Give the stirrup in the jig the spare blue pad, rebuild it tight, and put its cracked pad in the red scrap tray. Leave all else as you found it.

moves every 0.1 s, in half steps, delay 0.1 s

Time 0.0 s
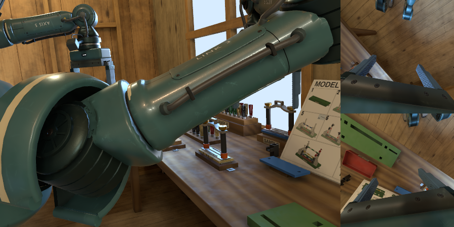C511 R546528401499600500410499543110e543492328 L442521457499600500410499543110e370479443

hold
B502501498
B509505493
B518510485
B527514477
B534518471
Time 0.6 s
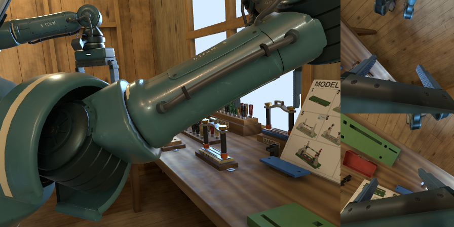C511 R548528403499600501411499546110e542492330 L445521462499600500411499545110e372479448

B541522466
B548525460
B553527456
B557529452
B558529451
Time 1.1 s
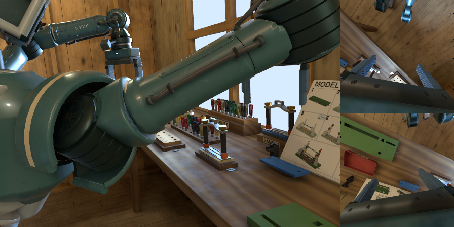C511 R555528411499600501419499559110e539492339 L463521485499600500419499558110e387479480

B559530450
B559530451
B558529452
B555527454
B550525457
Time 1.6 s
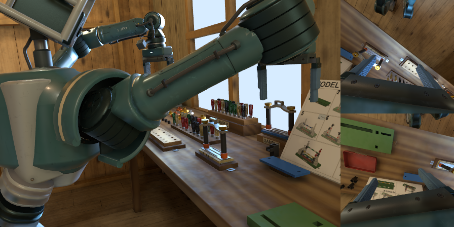C511 R567528420499600501432499573110e537492352 L490521510499600500431499572110e415479519

B545523462
B538520468
B531517474
B522512481
B514507488
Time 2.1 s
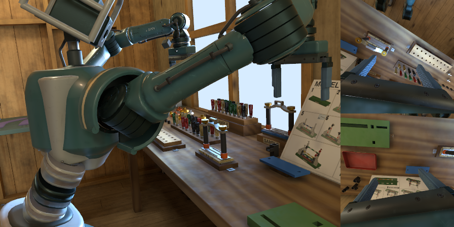C511 R575528425499600501441499581110e538492362 L510521523499600500441499581110e439479544

hold
hold
hold
hold
hold
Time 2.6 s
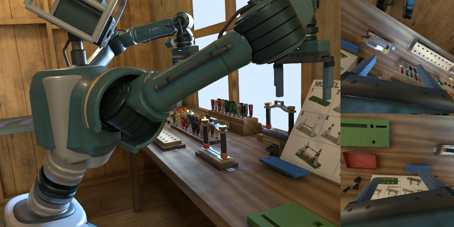C511 R576528424499600501442499582110e538492363 L512521524499600500442499581110e443479547

hold
hold
R481508512500508500460 L510512496500504500460
R460516527500516500460 L521528492500510500460
R438524544500524500460 L535548488500518500460
R420530557500530500460 L547562485499522498460
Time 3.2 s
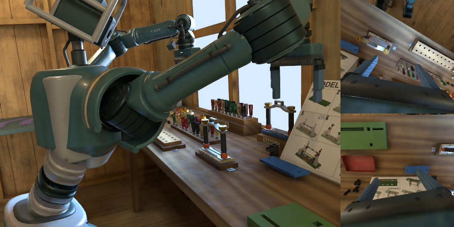C511 R572530427499600501447499585097e538492363 L515524523499600500445499583097e445480547

R413534561500532500460 L552568482499524498460
R411534561502534499461e504482526 L550566483502524499460
R411534561502534499500e505478535 L540552484502520499500
R412534560501532502500e504472545 L527534490499514498500
R429526549501526502500e500474542 L512516497
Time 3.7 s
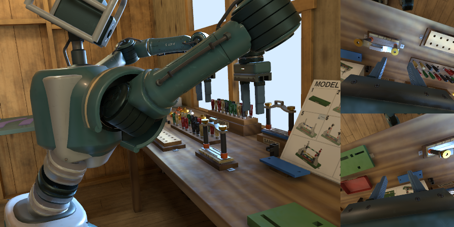C511 R549539443501600500476500597052e538486369 L527541519500600500464500593052e457489544

R449518535501520502500e500482533
R473510517
hold
L500500500
R501500502500500500500
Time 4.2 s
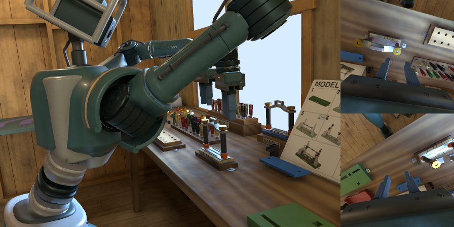C511 R537544451500600500491500600040e538482376 L529543518500600500466500594039e459490544

hold
R500500500
hold
hold
L494520494
L487544491e496508509
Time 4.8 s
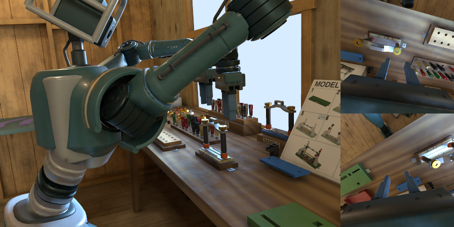C511 R537544451500600500491500600040e538482377 L529543518500600500466500594039e458490544

L486562490e497514511
L487564491
L492550495
L497526499500500500460
L500508500
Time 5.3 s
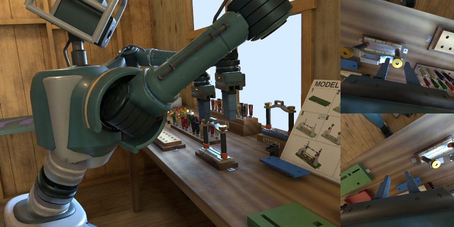C511 R537544451500600500491500600040e538482377 L526558516500600500466500594038e458495547

hold
L500500500
hold
hold
R500500500500546500500 L500500500500454500500
R500500500500594500500 L500500500500408500500
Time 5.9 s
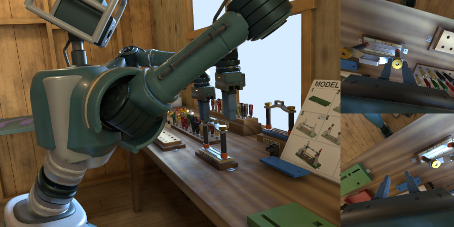C511 R537544451500600500504500600040e537481377 L526558516500600500454500589027e458495547

R500500500502610499500 L500500500498390501500e500474486
R500500500502610499500 L500500500498390501500
R500500500500608500500e483476506 L500500500498390501500
R501500502500608500500e495492503 L500500500500390500500
R500500500502610499500e499498498 L500500500500390500500
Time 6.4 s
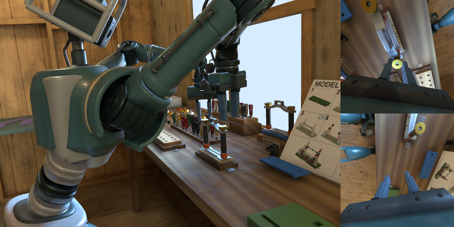C511 R537544451500600499583500556040e533475378 L526558516500600500401500515027e458490544

R500500500502610499500e499500498 L500500500498390501500
R500500500500610500500e502502499 L498500501498390501500
R500500500500610500500e500500500 L498500501500390500500
R500500500502612499500e501502497 L498500501498390501500
R500500500502610499500e499500498 L498500501498390501500
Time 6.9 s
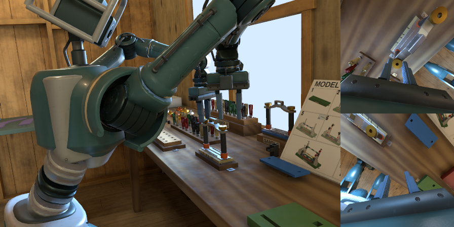C511 R537544451500600500590500456040e533475378 L526558516501600500437500423027e458483539

R500500500500604500500e500500500 L500500500499390503500e503488486
R500500500500592500500e500500500 L500500500498390501500e503496493
R501500502500558500500 L500500500498390501500e499498498
L500500500498390501500e500504504
L500500500497390499500e499502503
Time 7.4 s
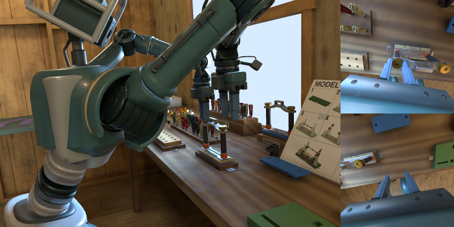C511 R538544451500600500535500406040e533475378 L526558516500600500544500410027e458480536

L500500500497390499500e498500501
L500500500497390499500e499500503
L500500500499390498500e499502503
L500500500499390498500e499502503
L502500499499390498500e499502503
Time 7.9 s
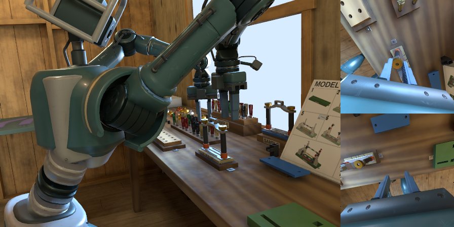C511 R538544451500600500535500406040e533475378 L526558516500600500600500494027e458480536

L502500499499390498500
L502500499499394498500
R499500498 L502500499499416498500
L502500499499442498510
L500500500500470500508
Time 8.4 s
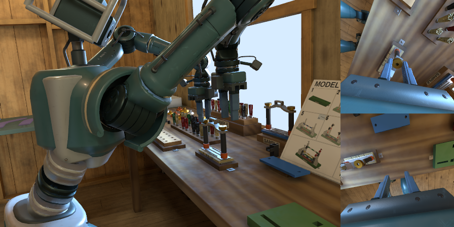C511 R537544451500600500535500406040e533475378 L526558516500600500574500567027e458477533

L500500500500498500500
L500500500500546500500
L500500500500588500500
L500500500500606500500
L500500500502610499500
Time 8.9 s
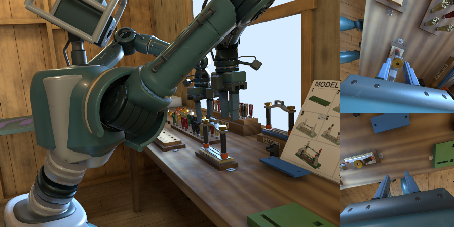C511 R537544451500600500535500406040e533475378 L526558516500600500593500537035e458479535

L500502500502610499500
L500502500500610500500
L500500500500608500500
L500500500500608500500
L500500500500610500500
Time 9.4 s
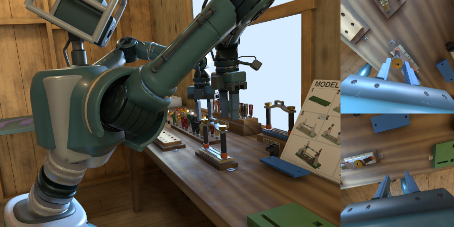C511 R537544451500600500535500406040e533475378 L526558516500600500579500438035e458486541

L500500500502610499500
L500500500502610499500
L499500498500610500500e501516509
L500502500500610500500
L500500500500610500500
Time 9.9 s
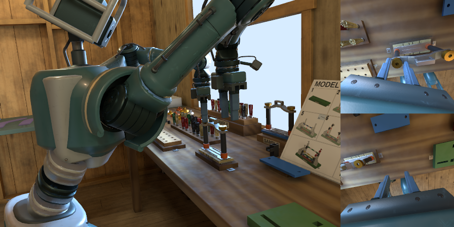C511 R537544451500600500535500406040e533475378 L526558516500600500486500401035e458493545

L500500500500610500500
L500500500502610499500
L500500500502610499500
L500502500500608500500e502512503
L500502500500610500500
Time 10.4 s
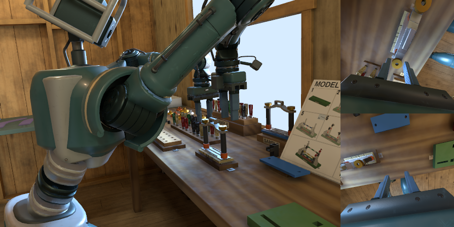C511 R537544451500600500535500406040e533475378 L526558516500600500407500462035e459498548

L500500500500610500500
L500500500500610500500
L500500500502610499500
L500500500502610499500e502510503
L500500500500608500500
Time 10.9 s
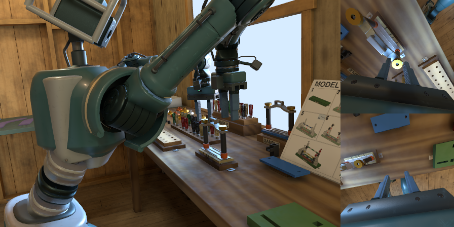C511 R537544451500600500535500406040e533475378 L526558516500600500421500561035e459503549

L500500500500610500500
L500502500502608499500
L499500498502602499500
L500500500500588500465
L500500500500552500500
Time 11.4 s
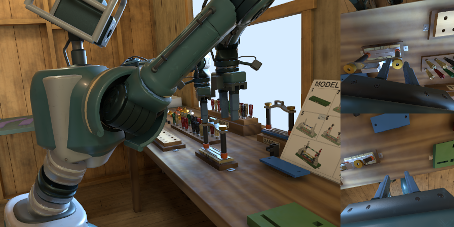C511 R537544451500600500535500406040e533475378 L526558516500600500515500599034e460507551

hold
hold
hold
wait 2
L502500499500454500500e500486496
L502500499500408500500
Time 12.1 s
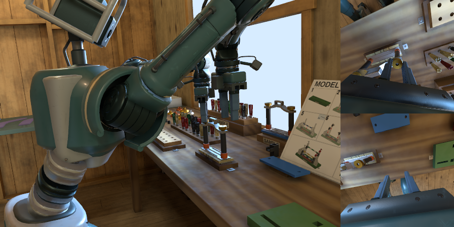C511 R537544451500600500535500406040e533475378 L526558516500600500518500598026e460507551

L499500498498392501500
L500500500498390501500
L500500500498390501500
L500500500498390501500e500484496
L500500500500390500500
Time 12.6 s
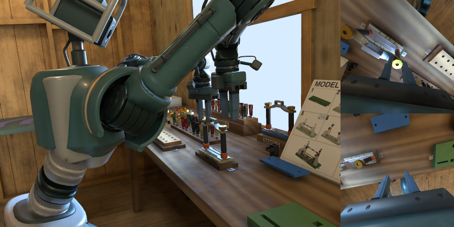C511 R537544451500600500535500406040e533475378 L526558516500600500425500566026e459504550

L500500500500390500500
L500500500498390501500
L500500500498390501500e497478492
L500500500500390500500
L500500500500390500500
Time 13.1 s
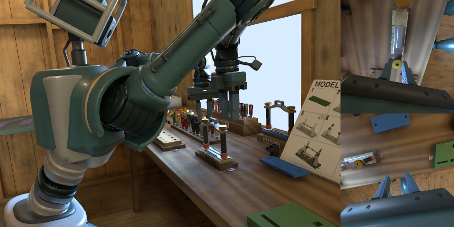C511 R537544451500600500535500406040e533475378 L526558516500600500405500469026e459499548

L500500500498390501500
L500500500498390501500
L500500500498390501500
L500500500500390500500e498478489
L500500500500390500500
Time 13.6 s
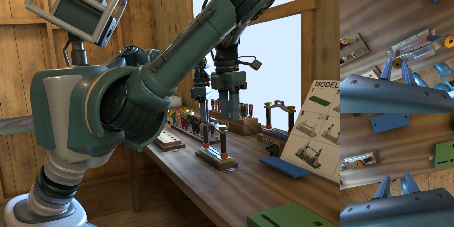C511 R537544451500600500535500406040e533475378 L526558516500600500490500401025e458493546

L500500500498390501500
L500500500498390501500e499476487
L499500498498390501500
L499500498498392501500
L500500500498390501500
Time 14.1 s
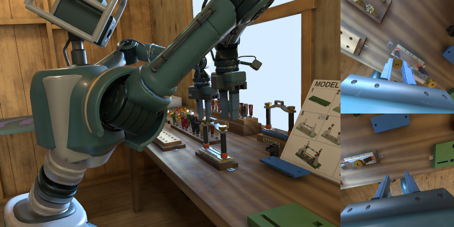C511 R537544451500600500535500406040e533475378 L526558516500600500574500433025e458488543

L500500500498390501500
L500500500498390501500e500472477
L500500500500390500500
L500500500500392500500
L500500500500406500500
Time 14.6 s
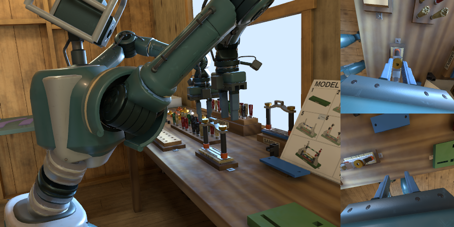C511 R537544451500600500535500406040e533475378 L526558516500600500592500539025e458480536

L500500500500424500510
L500500500500456500500
L500500500500492500500
L500500500500544500500
L500500500500588500500
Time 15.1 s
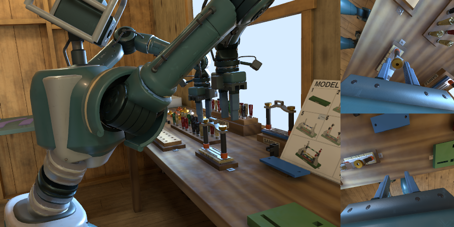C511 R537544451500600500535500406040e533475378 L526558516500600500576500565035e458478534

L500500500500606500500
L500500500500610500500
L500500500500610500500
L500500500502610499500
L500500500502610499500
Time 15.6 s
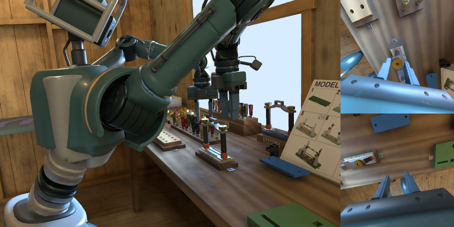C511 R537544451500600500535500406040e533475378 L526558516500600500592500461035e458486542

L500500500500610500500e501520513
L500502500500610500500
L500500500500610500500
L500500500502610499500
L500500500502608499500
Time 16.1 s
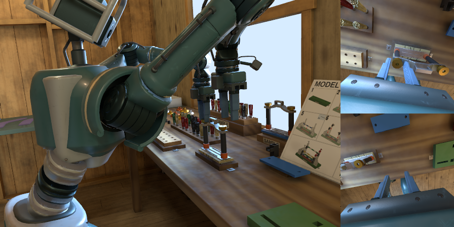C511 R537544451500600500535500406040e533475378 L526558516500600500522500403035e458491545

L500502500500610500500e503518508
L500502500500610500500
L500500500500610500500
L500500500500610500500
L500500500502610499500
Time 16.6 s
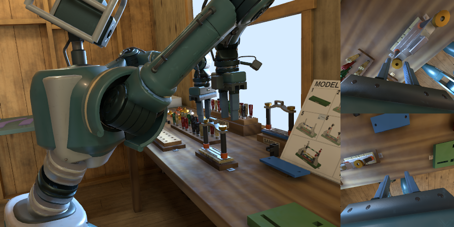C511 R537544451500600500535500406040e533475378 L526558516500600500427500432035e459497547

L500500500502610499500e500512504
L500500500500608500500
L500500500500610500500
L500500500500610500500
L500502500500610500500e504512502
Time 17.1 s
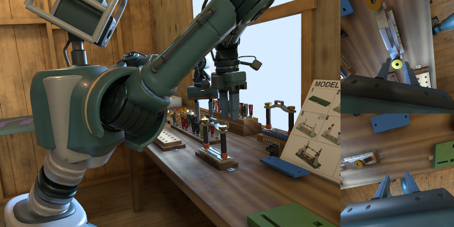C511 R537544451500600500535500406040e533475378 L526558516500600500404500529035e459501549

L500500500502610499500
L500500500502610499500
L500502500500610500500
L500500500500608500500
L500500500502600499500
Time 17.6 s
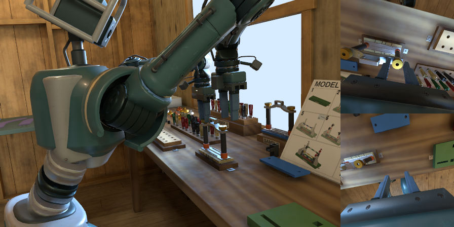C511 R537544451500600500535500406040e533475378 L526558516500600500476500597035e459505550

L502500499502588499465e502502499
L499500498500552500500
L499500498500518500500
hold
hold
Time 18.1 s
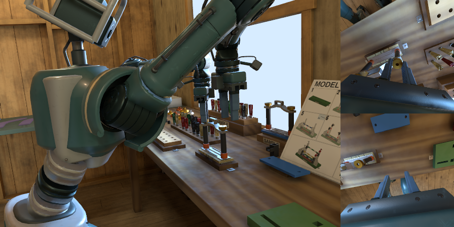C511 R537544451500600500535500406040e533475378 L526558516500600500528500596025e460507550

L500500500
L500500500500492500500
L500500500500452500500
L500500500498412501500
L500500500498394501500
L500500500498390501500
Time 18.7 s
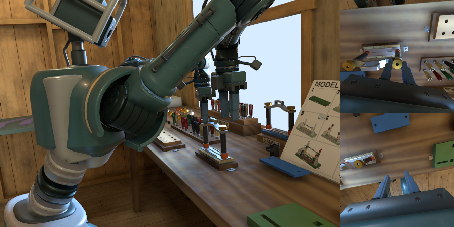C511 R537544451500600500535500406040e533475378 L526558516500600500483500599025e460506550

L500500500498390501500e498484497
L500500500498390501500
L500500500498390501500
L500500500500390500500
L500500500500390500500e497482495
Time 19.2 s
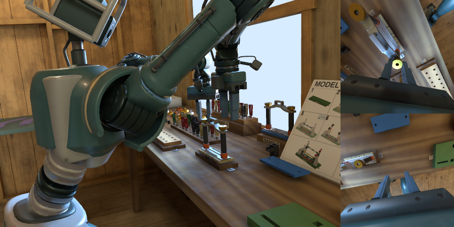C511 R537544451500600500535500406040e533475378 L526558516500600500407500536025e459503549

L500500500498390501500
L500500500498390501500
L500500500500390500500
L500500500500390500500e497478492
L500500500498390501500
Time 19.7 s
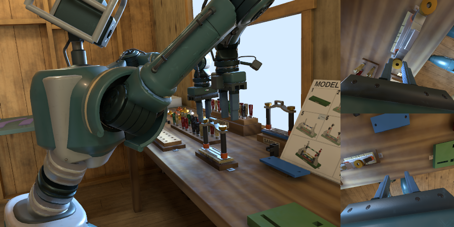C511 R537544451500600500535500406040e533475378 L526558516500600500422500437025e459499548

L500500500498390501500
L500500500500390500500
L500500500500388500500e497476488
L500500500498390501500
L500500500497390499500
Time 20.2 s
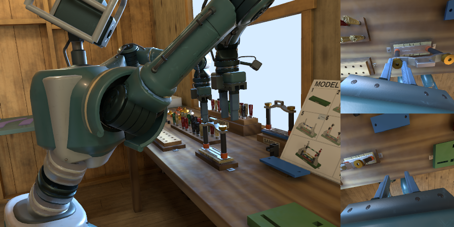C511 R537544451500600500535500406040e533475378 L526558516500600500515500401025e458493545

L500500500499390498500
L500500500500390500500
L500500500498390501500e498474482
L500500500497390499500
L501500502500390500500
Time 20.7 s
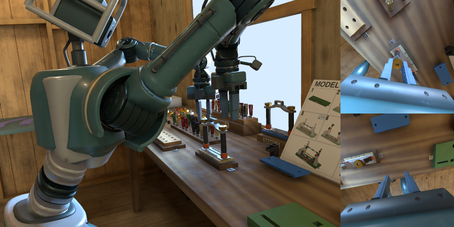C511 R537544451500600500535500406040e533475378 L526558516500600500593500463025e458487542

L501500502500390500500
L501500502500390500500
L501500502500400500500
L501500502500416500510
L500500500500450500500
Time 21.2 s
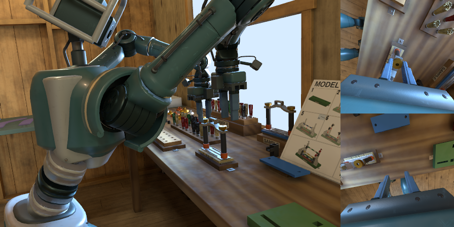C511 R537544451500600500535500406040e533475378 L526558516500600500582500557025e458481536

L500500500500490500500
L500500500500544500500
L500500500500588500500
L500500500500608500500e499520522
L500500500500610500500
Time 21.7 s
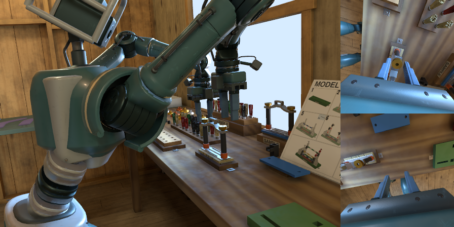C511 R537544451500600500535500406040e533475378 L526558516500600500595500530035e458482537

L500500500502610499500
L500502500502610499500
L500500500500610500500
L500500500500610500500
L500500500500610500500e500518512
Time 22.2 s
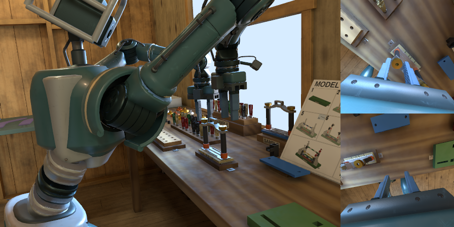C511 R537544451500600500535500406040e533475378 L526558516500600500574500433035e458488543

L500502500500608500500
L500500500502610499500
L500500500502610499500
L500500500500610500500
L500500500500610500500
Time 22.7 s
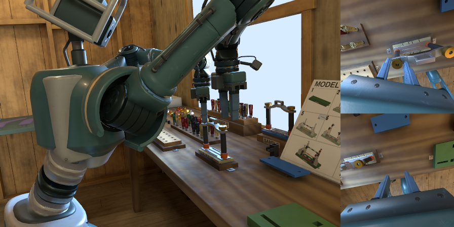C511 R537544451500600500535500406040e533475378 L526558516500600500479500402035e458494546

L500502500500610500500e501514506
L500502500500610500500
L499500498500610500500
L500500500502610499500
L500500500502608499500
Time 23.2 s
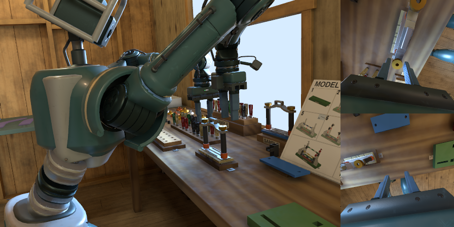C511 R537544451500600500535500406040e533475378 L526558516500600500402500479035e459500549

L500500500500610500500
L500502500500610500500e501510502
L500500500500610500500
L500498500502612499500
L500500500502610499500
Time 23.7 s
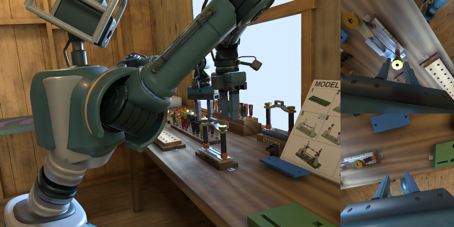C511 R537544451500600500535500406040e533475378 L526558516500600500425500566035e459503549

L500502500500608500500
L500500500500608500500
L500500500500602500500e501506502
L500500500502588499465
L500502500502552499500
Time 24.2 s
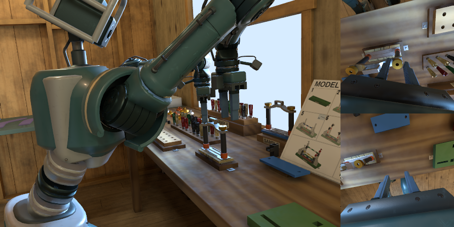C511 R537543451500600500535500406040e533475378 L526558516500600500514500599035e460507550

L500502500500518500500
hold
hold
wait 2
L500500500500454500500
L500500500498406501500
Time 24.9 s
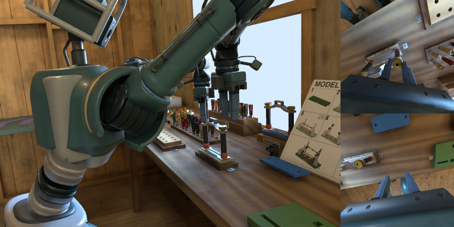C511 R537544451500600500535500406040e533475378 L526558516500600500525500597026e460507551

L500500500498390501500
L500500500498392501500e500484496
L500500500498392501500
L500500500498388501500
L500500500498388501500
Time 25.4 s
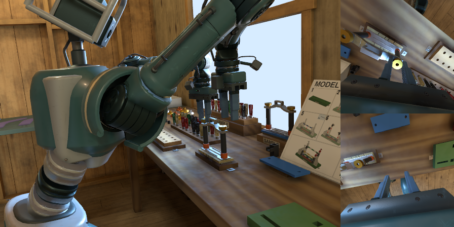C511 R537544451500600500535500406040e533475378 L526558516500600501430500572025e459504550

L500500500498390501500
L500500500498390501500e497482495
L500500500500390500500
L500500500500390500500
L500500500497390499500
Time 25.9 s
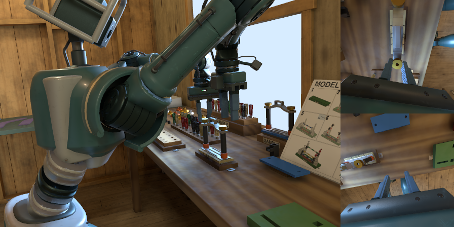C511 R537544451500600500535500406040e533475378 L526558516500600500403500475025e459500548

L500500500500390500500
L500500500500390500500e497478492
L500500500498390501500
L500500500498390501500
L500500500498390501500
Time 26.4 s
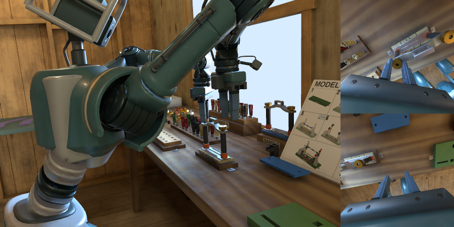C511 R537544451500600500535500406040e533475378 L526558516500600500473500404025e458495547

L500500500500390500500e497476488
L500500500499390498500
L500500500497390499500
L500500500497390499500
L500500500497392499500e499474484
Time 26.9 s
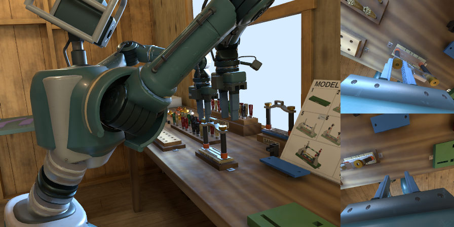C511 R537544451500600500535500406040e533475378 L526558516500600500569500428025e458490544

L500500500500390500500
L501500502500390500500
L501500502500390500500
L501500502500390500500
L501500502499400498500
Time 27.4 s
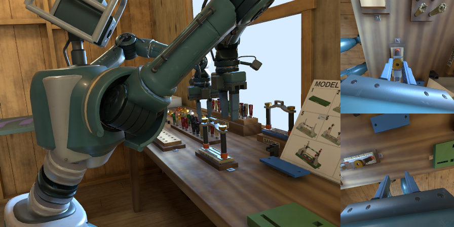C511 R537544451500600500535500406040e533475378 L526558516500600500597500523025e458483539

L501500502499416498510
L501500502500450500500
L500500500500490500500
L499500498500544500500
L500500500500588500500
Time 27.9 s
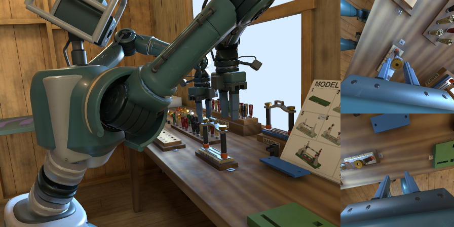C511 R537544451500600500535500406040e533475378 L526558516500600500578500562035e458480536

L500500500500608500500
L500500500500610500500
L499500498500610500500e501520516
L500500500502610499500
L502500499502612499500
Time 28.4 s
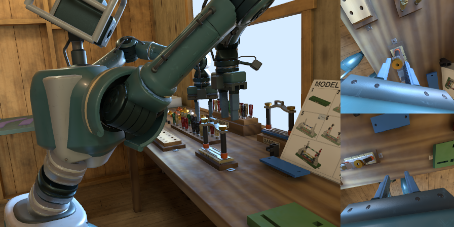C511 R537544451500600500535500406040e533475378 L526558516500600500591500457035e458487542

L500502500500610500500
L500500500500608500500
L500500500500610500500
L500500500500610500500e501518509
L500500500500610500500
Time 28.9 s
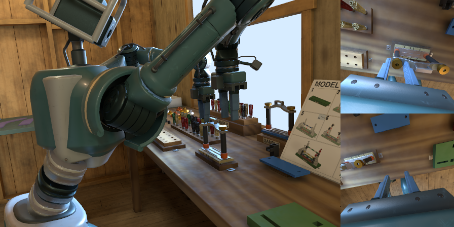C511 R537544451500600500535500406040e533475378 L526558516500600500519500402035e458493545

L500500500502608499500
L500502500502610499500
L500502500500610500500
L500500500500610500500e501514506
L500500500500610500500
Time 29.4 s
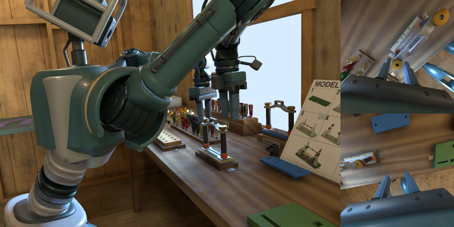C511 R537543451500600500535500406040e533475378 L526558516500600500419500442035e459499548

L499500498500610500500
L500502500500610500500
L500500500502610499500
L500500500502608499500e499508503
L500500500500610500500
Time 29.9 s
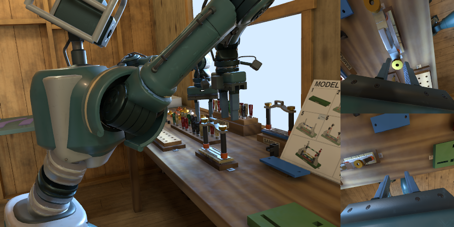C511 R537544451500600500535500406040e533475378 L526558516500600500405500531035e459503549

L500500500500610500500
L500500500500606500500
L500500500500590500500
L500500500500568500465
L500500500502536499500
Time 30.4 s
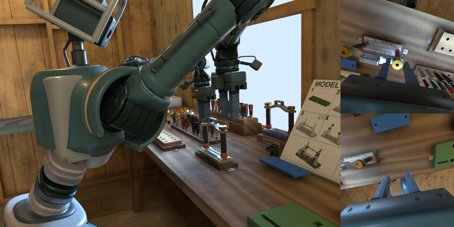C511 R537544451500600500535500406040e533475378 L526558516500600500469500595035e460506550

hold
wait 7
L499500498
hold
hold
L499500498498454501500e501490497
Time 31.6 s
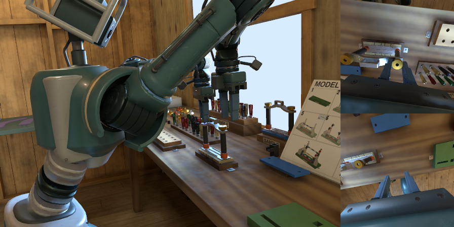C511 R537544451500600500535500406040e533475378 L526558516500600500478500598027e460506550

L499500498498408501500
R500500500 L501500497498392501500
L501500497498390501500
L499500498498388501500e500486496
L499500498498390501500
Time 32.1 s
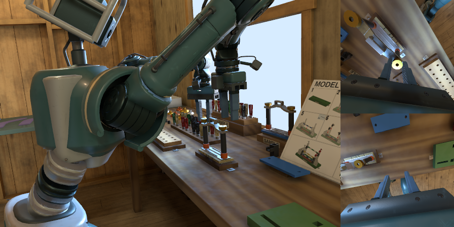C511 R537544451500600500535500406040e533475378 L526558516500600501407500538027e459503549

L499500498498390501500
L499500498498390501500e497482495
L501500497497392499500
L501500497497390499500
L499500498498390501500
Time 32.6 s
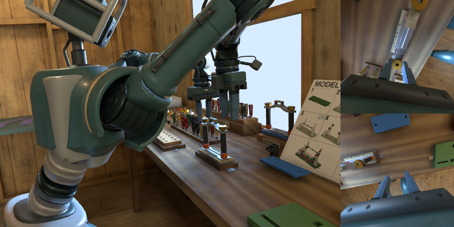C511 R537544451500600500535500406040e533475378 L526558516500600500420500439027e459499548

L499500498498390501500e497480492
L499500498498390501500
L501500497498388501500
L501500497497390499500
L499500498497390499500e496476490
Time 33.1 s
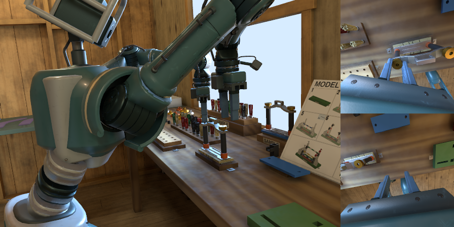C511 R537544451500600500535500406040e533475378 L526558516500600501502501400027e458494546

L499500498497390499500
L500500500497390499500
L500500500498390501500
L500500500498390501500
L502500499500390500500e499474479
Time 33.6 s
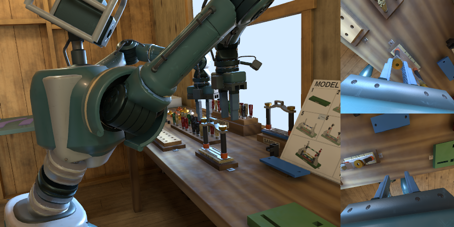C511 R537544451500600500535500406040e533475378 L526558516500600500592500461027e458487543

L500500500500394500500
L500500500500406500500
L500500500500426500500
L500496500500458500500
L500492500
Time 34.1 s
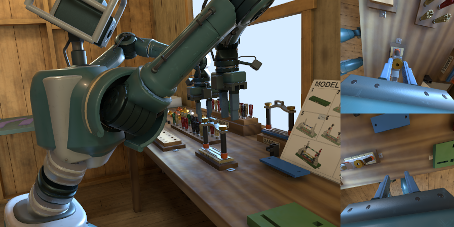C511 R537543451500600500535500406040e533475378 L526558516500600500594500533027e458483538

hold
L500496500500500500500
hold
hold
L500490500
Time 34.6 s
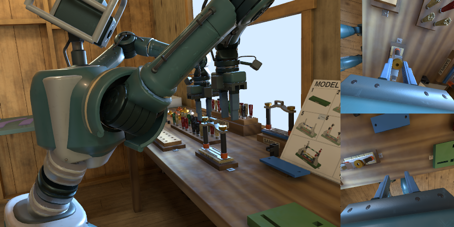C511 R537544451500600500535500406040e533475378 L526557516500600500594500535027e457482538

L502480503
L507480522500504500500
L513490544500510500500
L519510561500520500500
L522526569500530500500
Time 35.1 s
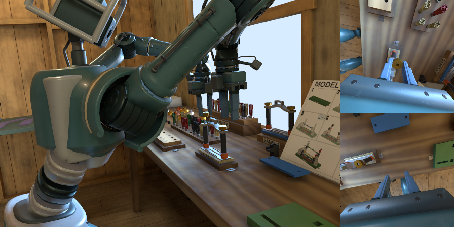C511 R537543451500600500535500406040e533475378 L529554524500600500596500527027e457484540

L522540569500536500500
L520550563502538499500
L515562547502538499500
L509572532502538499500
L504580518500538500500
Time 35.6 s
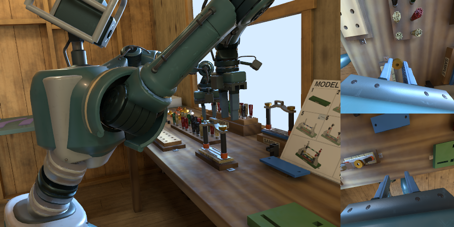C511 R537544451500600500535500406040e533475378 L533569539500600500600500492027e461497546

L503578508500536500500
L501568502502532499500
L501552497502524499500
L499530498500514500500
hold
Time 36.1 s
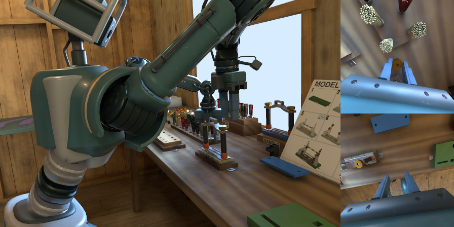C511 R537544451500600500535500406040e533475378 L533585540500600500595500467027e463506547

hold
hold
hold
L502516499e507504496
L502530499e507510496
L500528500
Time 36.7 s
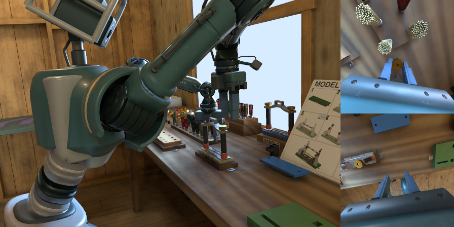C511 R537543451500600500535500406040e533475378 L534588540500600500594500467027e464508547

L501518502
L500508500
hold
hold
L500504500
R503498498502502499500
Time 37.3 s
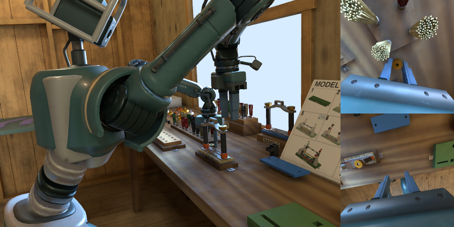C511 R537543451500600500535500406040e533475378 L534591540500600500594500467027e464509547

R508494495502504499500
R514492492503508498500
R518488487503510498500
R522484482505512497500
R525480480507514496500e484500467
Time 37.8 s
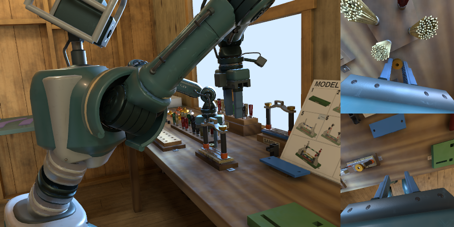C511 R541541448502600502529502404040e532475374 L534591540500600500594500467027e464509547

R526480474508518497500e482500464
R530478469510520496500e481504458
R533476465511520498500e479510454
R532474464512522497500e477514453
R532472461513524499500e477518448
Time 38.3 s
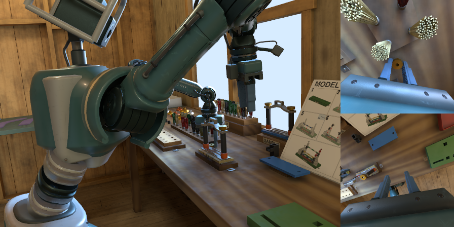C511 R549534439506599512510512401040e526478361 L534591540500600500594500467027e464509547

R533474458516524499500e476522447
R530478458517524501500e476528447
R527480457517524501500e477536448
R526484458520524502500e480544449
R523486462522522505500e482548452
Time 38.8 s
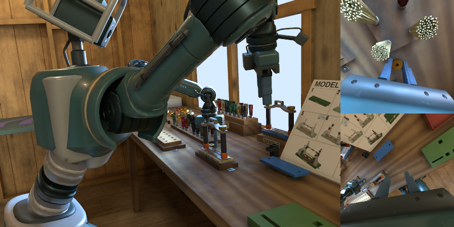C511 R556529429509596526490527404040e521484349 L534591540500600500594500467027e464509547

R519490467523520507500e487554456
R516494473524518508500e490558461
R513498480525516510500e498564471
R511502488524512511500e502564477
R509504499524508511500
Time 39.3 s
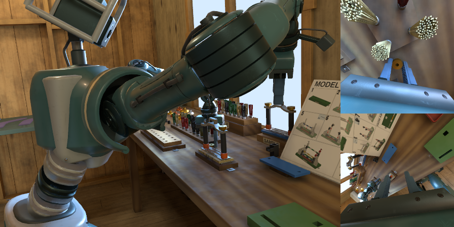C511 R561526422508588547471547417040e518501337 L534591540500600500594500467027e465509547

R506504510524504511500
R503504520522502512500e523564502
R499504529519498512500e531560511
R495506541516492511500e535560523
R490510549514488510500e541552531 Le500504500
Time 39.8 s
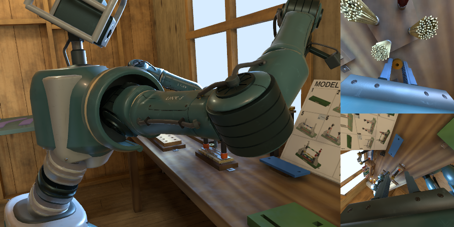C511 R561527427499577564464559428040e523518336 L534591540500600500594500467027e464509547

R485512554508484509500e545544538
R479514560504480507500e548532546
R474520564498476504500e548518550
R469522564493472500500e549510559
R465522564489472497500e547502560
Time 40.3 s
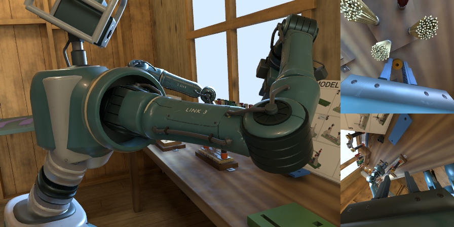C511 R556531442482575564475560424040e535529348 L534591540500600500594500467027e464509547

R463524561486472497500e543490561
R463522554483472492500e538482561
R464520548481472488500e535474563
R464518541480474487500e528466560 Le502500499
R470516535479476485500e522460554
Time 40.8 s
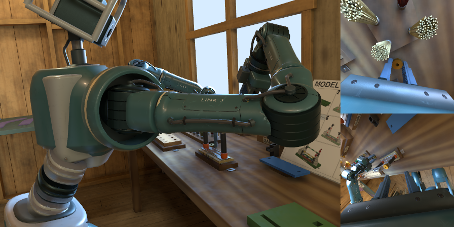C511 R545538458473586543504545411040e548524368 L534591540500600500594500467027e465509547

R475514528479478485500e517458550
R481512522478482483500e513456546
R486512516479484482500e508456542
R489510512479486482500e504454540
R493506507480488484500e502460537
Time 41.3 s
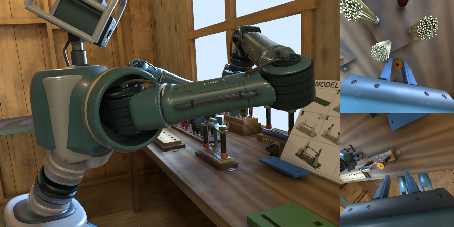C511 R540541464481596522524526406040e551514379 L534591540500600500594500467027e465509546

R498504504483490485500e499462532
R501504502485492483500e495462527
R503502501486494485500e495464522
R503502501488496489500
R503502501489496490500e495476515
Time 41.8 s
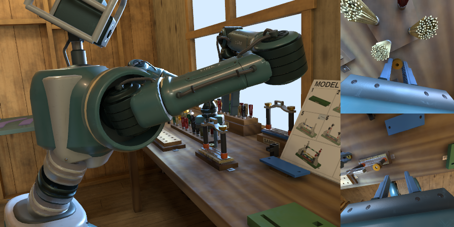C511 R540542464495600505534507406040e551503387 L534591540500600500594500467027e465509546

R502500499493498493500
R502498499495498496500
hold
R503500501499500498500
hold
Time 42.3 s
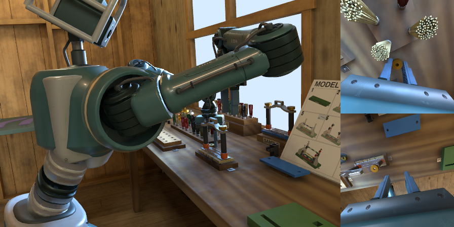C511 R540542464500600500535500406040e550500390 L534591540500600500594500467027e465509546

hold
R499502503
R497508521
R494516544
R490528570e501496566
R489534587
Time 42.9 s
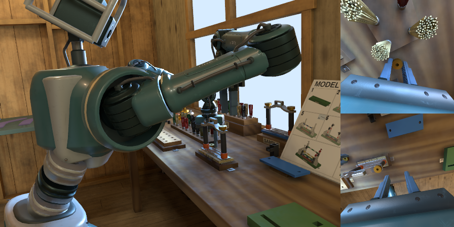C511 R540544468500600500535500406040e550500395 L534591540500600500594500467027e465509547

R489528577
R492520555
R496512528
hold
hold
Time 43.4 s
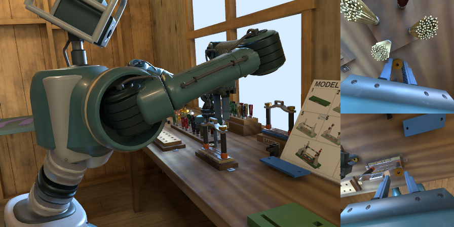C511 R537550485500600500535500406040e549500412 L534591540500600500594500467027e465509546

hold
hold
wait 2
R501500502500546500500
R500502500500588500500
R500508496500576500500
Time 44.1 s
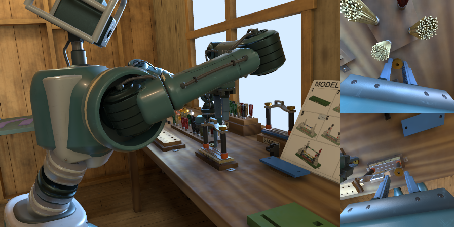C511 R537550485500600500522500402040e549500411 L534591540500600500594500467027e465509547

R500518493501548502500
R501526494501534502500
R501530497500528500500
R500524500500516500500
R500518500500506500460
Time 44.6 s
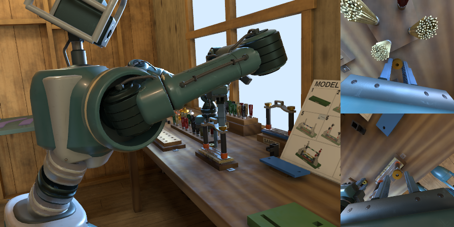C511 R537556484500600500471500404040e550501410 L534591540500600500594500467027e465509547

R500510500
hold
hold
hold
hold
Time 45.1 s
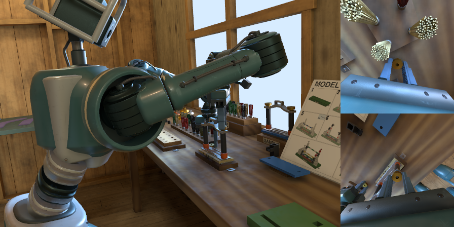C511 R537558484500600500470500405026e550501410 L534591540500600500594500467027e465509547

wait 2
R500500500500452500500e500500500 L500504500500500500511
R500500500499406498500
R503500501499390498500
R500500500500390500500 L500496500
R500500500500390500500 L497476499499502498500
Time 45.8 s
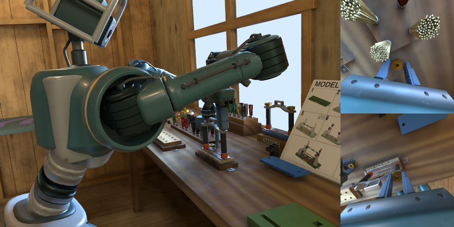C511 R538558484500600500535500406025e551503410 L534592540500600500594500467038e465509546

R500500500500390500500 L496450500499506498500
R500500500500390500500 L484426501500518500500
R500500500500390500500 L469410500501530502500
R500500500500390500500 L461404501500536500500
R498500501500390500500e501506502 L456404502500538500500
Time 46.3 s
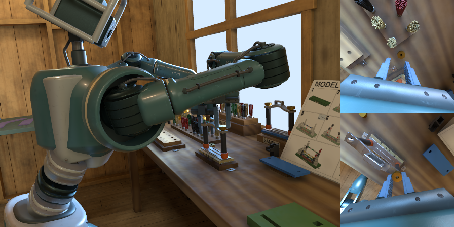C511 R538558484500600500598500482025e552507410 L529574540500600500587500451038e459500549

R498500501499390498500 L456406502500538500500
R498500501499390498500 L456408502500536500500
R500500500500390500500 L463426502499530503500
R500500500500388500500 L475448502499530503500
R500500500500388500500 L487472499501558502500e488494503
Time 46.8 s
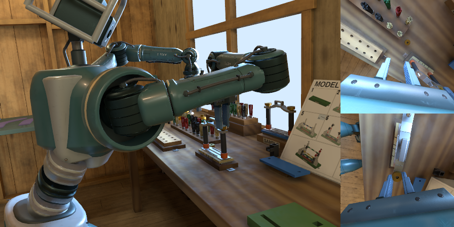C511 R538558484500600500556500583025e552511411 L517549540500600500564500423038e444489553

R500500500500390500500 L494492499500590500500e496506505
R500500500500390500500 L500500500500606500500
R500500500500390500500 L501502502500610500500
R500500500500390500500 L500500500500610500500
R500500500500392500500 L500500500502608499500
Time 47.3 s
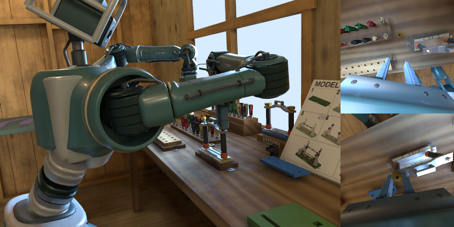C511 R538558484500600500466501594025e553513411 L517548540500600499484499401038e443492555

R500500500500390500500e502504499 L500500500502610499500e501512506
R500500500500390500500 L500502500501608502500
R499500498500392500500 L500500500500592500500
R499500498500400500510 L500502500500570500500
R499500498500438500500 L499500498500540500500
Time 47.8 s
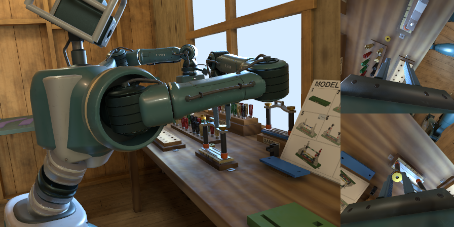C511 R538557484500600500402500520025e553515412 L517548540500600500411500455038e444496557

R502500499500486500500
R500500500500544500500
R500500500500588500500
R500500500501606502500e499490498
R500500500501610502500
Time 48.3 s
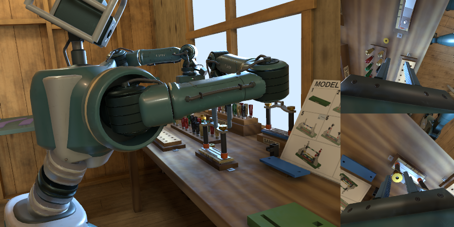C511 R537558484500600500411500545035e553515412 L517548540500600500406500465038e444497557

R500500500500610500500
R500502500500610500500
R501500502500610500500e499488498
R500500500500610500500
R500500500500610500500
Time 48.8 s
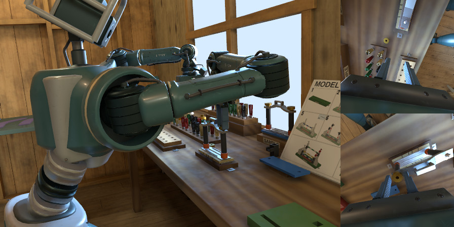C511 R538557484500600500494500600035e553513411 L517548540500600500406500465038e444497557

R500500500501610502500e498488497
R500500500501612502500
R500500500500610500500
R500500500500610500500
R500500500500610500500
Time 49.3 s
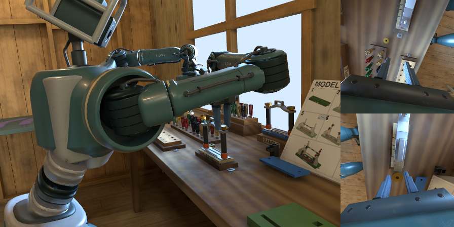C511 R538558484500600500583500555035e552510411 L517548540500600500406500465038e444497557

R500500500500610500500e497484499
R500500500500610500500
R498500501500610500500
R500500500500608500500
R500500500500608500500e496482498
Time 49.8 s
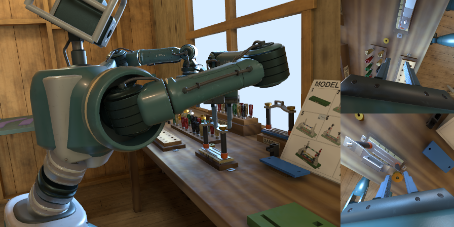C511 R537558484500600500585500447035e551506410 L517548540500600500406500465038e444497557

R500500500500610500500
R500498500500610500500
R500500500500610500500
R500500500500610500500
R500500500500608500500e494482499
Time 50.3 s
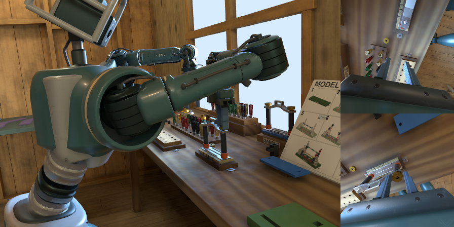C511 R538558484500600500507500400035e551503410 L517548540500600500406500465038e444497557

R500500500500610500500
R498500501500608500500
R500500500500602500500
R500500500503588501465e494484499
R500500500501552502500
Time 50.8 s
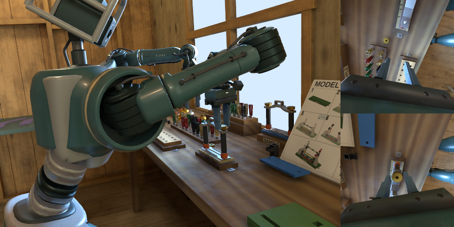C511 R538558484500600500420500439035e549499410 L517548540500600500406500465038e444497557

R500500500500518500500
R500500500
hold
hold
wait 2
R500500500500454500500
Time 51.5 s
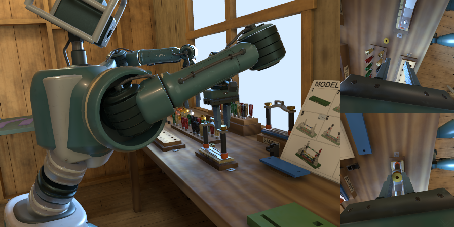C511 R537558484500600500412500452025e549497410 L517548540500600500406500465038e444497557

R500500500500406500500
R500500500499390498500
R500500500499390498500
R500500500500390500500
R500500500500390500500
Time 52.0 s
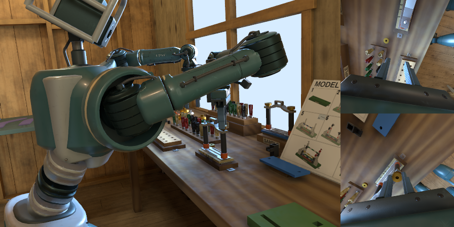C511 R537558484500600500489500401025e550502410 L517548540500600500406500465038e444497557

R500500500500390500500
R500500500500390500500e503510501
R501500502500390500500
R501500502500390500500
R500500500500390500500
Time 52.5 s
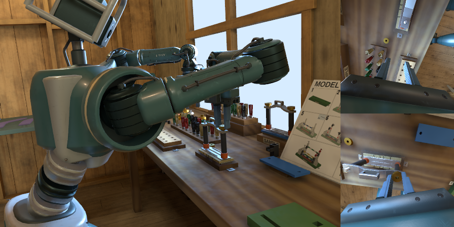C511 R538558484499600500574500433025e551505410 L517548540500600500406500465038e444497557

R500500500502390499500
R500500500502390499500
R498500501500390500500
R498500501500390500500e501506502
R500500500500390500500
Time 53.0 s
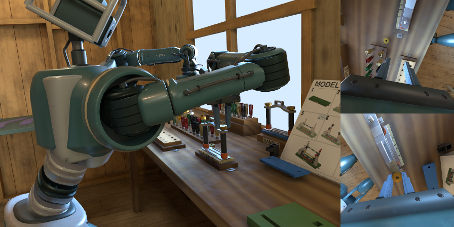C511 R538558484499600500595501530025e552509411 L517548540500600500406500465038e444497557

R500500500502388499500
R500500500500390500500
R500500500500392500500
R500500500500390500500
R500500500502388499500
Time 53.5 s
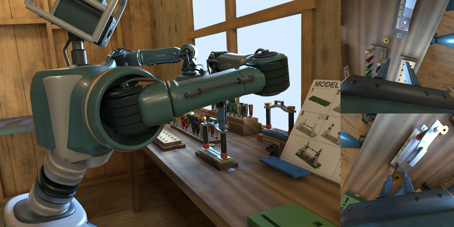C511 R538558484500600500523501597025e552512411 L517548540500600500406500465038e444497557

R500500500502390499500
R500500500500390500500
R500500500500390500500e500502500
R499500498500390500500
R499500498500392500500
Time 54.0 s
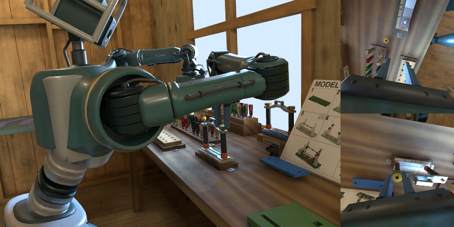C511 R538557484500600500427500568025e553514412 L517549540500600500406500465038e444497557

R500500500500400500500
R500500500500418500510
R500500500500452500500
R500500500502490499500
R500500500502544499500
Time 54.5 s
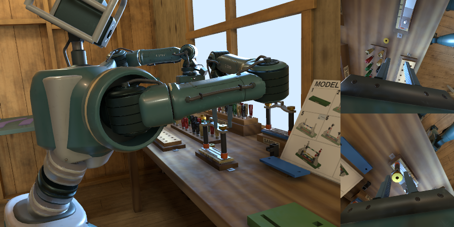C511 R538557484500600500400500506035e553516412 L517548540500600500406500465038e444497557

R500500500500588500500
R500500500500606500500e499488498
R500500500500610500500
R500500500501610502500
R500502500501610502500
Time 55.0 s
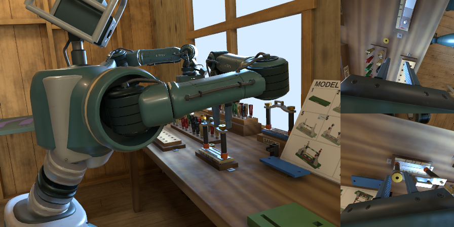C511 R537558484500600500447500585035e553514411 L517548540500600500406500465038e444497557

R500500500500610500500e499490498
R500500500500610500500
R500500500500610500500
R500500500501612502500e498486497
R500500500501610502500
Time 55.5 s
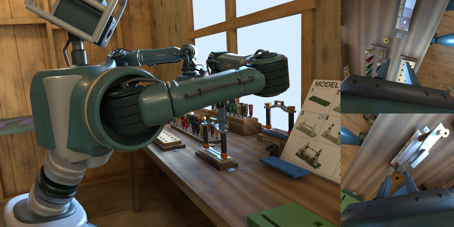C511 R537558484500600500547500588035e552511411 L517549540500600500406500465038e444497557

R500500500500610500500
R500500500500610500500
R500500500500610500500
R500500500500610500500e498484497
R500500500500610500500
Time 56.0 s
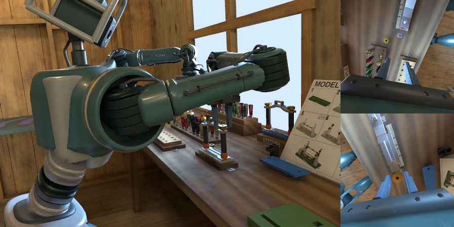C511 R538558484500600500600500504035e552508411 L517548540500600500406500465038e444497557

R500500500500610500500
R500500500500610500500
R500500500500610500500e496484498
R500500500500608500500
R500498500502610499500
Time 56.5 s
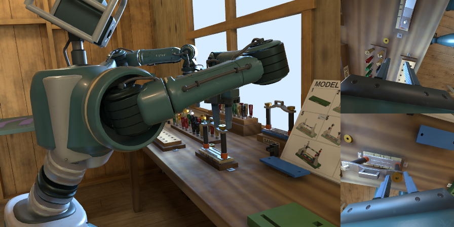C511 R538558484500600500563500422035e551505410 L517549540500600500406500465038e444497557

R500500500501610502500
R500500500501610502500e494482499
R500500500500610500500
R498500501500610500500
R498500501500610500500
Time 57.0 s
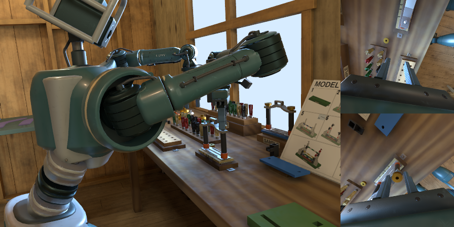C511 R537558484500600500465500407035e550501410 L517548540500600500406500465038e444497557

R500500500500602500500
R500500500500586500465
R500500500501552502500
hold
R500500500500502500500
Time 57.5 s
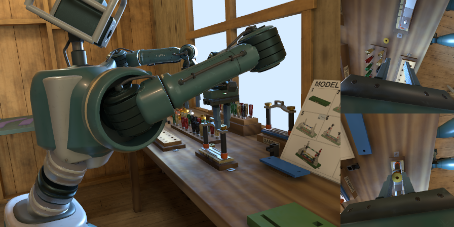C511 R537558484500600500411500454025e549498410 L517548540500600500406500465038e444497557

hold
hold
R500500500500454500500e500500500
R500500500500406500500
R500500500499390498500
R500500500499392498500
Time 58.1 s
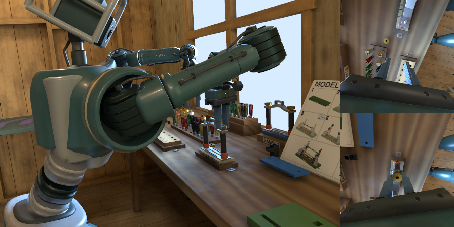C511 R537558484500600500432500427025e549499410 L517548540500600500406500465038e444497557

R500500500500392500500
R500500500500390500500
R500500500500390500500
R500500500500390500500
R501500502499390498500
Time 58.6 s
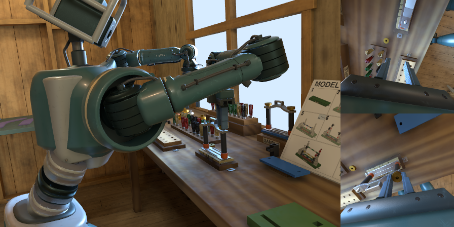C511 R537558484500600500538500407025e551505410 L517548540500600500406500465038e444497557

R501500502499388498500
R500500500502388499500e501504502
R500500500502390499500
R500500500500392500500
R501500502500390500500
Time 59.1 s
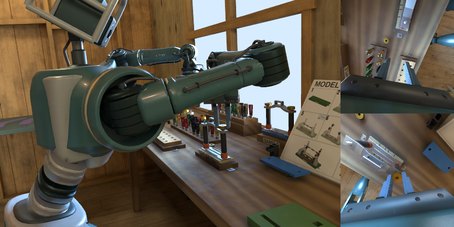C511 R538558484500600500597500477025e552507410 L517548540500600500406500465038e444497557

R498500501500390500500
R498500501500390500500
R498500501500390500500
R498500501500390500500
R498500501500390500500
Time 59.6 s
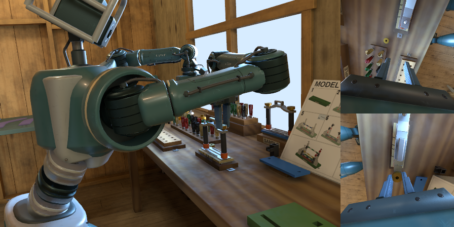C511 R538558484500600500561500579025e552511411 L517548540500600500406500465038e444497557

R498500501500390500500
R500500500500388500500
R500500500500390500500e500502500
R500500500500392500500
R499500498500390500500
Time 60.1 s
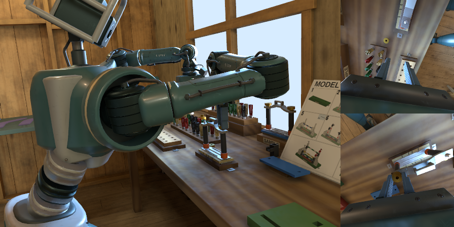C511 R538558484500600500473500596025e553513411 L517548540500600500406500465038e444497557

R499500498500388500500
R500500500500390500500
R500500500500400500500
R500500500500416500510
R499500498500450500500
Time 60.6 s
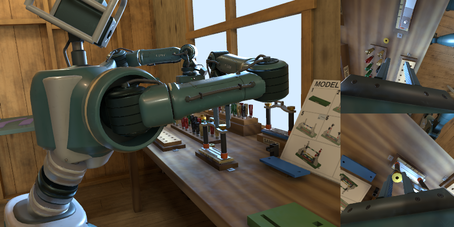C511 R538558484500600500404500528025e553516412 L517548540500600500406500465038e444497557

R500500500500490500500
R500500500500544500500
R500500500500588500500
R500500500502606499500e500488496
R500500500502610499500
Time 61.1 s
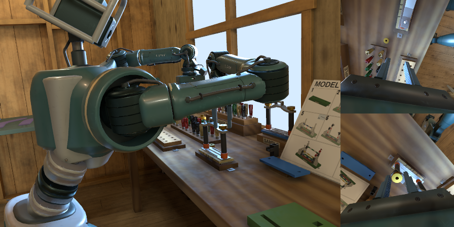C511 R537558484500600499408500539035e553516412 L517548540500600500406500465038e444497557

R500500500501610502500
R500500500501610502500
R500500500500610500500e499488498
R500500500500610500500
R500500500501610502500
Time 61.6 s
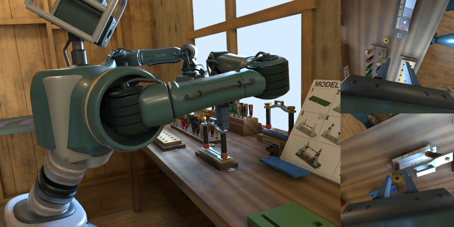C511 R537558484500600500487500599035e553513411 L517548540500600500406500465038e444497557

R500502500501610502500e498488497
R500500500500610500500
R500498500500610500500
R500500500500610500500
R500500500500610500500
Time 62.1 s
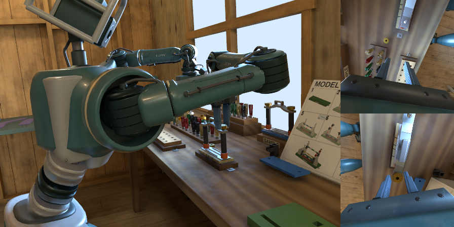C511 R537558484500600500579500561035e552510411 L517548540500600500406500465038e444497557

R501500502500610500500e498484497
R500500500500610500500
R500500500500610500500
R500500500501610502500
R500500500500610500500
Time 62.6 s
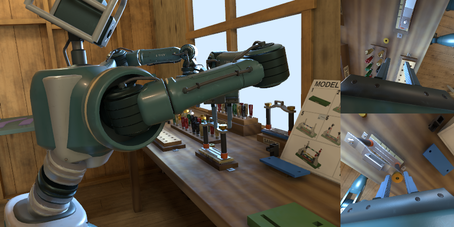C511 R537558484500600500588500453035e552507410 L517548540500600500406500465038e444497557

R500500500500610500500e496484498
R500500500500610500500
R500500500500610500500
R500500500500610500500
R500500500500610500500e494480499
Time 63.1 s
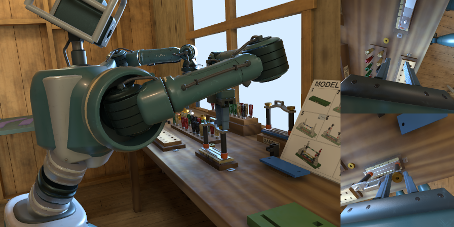C511 R538558484500600500503500400035e551503410 L517548540500600500406500465038e444497557

R500500500500610500500
R498500501500608500500
R500500500500600500500
R500500500500586500465
R500500500501552502500
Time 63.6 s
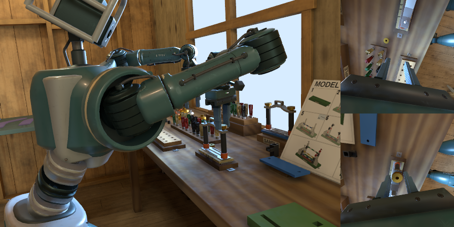C511 R538558484500600500418500442035e549498410 L517548540500600500406500465038e444497557

R500500500500518500500
hold
hold
hold
hold
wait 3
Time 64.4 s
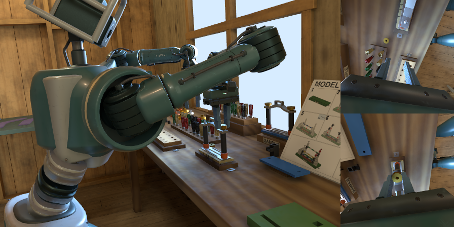C511 R538558484500600500411500455025e549498410 L517548540500600500406500465038e444497557

hold
R499498498500454500500
R499498498500408500500e504510495
R501498497500392500500
R502498499500390500500
R500498500500390500500
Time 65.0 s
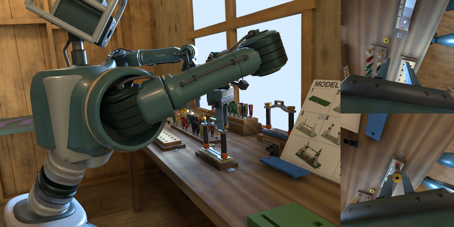C511 R537558484500600500456500410025e550500410 L517548540500600500406500465038e444497557

R500498500500390500500
R500498500500390500500
R500498500502390499500
R500498500502390499500e502506499
R500498500499390498500
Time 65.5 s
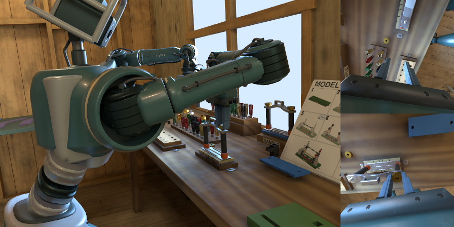C511 R538558484500600500556500417025e551505410 L517548540500600500406500465038e444497557

R500498500500390500500
R500500500500390500500
R500500500500390500500
R498498501502390499500
R498498501502390499500
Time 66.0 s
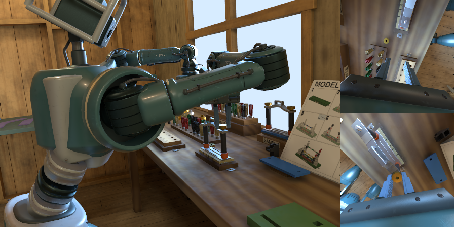C511 R538558484500600500599500516025e552509410 L517548540500600500406500465038e444497557

R500498500500390500500
R500500500500390500500
R500500500500390500500
R498500501500388500500e501506502
R500500500500390500500
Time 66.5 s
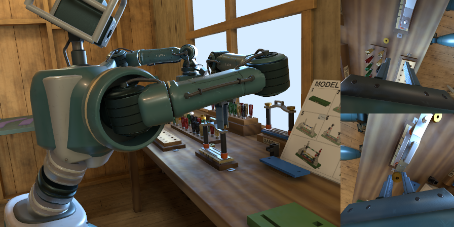C511 R538558484500600500545500589025e552512411 L517548540500600500406500465038e444497557

R500500500500390500500
R499500498500390500500
R499500498500390500500
R499500498500390500500
R500500500500390500500
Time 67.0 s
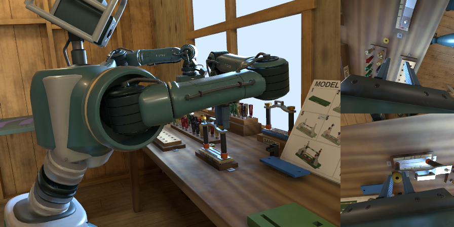C511 R537558484500600500446501584025e553514411 L517548540500600500406500465038e444497557

R500500500500392500500
R499500498500402500500
R501500497500416500510
R501500497500450500500
R500500500500490500500e499492498
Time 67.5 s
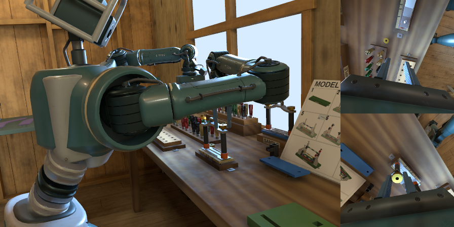C511 R538557484500600500401500511035e553516412 L517548540500600500406500465038e444497557

R498500501500542500500
R500498500500588500500
R500500500501606502500
R500500500501610502500
R500500500500610500500
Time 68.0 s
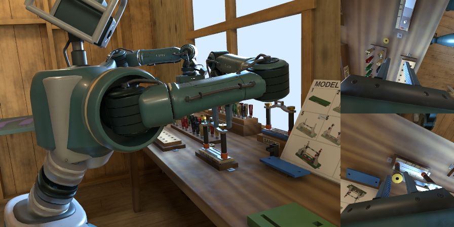C511 R537558484500600500432500574035e553515411 L517548540500600500406500465038e444497557

R500500500500610500500e499488498
R500500500501610502500
R500500500501610502500
R500500500500610500500
R500500500500610500500e497484499
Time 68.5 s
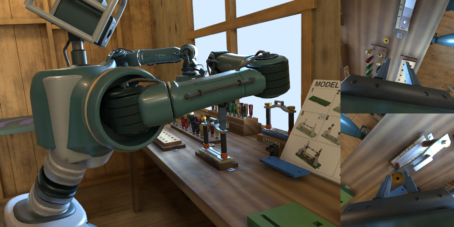C511 R537557484500600500530500595035e553513411 L517548540500600500406500465038e444497557

R500500500500610500500
R501500502500610500500
R500500500501610502500
R500500500501610502500
R500500500500610500500e497484499
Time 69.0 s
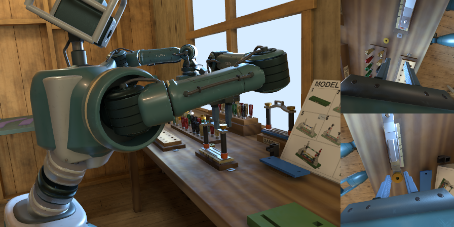C511 R537558484499600500597501522035e552510410 L517548540500600500406500465038e444497557

R500500500500610500500
R500500500500610500500
R500500500500610500500
R500500500500610500500
R500500500500610500500e496482500
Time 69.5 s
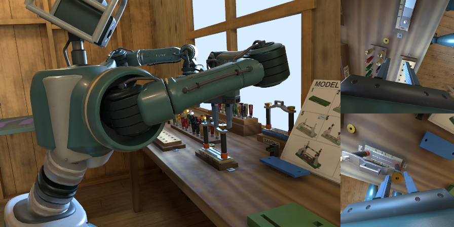C511 R537558484500600500576500435035e552507410 L517548540500600500406500465038e444497557

R500500500500610500500
R498498501500610500500
R500500500501610502500
R500500500500606500500e494482499
R500500500500590500500
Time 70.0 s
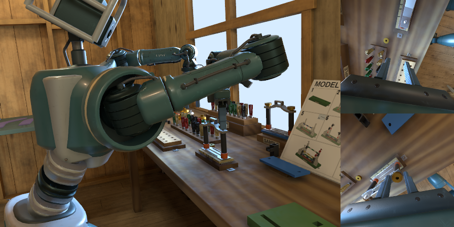C511 R538558484500600500472500404035e550502410 L517548540500600500406500465038e444497557

R500500500500566500465
R500500500500536500500
R500500500500512500500
hold
hold
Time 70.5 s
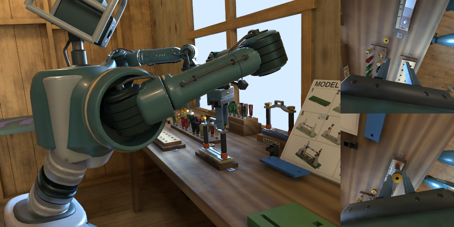C511 R538558484500600500444500417027e550500410 L517548540500600500406500465038e444497557

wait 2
R500500500500454500500
R500500500500408500500
R500500500500390500500
R500500500500390500500
R500500500500390500500
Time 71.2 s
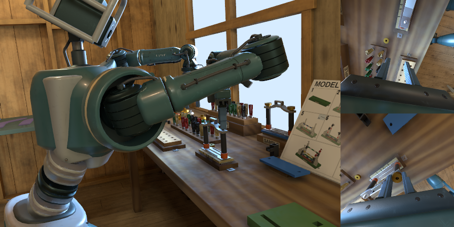C511 R538558484500600500506500400027e551503410 L517548540500600500406500465038e444497557

R500500500500390500500e503510501
R500500500502390499500
R500500500502390499500
R500500500500390500500
R500500500500390500500
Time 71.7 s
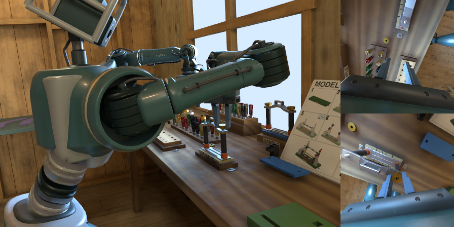C511 R538558484500600500589500454027e552507410 L517548540500600500406500465038e444497557

R500500500500390500500
R500500500500390500500
R500500500502388499500e501508502
R500500500502390499500
R500500500499390498500
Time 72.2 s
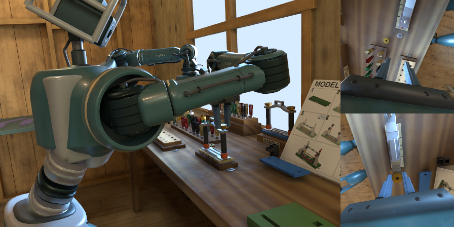C511 R538557484499600500584500554027e552510411 L517548540500600500406500465038e444497557

R500500500499390498500
R500500500500390500500
R500500500500390500500
R500500500500390500500
R499500498500390500500e500500500
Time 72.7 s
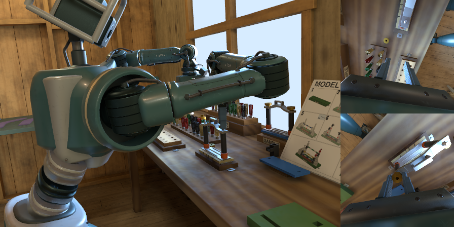C511 R538557484500600499496501600027e553513411 L517548540500600500406500465038e444497557

R499500498500390500500
R500500500500390500500
R500500500500390500500
R500500500500396500500
R500500500500432500500
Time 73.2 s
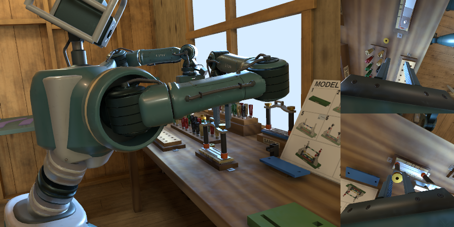C511 R537557484500600500412500548027e553515411 L517548540500600500406500465038e444497557

R500500500500474500500
R500496500
R500492500
R500494500500500500500
hold
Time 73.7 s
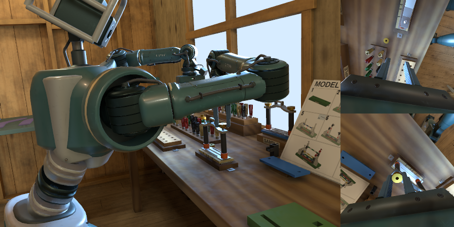C511 R538556484500600500404500528027e553515412 L517548540500600500406500465038e444497557

hold
R500488500
R502478496
R517478482500504500500
R537488465500510500500
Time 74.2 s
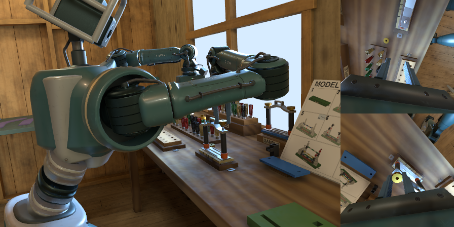C511 R538553483500600500404500528027e553514412 L517548540500600500406500465038e444497557

R554506450500522500500
R563522439500532500500 L502500496
R567534434499538498500 L508500479
R562540437499538498500 L517502456
R554556447500538500500 L528502428e539486471
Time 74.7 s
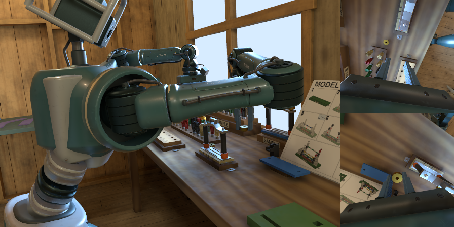C511 R555559467500600500417500556027e554518393 L519549535500600500406500465038e447496556

R541574460500538500500 L534502408
R525586475499538498500e498528478 L538502398
R508590490499536498500e498528489 L538506398
R503578498500530500500 L536514402
R500558500500522500500 L534526411
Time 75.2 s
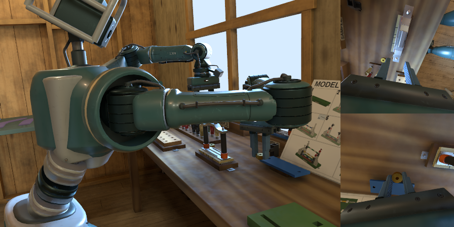C511 R561581461500600499440501580027e553526387 L528550509499600500406500465038e462494543

R500530500502512499500 L522544441
L511558472
L502546492
L499524498500502500462
L500508500
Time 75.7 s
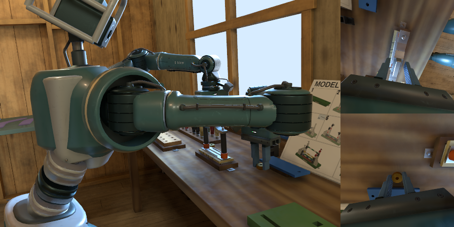C511 R561585461500600500445500583027e553528386 L532561500500600500406500465038e468499538

hold
hold
hold
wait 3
R500516500
R500532500
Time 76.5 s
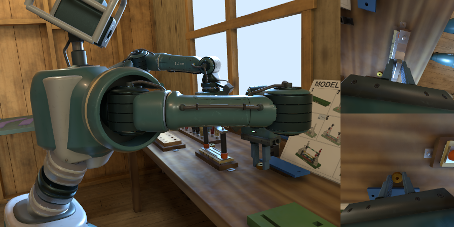C511 R561585461500600500445500583027e553528386 L532562500500600500406500465021e468499539

R500530500
R500520500
hold
hold
hold
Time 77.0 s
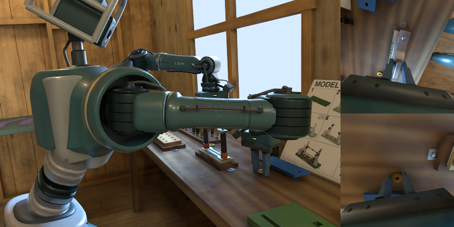C511 R562590461501600500445500583027e553530386 L532561500500600500406500465021e468499539

R499506498498500501511 L500472500
L497450499
L479458492
R500496500 L458484486e476476515
R497476499 L437514475e472484522
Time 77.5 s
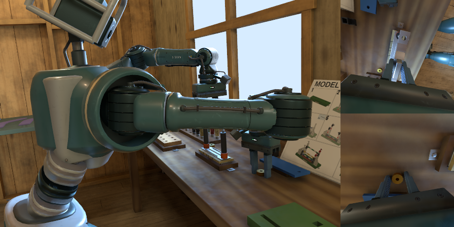C511 R561591461500600499445500583038e553531387 L529554499500600500406500466021e466496539

R497452495500506500500 L423542471e470496528
R492428484500520500500 L428566472
R486412471500532500500 L445582480
R482410460500536500500 L468594487
R479412454500538500500 L487598494
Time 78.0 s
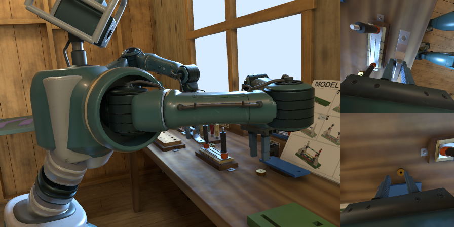C511 R559574456500600500460500591038e553525383 L512570493500600500406500465021e461497545

R477412453501538502500 L496582498
R477416453501536502500e486466462 L497556499
R480430461500530500500e487470468 L500526500
R485450472500522500500 L500506500
R493474485498512501500
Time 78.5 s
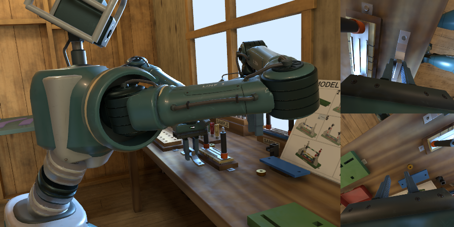C511 R553552444500600501490500600038e549517372 L511586493500600500406500465021e465505545

hold
hold
R500500500
hold
hold
R500500500500546500500 L500516500
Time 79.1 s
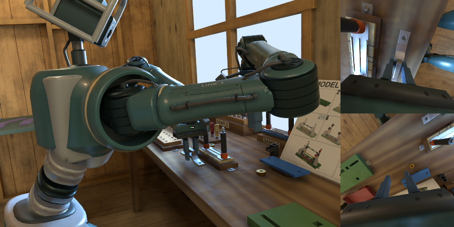C511 R552550443500600500494500600038e549515371 L511586493500600500406500465021e465505545

R500500500502592499500 L500532500
R501500502502608499500 L500530500
R500500500500610500500e498490497 L500518500499500498500
R500500500501608502500 L500508500
R500500500500600500500
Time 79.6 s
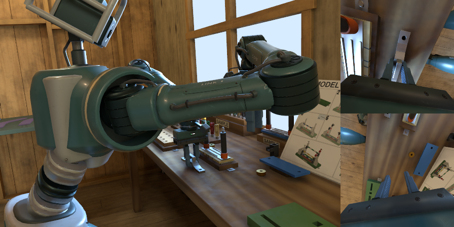C511 R552550443500600500578500563038e548514370 L511592493500600500406500465021e466509545

R500502500500564500500
hold
hold
hold
L500502500500500500517
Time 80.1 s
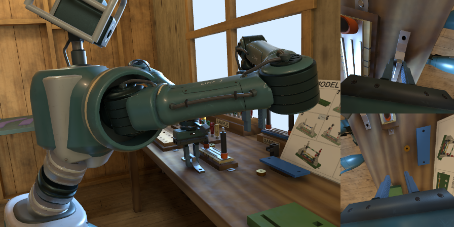C511 R552551443500600500592500538038e548514370 L511592493500600500406500465021e466509545

hold
L500502500
L499498498
L498482501
L500462500
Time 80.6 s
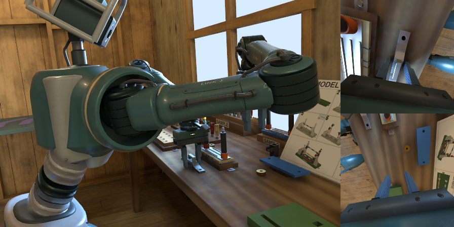C511 R552551443500600500592500539038e548514370 L510591492500600500406500465038e466509545

L502436499494500499500e481466507
R498500504503500501500 L501414497489500497500
R490500522509502504500 L502404496481500493500
R484502546516502507500 L505404497475500490500
R475504573524502508500e508502521 L513404509470500490500
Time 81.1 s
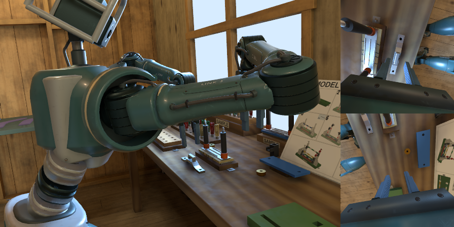C511 R551551446498600505593500538038e548514371 L511571492504599489406500465038e459501549

R468504588531502511500e510504527 L521412522470500490500
R465504595535502514500e510508527 L534438543471500488500
R465504595535502514500 L544464562472500489500
R464504598535502514500 L550484572470498490500
R467502594535502514500 L550494572472498489500
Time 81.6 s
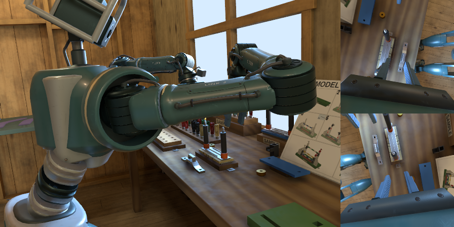C511 R542552471487594533593500536038e551516378 L519553503514592462406500465038e447504558

R471502577530502510500 L539500558478500490500
R478500556521502508500 L524500539485500495500
R489500531512502504500 L513500518493500497500
R498500508506500501500 L506500506
hold
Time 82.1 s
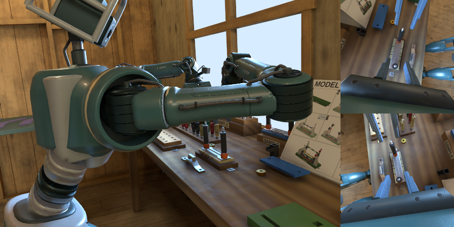C511 R537552487481584551594500534038e553521385 L527553514519584449406500465038e445513562

hold
hold
R500500500
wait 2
R498516501 L501514497
R498534501 L501532497e498506501
R498558501 L502558499
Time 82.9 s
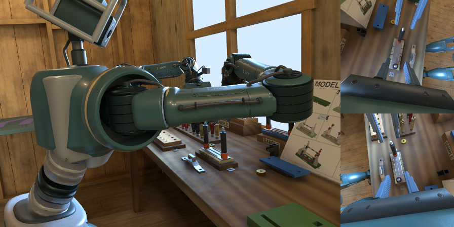C511 R536554486481584551594500535038e553523384 L527555513519584449406500465038e445514562

R498572501 L500574500
R500574500e499520494 L500576500
R499562498e498518497 L500562500
R499538498 L500538500
R500520500500500500473 L500520500500500500473
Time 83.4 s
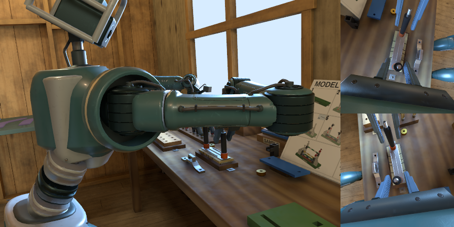C511 R536570487481584551594500535038e553528383 L527571513519584449406500465038e445521562

R500508500 L500508500
hold
hold
hold
hold
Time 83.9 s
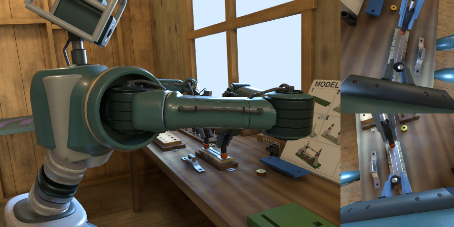C511 R536573487481584551594500535018e553529383 L527574513519584449406500465018e445522562

hold
R500482500 L500482500
R500460500 L500460500
R500434500 L498434501
R500416500 L500416500
R500408500 L500410500
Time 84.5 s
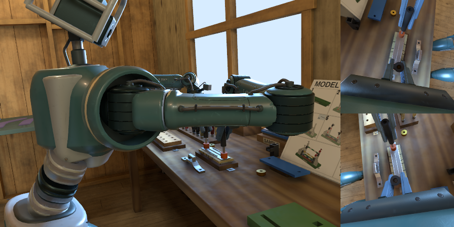C511 R536563487481584551594500535018e553524384 L527563513519584449406500465018e445516562

R501416497 L498418501
R505448482 L488446515
R511484465 L477482531
R516520443 L461520548
R518548430e478516424 L453548557e444518523
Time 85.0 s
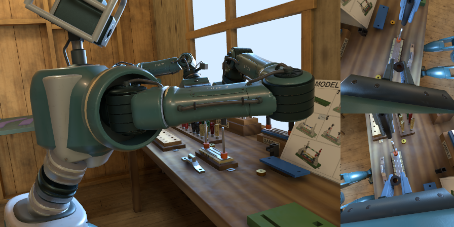C511 R537548482481584551594500535018e552520381 L524549517519584449406500465018e442512563

R516572438 L459570552e449528520
R512586455 L470584538
R506596475 L481596522501500502500
R503596489499500498500 L492598510
R500578496 L499580503
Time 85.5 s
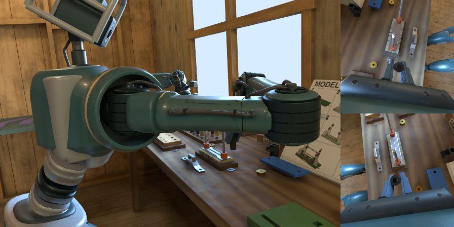C511 R541568469481584551594500535018e547527366 L515568528519584449406500465018e431521567

R499552498 L500552500
R499524498 L500526500
hold
R500500500
hold
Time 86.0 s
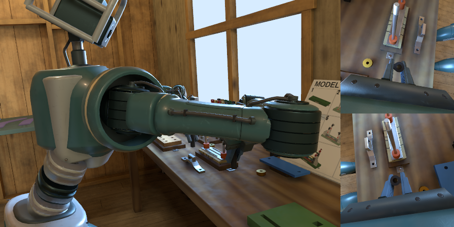C511 R541580468481584551594500535018e546531365 L515581529519584449406500465018e431526567

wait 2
R500516500 L500516500
R500530500 L499530498
R500530500 L498530501
R500520500 L500520500
L500510500
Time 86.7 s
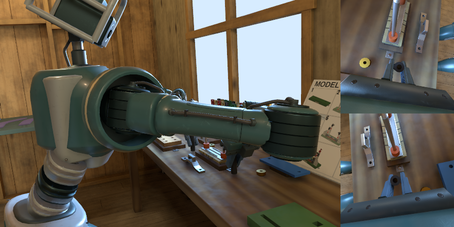C511 R541585468481584551594500535018e546533365 L515585529519584449406500465018e431528567

hold
hold
R502504499498500501520 L500504500500500500520
hold
R500502500
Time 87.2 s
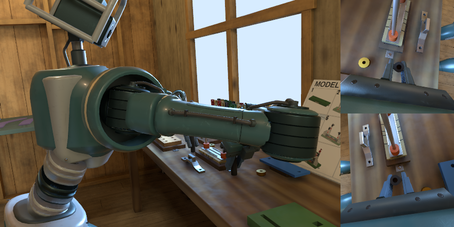C511 R541586468481584551594500534028e546533366 L515587529519584449406500465024e431529567

R498496501 L500496500
R500478500 L500476500e498484501
R500454500 L500452500e497472502
R500426500 L500426500e495464503
R501404502 L502404499
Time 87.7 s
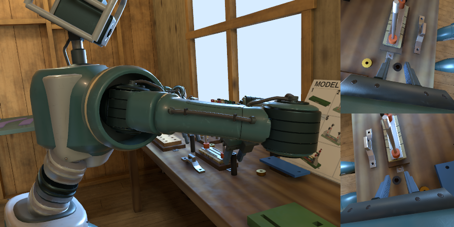C511 R541579468481584551594500535038e546531365 L515580528519584449406500465038e431526567

R499394510 L506394494
R497400521 L514400484
R490422544 L532422464
R482454566 L546454445
R484506569e520494565 L548506444e553492479
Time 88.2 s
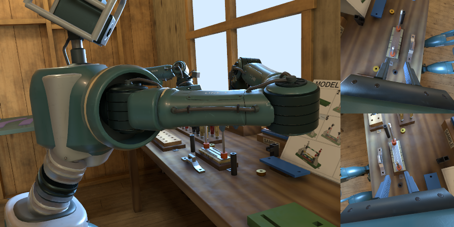C511 R539555475481584550594500535038e549524372 L519555523519584449406500465038e434516566

R487550558e515510550 L540552454
R492582533e504528526 L524584473
R494600513e500538504 L510598489
R498596501 L501596497
R499580498 L499580498
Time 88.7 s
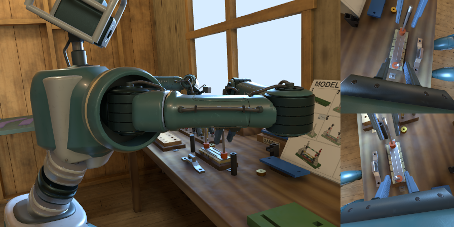C511 R537575486481584550594500535038e552530383 L527575514519584449406500465038e445523562

R499550498 L500550500
R500524500502500499474 L500524500502500499474
R500508500 L500508500
L500502500500500500500
hold
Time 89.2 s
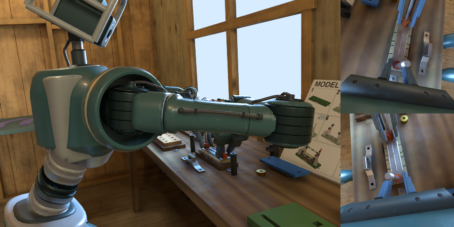C511 R537582486481584551594500535025e552533382 L527582514519584449406501465023e445526562

hold
hold
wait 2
R500478500 L500478500
R500450500 L500450500
R500420500 L500420500
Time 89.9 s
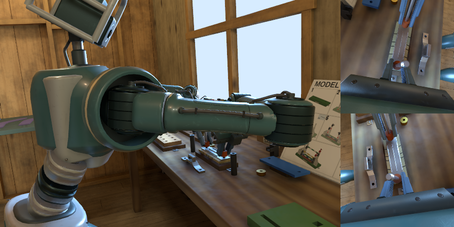C511 R537577486481584551594500535022e552531382 L527577514519584449406500465022e445524562

R500402500 L500400500
R500394500 L500394500e498448497
R501402497e500456504 L498404504e500452496
R505436482 L489438516e489474502
R513472464 L479472534e471490511
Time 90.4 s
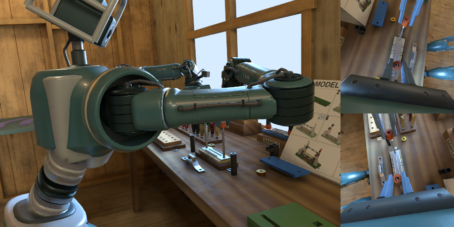C511 R537553485481584551594499535022e553522383 L526554515519584449406501465022e444514562

R519506441 L466506555
R524526421 L455526568
R525540416498500501500 L452538575
R522548422 L456546570
R517566437 L464564556
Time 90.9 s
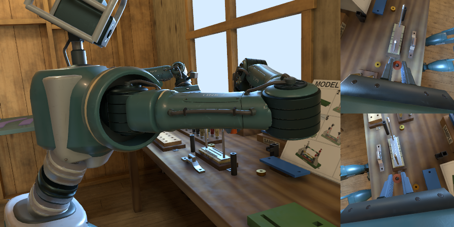C511 R542558466481584551594500535022e547524366 L516558532519584449406501465022e432516567

R514580454 L475582539
R508590476 L488592522
R502590492 L494590509e496530500
R501572497 L498570501e502522499
R500548500 L500548500e502516499
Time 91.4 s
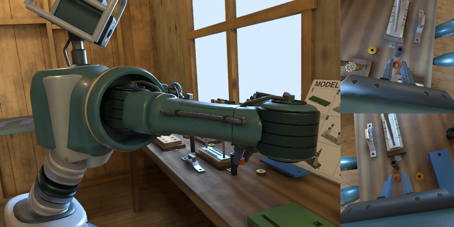C511 R545580458481584551594501535022e541529356 L511580539519584449406500465022e426525569

R500524500 L500524500
hold
hold
L500500500
R500502500 L500504500
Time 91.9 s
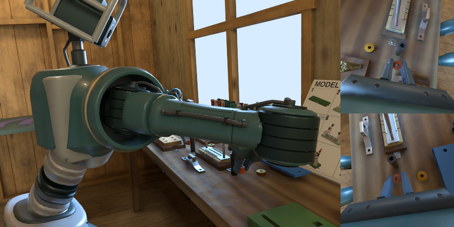C511 R545584458481584551594500535022e541531356 L511585539519584449406500465022e426528568

R500516500 L500516500
R499530498 L500530500
R499528498 L502528499
R500518500 L502518499
R500510500 L500510500
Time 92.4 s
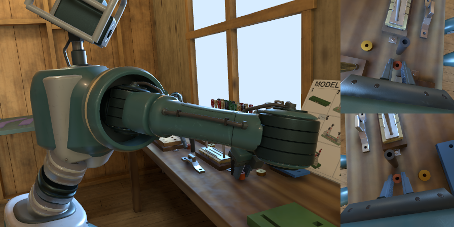C511 R545590458481584551594500535022e541533357 L511590539519584449406500465022e427530568

L498504501
hold
hold
R500504500499500498516 L498504501501500502516
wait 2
R497500499 L497498499
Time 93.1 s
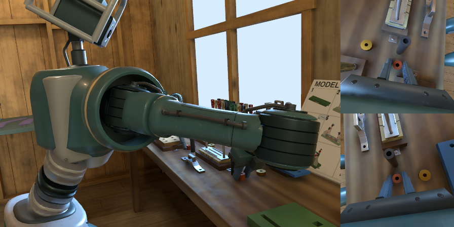C511 R545590458482584551594499534030e541533357 L511591539519584449406500465034e427530568

R496482498 L497482499
R500458500e501480497 L500456500
R501430502 L502426499
R500410500500500500534 L502404499500500500510
R501418494493500500500 L502396499507500503500
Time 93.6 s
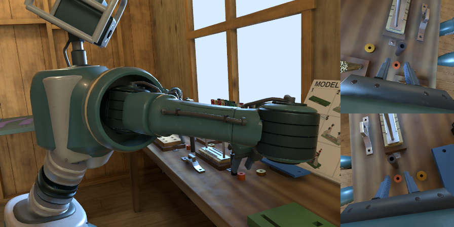C511 R545581458482584551594499535038e541530356 L511582539519584449406500465038e426527569

R503438489485500495500 L502400496515500505500e511440495
R504452481476500492500 L512408478519500507500
R505460473470500490500 L523424457522500510500
R507466470468500490500 L535454436522500510500
R509468466466500488500 L544484420522500510500
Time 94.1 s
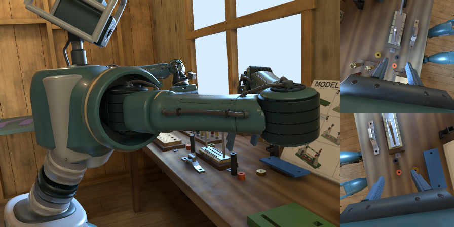C511 R545563453487594533594500535072e545523361 L515555532514592464406500465048e436509565

R508466464466500488500 L547500414524500508500
R507466462468500487500 L548502411524500508500e587462443
R507470465471502488500 L545506413522500510500e588464433
R505476471476502492500 L543514419524500508500e584474426
R504486483485500495500 L535542436523500507500e574492433
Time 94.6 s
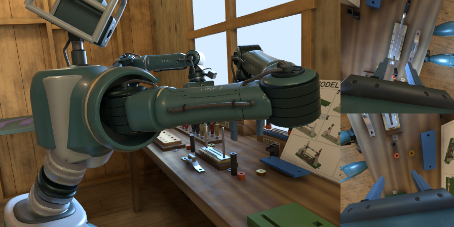C511 R547555444498600507594499534072e547518367 L526554511506598483406499465048e455502552

R501496494 L525572456520500506500
L512592478513500506500
L503598493507500503500
L500592500
L499576498502502499500
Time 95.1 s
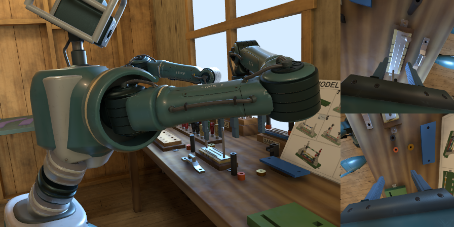C511 R548554442500600500594499534072e548517368 L532574501500600499406500465048e469506540

L499548498
L500522500500500500460
L501508502500500500460
L501504502500500500460
L500504500500500500463
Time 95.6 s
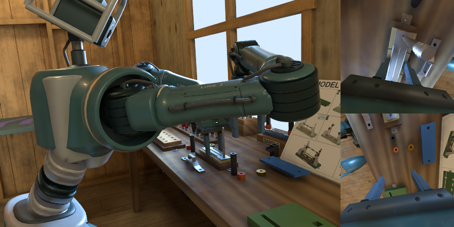C511 R548553442500600500594499534072e548517368 L532585501500600500406500465037e471512540

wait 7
R501502502
hold
hold
R500500500
L500502500
L500490500
L500472500
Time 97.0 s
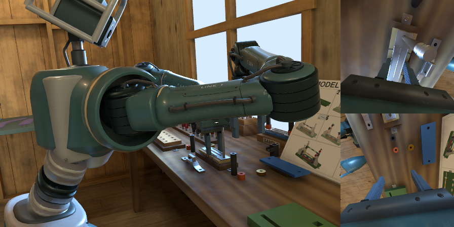C511 R548554442500600500594500534072e548517368 L532585501500600500406500465035e471512540

L500444500
L498424501
L500414500
L500412500
L500416500e490456492
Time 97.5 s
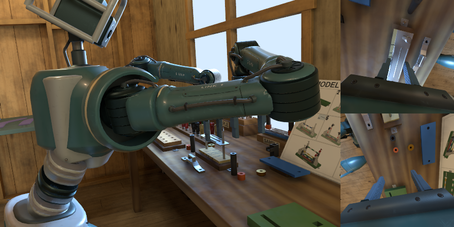C511 R548554442500600500594500534072e548517368 L532570501500600500406500465035e469505540

L498426504
L489442524
R499500503 L474462549
R493500523 L459482573
R486500546 L452496589
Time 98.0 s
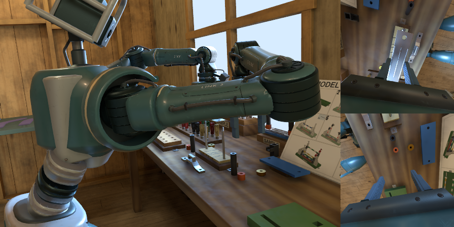C511 R548554442500600500594500534072e548517369 L529552506500600500406500465035e464496542

R478500575 L449502596
R473500597e523484597 L448502594e428504550
R470500606e517482607 L446502595e430506544
R468500607e509486608 L448502594e428510540
R470500606501500502500 L448502594e430512535
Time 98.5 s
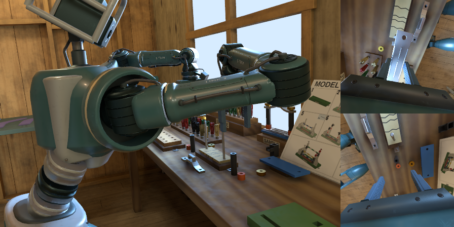C511 R541554466501600500594500534072e554513396 L513552534500600500406500465035e441498559

R470500606 L450500593e434512530
R470504603 L460500575e449510520
R472512598 L472500550
R478542578 L487498525
R483576556
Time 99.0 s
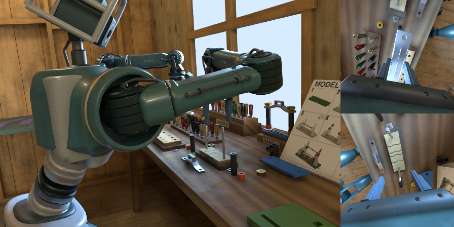C511 R534555492500600499594500534072e551512419 L503553553500600500406500465035e429501564

R492598529 L500500500
R497604511
R498596501
R499580498
R502552499
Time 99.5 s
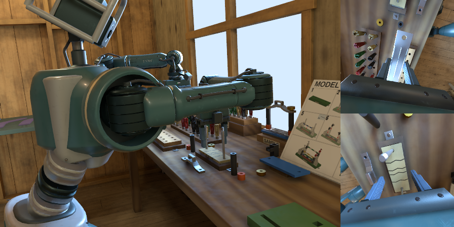C511 R532579500500600500594500534072e549524427 L502553554500600500406500465035e429501564

R502526499500498500460
R500508500500498500460
R500500500500500500460
R500498500500500500460
R500498500500500500490
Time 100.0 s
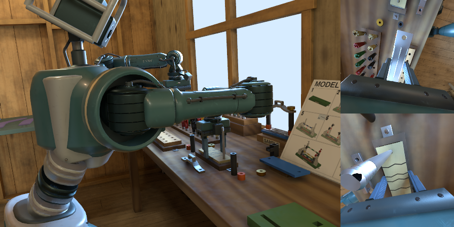C511 R532587500500600500594500535055e549527427 L502553554500600500406500465035e429501564

R500498500500500500490
R500500500500500500490
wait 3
R500484500
R500466500
R500440500
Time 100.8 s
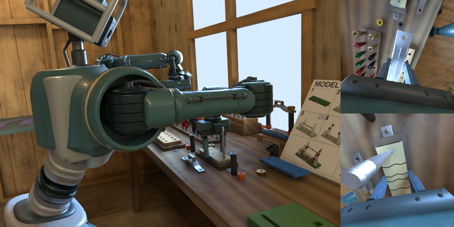C511 R532586500500600500594500535055e549527427 L502553554500600500406500465035e429501564

R500422500
R500414500
R500414500
R500416500
R502422496
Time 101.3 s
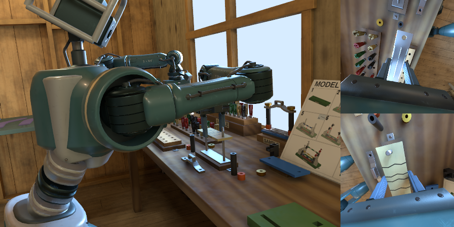C511 R532565500500600500594500535055e549517427 L502553554500600500406500465035e429501564

R510444475
R520468450
R529494423
R537508404
R538514398e519510394
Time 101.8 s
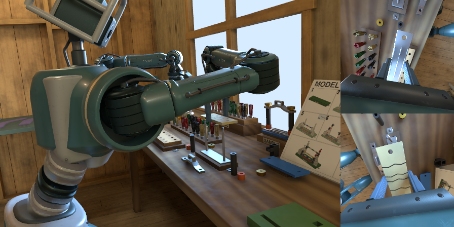C511 R536553489500600500594500535055e551512417 L502553554500600500406500465035e429501564

R538516398e510508395
R538516398
R539514396499502498500
R539514396
R538514398
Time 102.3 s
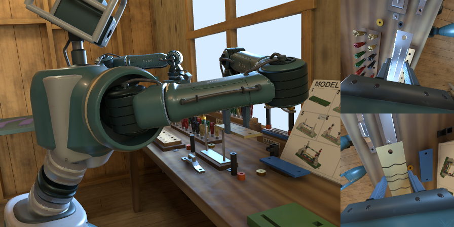C511 R546557461500600500594500534055e553515387 L502553554500600500406500465035e429501565

R538516398
R538520398
R534538411497500499500
R527562426
R516586454
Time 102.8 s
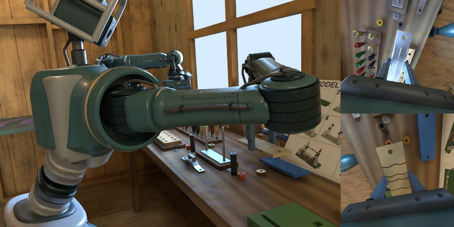C511 R556563434500600500594500534055e544521361 L502553554500600500406500465035e429501564

R506596480500498500500
R501584494
R501560497
R500528500
R500508500
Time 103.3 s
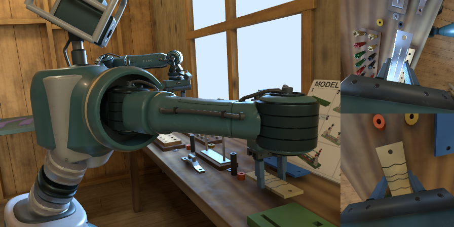C511 R558586428500600500594500535055e541527355 L502553554500600500406500465035e429501564

hold
hold
R500516500
R500530500e503500505
R500528500
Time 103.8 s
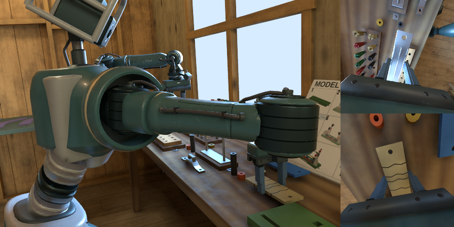C511 R558590428500600500594500535055e541527355 L502553554500600500406500465035e429501564

R500516500
R497508499500498500500
hold
hold
R499506498499500498517
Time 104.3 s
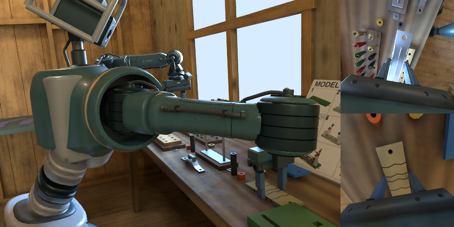C511 R558592428500600500594500535055e541527356 L502553554500600500406500465035e429501564

hold
hold
R493502497
R493484497
R497456499
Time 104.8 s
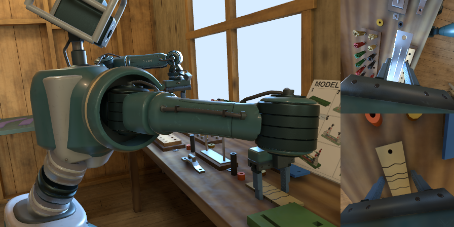C511 R558590428500600500594500535072e541527355 L502553554500600500406500465035e429501564

R502420503
R505400508
R517402527501502502500
R528418549
R540452572e539476577
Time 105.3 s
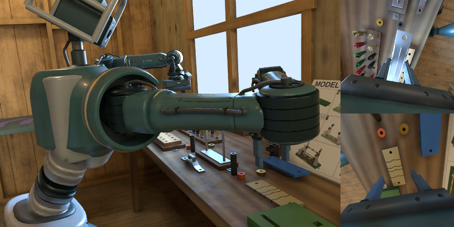C511 R561569432500600500594500535072e543523358 L502553554500600500406500465035e429501564

R552482588
R557500594
R556512593
R550536584
R541560569
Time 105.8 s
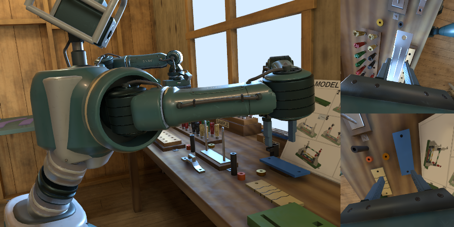C511 R575566456500600500594500535072e552520382 L502553554500600500406500465035e429501564

R525568541
R511558514
R504534502
R500512500
hold
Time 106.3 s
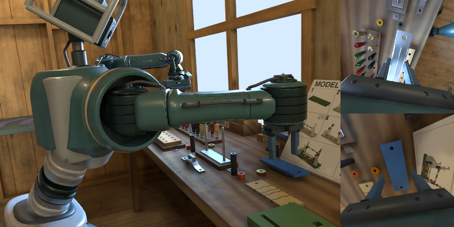C511 R580578464500600500594500535072e554525393 L502553554500600500406500465035e429501564

R500500500500502500500
hold
hold
hold
R499512503
R500524507
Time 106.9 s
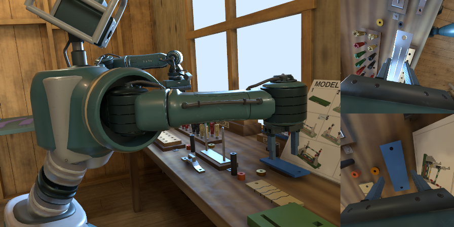C511 R580578464500600500594500534072e554525393 L502553554500600500406500465035e429501564

R500536507
R499542503
R500532500
R501518497500500500460
R500508500500500500460
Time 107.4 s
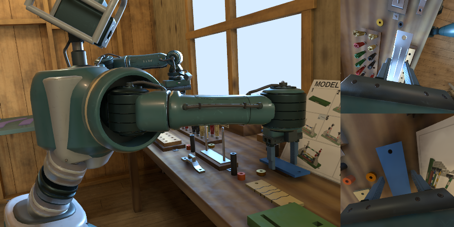C511 R580587465500600500594500534072e554529394 L502553554500600500406500465035e429501564

R500502500500500500460
R500500500500500500460
R500500500499500498490
R500500500499500498490
R500500500500500500490
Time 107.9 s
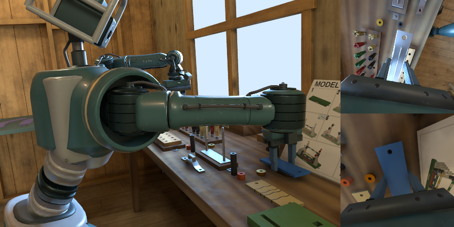C511 R580588465500600500594500534055e554529394 L502553554500600500406500465035e429501564

hold
hold
R500480500
R500454500
R500424500
R498404501
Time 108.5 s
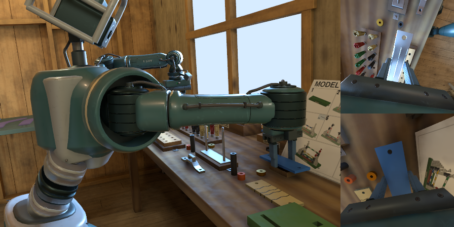C511 R580583465500600500594500534055e554527394 L502553554500600500406500465035e429501564

R492398510
R482404521
R462424541
R443448559e496468547
R433474570
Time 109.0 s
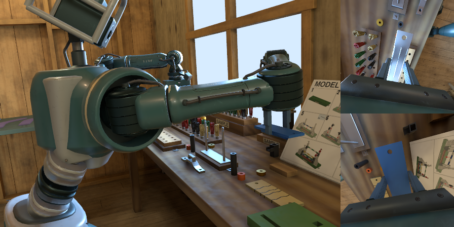C511 R575559470500600500594500534055e554517399 L502553554500600500406500465035e429501564

R429490575
R427498576503500501500
R426500577
R425500576
R428500573
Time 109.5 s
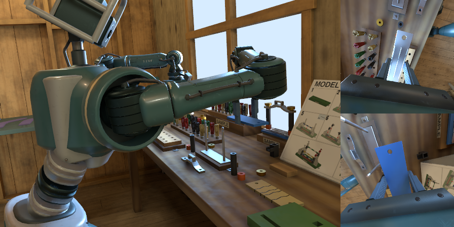C511 R556555490501600500594500534055e552514416 L502553554500600500406500465035e429501564

R443500557
R461500539
R481498519
R494498506
hold
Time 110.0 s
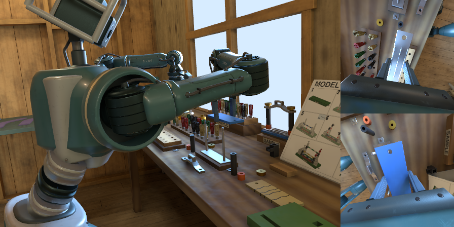C511 R542555503501600500594499534055e547513429 L502553554500600500406500465035e429501564

hold
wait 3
R480502494
R459502488
R450502484
R454502486
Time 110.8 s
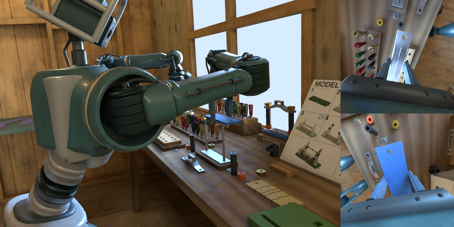C511 R538556502501600500594499534055e548513428 L502553554500600500406500465035e429501564

R471508492
R491512496
R500516500
R501516502
R500510500
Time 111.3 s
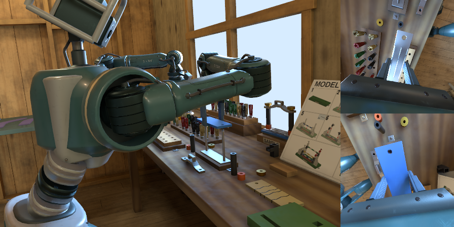C511 R532558500501600500594500534055e548514427 L502553554500600500406500465035e429501564

hold
hold
hold
R500508500
R500518500
R500514500
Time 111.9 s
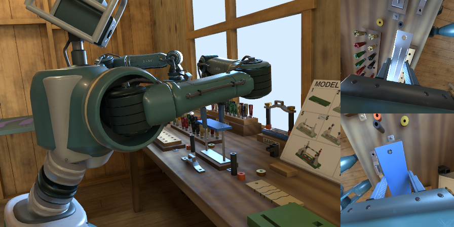C511 R532561500501600500594500534055e549516427 L502553554500600500406500465035e429501564

R500504500
hold
hold
R500520500
R500544500
R500570500
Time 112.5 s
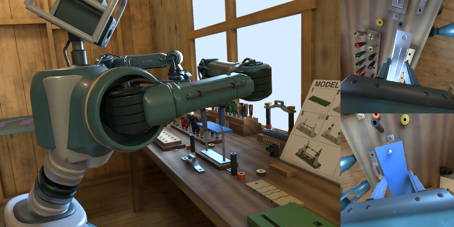C511 R532564500501600500594500534055e549517427 L502553554500600500406500465035e429501564

R499586498
R499584498
R500570500
R500546500
R498526501
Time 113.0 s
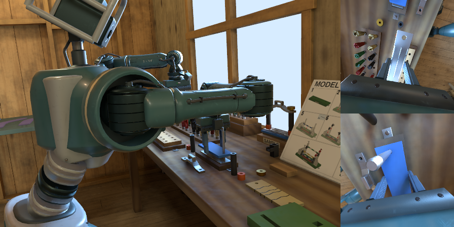C511 R532586500500600500594500534055e549529427 L502553554500600500406500465035e429501564

R500510500
hold
hold
R500504500500500500517
hold
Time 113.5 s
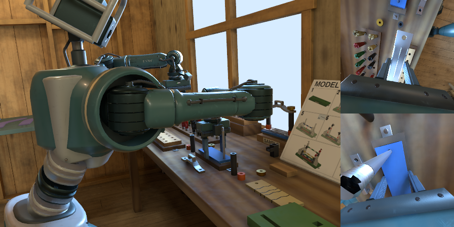C511 R532587500500600500594500534055e549529427 L502553554500600500406500465035e429501564

hold
R494500499
R494484499
R497460499500500500466
R502428499
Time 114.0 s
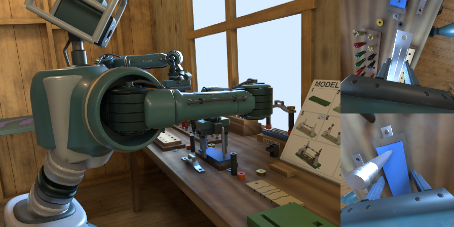C511 R532584500500600500594500534068e549527427 L502553554500600500406500465035e429501564

R502406499e501446497
R503398493
R507402484
R512418462
R519436436 L502498496
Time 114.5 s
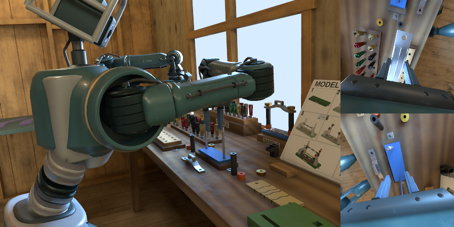C511 R533560497500600500594500534038e549516425 L502553554500600500406500465035e429501564

R525464416 L507498477
R528488405 L514500454
R527500403 L522502425
R527502400 L526504401
R529500399 L527504393
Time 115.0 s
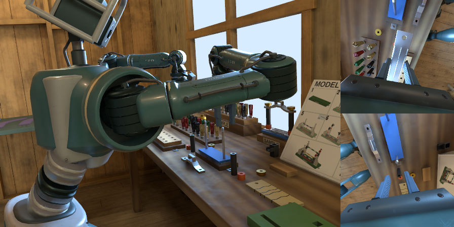C511 R539554473500600500594500534038e554514403 L506553541500600500406500465035e433500563

R527500400 L527504393e556482469
R528500402 L529504395e559480463
R528500405 L527502393e562484459
R521500423 L529502392e563486454
R512500448 L528504398
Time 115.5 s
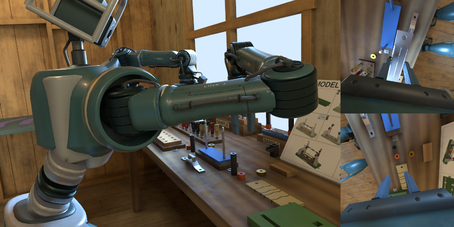C511 R547554445500600500594500534038e549517372 L515554509500600501406500465035e453495551

R507500474 L522504418
L514502444
L508500471
hold
L500498500
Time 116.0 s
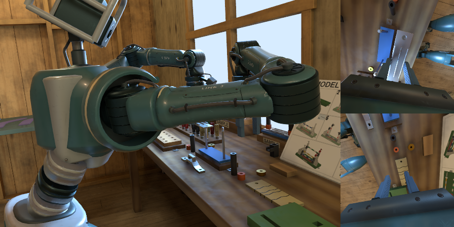C511 R548554442500600500594500534038e548518369 L518555496500600500406500465035e461494543

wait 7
L501498502
hold
hold
hold
L527502509
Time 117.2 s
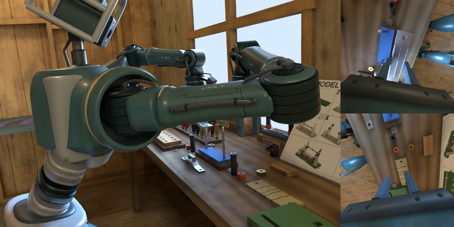C511 R548554442500600500594500534038e548518369 L518555496500600500406500465035e461494544

L552502519
L561504523500498500500
L556504522
L535508514
L512512504
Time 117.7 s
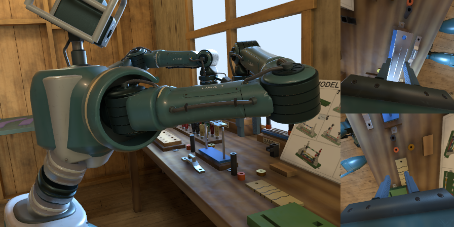C511 R548554442500600500594500534038e548518369 L531556501500600500406500465035e467498539

L500514500
L500514500
L498510501
hold
hold
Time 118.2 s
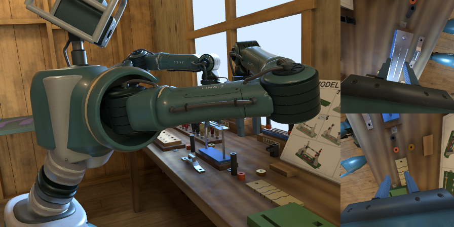C511 R548554442500600500594500534038e548518369 L532559501500600500406500465035e468500539

hold
L500508500
L500516500
L500514500
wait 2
L499506503
L500502504
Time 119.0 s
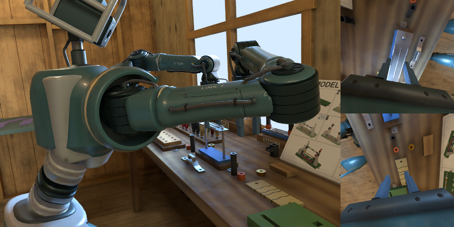C511 R548554442500600500594500534038e548518369 L532561501500600500406500465035e468500540

L502500503
L504500502
L502500496
L499502494
L495500496
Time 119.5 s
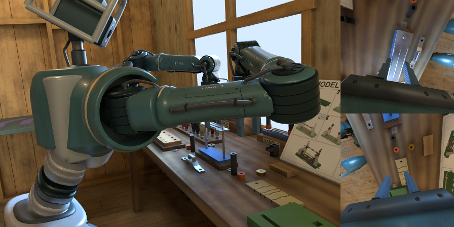C511 R548554442500600500594500534038e548518369 L532561501500600500406500465035e468501539

L494502499
L499504503
L502506503
L503504501
hold
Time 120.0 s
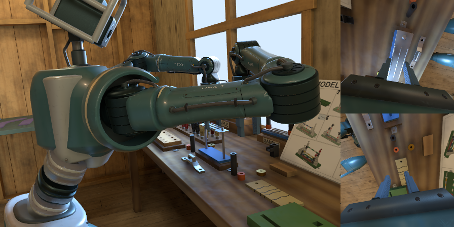C511 R548554442500600500594500534038e548518369 L532562501500600500406500465035e468501540

hold
hold
L500516500
L500538500
L500562500
L500578500e508532502
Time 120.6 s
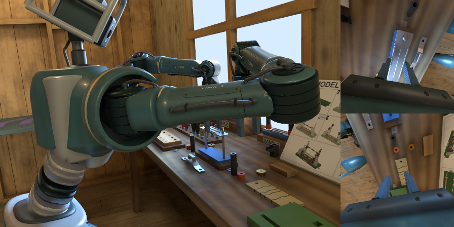C511 R548554442500600500594500534038e548518369 L532566501500600500407500464035e469503540

L500576500e507528500
L497564499
L497542499
L500524500
hold
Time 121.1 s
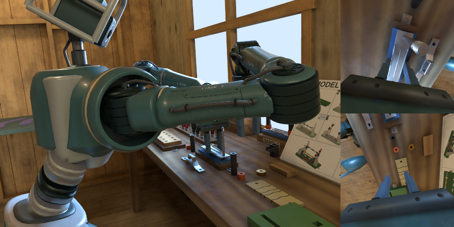C511 R548554442500600500594500534038e548518369 L532585501500600500406500465035e471511540

hold
L500502500
hold
R499502503502500499500 L500502500499500498513
R499512513511500503500
R496522524521500508500
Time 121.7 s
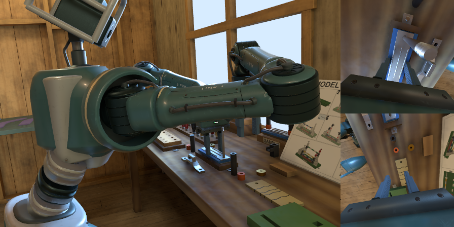C511 R548554442500600502594500534038e548518369 L532585501501600500406500465045e471511540

R494530532528500511500
R493532538534500512500 L498500501501500502490
R493534538534500512500 L498480501
R493534535534498512500 L500454500497500499500
R492534533536498513500 L501422497490500495500
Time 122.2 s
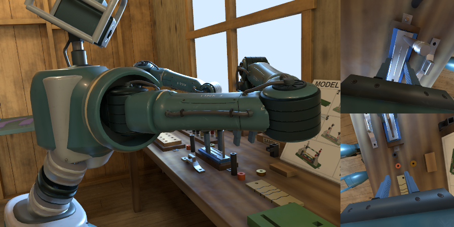C511 R546563452489595529594500534038e545523363 L532582501500600500406500465038e471511540

R493536530534500512500 L501402497482500495500
R495548522524500508500e487512480 L495394510479500492500
R497560514515500505500 L486402527479500492500
R498558508508500502500 L472432553479500492500
R498550501 L460464575479500492500
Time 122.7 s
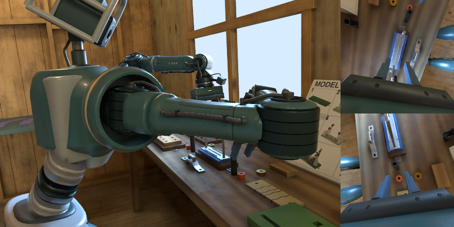C511 R545576458481584550594500535038e542528356 L530556505507598483406500465038e461503547

R500528500 L454486588479500492500
L452496589479502492500
R500500500 L452504589479502492500e415530546
L454514588480500494500e419530537
R500500500 L461542577480500494500
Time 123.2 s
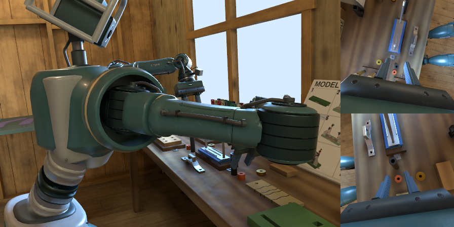C511 R545581458481584551594500535038e541530356 L515555531515591461406501465038e434511565

L471572556480500494500
L484594531482500495500
L493598511488500496500
L499584503
L500560500499500498500
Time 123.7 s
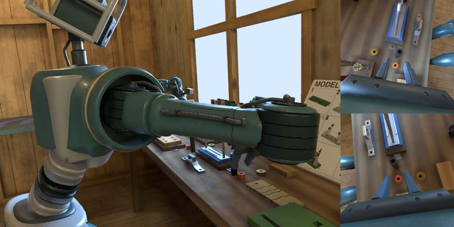C511 R545581458481584551594500535038e541530356 L511577539519584449406500465038e426526569

L499530498
L500510500
hold
hold
hold
R500510500 L500510500
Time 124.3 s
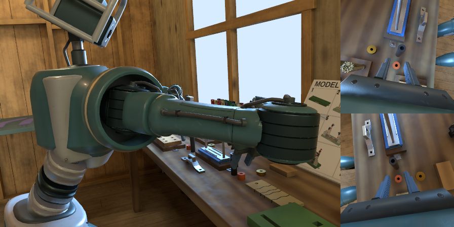C511 R545581458481584551594500535038e541530356 L511581539519584449406500465038e426527569

R500524500 L499522498
R500534500 L499534498
R500538500 L500536500e506508499
R500530500 L500530500
R499518498500500500474 L500518500500500500474
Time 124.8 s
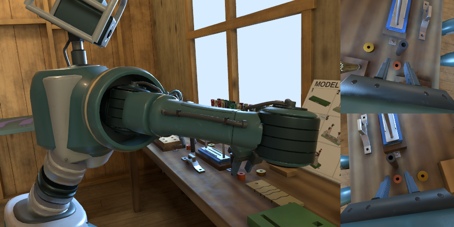C511 R545587458481584551594500535038e542532357 L511588539519584449406500466038e427529568

R500508500
L501502502500498500500
hold
hold
hold
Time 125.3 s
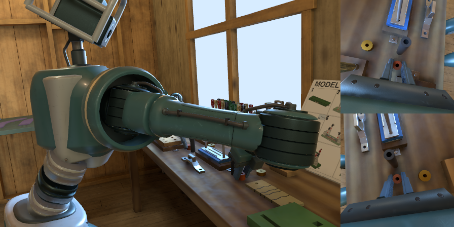C511 R545590458481584551594500535022e542533357 L511590539519584449406500465022e427530568

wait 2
R500478500 L500478500
R500452500 L500452500
R500424500 L500422500
R501402502 L499402498
R499394506 L503394493
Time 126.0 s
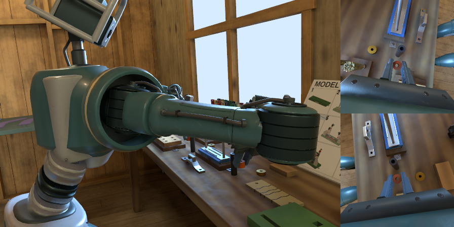C511 R545577458482584551594500535022e541530356 L511578539520584449406500465022e426526569

R491396515501500502500 L507396484e510452496
R478412540e524476539 L516412457
R468432558e533476557 L523432436
R468462558e525484555 L523462436
R473486548 L519486451
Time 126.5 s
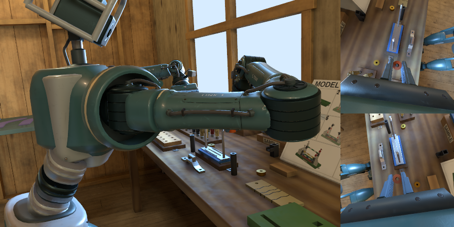C511 R539554467481584551594500535022e546524364 L515554529519584449406500465022e430515567

R485496528 L511496472
hold
hold
L500500500
hold
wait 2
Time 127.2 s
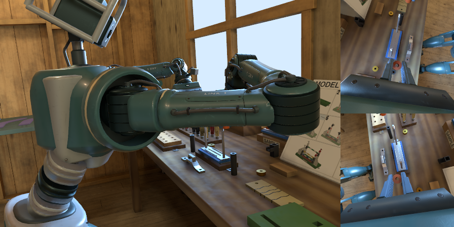C511 R537553472481584551594500535022e549523371 L517553523519584449406500465022e433514566

R500500526 L517502482500502500500
R498502553 L537504465
R498504565 L546506460
R498504560 L539504461
R497508537 L523506476
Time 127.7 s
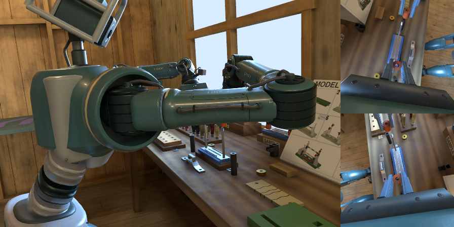C511 R536554483481584550594500535022e552523380 L524554516519584449406500466022e441514563

R500514512 L507514493
R500526500 L502528499
R499536498502500499500 L500536500
R499526498 L500526500
R499512498
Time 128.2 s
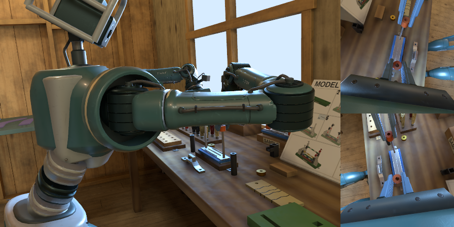C511 R536559486482583552594499535022e553525384 L526560514519584449406500466022e444516562

hold
hold
R501508497 L500516500
R501504494 L500536500
R498502497 L500560500
R496502500498500501500 L500574500
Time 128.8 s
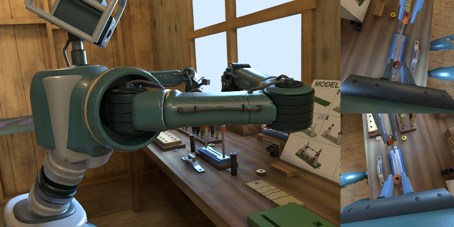C511 R536559486482583552594499535022e553526383 L526564514519584449406500466022e444519563

R497502502 L500572500
R499502506 L500562500e502524499
R502502503 L500542500e502512499
R503502501 L500524500
R501504497 L500510500
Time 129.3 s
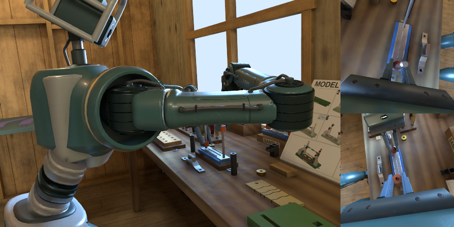C511 R536559486481584551594500535022e553526384 L526582514519584449406500466022e445526562

R498508497
hold
hold
hold
R500518500
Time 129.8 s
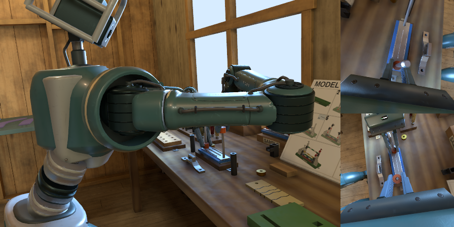C511 R536560486481584551594500535022e553526384 L526582514519584449406500466022e445526562

R500536500
R499558498 L500502500
R499574498e497522492
R499574498
R499564498
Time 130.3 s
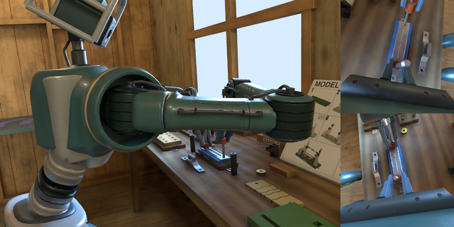C511 R536572486481584552594500534022e552530383 L526582514519584449406500466022e444526562

R497544499
R497526499
R498512497
hold
hold
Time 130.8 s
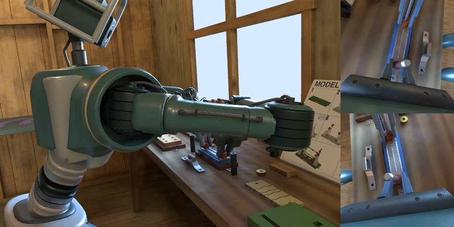C511 R536582486481583552594499534022e552534383 L526582515519584449406500466022e445526562

R499502498498498501516 L500502500500500500516
hold
R499502498
R497498499 L500496500
R500478500 L500478500
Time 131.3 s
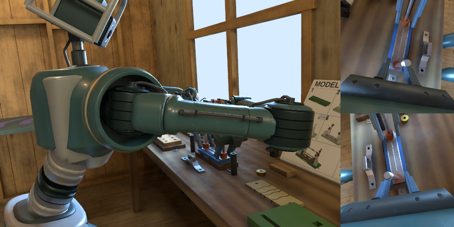C511 R536582486481584551594500535038e552535383 L526583514519584449406500466038e445527562

R500452500 L500452500
R501424502 L500422500
R502402499 L499402503
R503396489 L492398510
R507408474 L482408521
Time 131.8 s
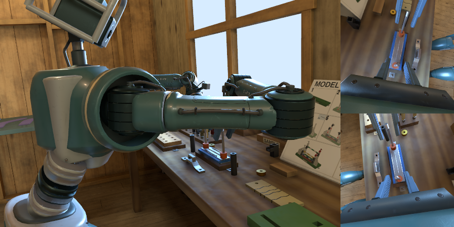C511 R536564485481584551594500535038e553529383 L526564515519584449406500466038e444520563

R515444448500502500500 L467444542e461472513
R519488429 L453488557
R518540434 L456540554
R512576452e478516446 L468576539
R507578474e485514469 L485578521
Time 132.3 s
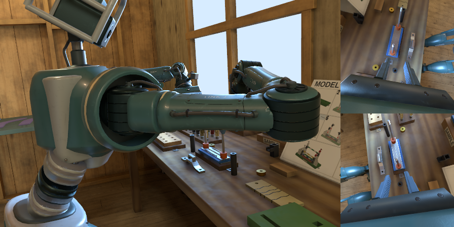C511 R540562470481584552594500534038e547526367 L515562528519584449406500465038e431519567

R503556489e493518488 L495558508
R501530497e498512497 L498532501
R500510500499500498500
hold
hold
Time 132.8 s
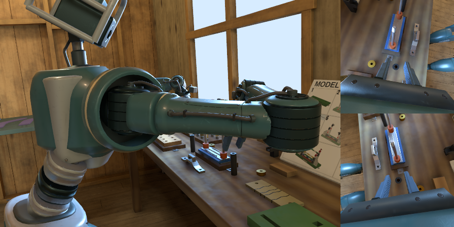C511 R541570469482584551594500535038e547529365 L515571529519584449406500466038e430522568

hold
R500522500 L500522500
R500546500 L500544500
R500564500 L500562500
R500568500 L503566501
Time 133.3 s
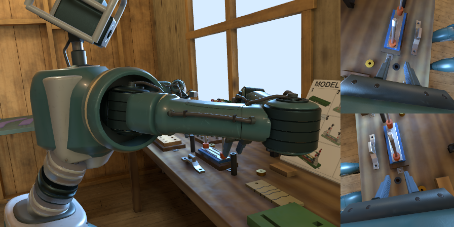C511 R541577469481584551594500534038e546530365 L515577529519584449406500466038e431524568

R499550498 L500550500
R499524498500500500473 L500526500500500500473
R500506500 L500508500
hold
R500500500500498500500
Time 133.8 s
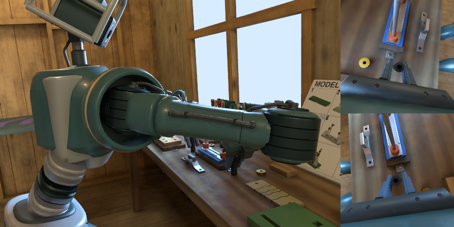C511 R541585469481584551594500534022e546534365 L515586529519584449406500466020e431529567

hold
hold
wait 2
R500484500 L500482500
R500462500 L500462500
R503434501 L500436500e499466503
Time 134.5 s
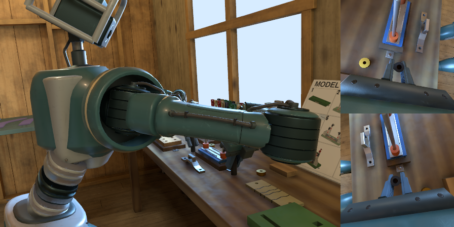C511 R541584469481584551594500535018e546534365 L515585529519584449406500465018e431528567

R501416502 L500416500
R498406501 L500404500
R497404502 L501404497
R492406510e511466517 L501408487
R485416517501502502500e510466524 L504416476e507480496
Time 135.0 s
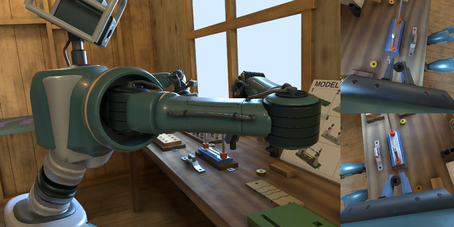C511 R540562469481584551594499535018e547527366 L515562528519584449406500465018e431519567

R478444521 L505444471e512468493
R478472521 L505472471e510474494
R485490514 L504488481e505490497
hold
hold
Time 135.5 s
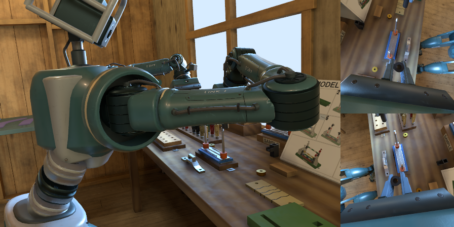C511 R536549473481584551594500535018e550521372 L516549522519584449406500465018e433512566

hold
hold
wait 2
R500502526 L520502483
R500502552 L541504467
R502504563 L550504464
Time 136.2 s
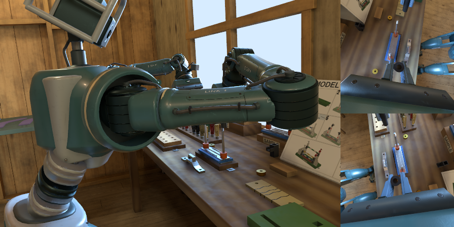C511 R535549477481584551594500535018e550521374 L519549519519584449406500466018e435512565

R501504558500500500500 L545504467
R501508535 L527506479
R500514512 L509514492
R498526501 L502526499
R499536498 L500536500500502500500
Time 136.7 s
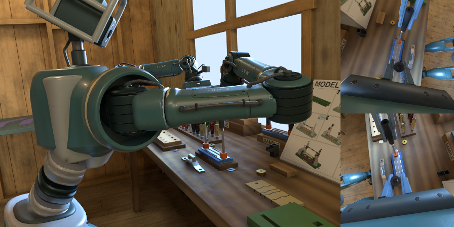C511 R536552487481584551594500535018e553523385 L527553514519584449406500465018e445513562

R499526498 L498526501
R499514498 L500508500
hold
hold
R501508497 L500526500
R501504494 L500554500
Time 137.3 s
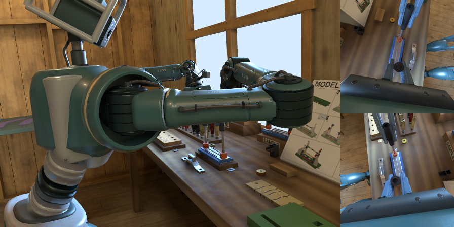C511 R536554487481583552594499535018e553524385 L527556514519584449406500466018e445515562

R498504497 L500572500e499526503
R494502499 L500572500
R497502502 L500552500
R500504504 L501528502
R502504503 L501512502
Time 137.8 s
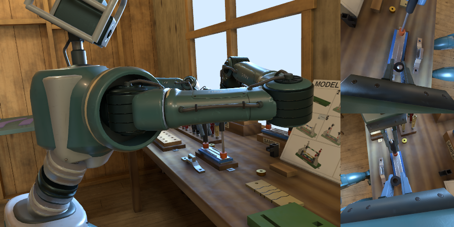C511 R536554487481584551594500535018e553523385 L527572513518584448406500466018e445522562

R503504501 L500504500
R501504497
R498506497
R499506498
hold
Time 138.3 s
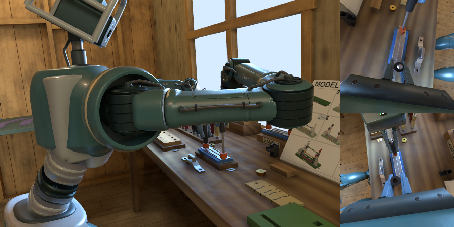C511 R536555487481584551594500535018e553524385 L527573514518584448406500466018e445523562

hold
hold
R500526500
R499554498
R499570498
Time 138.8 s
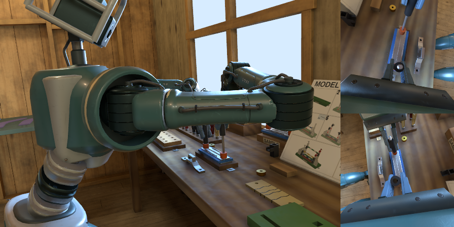C511 R536560487481584551594500535018e553525385 L527573514518584448406500466018e445523562

R499574498
R499556498e498518497
R499530498e499504503
R499512498
hold
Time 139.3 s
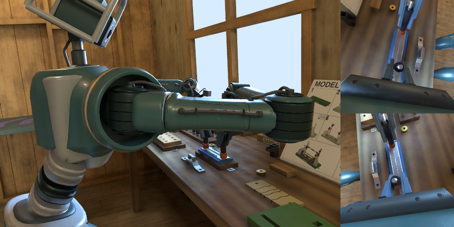C511 R536573487481584551594500535018e553531384 L527573514518584448406500466018e445523562

hold
R497502499500498500520 L500502500500498500520
hold
L500502500
R500496500 L500496500
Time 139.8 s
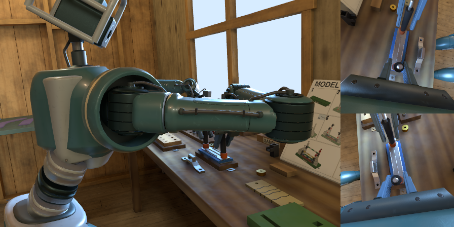C511 R536574487481584551594500535036e553531384 L527574514519584449406500466033e445523562

R502480499 L500480500
R502462499499500498500 L500458500503500501500
R501442497496498498500 L496432498507500503500
R504428495492494495500 L491416489510500505500
R511432484487486491500 L477428467519500507500e506430487
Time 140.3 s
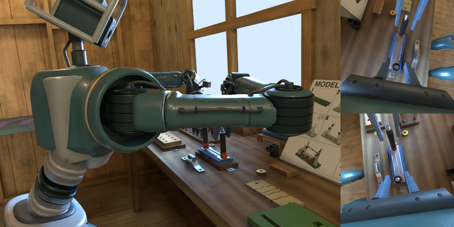C511 R536561486481586548593499537038e553526385 L526560513517586453406500465038e445515562

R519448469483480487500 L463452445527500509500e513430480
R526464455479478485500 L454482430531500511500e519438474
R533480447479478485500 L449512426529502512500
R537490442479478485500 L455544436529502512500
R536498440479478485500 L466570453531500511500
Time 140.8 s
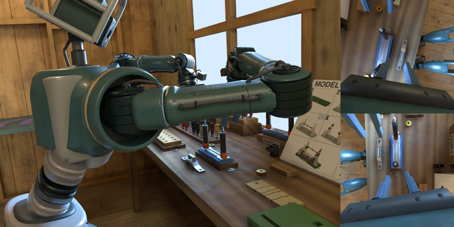C511 R543552474486595528583496556038e553518385 L514558496508597478406500466038e451500554

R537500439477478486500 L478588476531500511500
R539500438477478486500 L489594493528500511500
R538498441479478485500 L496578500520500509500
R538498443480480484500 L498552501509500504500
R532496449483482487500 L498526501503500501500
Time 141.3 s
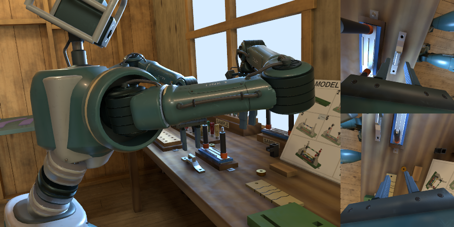C511 R553552459495599509570498571038e552516381 L511578493500600499406500466038e462502547

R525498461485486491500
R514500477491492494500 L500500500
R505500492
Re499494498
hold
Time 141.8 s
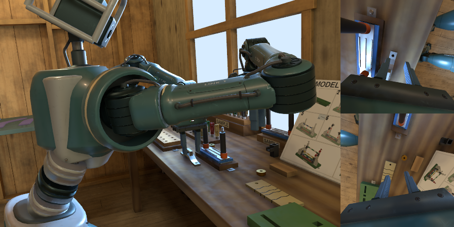C511 R557552451501600500563500577038e551515379 L511580493500600500406500466038e463504546

hold
hold
R500500500500454500500 L499500517500502500500
R500500500500408500500 L497500537500504500500
R501500502498392501500 L495502560500506500500
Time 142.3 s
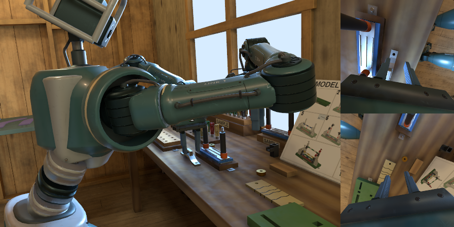C511 R557552451500600500543499590038e551515379 L511580495500600500406500467038e462504547

R500500500498390501500 L493502573500508500500e459500533
R498500501500390500500 L495510560500506500500
R500500500500392500500e500500500 L496520535502504499500
R502502499500396500500 L500524514
R500500500500408500500 L500520504
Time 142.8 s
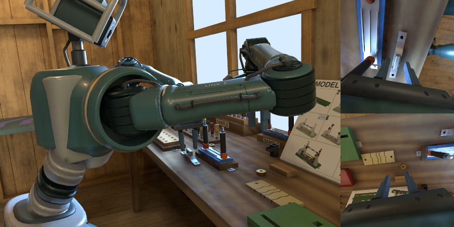C511 R557552452500600500445500584038e551517379 L509583509500600500404500472038e454505554

R500500500500444500500 L500510500
R500500500
hold
L500500500
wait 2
L500518500
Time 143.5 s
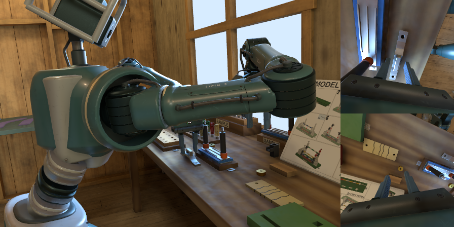C511 R557552452500600501420499561038e551517379 L509585509500600500404500471038e454506554

L500534500500498500500
L500530500
L500518500500500500462
hold
hold
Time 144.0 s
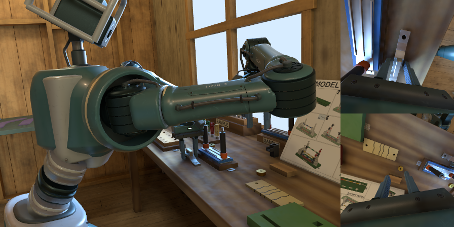C511 R557552452500600501420499561038e551517379 L509591509500600500404500471033e456509554

hold
hold
L500478500
L500452500
L500422500
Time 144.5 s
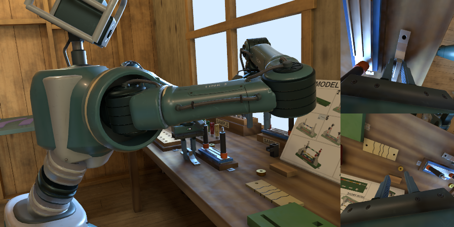C511 R557552452500600501421499561038e551517379 L509588509500600500404500471021e455507554

L502400499500498500500
L504392495e485446491
L510396486501496502500e496448482
L528412466501494502500e521458466
L544432446498494501500e541468453
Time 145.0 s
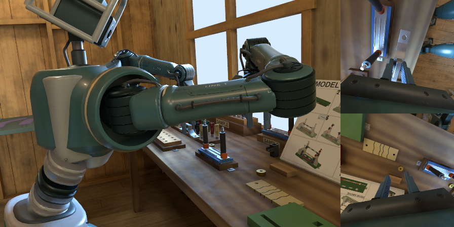C511 R557552452500600501420499561038e551517379 L510564508500600500405500469021e452496552

L544460446500494500500
L535484457
L518498477499498498500
hold
hold
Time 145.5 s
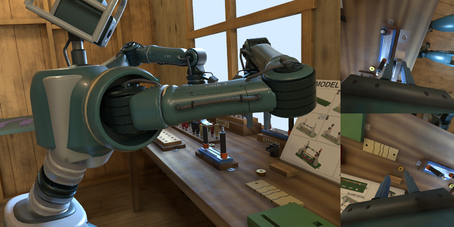C511 R557552452500600501420499561038e551517379 L519554496500600500406500465021e461492542

L500500500
hold
hold
hold
R503518508 L522502510
R507540515 L547502518
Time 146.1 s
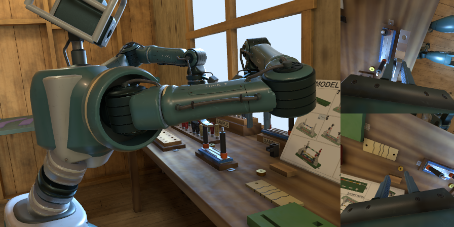C511 R557552452500600501421499561038e552517379 L520554497500600500406500465021e461492542

R510566524 L556504522
R513584532499500498500 L550504520
R514594534 L531508511
R513592528 L509512504
R507572519 L500514500
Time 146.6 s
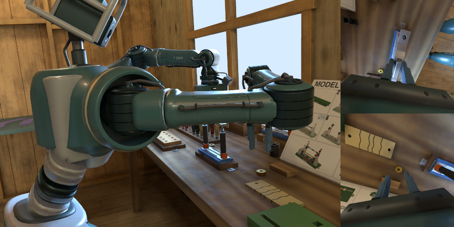C511 R561575460500600500421500561038e553527385 L532556501500600500406500465021e467496538

R504550510e501512509 L500512500
R502526503 L500508500
hold
hold
hold
hold
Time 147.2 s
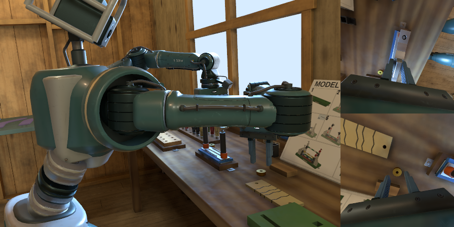C511 R562582461500600500421500561038e553528386 L531558501500600500406500465021e467497539

R500510500 L500512500
R499520498500498500500 L500524500
R499532498 L500518500
R500534500
R500528500
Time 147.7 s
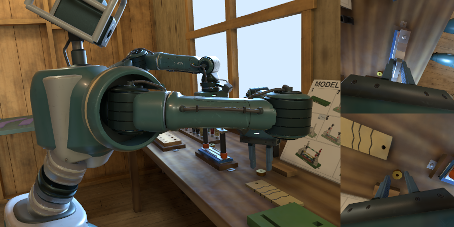C511 R561588461500600500420500560038e553531386 L532561501500600500406500465021e468499539

R500518500500500500462
hold
hold
R500500500
hold
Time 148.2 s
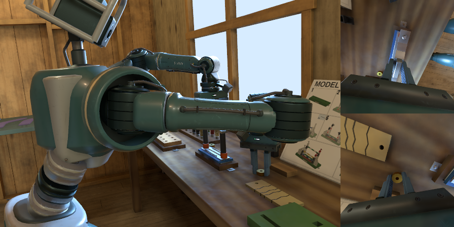C511 R562590461500600500420500560025e553532386 L532561501500600500406500465021e468499539

L500502500
hold
L500502500500502500517
hold
L500502500500500500500
hold
R500498500 L500496500
R500482500 L500478500
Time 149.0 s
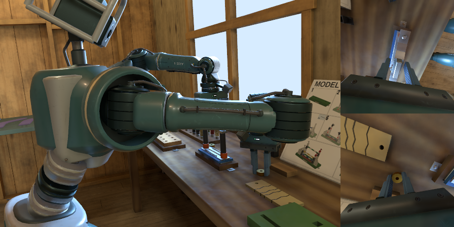C511 R561590461500600500420500560025e553532386 L531562501500600500406500465038e468499539

R500460500 L499458503500498500500
R501432502 L499442513500494500500
R501410502 L497438530500488500500
R498400504 L494456563500478500500
R494402509498498501500 L491480591500470500500e465490531
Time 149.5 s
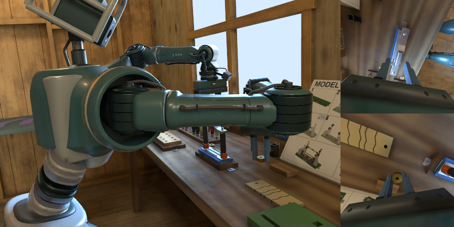C511 R562577461500600500420500560025e553527386 L531550504500600500408500461038e465494539

R480412524498494501500 L489496603501466502500e462496533
R464424541500494500500 L489502606501464502500
R451450557500494500500 L489502606500464500500
R444474566501494502500 L489502603500466500500
R450490555501494502500 L493502582500472500500
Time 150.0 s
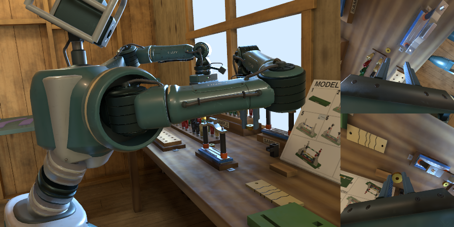C511 R554555470500600500418500557025e554518396 L528548531500600500425500434038e456494548

R465498538e497488540 L495502555502480499500
R484500520 L496502528
R496500505
hold
hold
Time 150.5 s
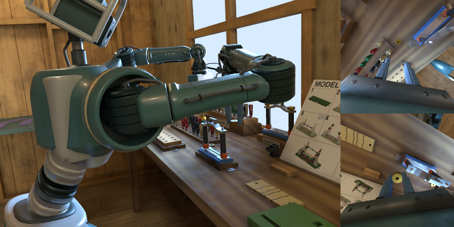C511 R546554478500600500416500554025e554515405 L527548545500600500436500423038e452496552

hold
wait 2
R481500512
R464502525
R457502529
R460504527500498500500 L500500500500498500500
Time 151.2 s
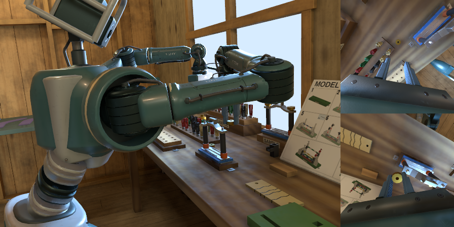C511 R543554481500600500416500554025e553515408 L527548544500600500436500424038e453496552

R477508517
R492510505
R500510500
R502508499
R498504497
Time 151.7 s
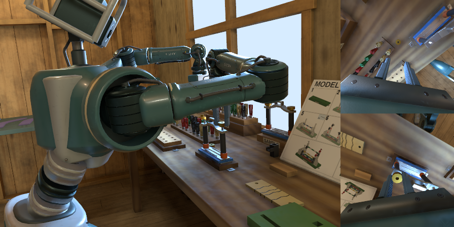C511 R537556485500600500416500554025e553516412 L527548544500600500436500423038e453496551

R497502495
R498502497
R499504498
R500506500
R501508502
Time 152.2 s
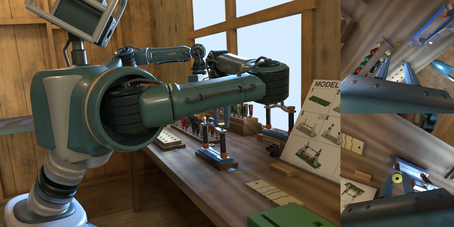C511 R537557484500600500416500554025e553517412 L527548544500600500436500423038e453496551

hold
hold
hold
R500504500500546500500 L500500500498454501500
R500504500500592500500 L500500500498408501500
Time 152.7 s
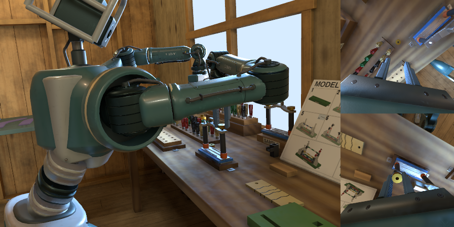C511 R537557484500600500418500557025e553517412 L527548544500600500440500420038e453496551

R500504500500610500500 L502498499500392500500e501480490
R500504500500612500500 L502498499500390500500
R498504501500612500500 L500500500500390500500
R498504501500612500500e499488498 L501500502500390500500
R498504501500610500500 L500500500500390500500
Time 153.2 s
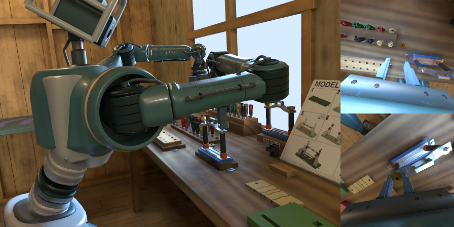C511 R537557484500600500517500599025e553515412 L527548544500600500546500411038e453491549

R498502501500610500500 L500500500499390498500e498480489
R498502501500612500500 L500500500499392498500
R498502501500612500500 L499500503498390501500
R498502501501610502500 L499500503498390501500
R498502501501612502500e497484499 L500500500500394500500
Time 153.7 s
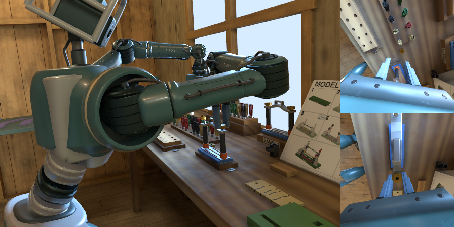C511 R537558484500600500594500535025e553513411 L527548544500600500600500495038e453487546

R498502501499612503500 L499500498500420500500
R498502501501610502500 L500500500500450500500e499502503
R498502501501610502500 L501500502500476500500
R498502501501610502500
R498500501501610502500 L500500500
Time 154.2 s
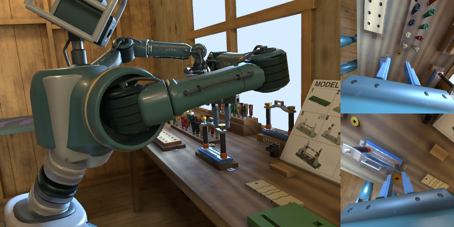C511 R537558484500600500584500445025e552510411 L527548544500600500593500538038e453486546

R498500501501610502500 L500500500500500500500
R498500501501610502500
R498500501501610502500e496484498
R498500501501610502500
R498500501501610502500
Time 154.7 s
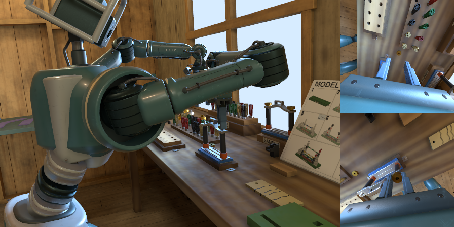C511 R537558484500600499495499400025e551507411 L527548544500600500593500538038e453486546

R498500501501610502500
R498500501503606501500
R498500501503584501500
R498500501501554502510
R501500502501526502500
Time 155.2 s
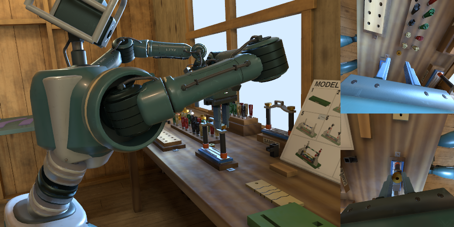C511 R537558484500600500416500445028e551504411 L527548544500600500593500538038e453486546

R501500502500500500500
R502500499500456500500e500498500
R500500500500412500500
R500500500500394500500
R500500500500390500500
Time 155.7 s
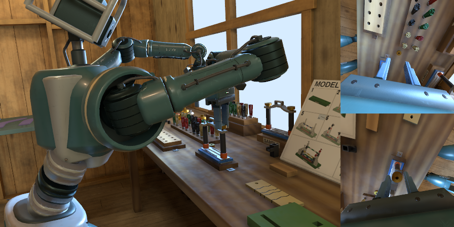C511 R537558484500600500445500416035e551504411 L527548544500600500593500538038e453486546

R500500500500390500500
R500500500502390499500
R502500499500390500500
R502500499499390498500
R500500500500390500500
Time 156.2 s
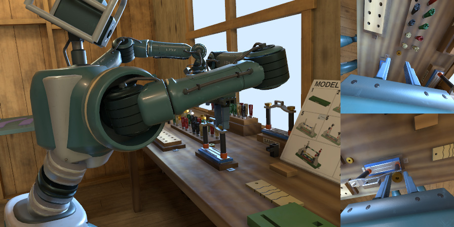C511 R537558484500600500544500410035e552508411 L527548544500600500593500538038e453486546

R498500501500390500500
R500500500500390500500
R500500500500390500500
R500502500500390500500
R500500500502390499500e500502500
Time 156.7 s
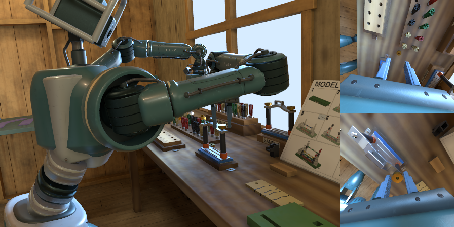C511 R537558484500600500600500493035e552512411 L527548544500600500593500538038e453486546

R500500500502390499500
R500500500500390500500
R500500500499390498500
R500500500499390498500
R500500500500390500500
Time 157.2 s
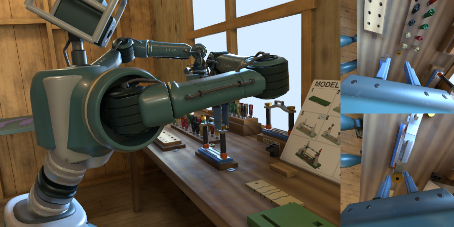C511 R537558484500600500556500583035e553514411 L527548544500600500593500538038e453486546

R500502500500390500500
R500502500500390500500
R500500500500390500500
R500500500499390498500
R500500500499390498500
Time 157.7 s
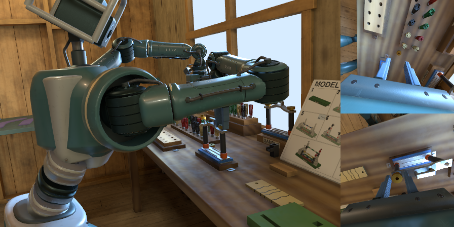C511 R537558484500600500457500590035e553516412 L527548544500600500593500538038e453486546

R500500500500390500500
R500500500500390500500
R500500500500398500500
R500500500500412500465
R500500500499446498500
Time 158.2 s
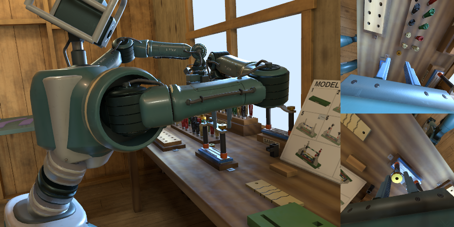C511 R537558484500600500401500513033e553519412 L527548544500600500593500538038e453486546

hold
R500500500500498500500
hold
hold
hold
R500500500500546500500e499488498
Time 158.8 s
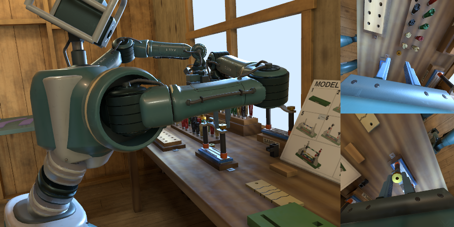C511 R537558484500600500400500498025e553519413 L527548544500600500593500538038e453486546

R500500500500592500500
R500500500500608500500
R500500500500608500500
R498500501500610500500
R498500501500612500500
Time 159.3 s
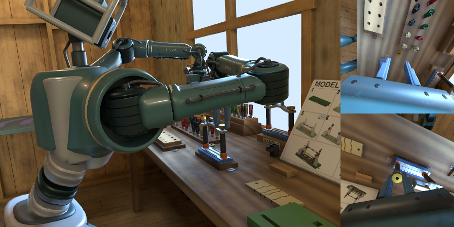C511 R537558484500600500425500567025e553517412 L527548544500600500593500538038e453486546

R498500501501610502500
R498500501501610502500
R498500501500610500500e499484498
R498500501500610500500
R498500501503610501500
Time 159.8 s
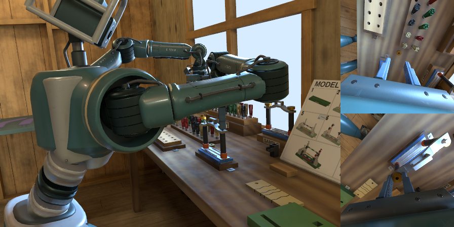C511 R537558484500600499520501598025e553515412 L527548544500600500593500538038e453486546

R498500501501610502500
R499500503500610500500
R499500503500610500500
R498500501500612500500
R498500501502612499500e498484497
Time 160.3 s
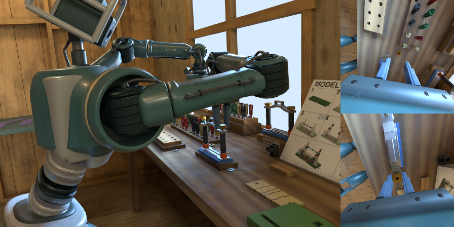C511 R537558484500600499598500522025e552513412 L527548544500600500593500538038e453486546

R498500501502610499500
R499500503500610500500
R499500503501608502500
R499500503501610502500
R499500503500610500500
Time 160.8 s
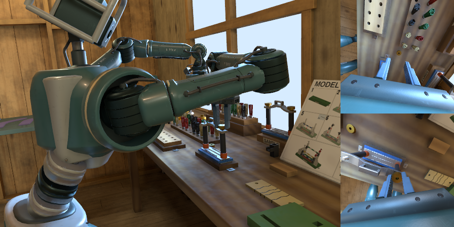C511 R537558484500600500568500427025e552510411 L527548544500600500593500538038e453486546

R499500503502610499500e496480498
R499500503502610499500
R501500502500610500500
R501500502501610502500
R498500501502608499500
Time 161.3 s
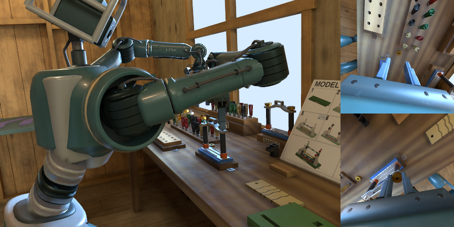C511 R537558484500600499481499402025e551506411 L527548544500600500593500538038e453486546

R498500501502600499500
R501500502501584502510
R501498502501550502500
R498498501502510499500
R498498501502456499500
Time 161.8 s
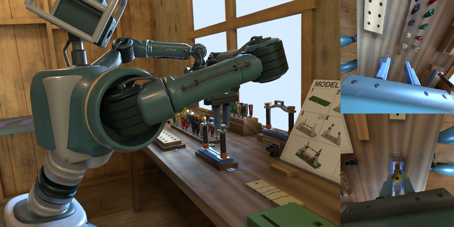C511 R537558484500600500416499446025e551504411 L527548544500600500593500538038e453486546

R501498502500412500500
R502500499500392500500e503510501
R500500500500390500500
R500500500500390500500
R500502500500390500500
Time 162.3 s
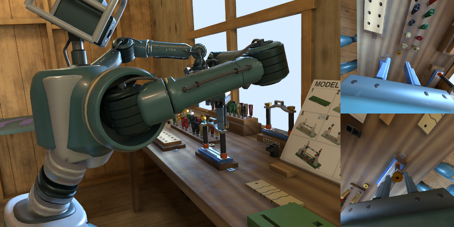C511 R537558485500600500476500403035e551506411 L527548544500600500593500538038e453486546

R502500499500390500500
R500500500499392498500
R500500500499390498500
R500500500500390500500
R500500500500390500500
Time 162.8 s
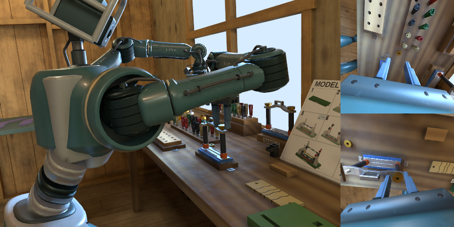C511 R537558485500600499579500438035e552511411 L527548544500600500593500538038e453486546

R500500500500390500500
R500500500500390500500e501502497
R500500500500392500500
R500500500500390500500
R500500500500390500500
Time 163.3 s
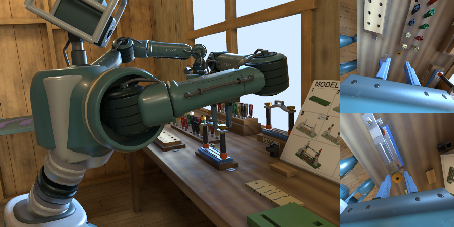C511 R537558485500600500593500536035e552513412 L527548544500600500593500538038e453486546

R500500500500390500500
R500500500500390500500
R500500500500390500500
R500502500500390500500
R500500500500390500500
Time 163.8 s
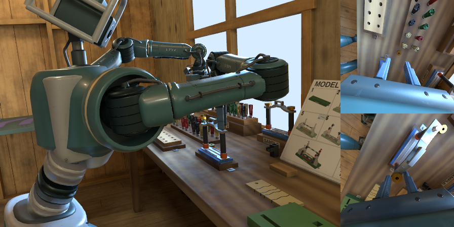C511 R537558485500600500516500599035e553516412 L527548544500600500593500538038e453486546

R500500500499390498500
R500500500499390498500
R500500500500390500500
R500500500500390500500
R500500500500392500500
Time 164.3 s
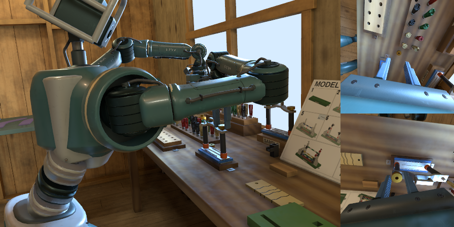C511 R537558485500600500430500571035e553517412 L527548544500600500593500538038e453486546

R500500500500398500500
R500500500500412500465
R500500500500448500500
R500500500500482500500
Re500494500
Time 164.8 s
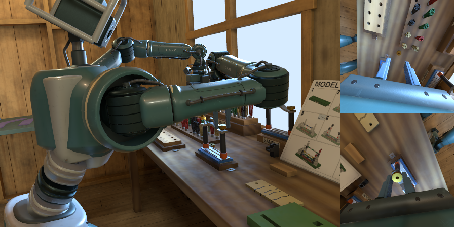C511 R537558485500600500400500496026e553519413 L527548544500600500593500538038e453486546

hold
hold
hold
R500500500500546500500
R500500500500592500500
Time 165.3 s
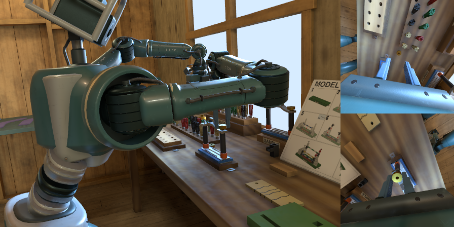C511 R537558485500600500400500496026e553518412 L527548544500600500593500538038e453486546

R500502500500608500500
R500502500500610500500e499490498
R500500500500610500500
R500500500500610500500
R498500501501610502500
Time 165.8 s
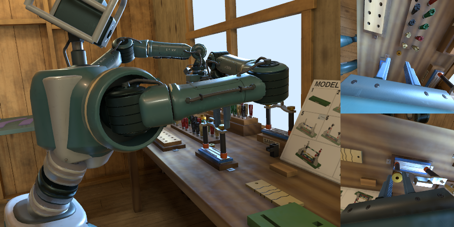C511 R537558484500600500439500579026e553517412 L527548544500600500593500538038e453486546

R498500501500610500500
R498500501500610500500e499488498
R498500501501610502500
R498500501501610502500
R498500501500610500500
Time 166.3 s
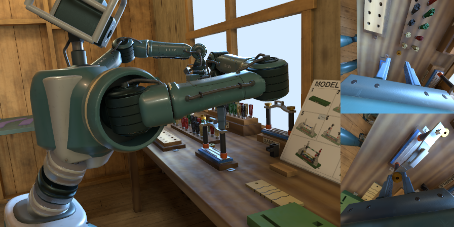C511 R537558484500600500548500588025e553514412 L527548544500600500593500538038e453486546

R498500501500610500500
R498500501500610500500e500490496
R498500501501610502500
R498500501501610502500
R498500501500610500500e498484497
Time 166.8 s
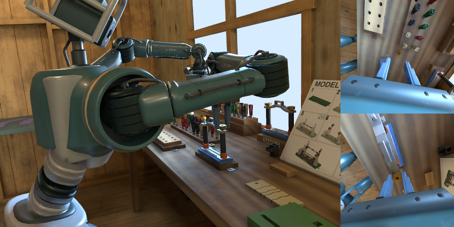C511 R537558484500600500600500503025e552512411 L527548544500600500593500538038e453486546

R498500501500610500500
R499500503502612499500
R499500503500610500500
R499500503501610502500
R498500501502610499500
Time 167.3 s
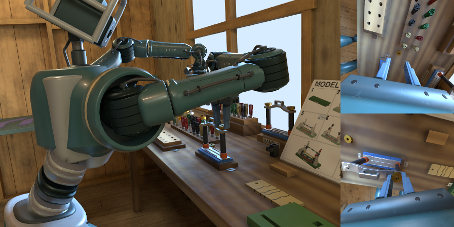C511 R537558484500600499553500415025e552509411 L527548544500600500593500538038e453486546

R498500501502610499500
R501500502501610502500e496482498
R501500502501610502500
R498500501502608499500
R498500501502600499500
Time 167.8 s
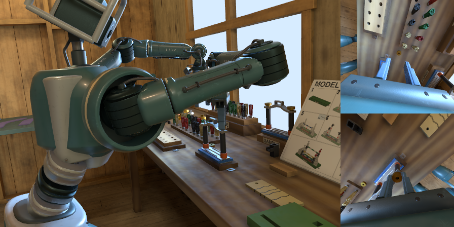C511 R537558484500600500463499407025e551506411 L527548544500600500593500538038e453486546

R501500502500584500510
R501500502501550502500
R500498500502510499500
R500498500502456499500
R500498500500412500500
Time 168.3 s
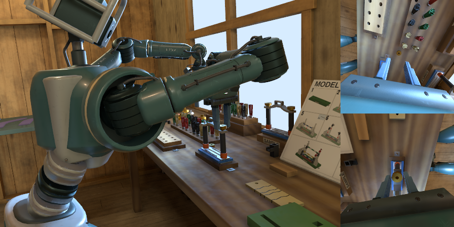C511 R537558484500600500418500443035e551504411 L527548544500600500593500538038e453486546

R500500500499392498500
R502502499499390498500
R500500500500390500500
R500500500500390500500
R500500500500390500500
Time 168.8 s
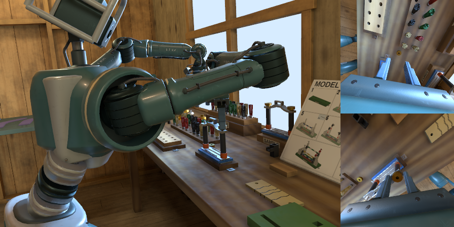C511 R537558484500600500498500400035e552508411 L527548544500600500593500538038e453486546

R500502500499390498500
R500500500499390498500e501506502
R500500500500390500500
R500500500500390500500
R500500500500390500500
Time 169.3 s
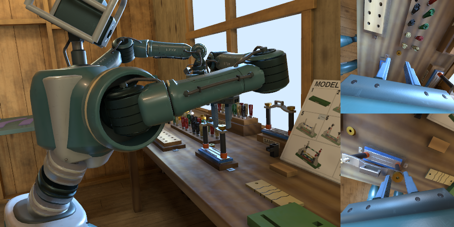C511 R537558485500600500585500448035e552511411 L527548544500600500593500538038e453486546

R500500500500390500500
R500500500500390500500
R500500500500390500500
R500500500500390500500
R500500500500390500500
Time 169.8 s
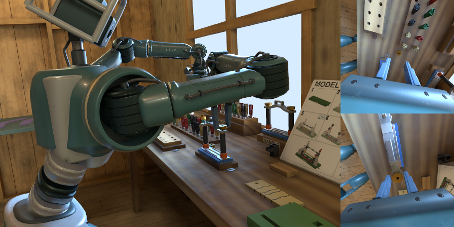C511 R537558485500600500588500548035e553514412 L527548544500600500593500538038e453486546

R500502500500390500500e500502500
R500500500500390500500
R500498500502390499500
R500500500500390500500
R500502500499390498500
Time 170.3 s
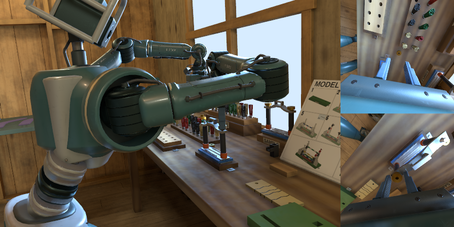C511 R537558485500600500493500600035e553516412 L527548544500600500593500538038e453486546

R500500500499390498500
R500500500500390500500
R500500500500390500500
R500500500500392500500
R500500500500398500500
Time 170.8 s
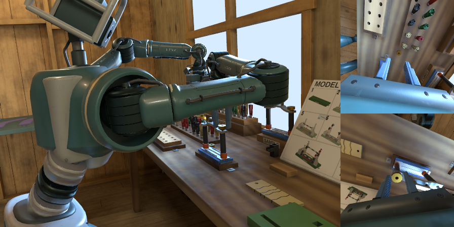C511 R537558485500600500410500544035e553518412 L527548544500600500593500538038e453486546

R500500500500412500465
R500500500500448500500
R500500500500482500500
hold
hold
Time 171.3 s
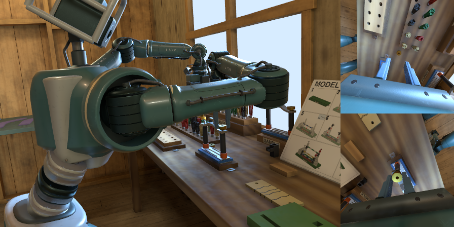C511 R537558485500600500400500493026e553519413 L527548544500600500593500538038e453486546

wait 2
R500500500500546500500 L505522497
R500500500500592500500e499486498 L510546494
R500500500500608500500 L516574488
R500500500500610500500 L521594485
R500500500500610500500 L524604485
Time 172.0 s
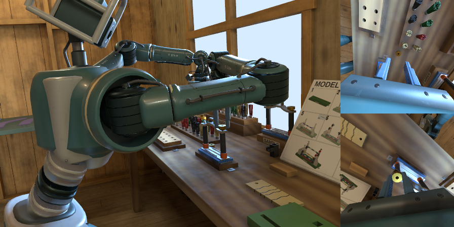C511 R537558484500600500411500546025e553517412 L529558543500600500593500538038e456490546

R500500500500610500500 L520600487
R498500501500610500500 L512582490
R498500501500610500500 L507558496e510538508
R498500501500610500500 L502528499e502526511
R498500501501610502500 Le499510506
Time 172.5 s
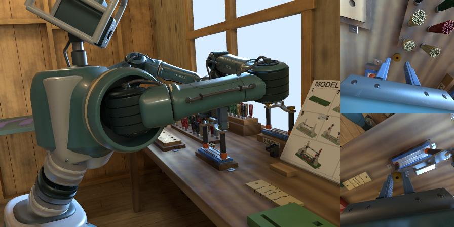C511 R537558484500600500495500600025e553516412 L534581540500600500593500538038e463503546

R498500501501610502500 L500500500
R498500501501610502500
R498500501501610502500e499488498
R498500501501610502500
R498500501501610502500
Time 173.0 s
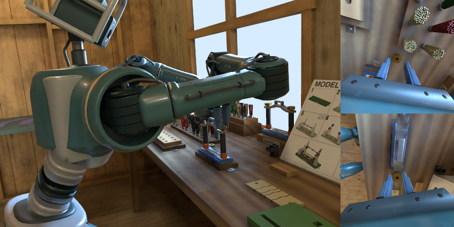C511 R537558484500600499584500554025e553514412 L534582540500600500593500538038e463504547

R499500503501610502500
R499500503503610501500
R499500503503610501500e498486497
R499500503501610502500
R499500503500610500500
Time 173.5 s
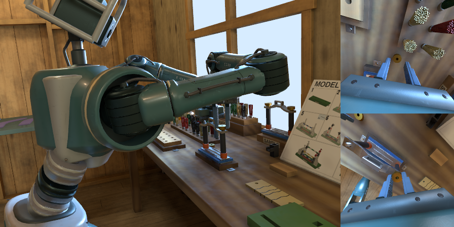C511 R537558484500600500589500455025e552511411 L534583540500600500593500538038e463504547

R499500503500610500500
R499500503503610501500
R499500503503610501500
R501500502501610502500e497486499
R501500502501610502500
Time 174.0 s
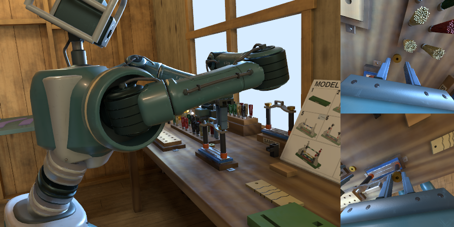C511 R537558484500600500496500400025e552507411 L534582540500600500593500538038e463504547

R498500501502608499500
R498500501502600499500
R501500502501584502510
R501500502501550502500e497488499
R500498500502510499500
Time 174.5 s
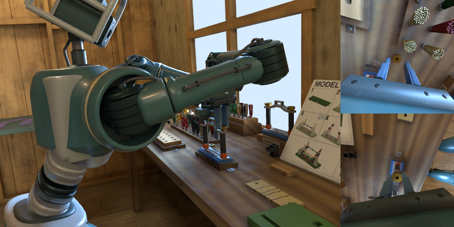C511 R537558484500600500423500437025e551505411 L534582540500600500593500538038e463504547

R499498498500456500500
R500500500500412500500
R500500500500392500500
R500500500500390500500
R500500500500392500500
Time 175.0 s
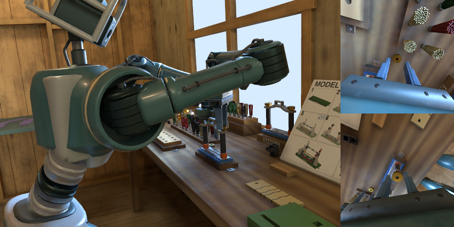C511 R537558484500600500460500408035e551506411 L534583540500600500593500538038e463504547

R502502499499390498500
R500500500501390497500
R500500500500390500500
R500500500500390500500
R500500500500390500500
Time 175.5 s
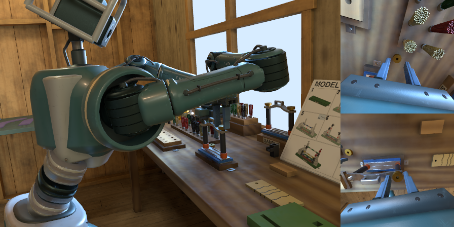C511 R537558484500600500567500426035e552511411 L534582540500600500593500538038e463504547

R500500500500390500500
R500500500500390500500
R500500500500390500500
R500500500500390500500
R500500500500392500500e500502500
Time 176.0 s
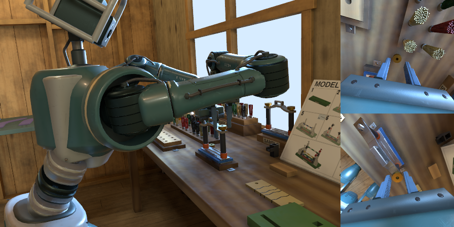C511 R537558484500600500599500511035e553513412 L534582540500600500593500538038e463504547

R500500500500390500500
R500500500502390499500
R500500500502390499500
R500500500499390498500
R500500500499388498500
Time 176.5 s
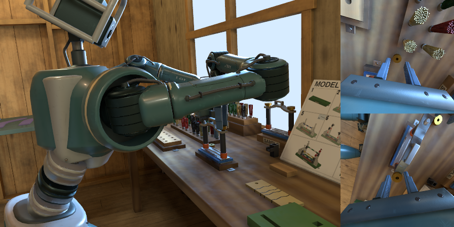C511 R537558484500600500542500591035e553515412 L534582540500600500593500538038e463504547

R500500500500390500500
R502500499500390500500
R500500500500390500500
R500500500499394498500
R500500500499410498500
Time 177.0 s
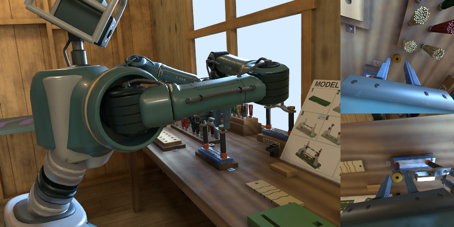C511 R537558484500600500442500582035e553517412 L534582540500600500593500538038e463504547

R500500500500432500465
R500500500500464500500
R500500500500488500500
hold
hold
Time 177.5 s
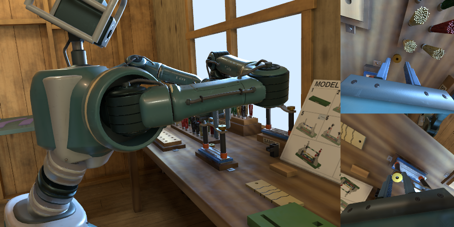C511 R537558484500600500409500542027e553518412 L534582540500600500593500538038e463504547

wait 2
R500500500500546500500 L500510500
R500502500500594500500e499486498 L500522500
R500502500500608500500 L500532500
R500502500501610502500 L500534500
R500500500501610502500 L500528500
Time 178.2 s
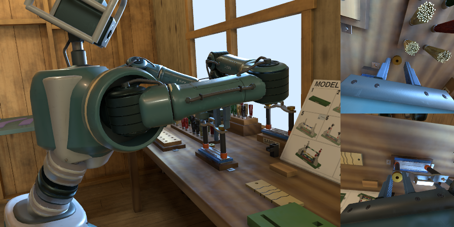C511 R537558484500600500445500583027e553516412 L534587540500600500593500538038e464507547

R498500501501610502500 L500518500499500498500
R498500501501610502500 L500508500
R498500501501610502500
R498500501501610502500
R498500501500610500500e499486498
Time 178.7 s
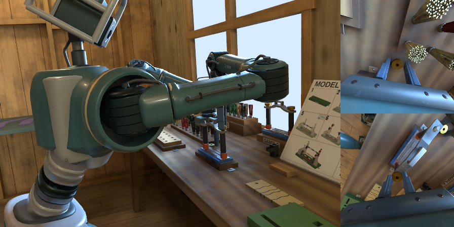C511 R537558484500600500544500590027e553515412 L534591540501600500593500538038e464509547

R498500501500610500500
R498500501500610500500
R498500501501610502500
R498500501501610502500
R498500501500610500500e497484499
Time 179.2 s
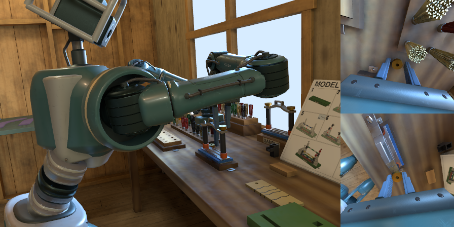C511 R537558484500600500600500507027e553513411 L534591540501600500593500538038e464509547

R498500501500610500500
R499500503500610500500
R499500503501610502500
R498500501500612500500
R498500501500604500500
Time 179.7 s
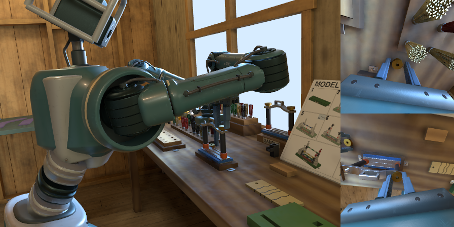C511 R537558484500600500548500412027e552509411 L534591540501600500593500538038e464509547

R499500503502578499500
R501500502502550499500
R501500502501542502500
R501500502501542502500e498488497 L500500500500500500462
R501500502500530500500
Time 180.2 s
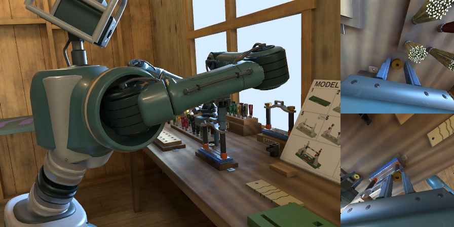C511 R537558484500600500493500400025e552508411 L534591540501600500593499538038e464509547

R501500502500514500500
hold
hold
hold
hold
R500500500500502500513 L500476500
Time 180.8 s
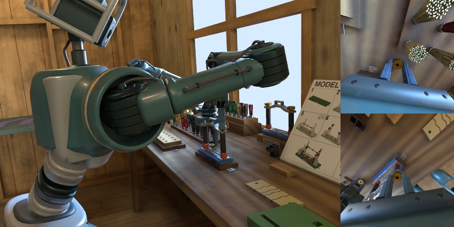C511 R537558484500600500481500402025e551507411 L534591540501600500593499538027e464509547

L500450500
R500500500 L501420502
R500498500 L500400500
R501484494 L499390491500492500500
R507470484502496499500 L501394478498486501500
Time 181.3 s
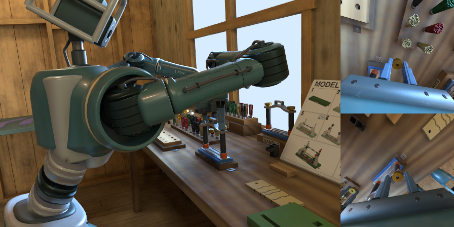C511 R537556484500600500480500402038e551506411 L534569539501600500592499540027e460498546

R517470456502488499500 L503414448499484503500
R528476431500480500500 L506438423501482502500e511454460
R533486413498478501500 L506466423500484500500
R534496408500476500500 L503486441500488500500
R536500407499474498500 L503498470
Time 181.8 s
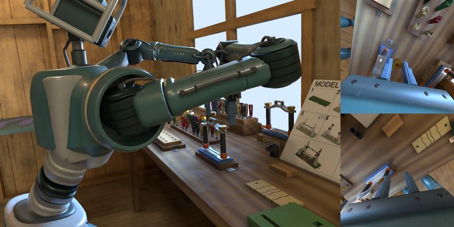C511 R543551468500600500495500400038e552506397 L535554524500600500585500552027e462489539

R535502405497474499500 L503500489
R534502408498476501500
R536502407500476500500
R535500405499476498500
R534500411497476499500
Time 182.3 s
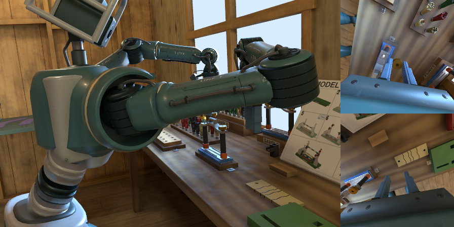C511 R553552442500600501519501402038e548512371 L535554522500600500585500553027e463488538

R526500429498482501500
R519500451498488501500
R508500476
R503500493499498498500
hold
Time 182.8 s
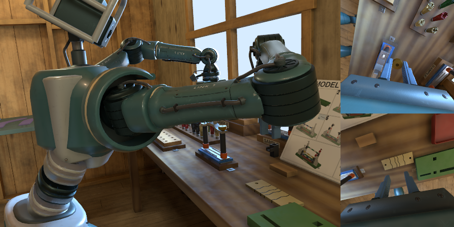C511 R558552428500600500531500405038e542516357 L535554522500600500585500553027e463488538

R501500502500500500500
hold
L496500498
L483502487
L468502480
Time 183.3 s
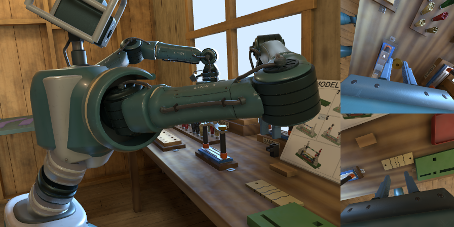C511 R558552428500600500532500405038e542516357 L534554521500600500585500553027e463488538

L461502475
L462504477498500501500
L477506486
L492510495
R500500500 L500510500
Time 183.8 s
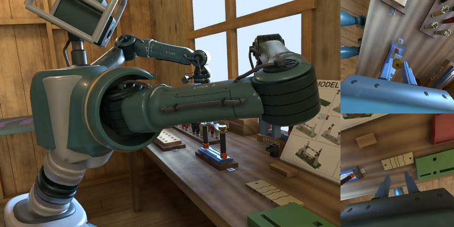C511 R558552429500600500532500405038e542516357 L526555516500600500585500553027e457484540

L500508500
L499504503
L498504504
hold
L499502503
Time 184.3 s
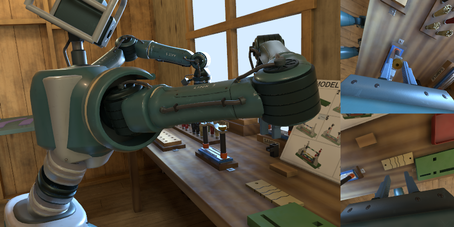C511 R558552428500600500532500405038e542516357 L526557516500600500585500553027e457485541

L500506500
L500508500
L502506499
hold
hold
R500500500500454500500 L500504500500546500500
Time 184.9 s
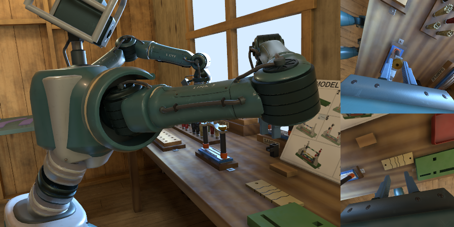C511 R558552428500600500532500405038e542515357 L526558516500600500585500553027e458485541

R500500500500408500500e499496503 L500504500500592500500
R500500500498392501500 L500504500500610500500
R500500500500390500500 L500504500500612500500
R501500502500390500500 L500504500500612500500
R500500500498390501500 L499504498502612499500e502516511
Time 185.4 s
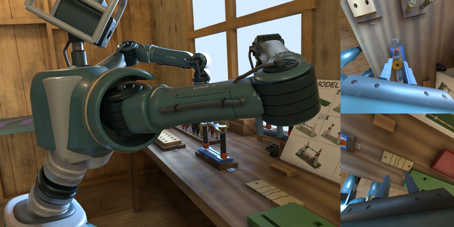C511 R558552428500600500588500452038e542516357 L526558516500600500598500481027e458490544

R500500500498396501500 L499504498502610499500
R500502500500410500500 L499504498500610500500
R500502500500446500500 L499504498500612500500
R500500500500482500500 L499504498500612500500
L497502499500612500500
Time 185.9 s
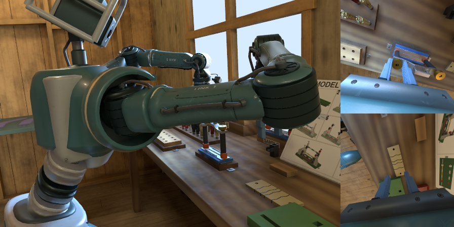C511 R558552428500600500594500535038e542517358 L526558516500600500523500403027e458497548

L497502499500612500500e501514506
L498502501500612500500
L498502501500612500500
L498502501500610500500
L498502501500610500500
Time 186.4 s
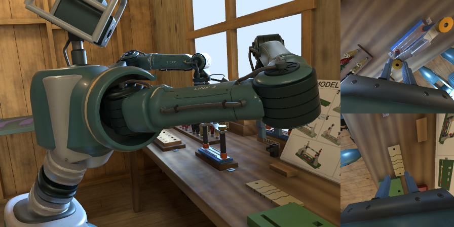C511 R558552428500600500594500535038e542517358 L526558516500600500434500424027e459500549

L498502501502610499500
L499502503502610499500e499508503
L501502502500612500500
L501502502500610500500
L501502502502610499500
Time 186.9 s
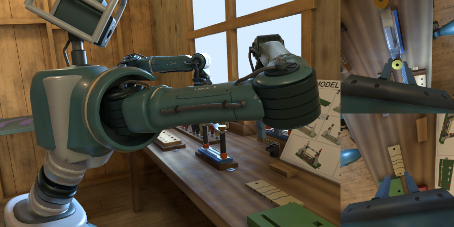C511 R558552428500600500594500534038e542517358 L526558516500600500402500519027e459504550

L501502502501610497500
L501500502499610498500
L501500502500610500500
L501500502501608497500e499506503
L501500502501600497510
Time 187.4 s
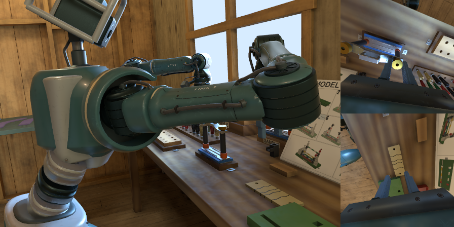C511 R558552428500600500594500534038e542517358 L526558516499600500467500594027e460508551

L500500500500562500508
L500500500500514500500
L501500497500458500500
L500500500500412500500
L500500500500394500500
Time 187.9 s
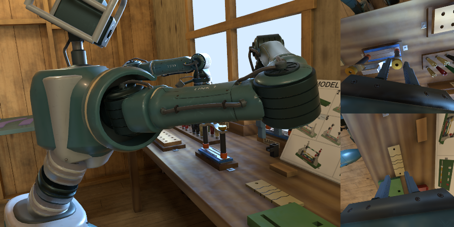C511 R558552429500600500594500534038e542517358 L526558516500600500490500600035e460508551

L500498500498390501500e496484498
L502500499497390499500
L500500500500390500500
L500500500500390500500
L500500500500390500500
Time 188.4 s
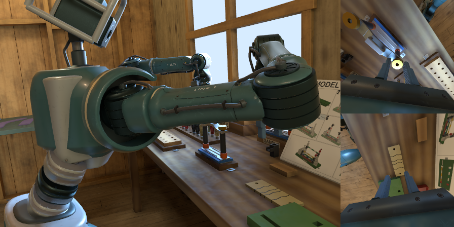C511 R558552429500600500594500534038e542517358 L526558516500600500414500551035e459506550

L500500500498390501500e498484497
L500500500498390501500
L500500500500390500500
L499500498500390500500
L500500500500390500500
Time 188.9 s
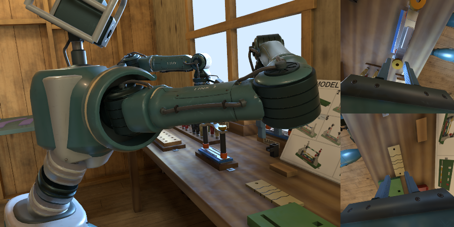C511 R558552429500600500594500534038e542517358 L526558516500600500413500451035e459502549

L500500500500390500500e497482495
L500500500498390501500
L500498500500390500500
L500500500500390500500e497480492
L500500500500390500500
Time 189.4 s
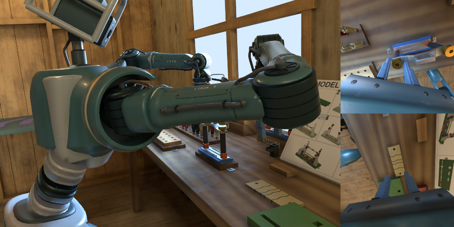C511 R558552429500600500594500534038e542517358 L526558516500600500508500400035e458497547

L500500500498390501500
L500500500498390501500
L500500500500390500500e497476488
L500500500500390500500
L502500499500392500500
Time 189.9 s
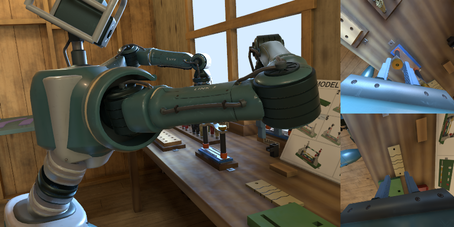C511 R558552429500600500594500534038e542517358 L526558516500600500586500448035e458492545

L500500500500390500500
L500498500500390500500
L500500500500392500500
L500500500500400500500e500474481
L500500500497414499465
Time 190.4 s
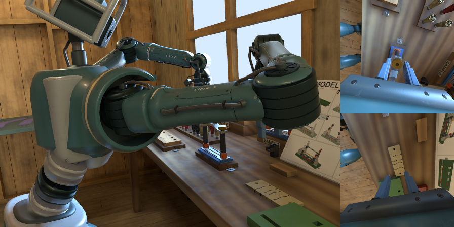C511 R558552429500600500594500534038e542517358 L526558516500600500588500547035e458486542

L500500500498448501500
L500500500500480500500
hold
hold
hold
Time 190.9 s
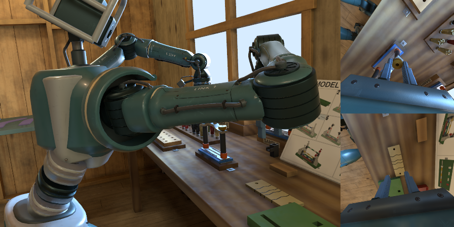C511 R558552429500600500594500534038e542517358 L526558516500600500561500579027e457483539

hold
L500500500500548500500
L500500500500594500500
L500500500502608499500
L500500500502608499500
L500500500502610499500
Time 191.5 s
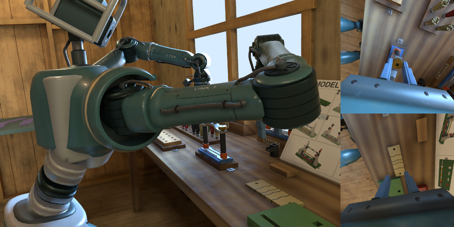C511 R558552429500600500594500534038e542517358 L526558516500600500597500525027e458489543

L500500500502610499500
L500500500502610499500
L500500500500610500500e501516509
L500500500500610500500
L500500500500610500500
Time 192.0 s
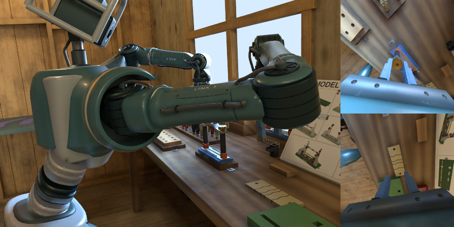C511 R558552429500600500594500534038e542517358 L526558516500600500578500437027e458493546

L500500500499610498500
L500500500499610498500
L500500500501610497500
L500500500499610498500e500512504
L500500500500610500500
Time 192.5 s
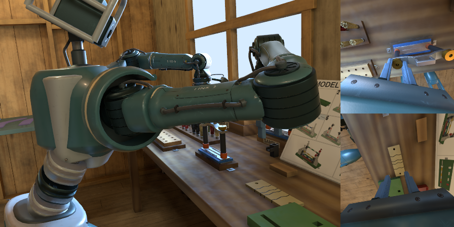C511 R558552429500600500594500534038e542517358 L526558516500600500485500401027e459499548

L499500498502610499500
L500500500500610500500
L500500500500610500500
L500500500502610499500
L499500498502612499500e499506503
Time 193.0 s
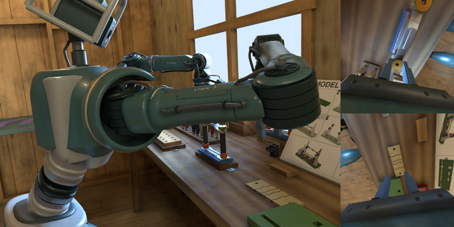C511 R558552429500600500594500534038e542517358 L526558516499600500407499463027e459503549

L500500500500610500500
L502500499500610500500
L502500499502610499500
L500500500501610497500
L499500498499610498500
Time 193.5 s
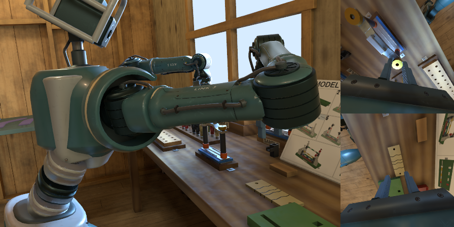C511 R558552429500600500594500534038e542517358 L526558516499600501421499562027e460506550

L500500500500608500500
L500500500500600500500
L500500500499584498510e499504503
L499498498499550498508
R500500500 L499498498500510500500
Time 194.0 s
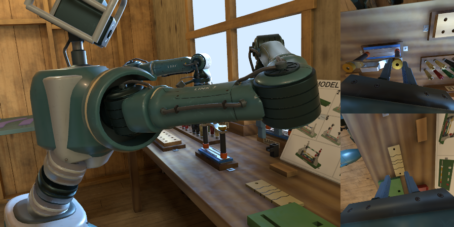C511 R558552429500600500594500534038e542516358 L526558516500600500508500600034e460509551

L500500500500456500500
L500500500498412501500
L500500500498394501500
L502500499500392500500e500484496
L500500500500390500500
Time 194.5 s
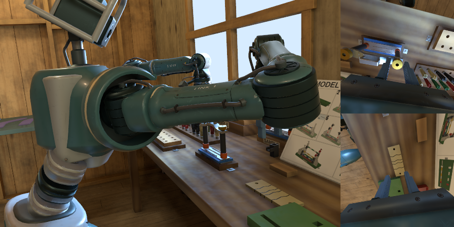C511 R558552429500600500594500534038e542516358 L526558516500600500458500591035e460508551

L500498500498388501500
L500500500498390501500
L500500500500392500500
L500500500500390500500e497480495
L500500500500388500500
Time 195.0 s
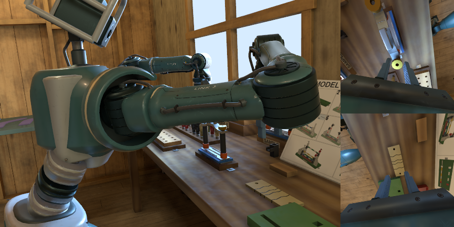C511 R558552429500600500594500534038e542517358 L526558516500600500400500500035e459503550

L501500502500390500500
L500500500498390501500
L500500500498390501500
L500500500500392500500
L500500500500390500500
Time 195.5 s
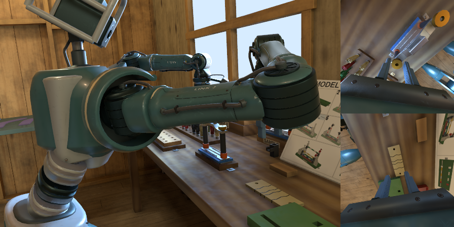C511 R558552429500600500594500534038e542517358 L526558516499600500450499413035e459500548

L500498500500390500500e496478493
L500500500500390500500
L500500500500390500500
L500500500498390501500
L500500500500390500500
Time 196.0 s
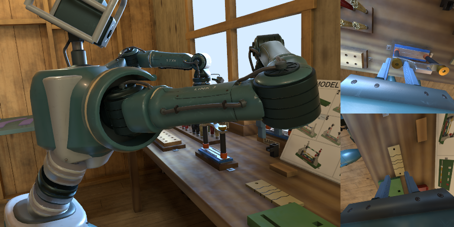C511 R558552429500600500594500534038e542517358 L526558516500600500550500413035e458495547

L500500500500390500500e497474488
L500500500500390500500
L500500500500390500500
L500500500498390501500
L500500500498390501500
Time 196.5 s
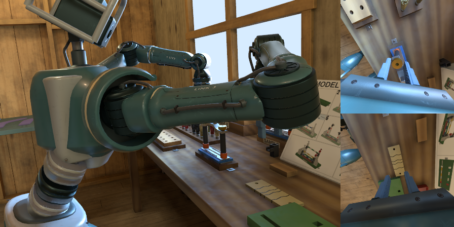C511 R558552429500600500594500534038e542517358 L526558516500600500599500489035e458490544

L501500502500392500500
L500498500500400500500
L500498500500412500465
L500500500500448500500
L500502500500482500500
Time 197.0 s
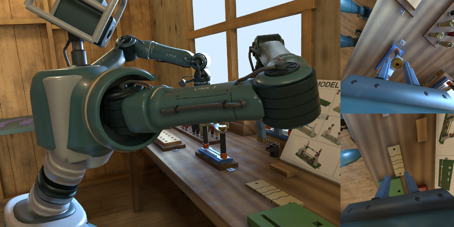C511 R558552429500600500594500534038e542517358 L526558516500600500562500578028e458484540

hold
hold
L500502500500548500500
L500502500500594500500e500516514
L500502500500608500500
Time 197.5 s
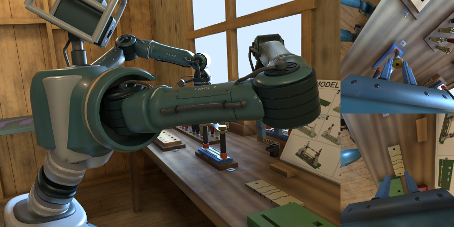C511 R558552429500600500594500534038e542517358 L526558516500600500577500564027e458486541

L500502500500610500500
L500502500500612500500
L500502500500610500500
L500502500500610500500
L500502500500610500500
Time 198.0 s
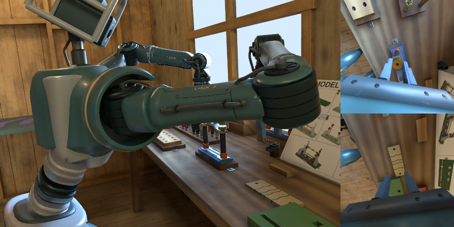C511 R558552429500600500594500534038e542517358 L526558516500600500597500476027e458491545

L500502500502610499500
L500502500502610499500e500514507
L500502500500610500500
L499502498500610500500
L499502498500610500500
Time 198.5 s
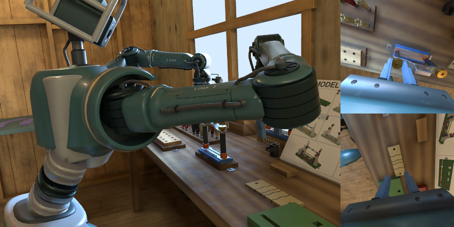C511 R558552428500600500594500534038e542517358 L526558516500600500528500404027e458496547

L500502500500610500500
L500502500500610500500
L500502500502610499500
L500502500502610499500e499508503
L500502500502610499500
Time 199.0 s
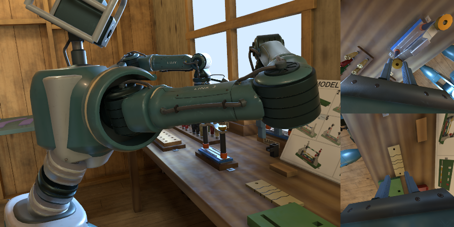C511 R558552429500600500594500534038e542517358 L526558516499600500431500427027e459502549

L500502500502610499500
L500502500500610500500
L502502499499610498500
L502502499499610498500
L500502500499610498500
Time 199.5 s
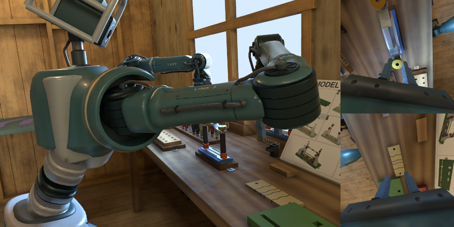C511 R558552429500600500594500534038e542517358 L526558516499600500403499523027e460505550

L500502500501610497500e499506503
L500502500501610497500
L500502500500608500500
L500502500500598500500
L499500498500584500510
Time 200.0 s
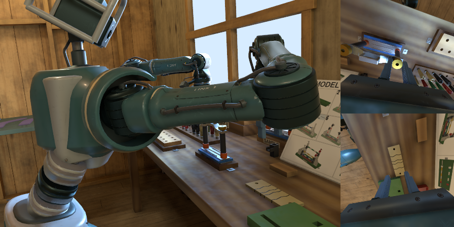C511 R558552428500600500594500534038e542517358 L526558516500600501470500595027e460508551

L499500498500552500508
L500500500500510500500
L500498500500456500500
L500498500500412500500
L500500500500394500500e498482497
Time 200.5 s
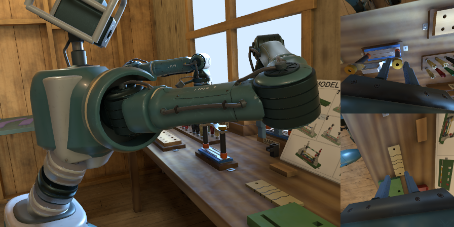C511 R558552429500600500594500534038e542517358 L526558516500600500495500600035e460509551

L502500499498390501500
L502500499498390501500
L500500500500388500500
L501498502500388500500
L500500500500390500500
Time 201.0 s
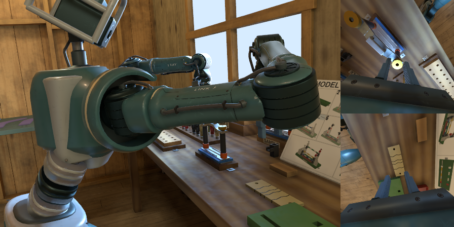C511 R558552429500600500594500534038e542517358 L526558516500600501412499547035e460506550

L500502500500390500500e496484498
L500500500500390500500
L500498500499390498500
L500500500497390499500
L498500501498390501500
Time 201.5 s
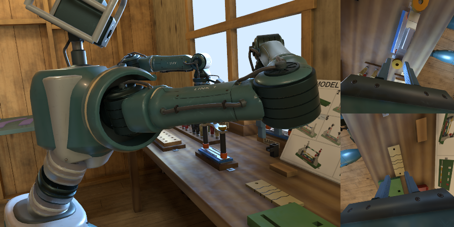C511 R558552429500600500594500534038e542517358 L526558516500600501415500448035e459502549

L500500500500390500500e499480494
L500500500500390500500
L500500500498390501500
L500500500498390501500
L500500500500390500500e496478490
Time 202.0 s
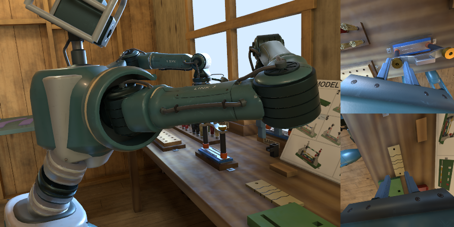C511 R558552429500600500594500534038e542516358 L526558516500600500502500400035e459498548

L500500500500390500500
L500500500500390500500
L500500500498390501500
L500498500498390501500
L501500502500390500500
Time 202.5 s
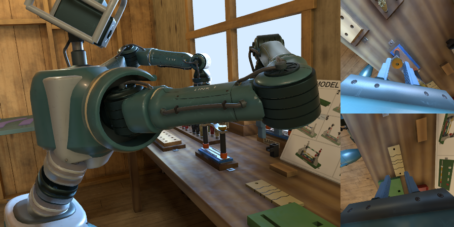C511 R558552429500600500594500534038e542517358 L526558516500600500588500452035e458493546

L500500500500390500500e499472484
L500500500500390500500
L500500500498392501500
L500500500498400501500
L500500500500414500465
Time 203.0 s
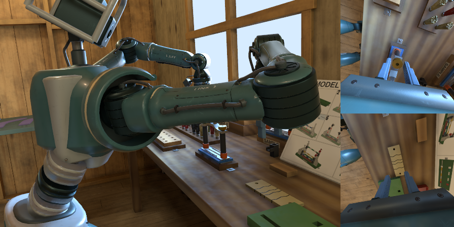C511 R558552429500600500594500534038e542517358 L526558516500600500586500551035e458487542

L500500500500448500500
L500500500500480500500
hold
hold
hold
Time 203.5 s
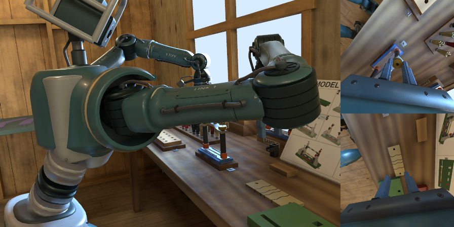C511 R558552429500600500594500534038e542517358 L526558516500600500558500582026e458484540

hold
R500500500500500500534 L500500500500546500500
L500500500500594500500
L500500500500610500500
R500502500 L500500500500610500500
R501518497 L500500500502610499500
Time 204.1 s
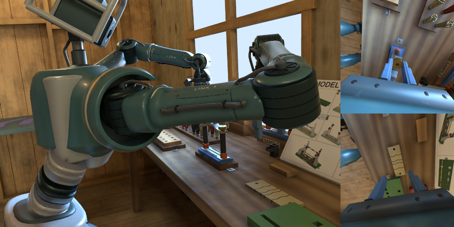C511 R558552429500600500594500534064e542517358 L526558516500600500596500530025e458488543

R502538496 L500500500502610499500e501516509
R502564496 L500500500500610500500
R502584496 L500500500502610499500
R501594497e494518490 L500500500502610499500
R500592500e497514495 L500500500500610500500
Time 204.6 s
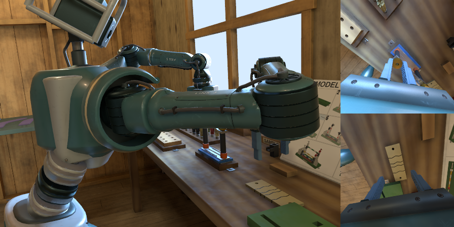C511 R558570428500600500594500534072e541521355 L526558516500600500566500425025e458495547

R500572500 L500500500500610500500
R499550498 L500500500502610499500
R499524498 L500500500502610499500
L500500500500610500500
L500500500500610500500e500510504
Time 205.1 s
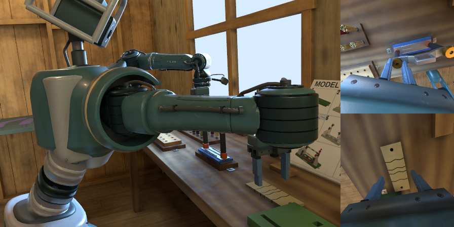C511 R558582428500600500594500534072e541524355 L526558516499600500469500405025e459500549

L500500500501610497500
L500500500501610497500
L502500499500610500500
L502500499500610500500
L499500498501610497500
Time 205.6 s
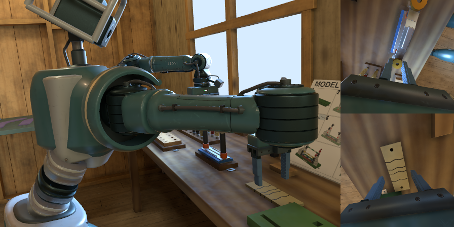C511 R558582428500600500594500534072e541523355 L526558516499600500405499469025e459503550

L499500498501610497500
L502500499500610500500e500504500
L502500499500612500500
L500500500499610498500
L500500500499610498500
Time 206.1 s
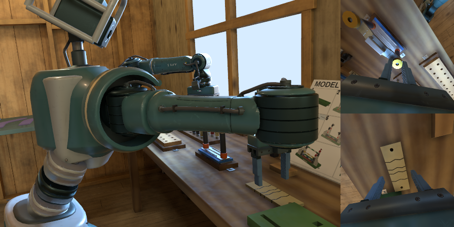C511 R558582428500600500594500534072e541524355 L526558516500600501425499567025e460506550

L500500500499608498500
L500500500499600498500
L500500500499584498510
L499498498500550500500
L499498498500510500500
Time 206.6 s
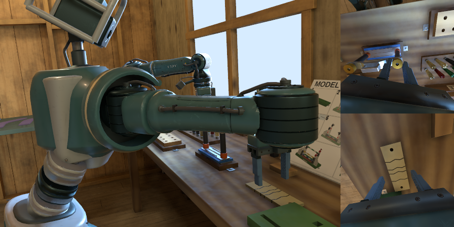C511 R558582428500600500594500534072e541524355 L526558516500600500504500600034e460510551

L500500500500456500500
L501500502500412500500e497488499
L500500500500392500500
L501500497498390501500
L500500500498390501500
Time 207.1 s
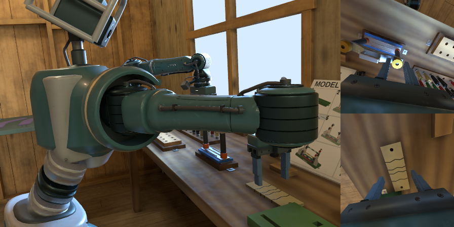C511 R558582428500600500594500534072e541523355 L526558516500600501445499584035e460508551

L501500502500390500500e496484498
L500500500500390500500
L499500498500390500500
L500500500500390500500
L500500500498390501500
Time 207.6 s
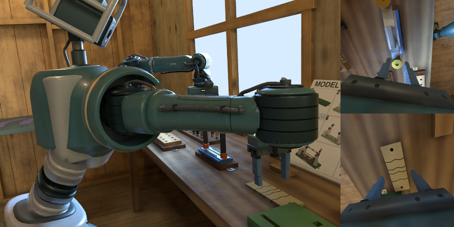C511 R558582428500600500594500534072e541524355 L526558516500600501400500495035e459505550

L500498500498390501500e495480496
L500500500500390500500
L500500500500390500500
L500500500500390500500
L501500502500390500500
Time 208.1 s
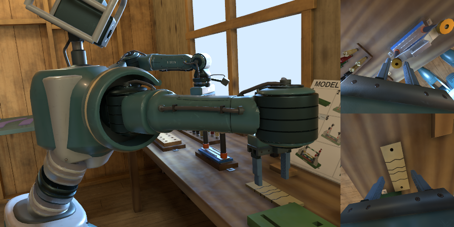C511 R558582428500600500594500534072e541524355 L526558516499600500455500411035e459501549

L500500500500392500500
L500500500500390500500
L500500500500390500500e497478492
L500500500500390500500
L500500500498390501500
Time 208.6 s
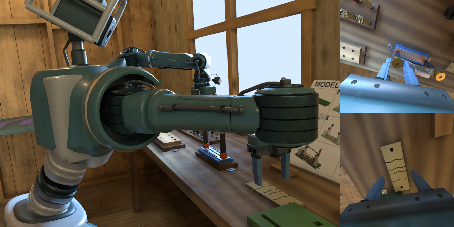C511 R558582428500600500594500534072e541523355 L526558516500600500562500421035e458495547

L500500500497390499500
L500500500500390500500
L500498500500390500500e498474485
L500500500500392500500
L500500500500410500500
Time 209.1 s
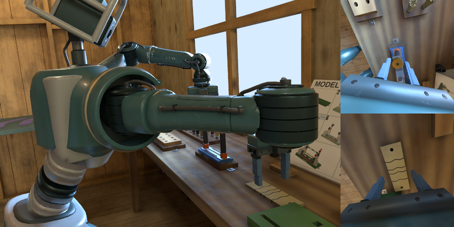C511 R558582428500600500594500534072e541524355 L526558516500600500599500513035e458489544

L500500500498434501465
L500500500498464501500
L500500500500488500500
hold
hold
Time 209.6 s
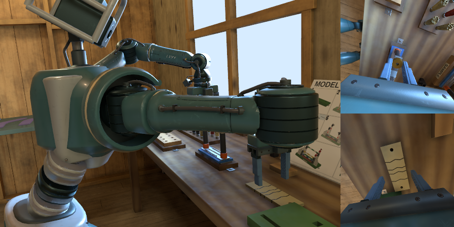C511 R558582428500600500594500534072e541524355 L526558516500600500590500543027e458488543

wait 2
R500512500500498500500 L500500500500546500500
R500526500 L500500500502592499500
R501536502 L500500500502608499500
R501540502 L500500500502610499500
R500532500 L500500500500610500500e501516509
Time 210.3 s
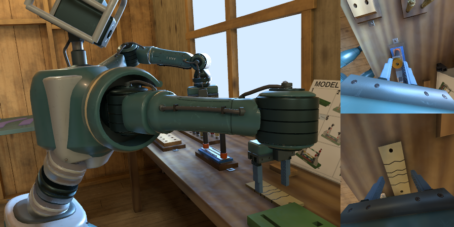C511 R559589428500600500594500535072e541525355 L526558516500600500595500470027e458493545

R500518500 L500500500500610500500
L500500500499610498500
L500500500499610498500
R500500500 L500500500499608498500
L500500500499610498500
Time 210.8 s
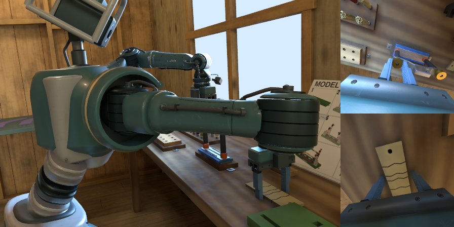C511 R559591428500600500594500535072e541526356 L526558516499600500522500403027e459498548

L500500500500610500500
L500500500500610500500e500510504
L499500498499610498500
L499500498499610498500
L500500500500610500500
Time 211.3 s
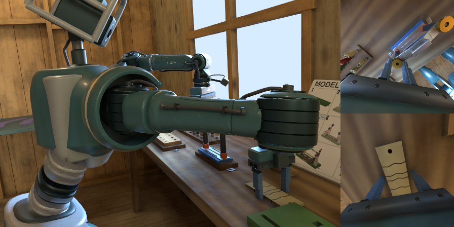C511 R559591428500600500594500535072e541526356 L526558516500600500434500424027e459501549

L500500500500610500500
L500500500502610499500
L499500498502610499500
L499500498500596500500
L499500498500582500500e500502500
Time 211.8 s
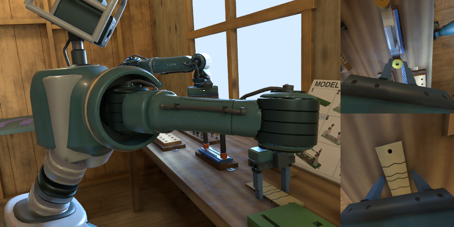C511 R559591428500600500594500535072e541526356 L526558516500600501401500516025e459505550

L499500498500570500500
R499500498499498498460 L499500498500558500500
R500500500499498498460 L500500500500536500500
R500500500500500500460
R500500500500500500460
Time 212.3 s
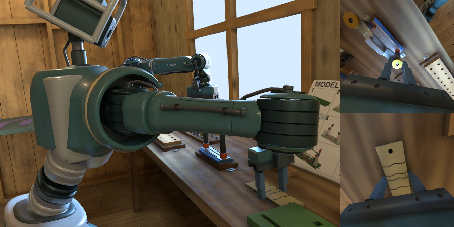C511 R559591428500600500593500535055e541526356 L526558516500600500419500559026e459507550

R500500500500500500490
R500500500500500500490
R500500500500500500490
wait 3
L500500500500548500500
L500500500502592499500
L500500500502590499500
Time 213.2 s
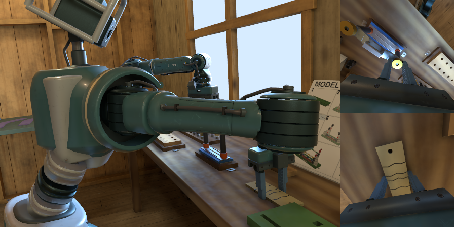C511 R559592428500600500593500536055e541526356 L526558516500600500444500583027e460508551

L500500500500570500500
L500500500500558500500
L500500500500552500500
L499500498500534500500
hold
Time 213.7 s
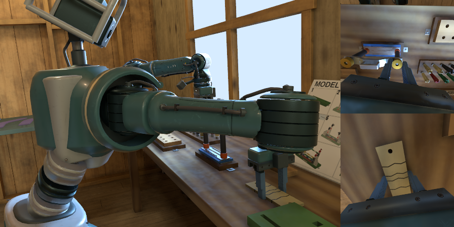C511 R559592428500600500593500536055e541526356 L526558516500600500490500599027e460510551

hold
R500478500 L500500500500502500511
R500452500
R502424496 L500500500
R509412487500502500500 L500498500
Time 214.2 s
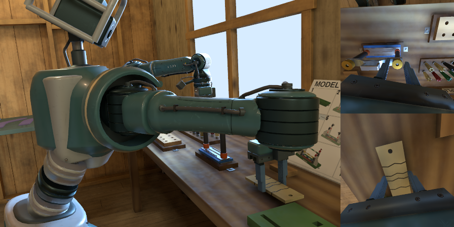C511 R559585428501600500593500536055e541525355 L526558516500600500491500600038e460510551

R527422464 L497484502
R547448440498502501500 L489468509
R560472422 L469462526
R566488416498502501500 L446464546e444480535
R565500415498504501500 L433472559e428486543
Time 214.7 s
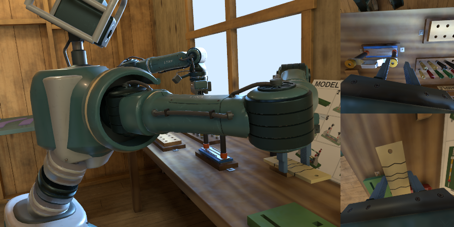C511 R571569411500600500594500534055e534523347 L519551522500600500491500600038e453506555

R565508415 L429478561e422492542
R564514413499502498500 L428484562
R563520416499502498500 L430486558
R564526417 L446488546
R560532422499502498500 L464492529
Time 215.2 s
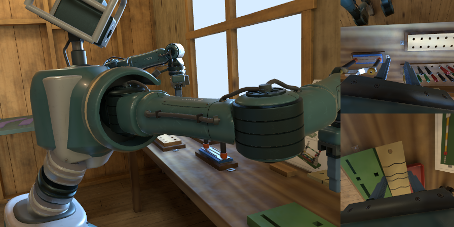C511 R589573388500600500595500532055e530524342 L501546537501600500491500600038e433506565

R546528438 L483496515
R532520457
R517510478498502501500 L500500500
hold
hold
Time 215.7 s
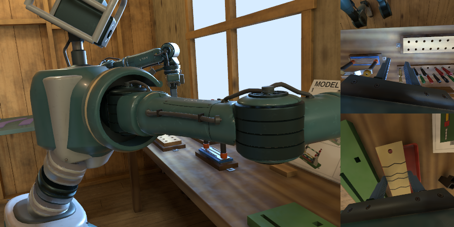C511 R597578378500600500595500530055e530524343 L499546539500600500491500600038e430506565

hold
hold
R517510482
R533524465
R526546470
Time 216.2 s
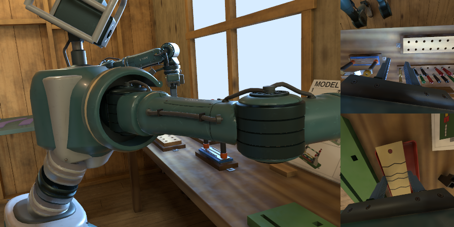C511 R599579376500600500595500530055e531524343 L499546539500600500491500600038e430506565

R511560484
R504548495
R502530499
R500512500
hold
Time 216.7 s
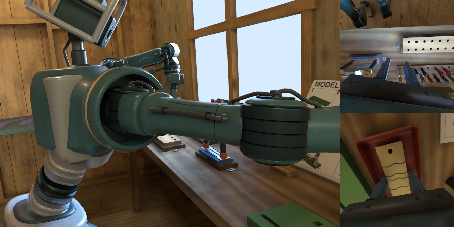C511 R602590373500600500595500530055e533526345 L499546539500600500491500600038e430506565

R499504498
hold
R499504498498498501510
R499502498498498501505 L500500500
R499500498
hold
R500496500
R500478500
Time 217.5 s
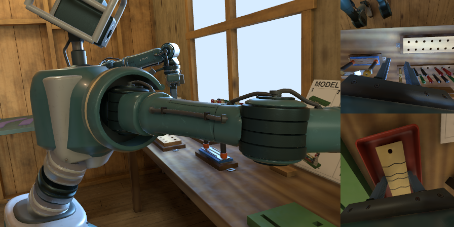C511 R602590372500600500595500531055e533526345 L499546539500600500491500600038e430506565

R498456501500500500500
R497430499
R491412496
R468412487
R446420477500502500500
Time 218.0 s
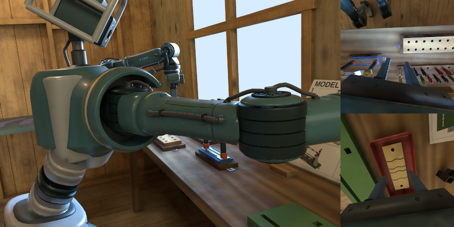C511 R601576372500600500595500531060e531524344 L499546539500600500491500600038e430506565

R430432471 L500500500
R426442468
R438458473e457510468 Le498500501
R455470481e471512480
R479486492
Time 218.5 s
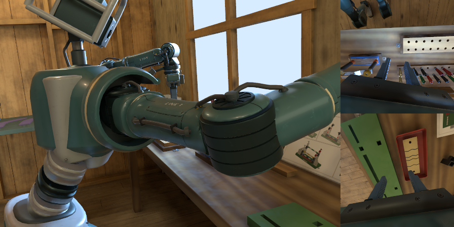C511 R583558364501600500595499531060e517525333 L499546539500600500491500600038e430506566

hold
R498502501
hold
hold
hold
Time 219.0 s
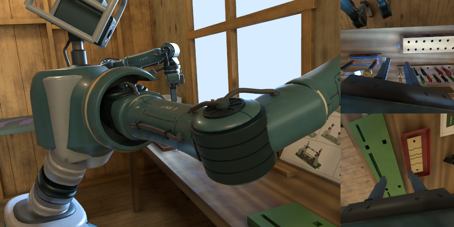C511 R581557364500600500595500531060e517525332 L499546539500600500491500600038e430506565

hold
hold
hold
hold
hold
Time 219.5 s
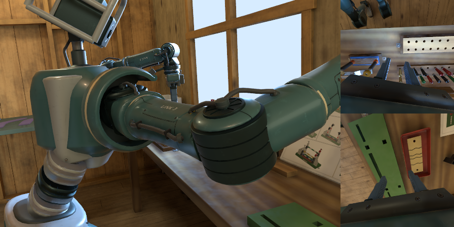C511 R581557364500600500595500531060e517525332 L499546539500600500491500600038e430506565

done
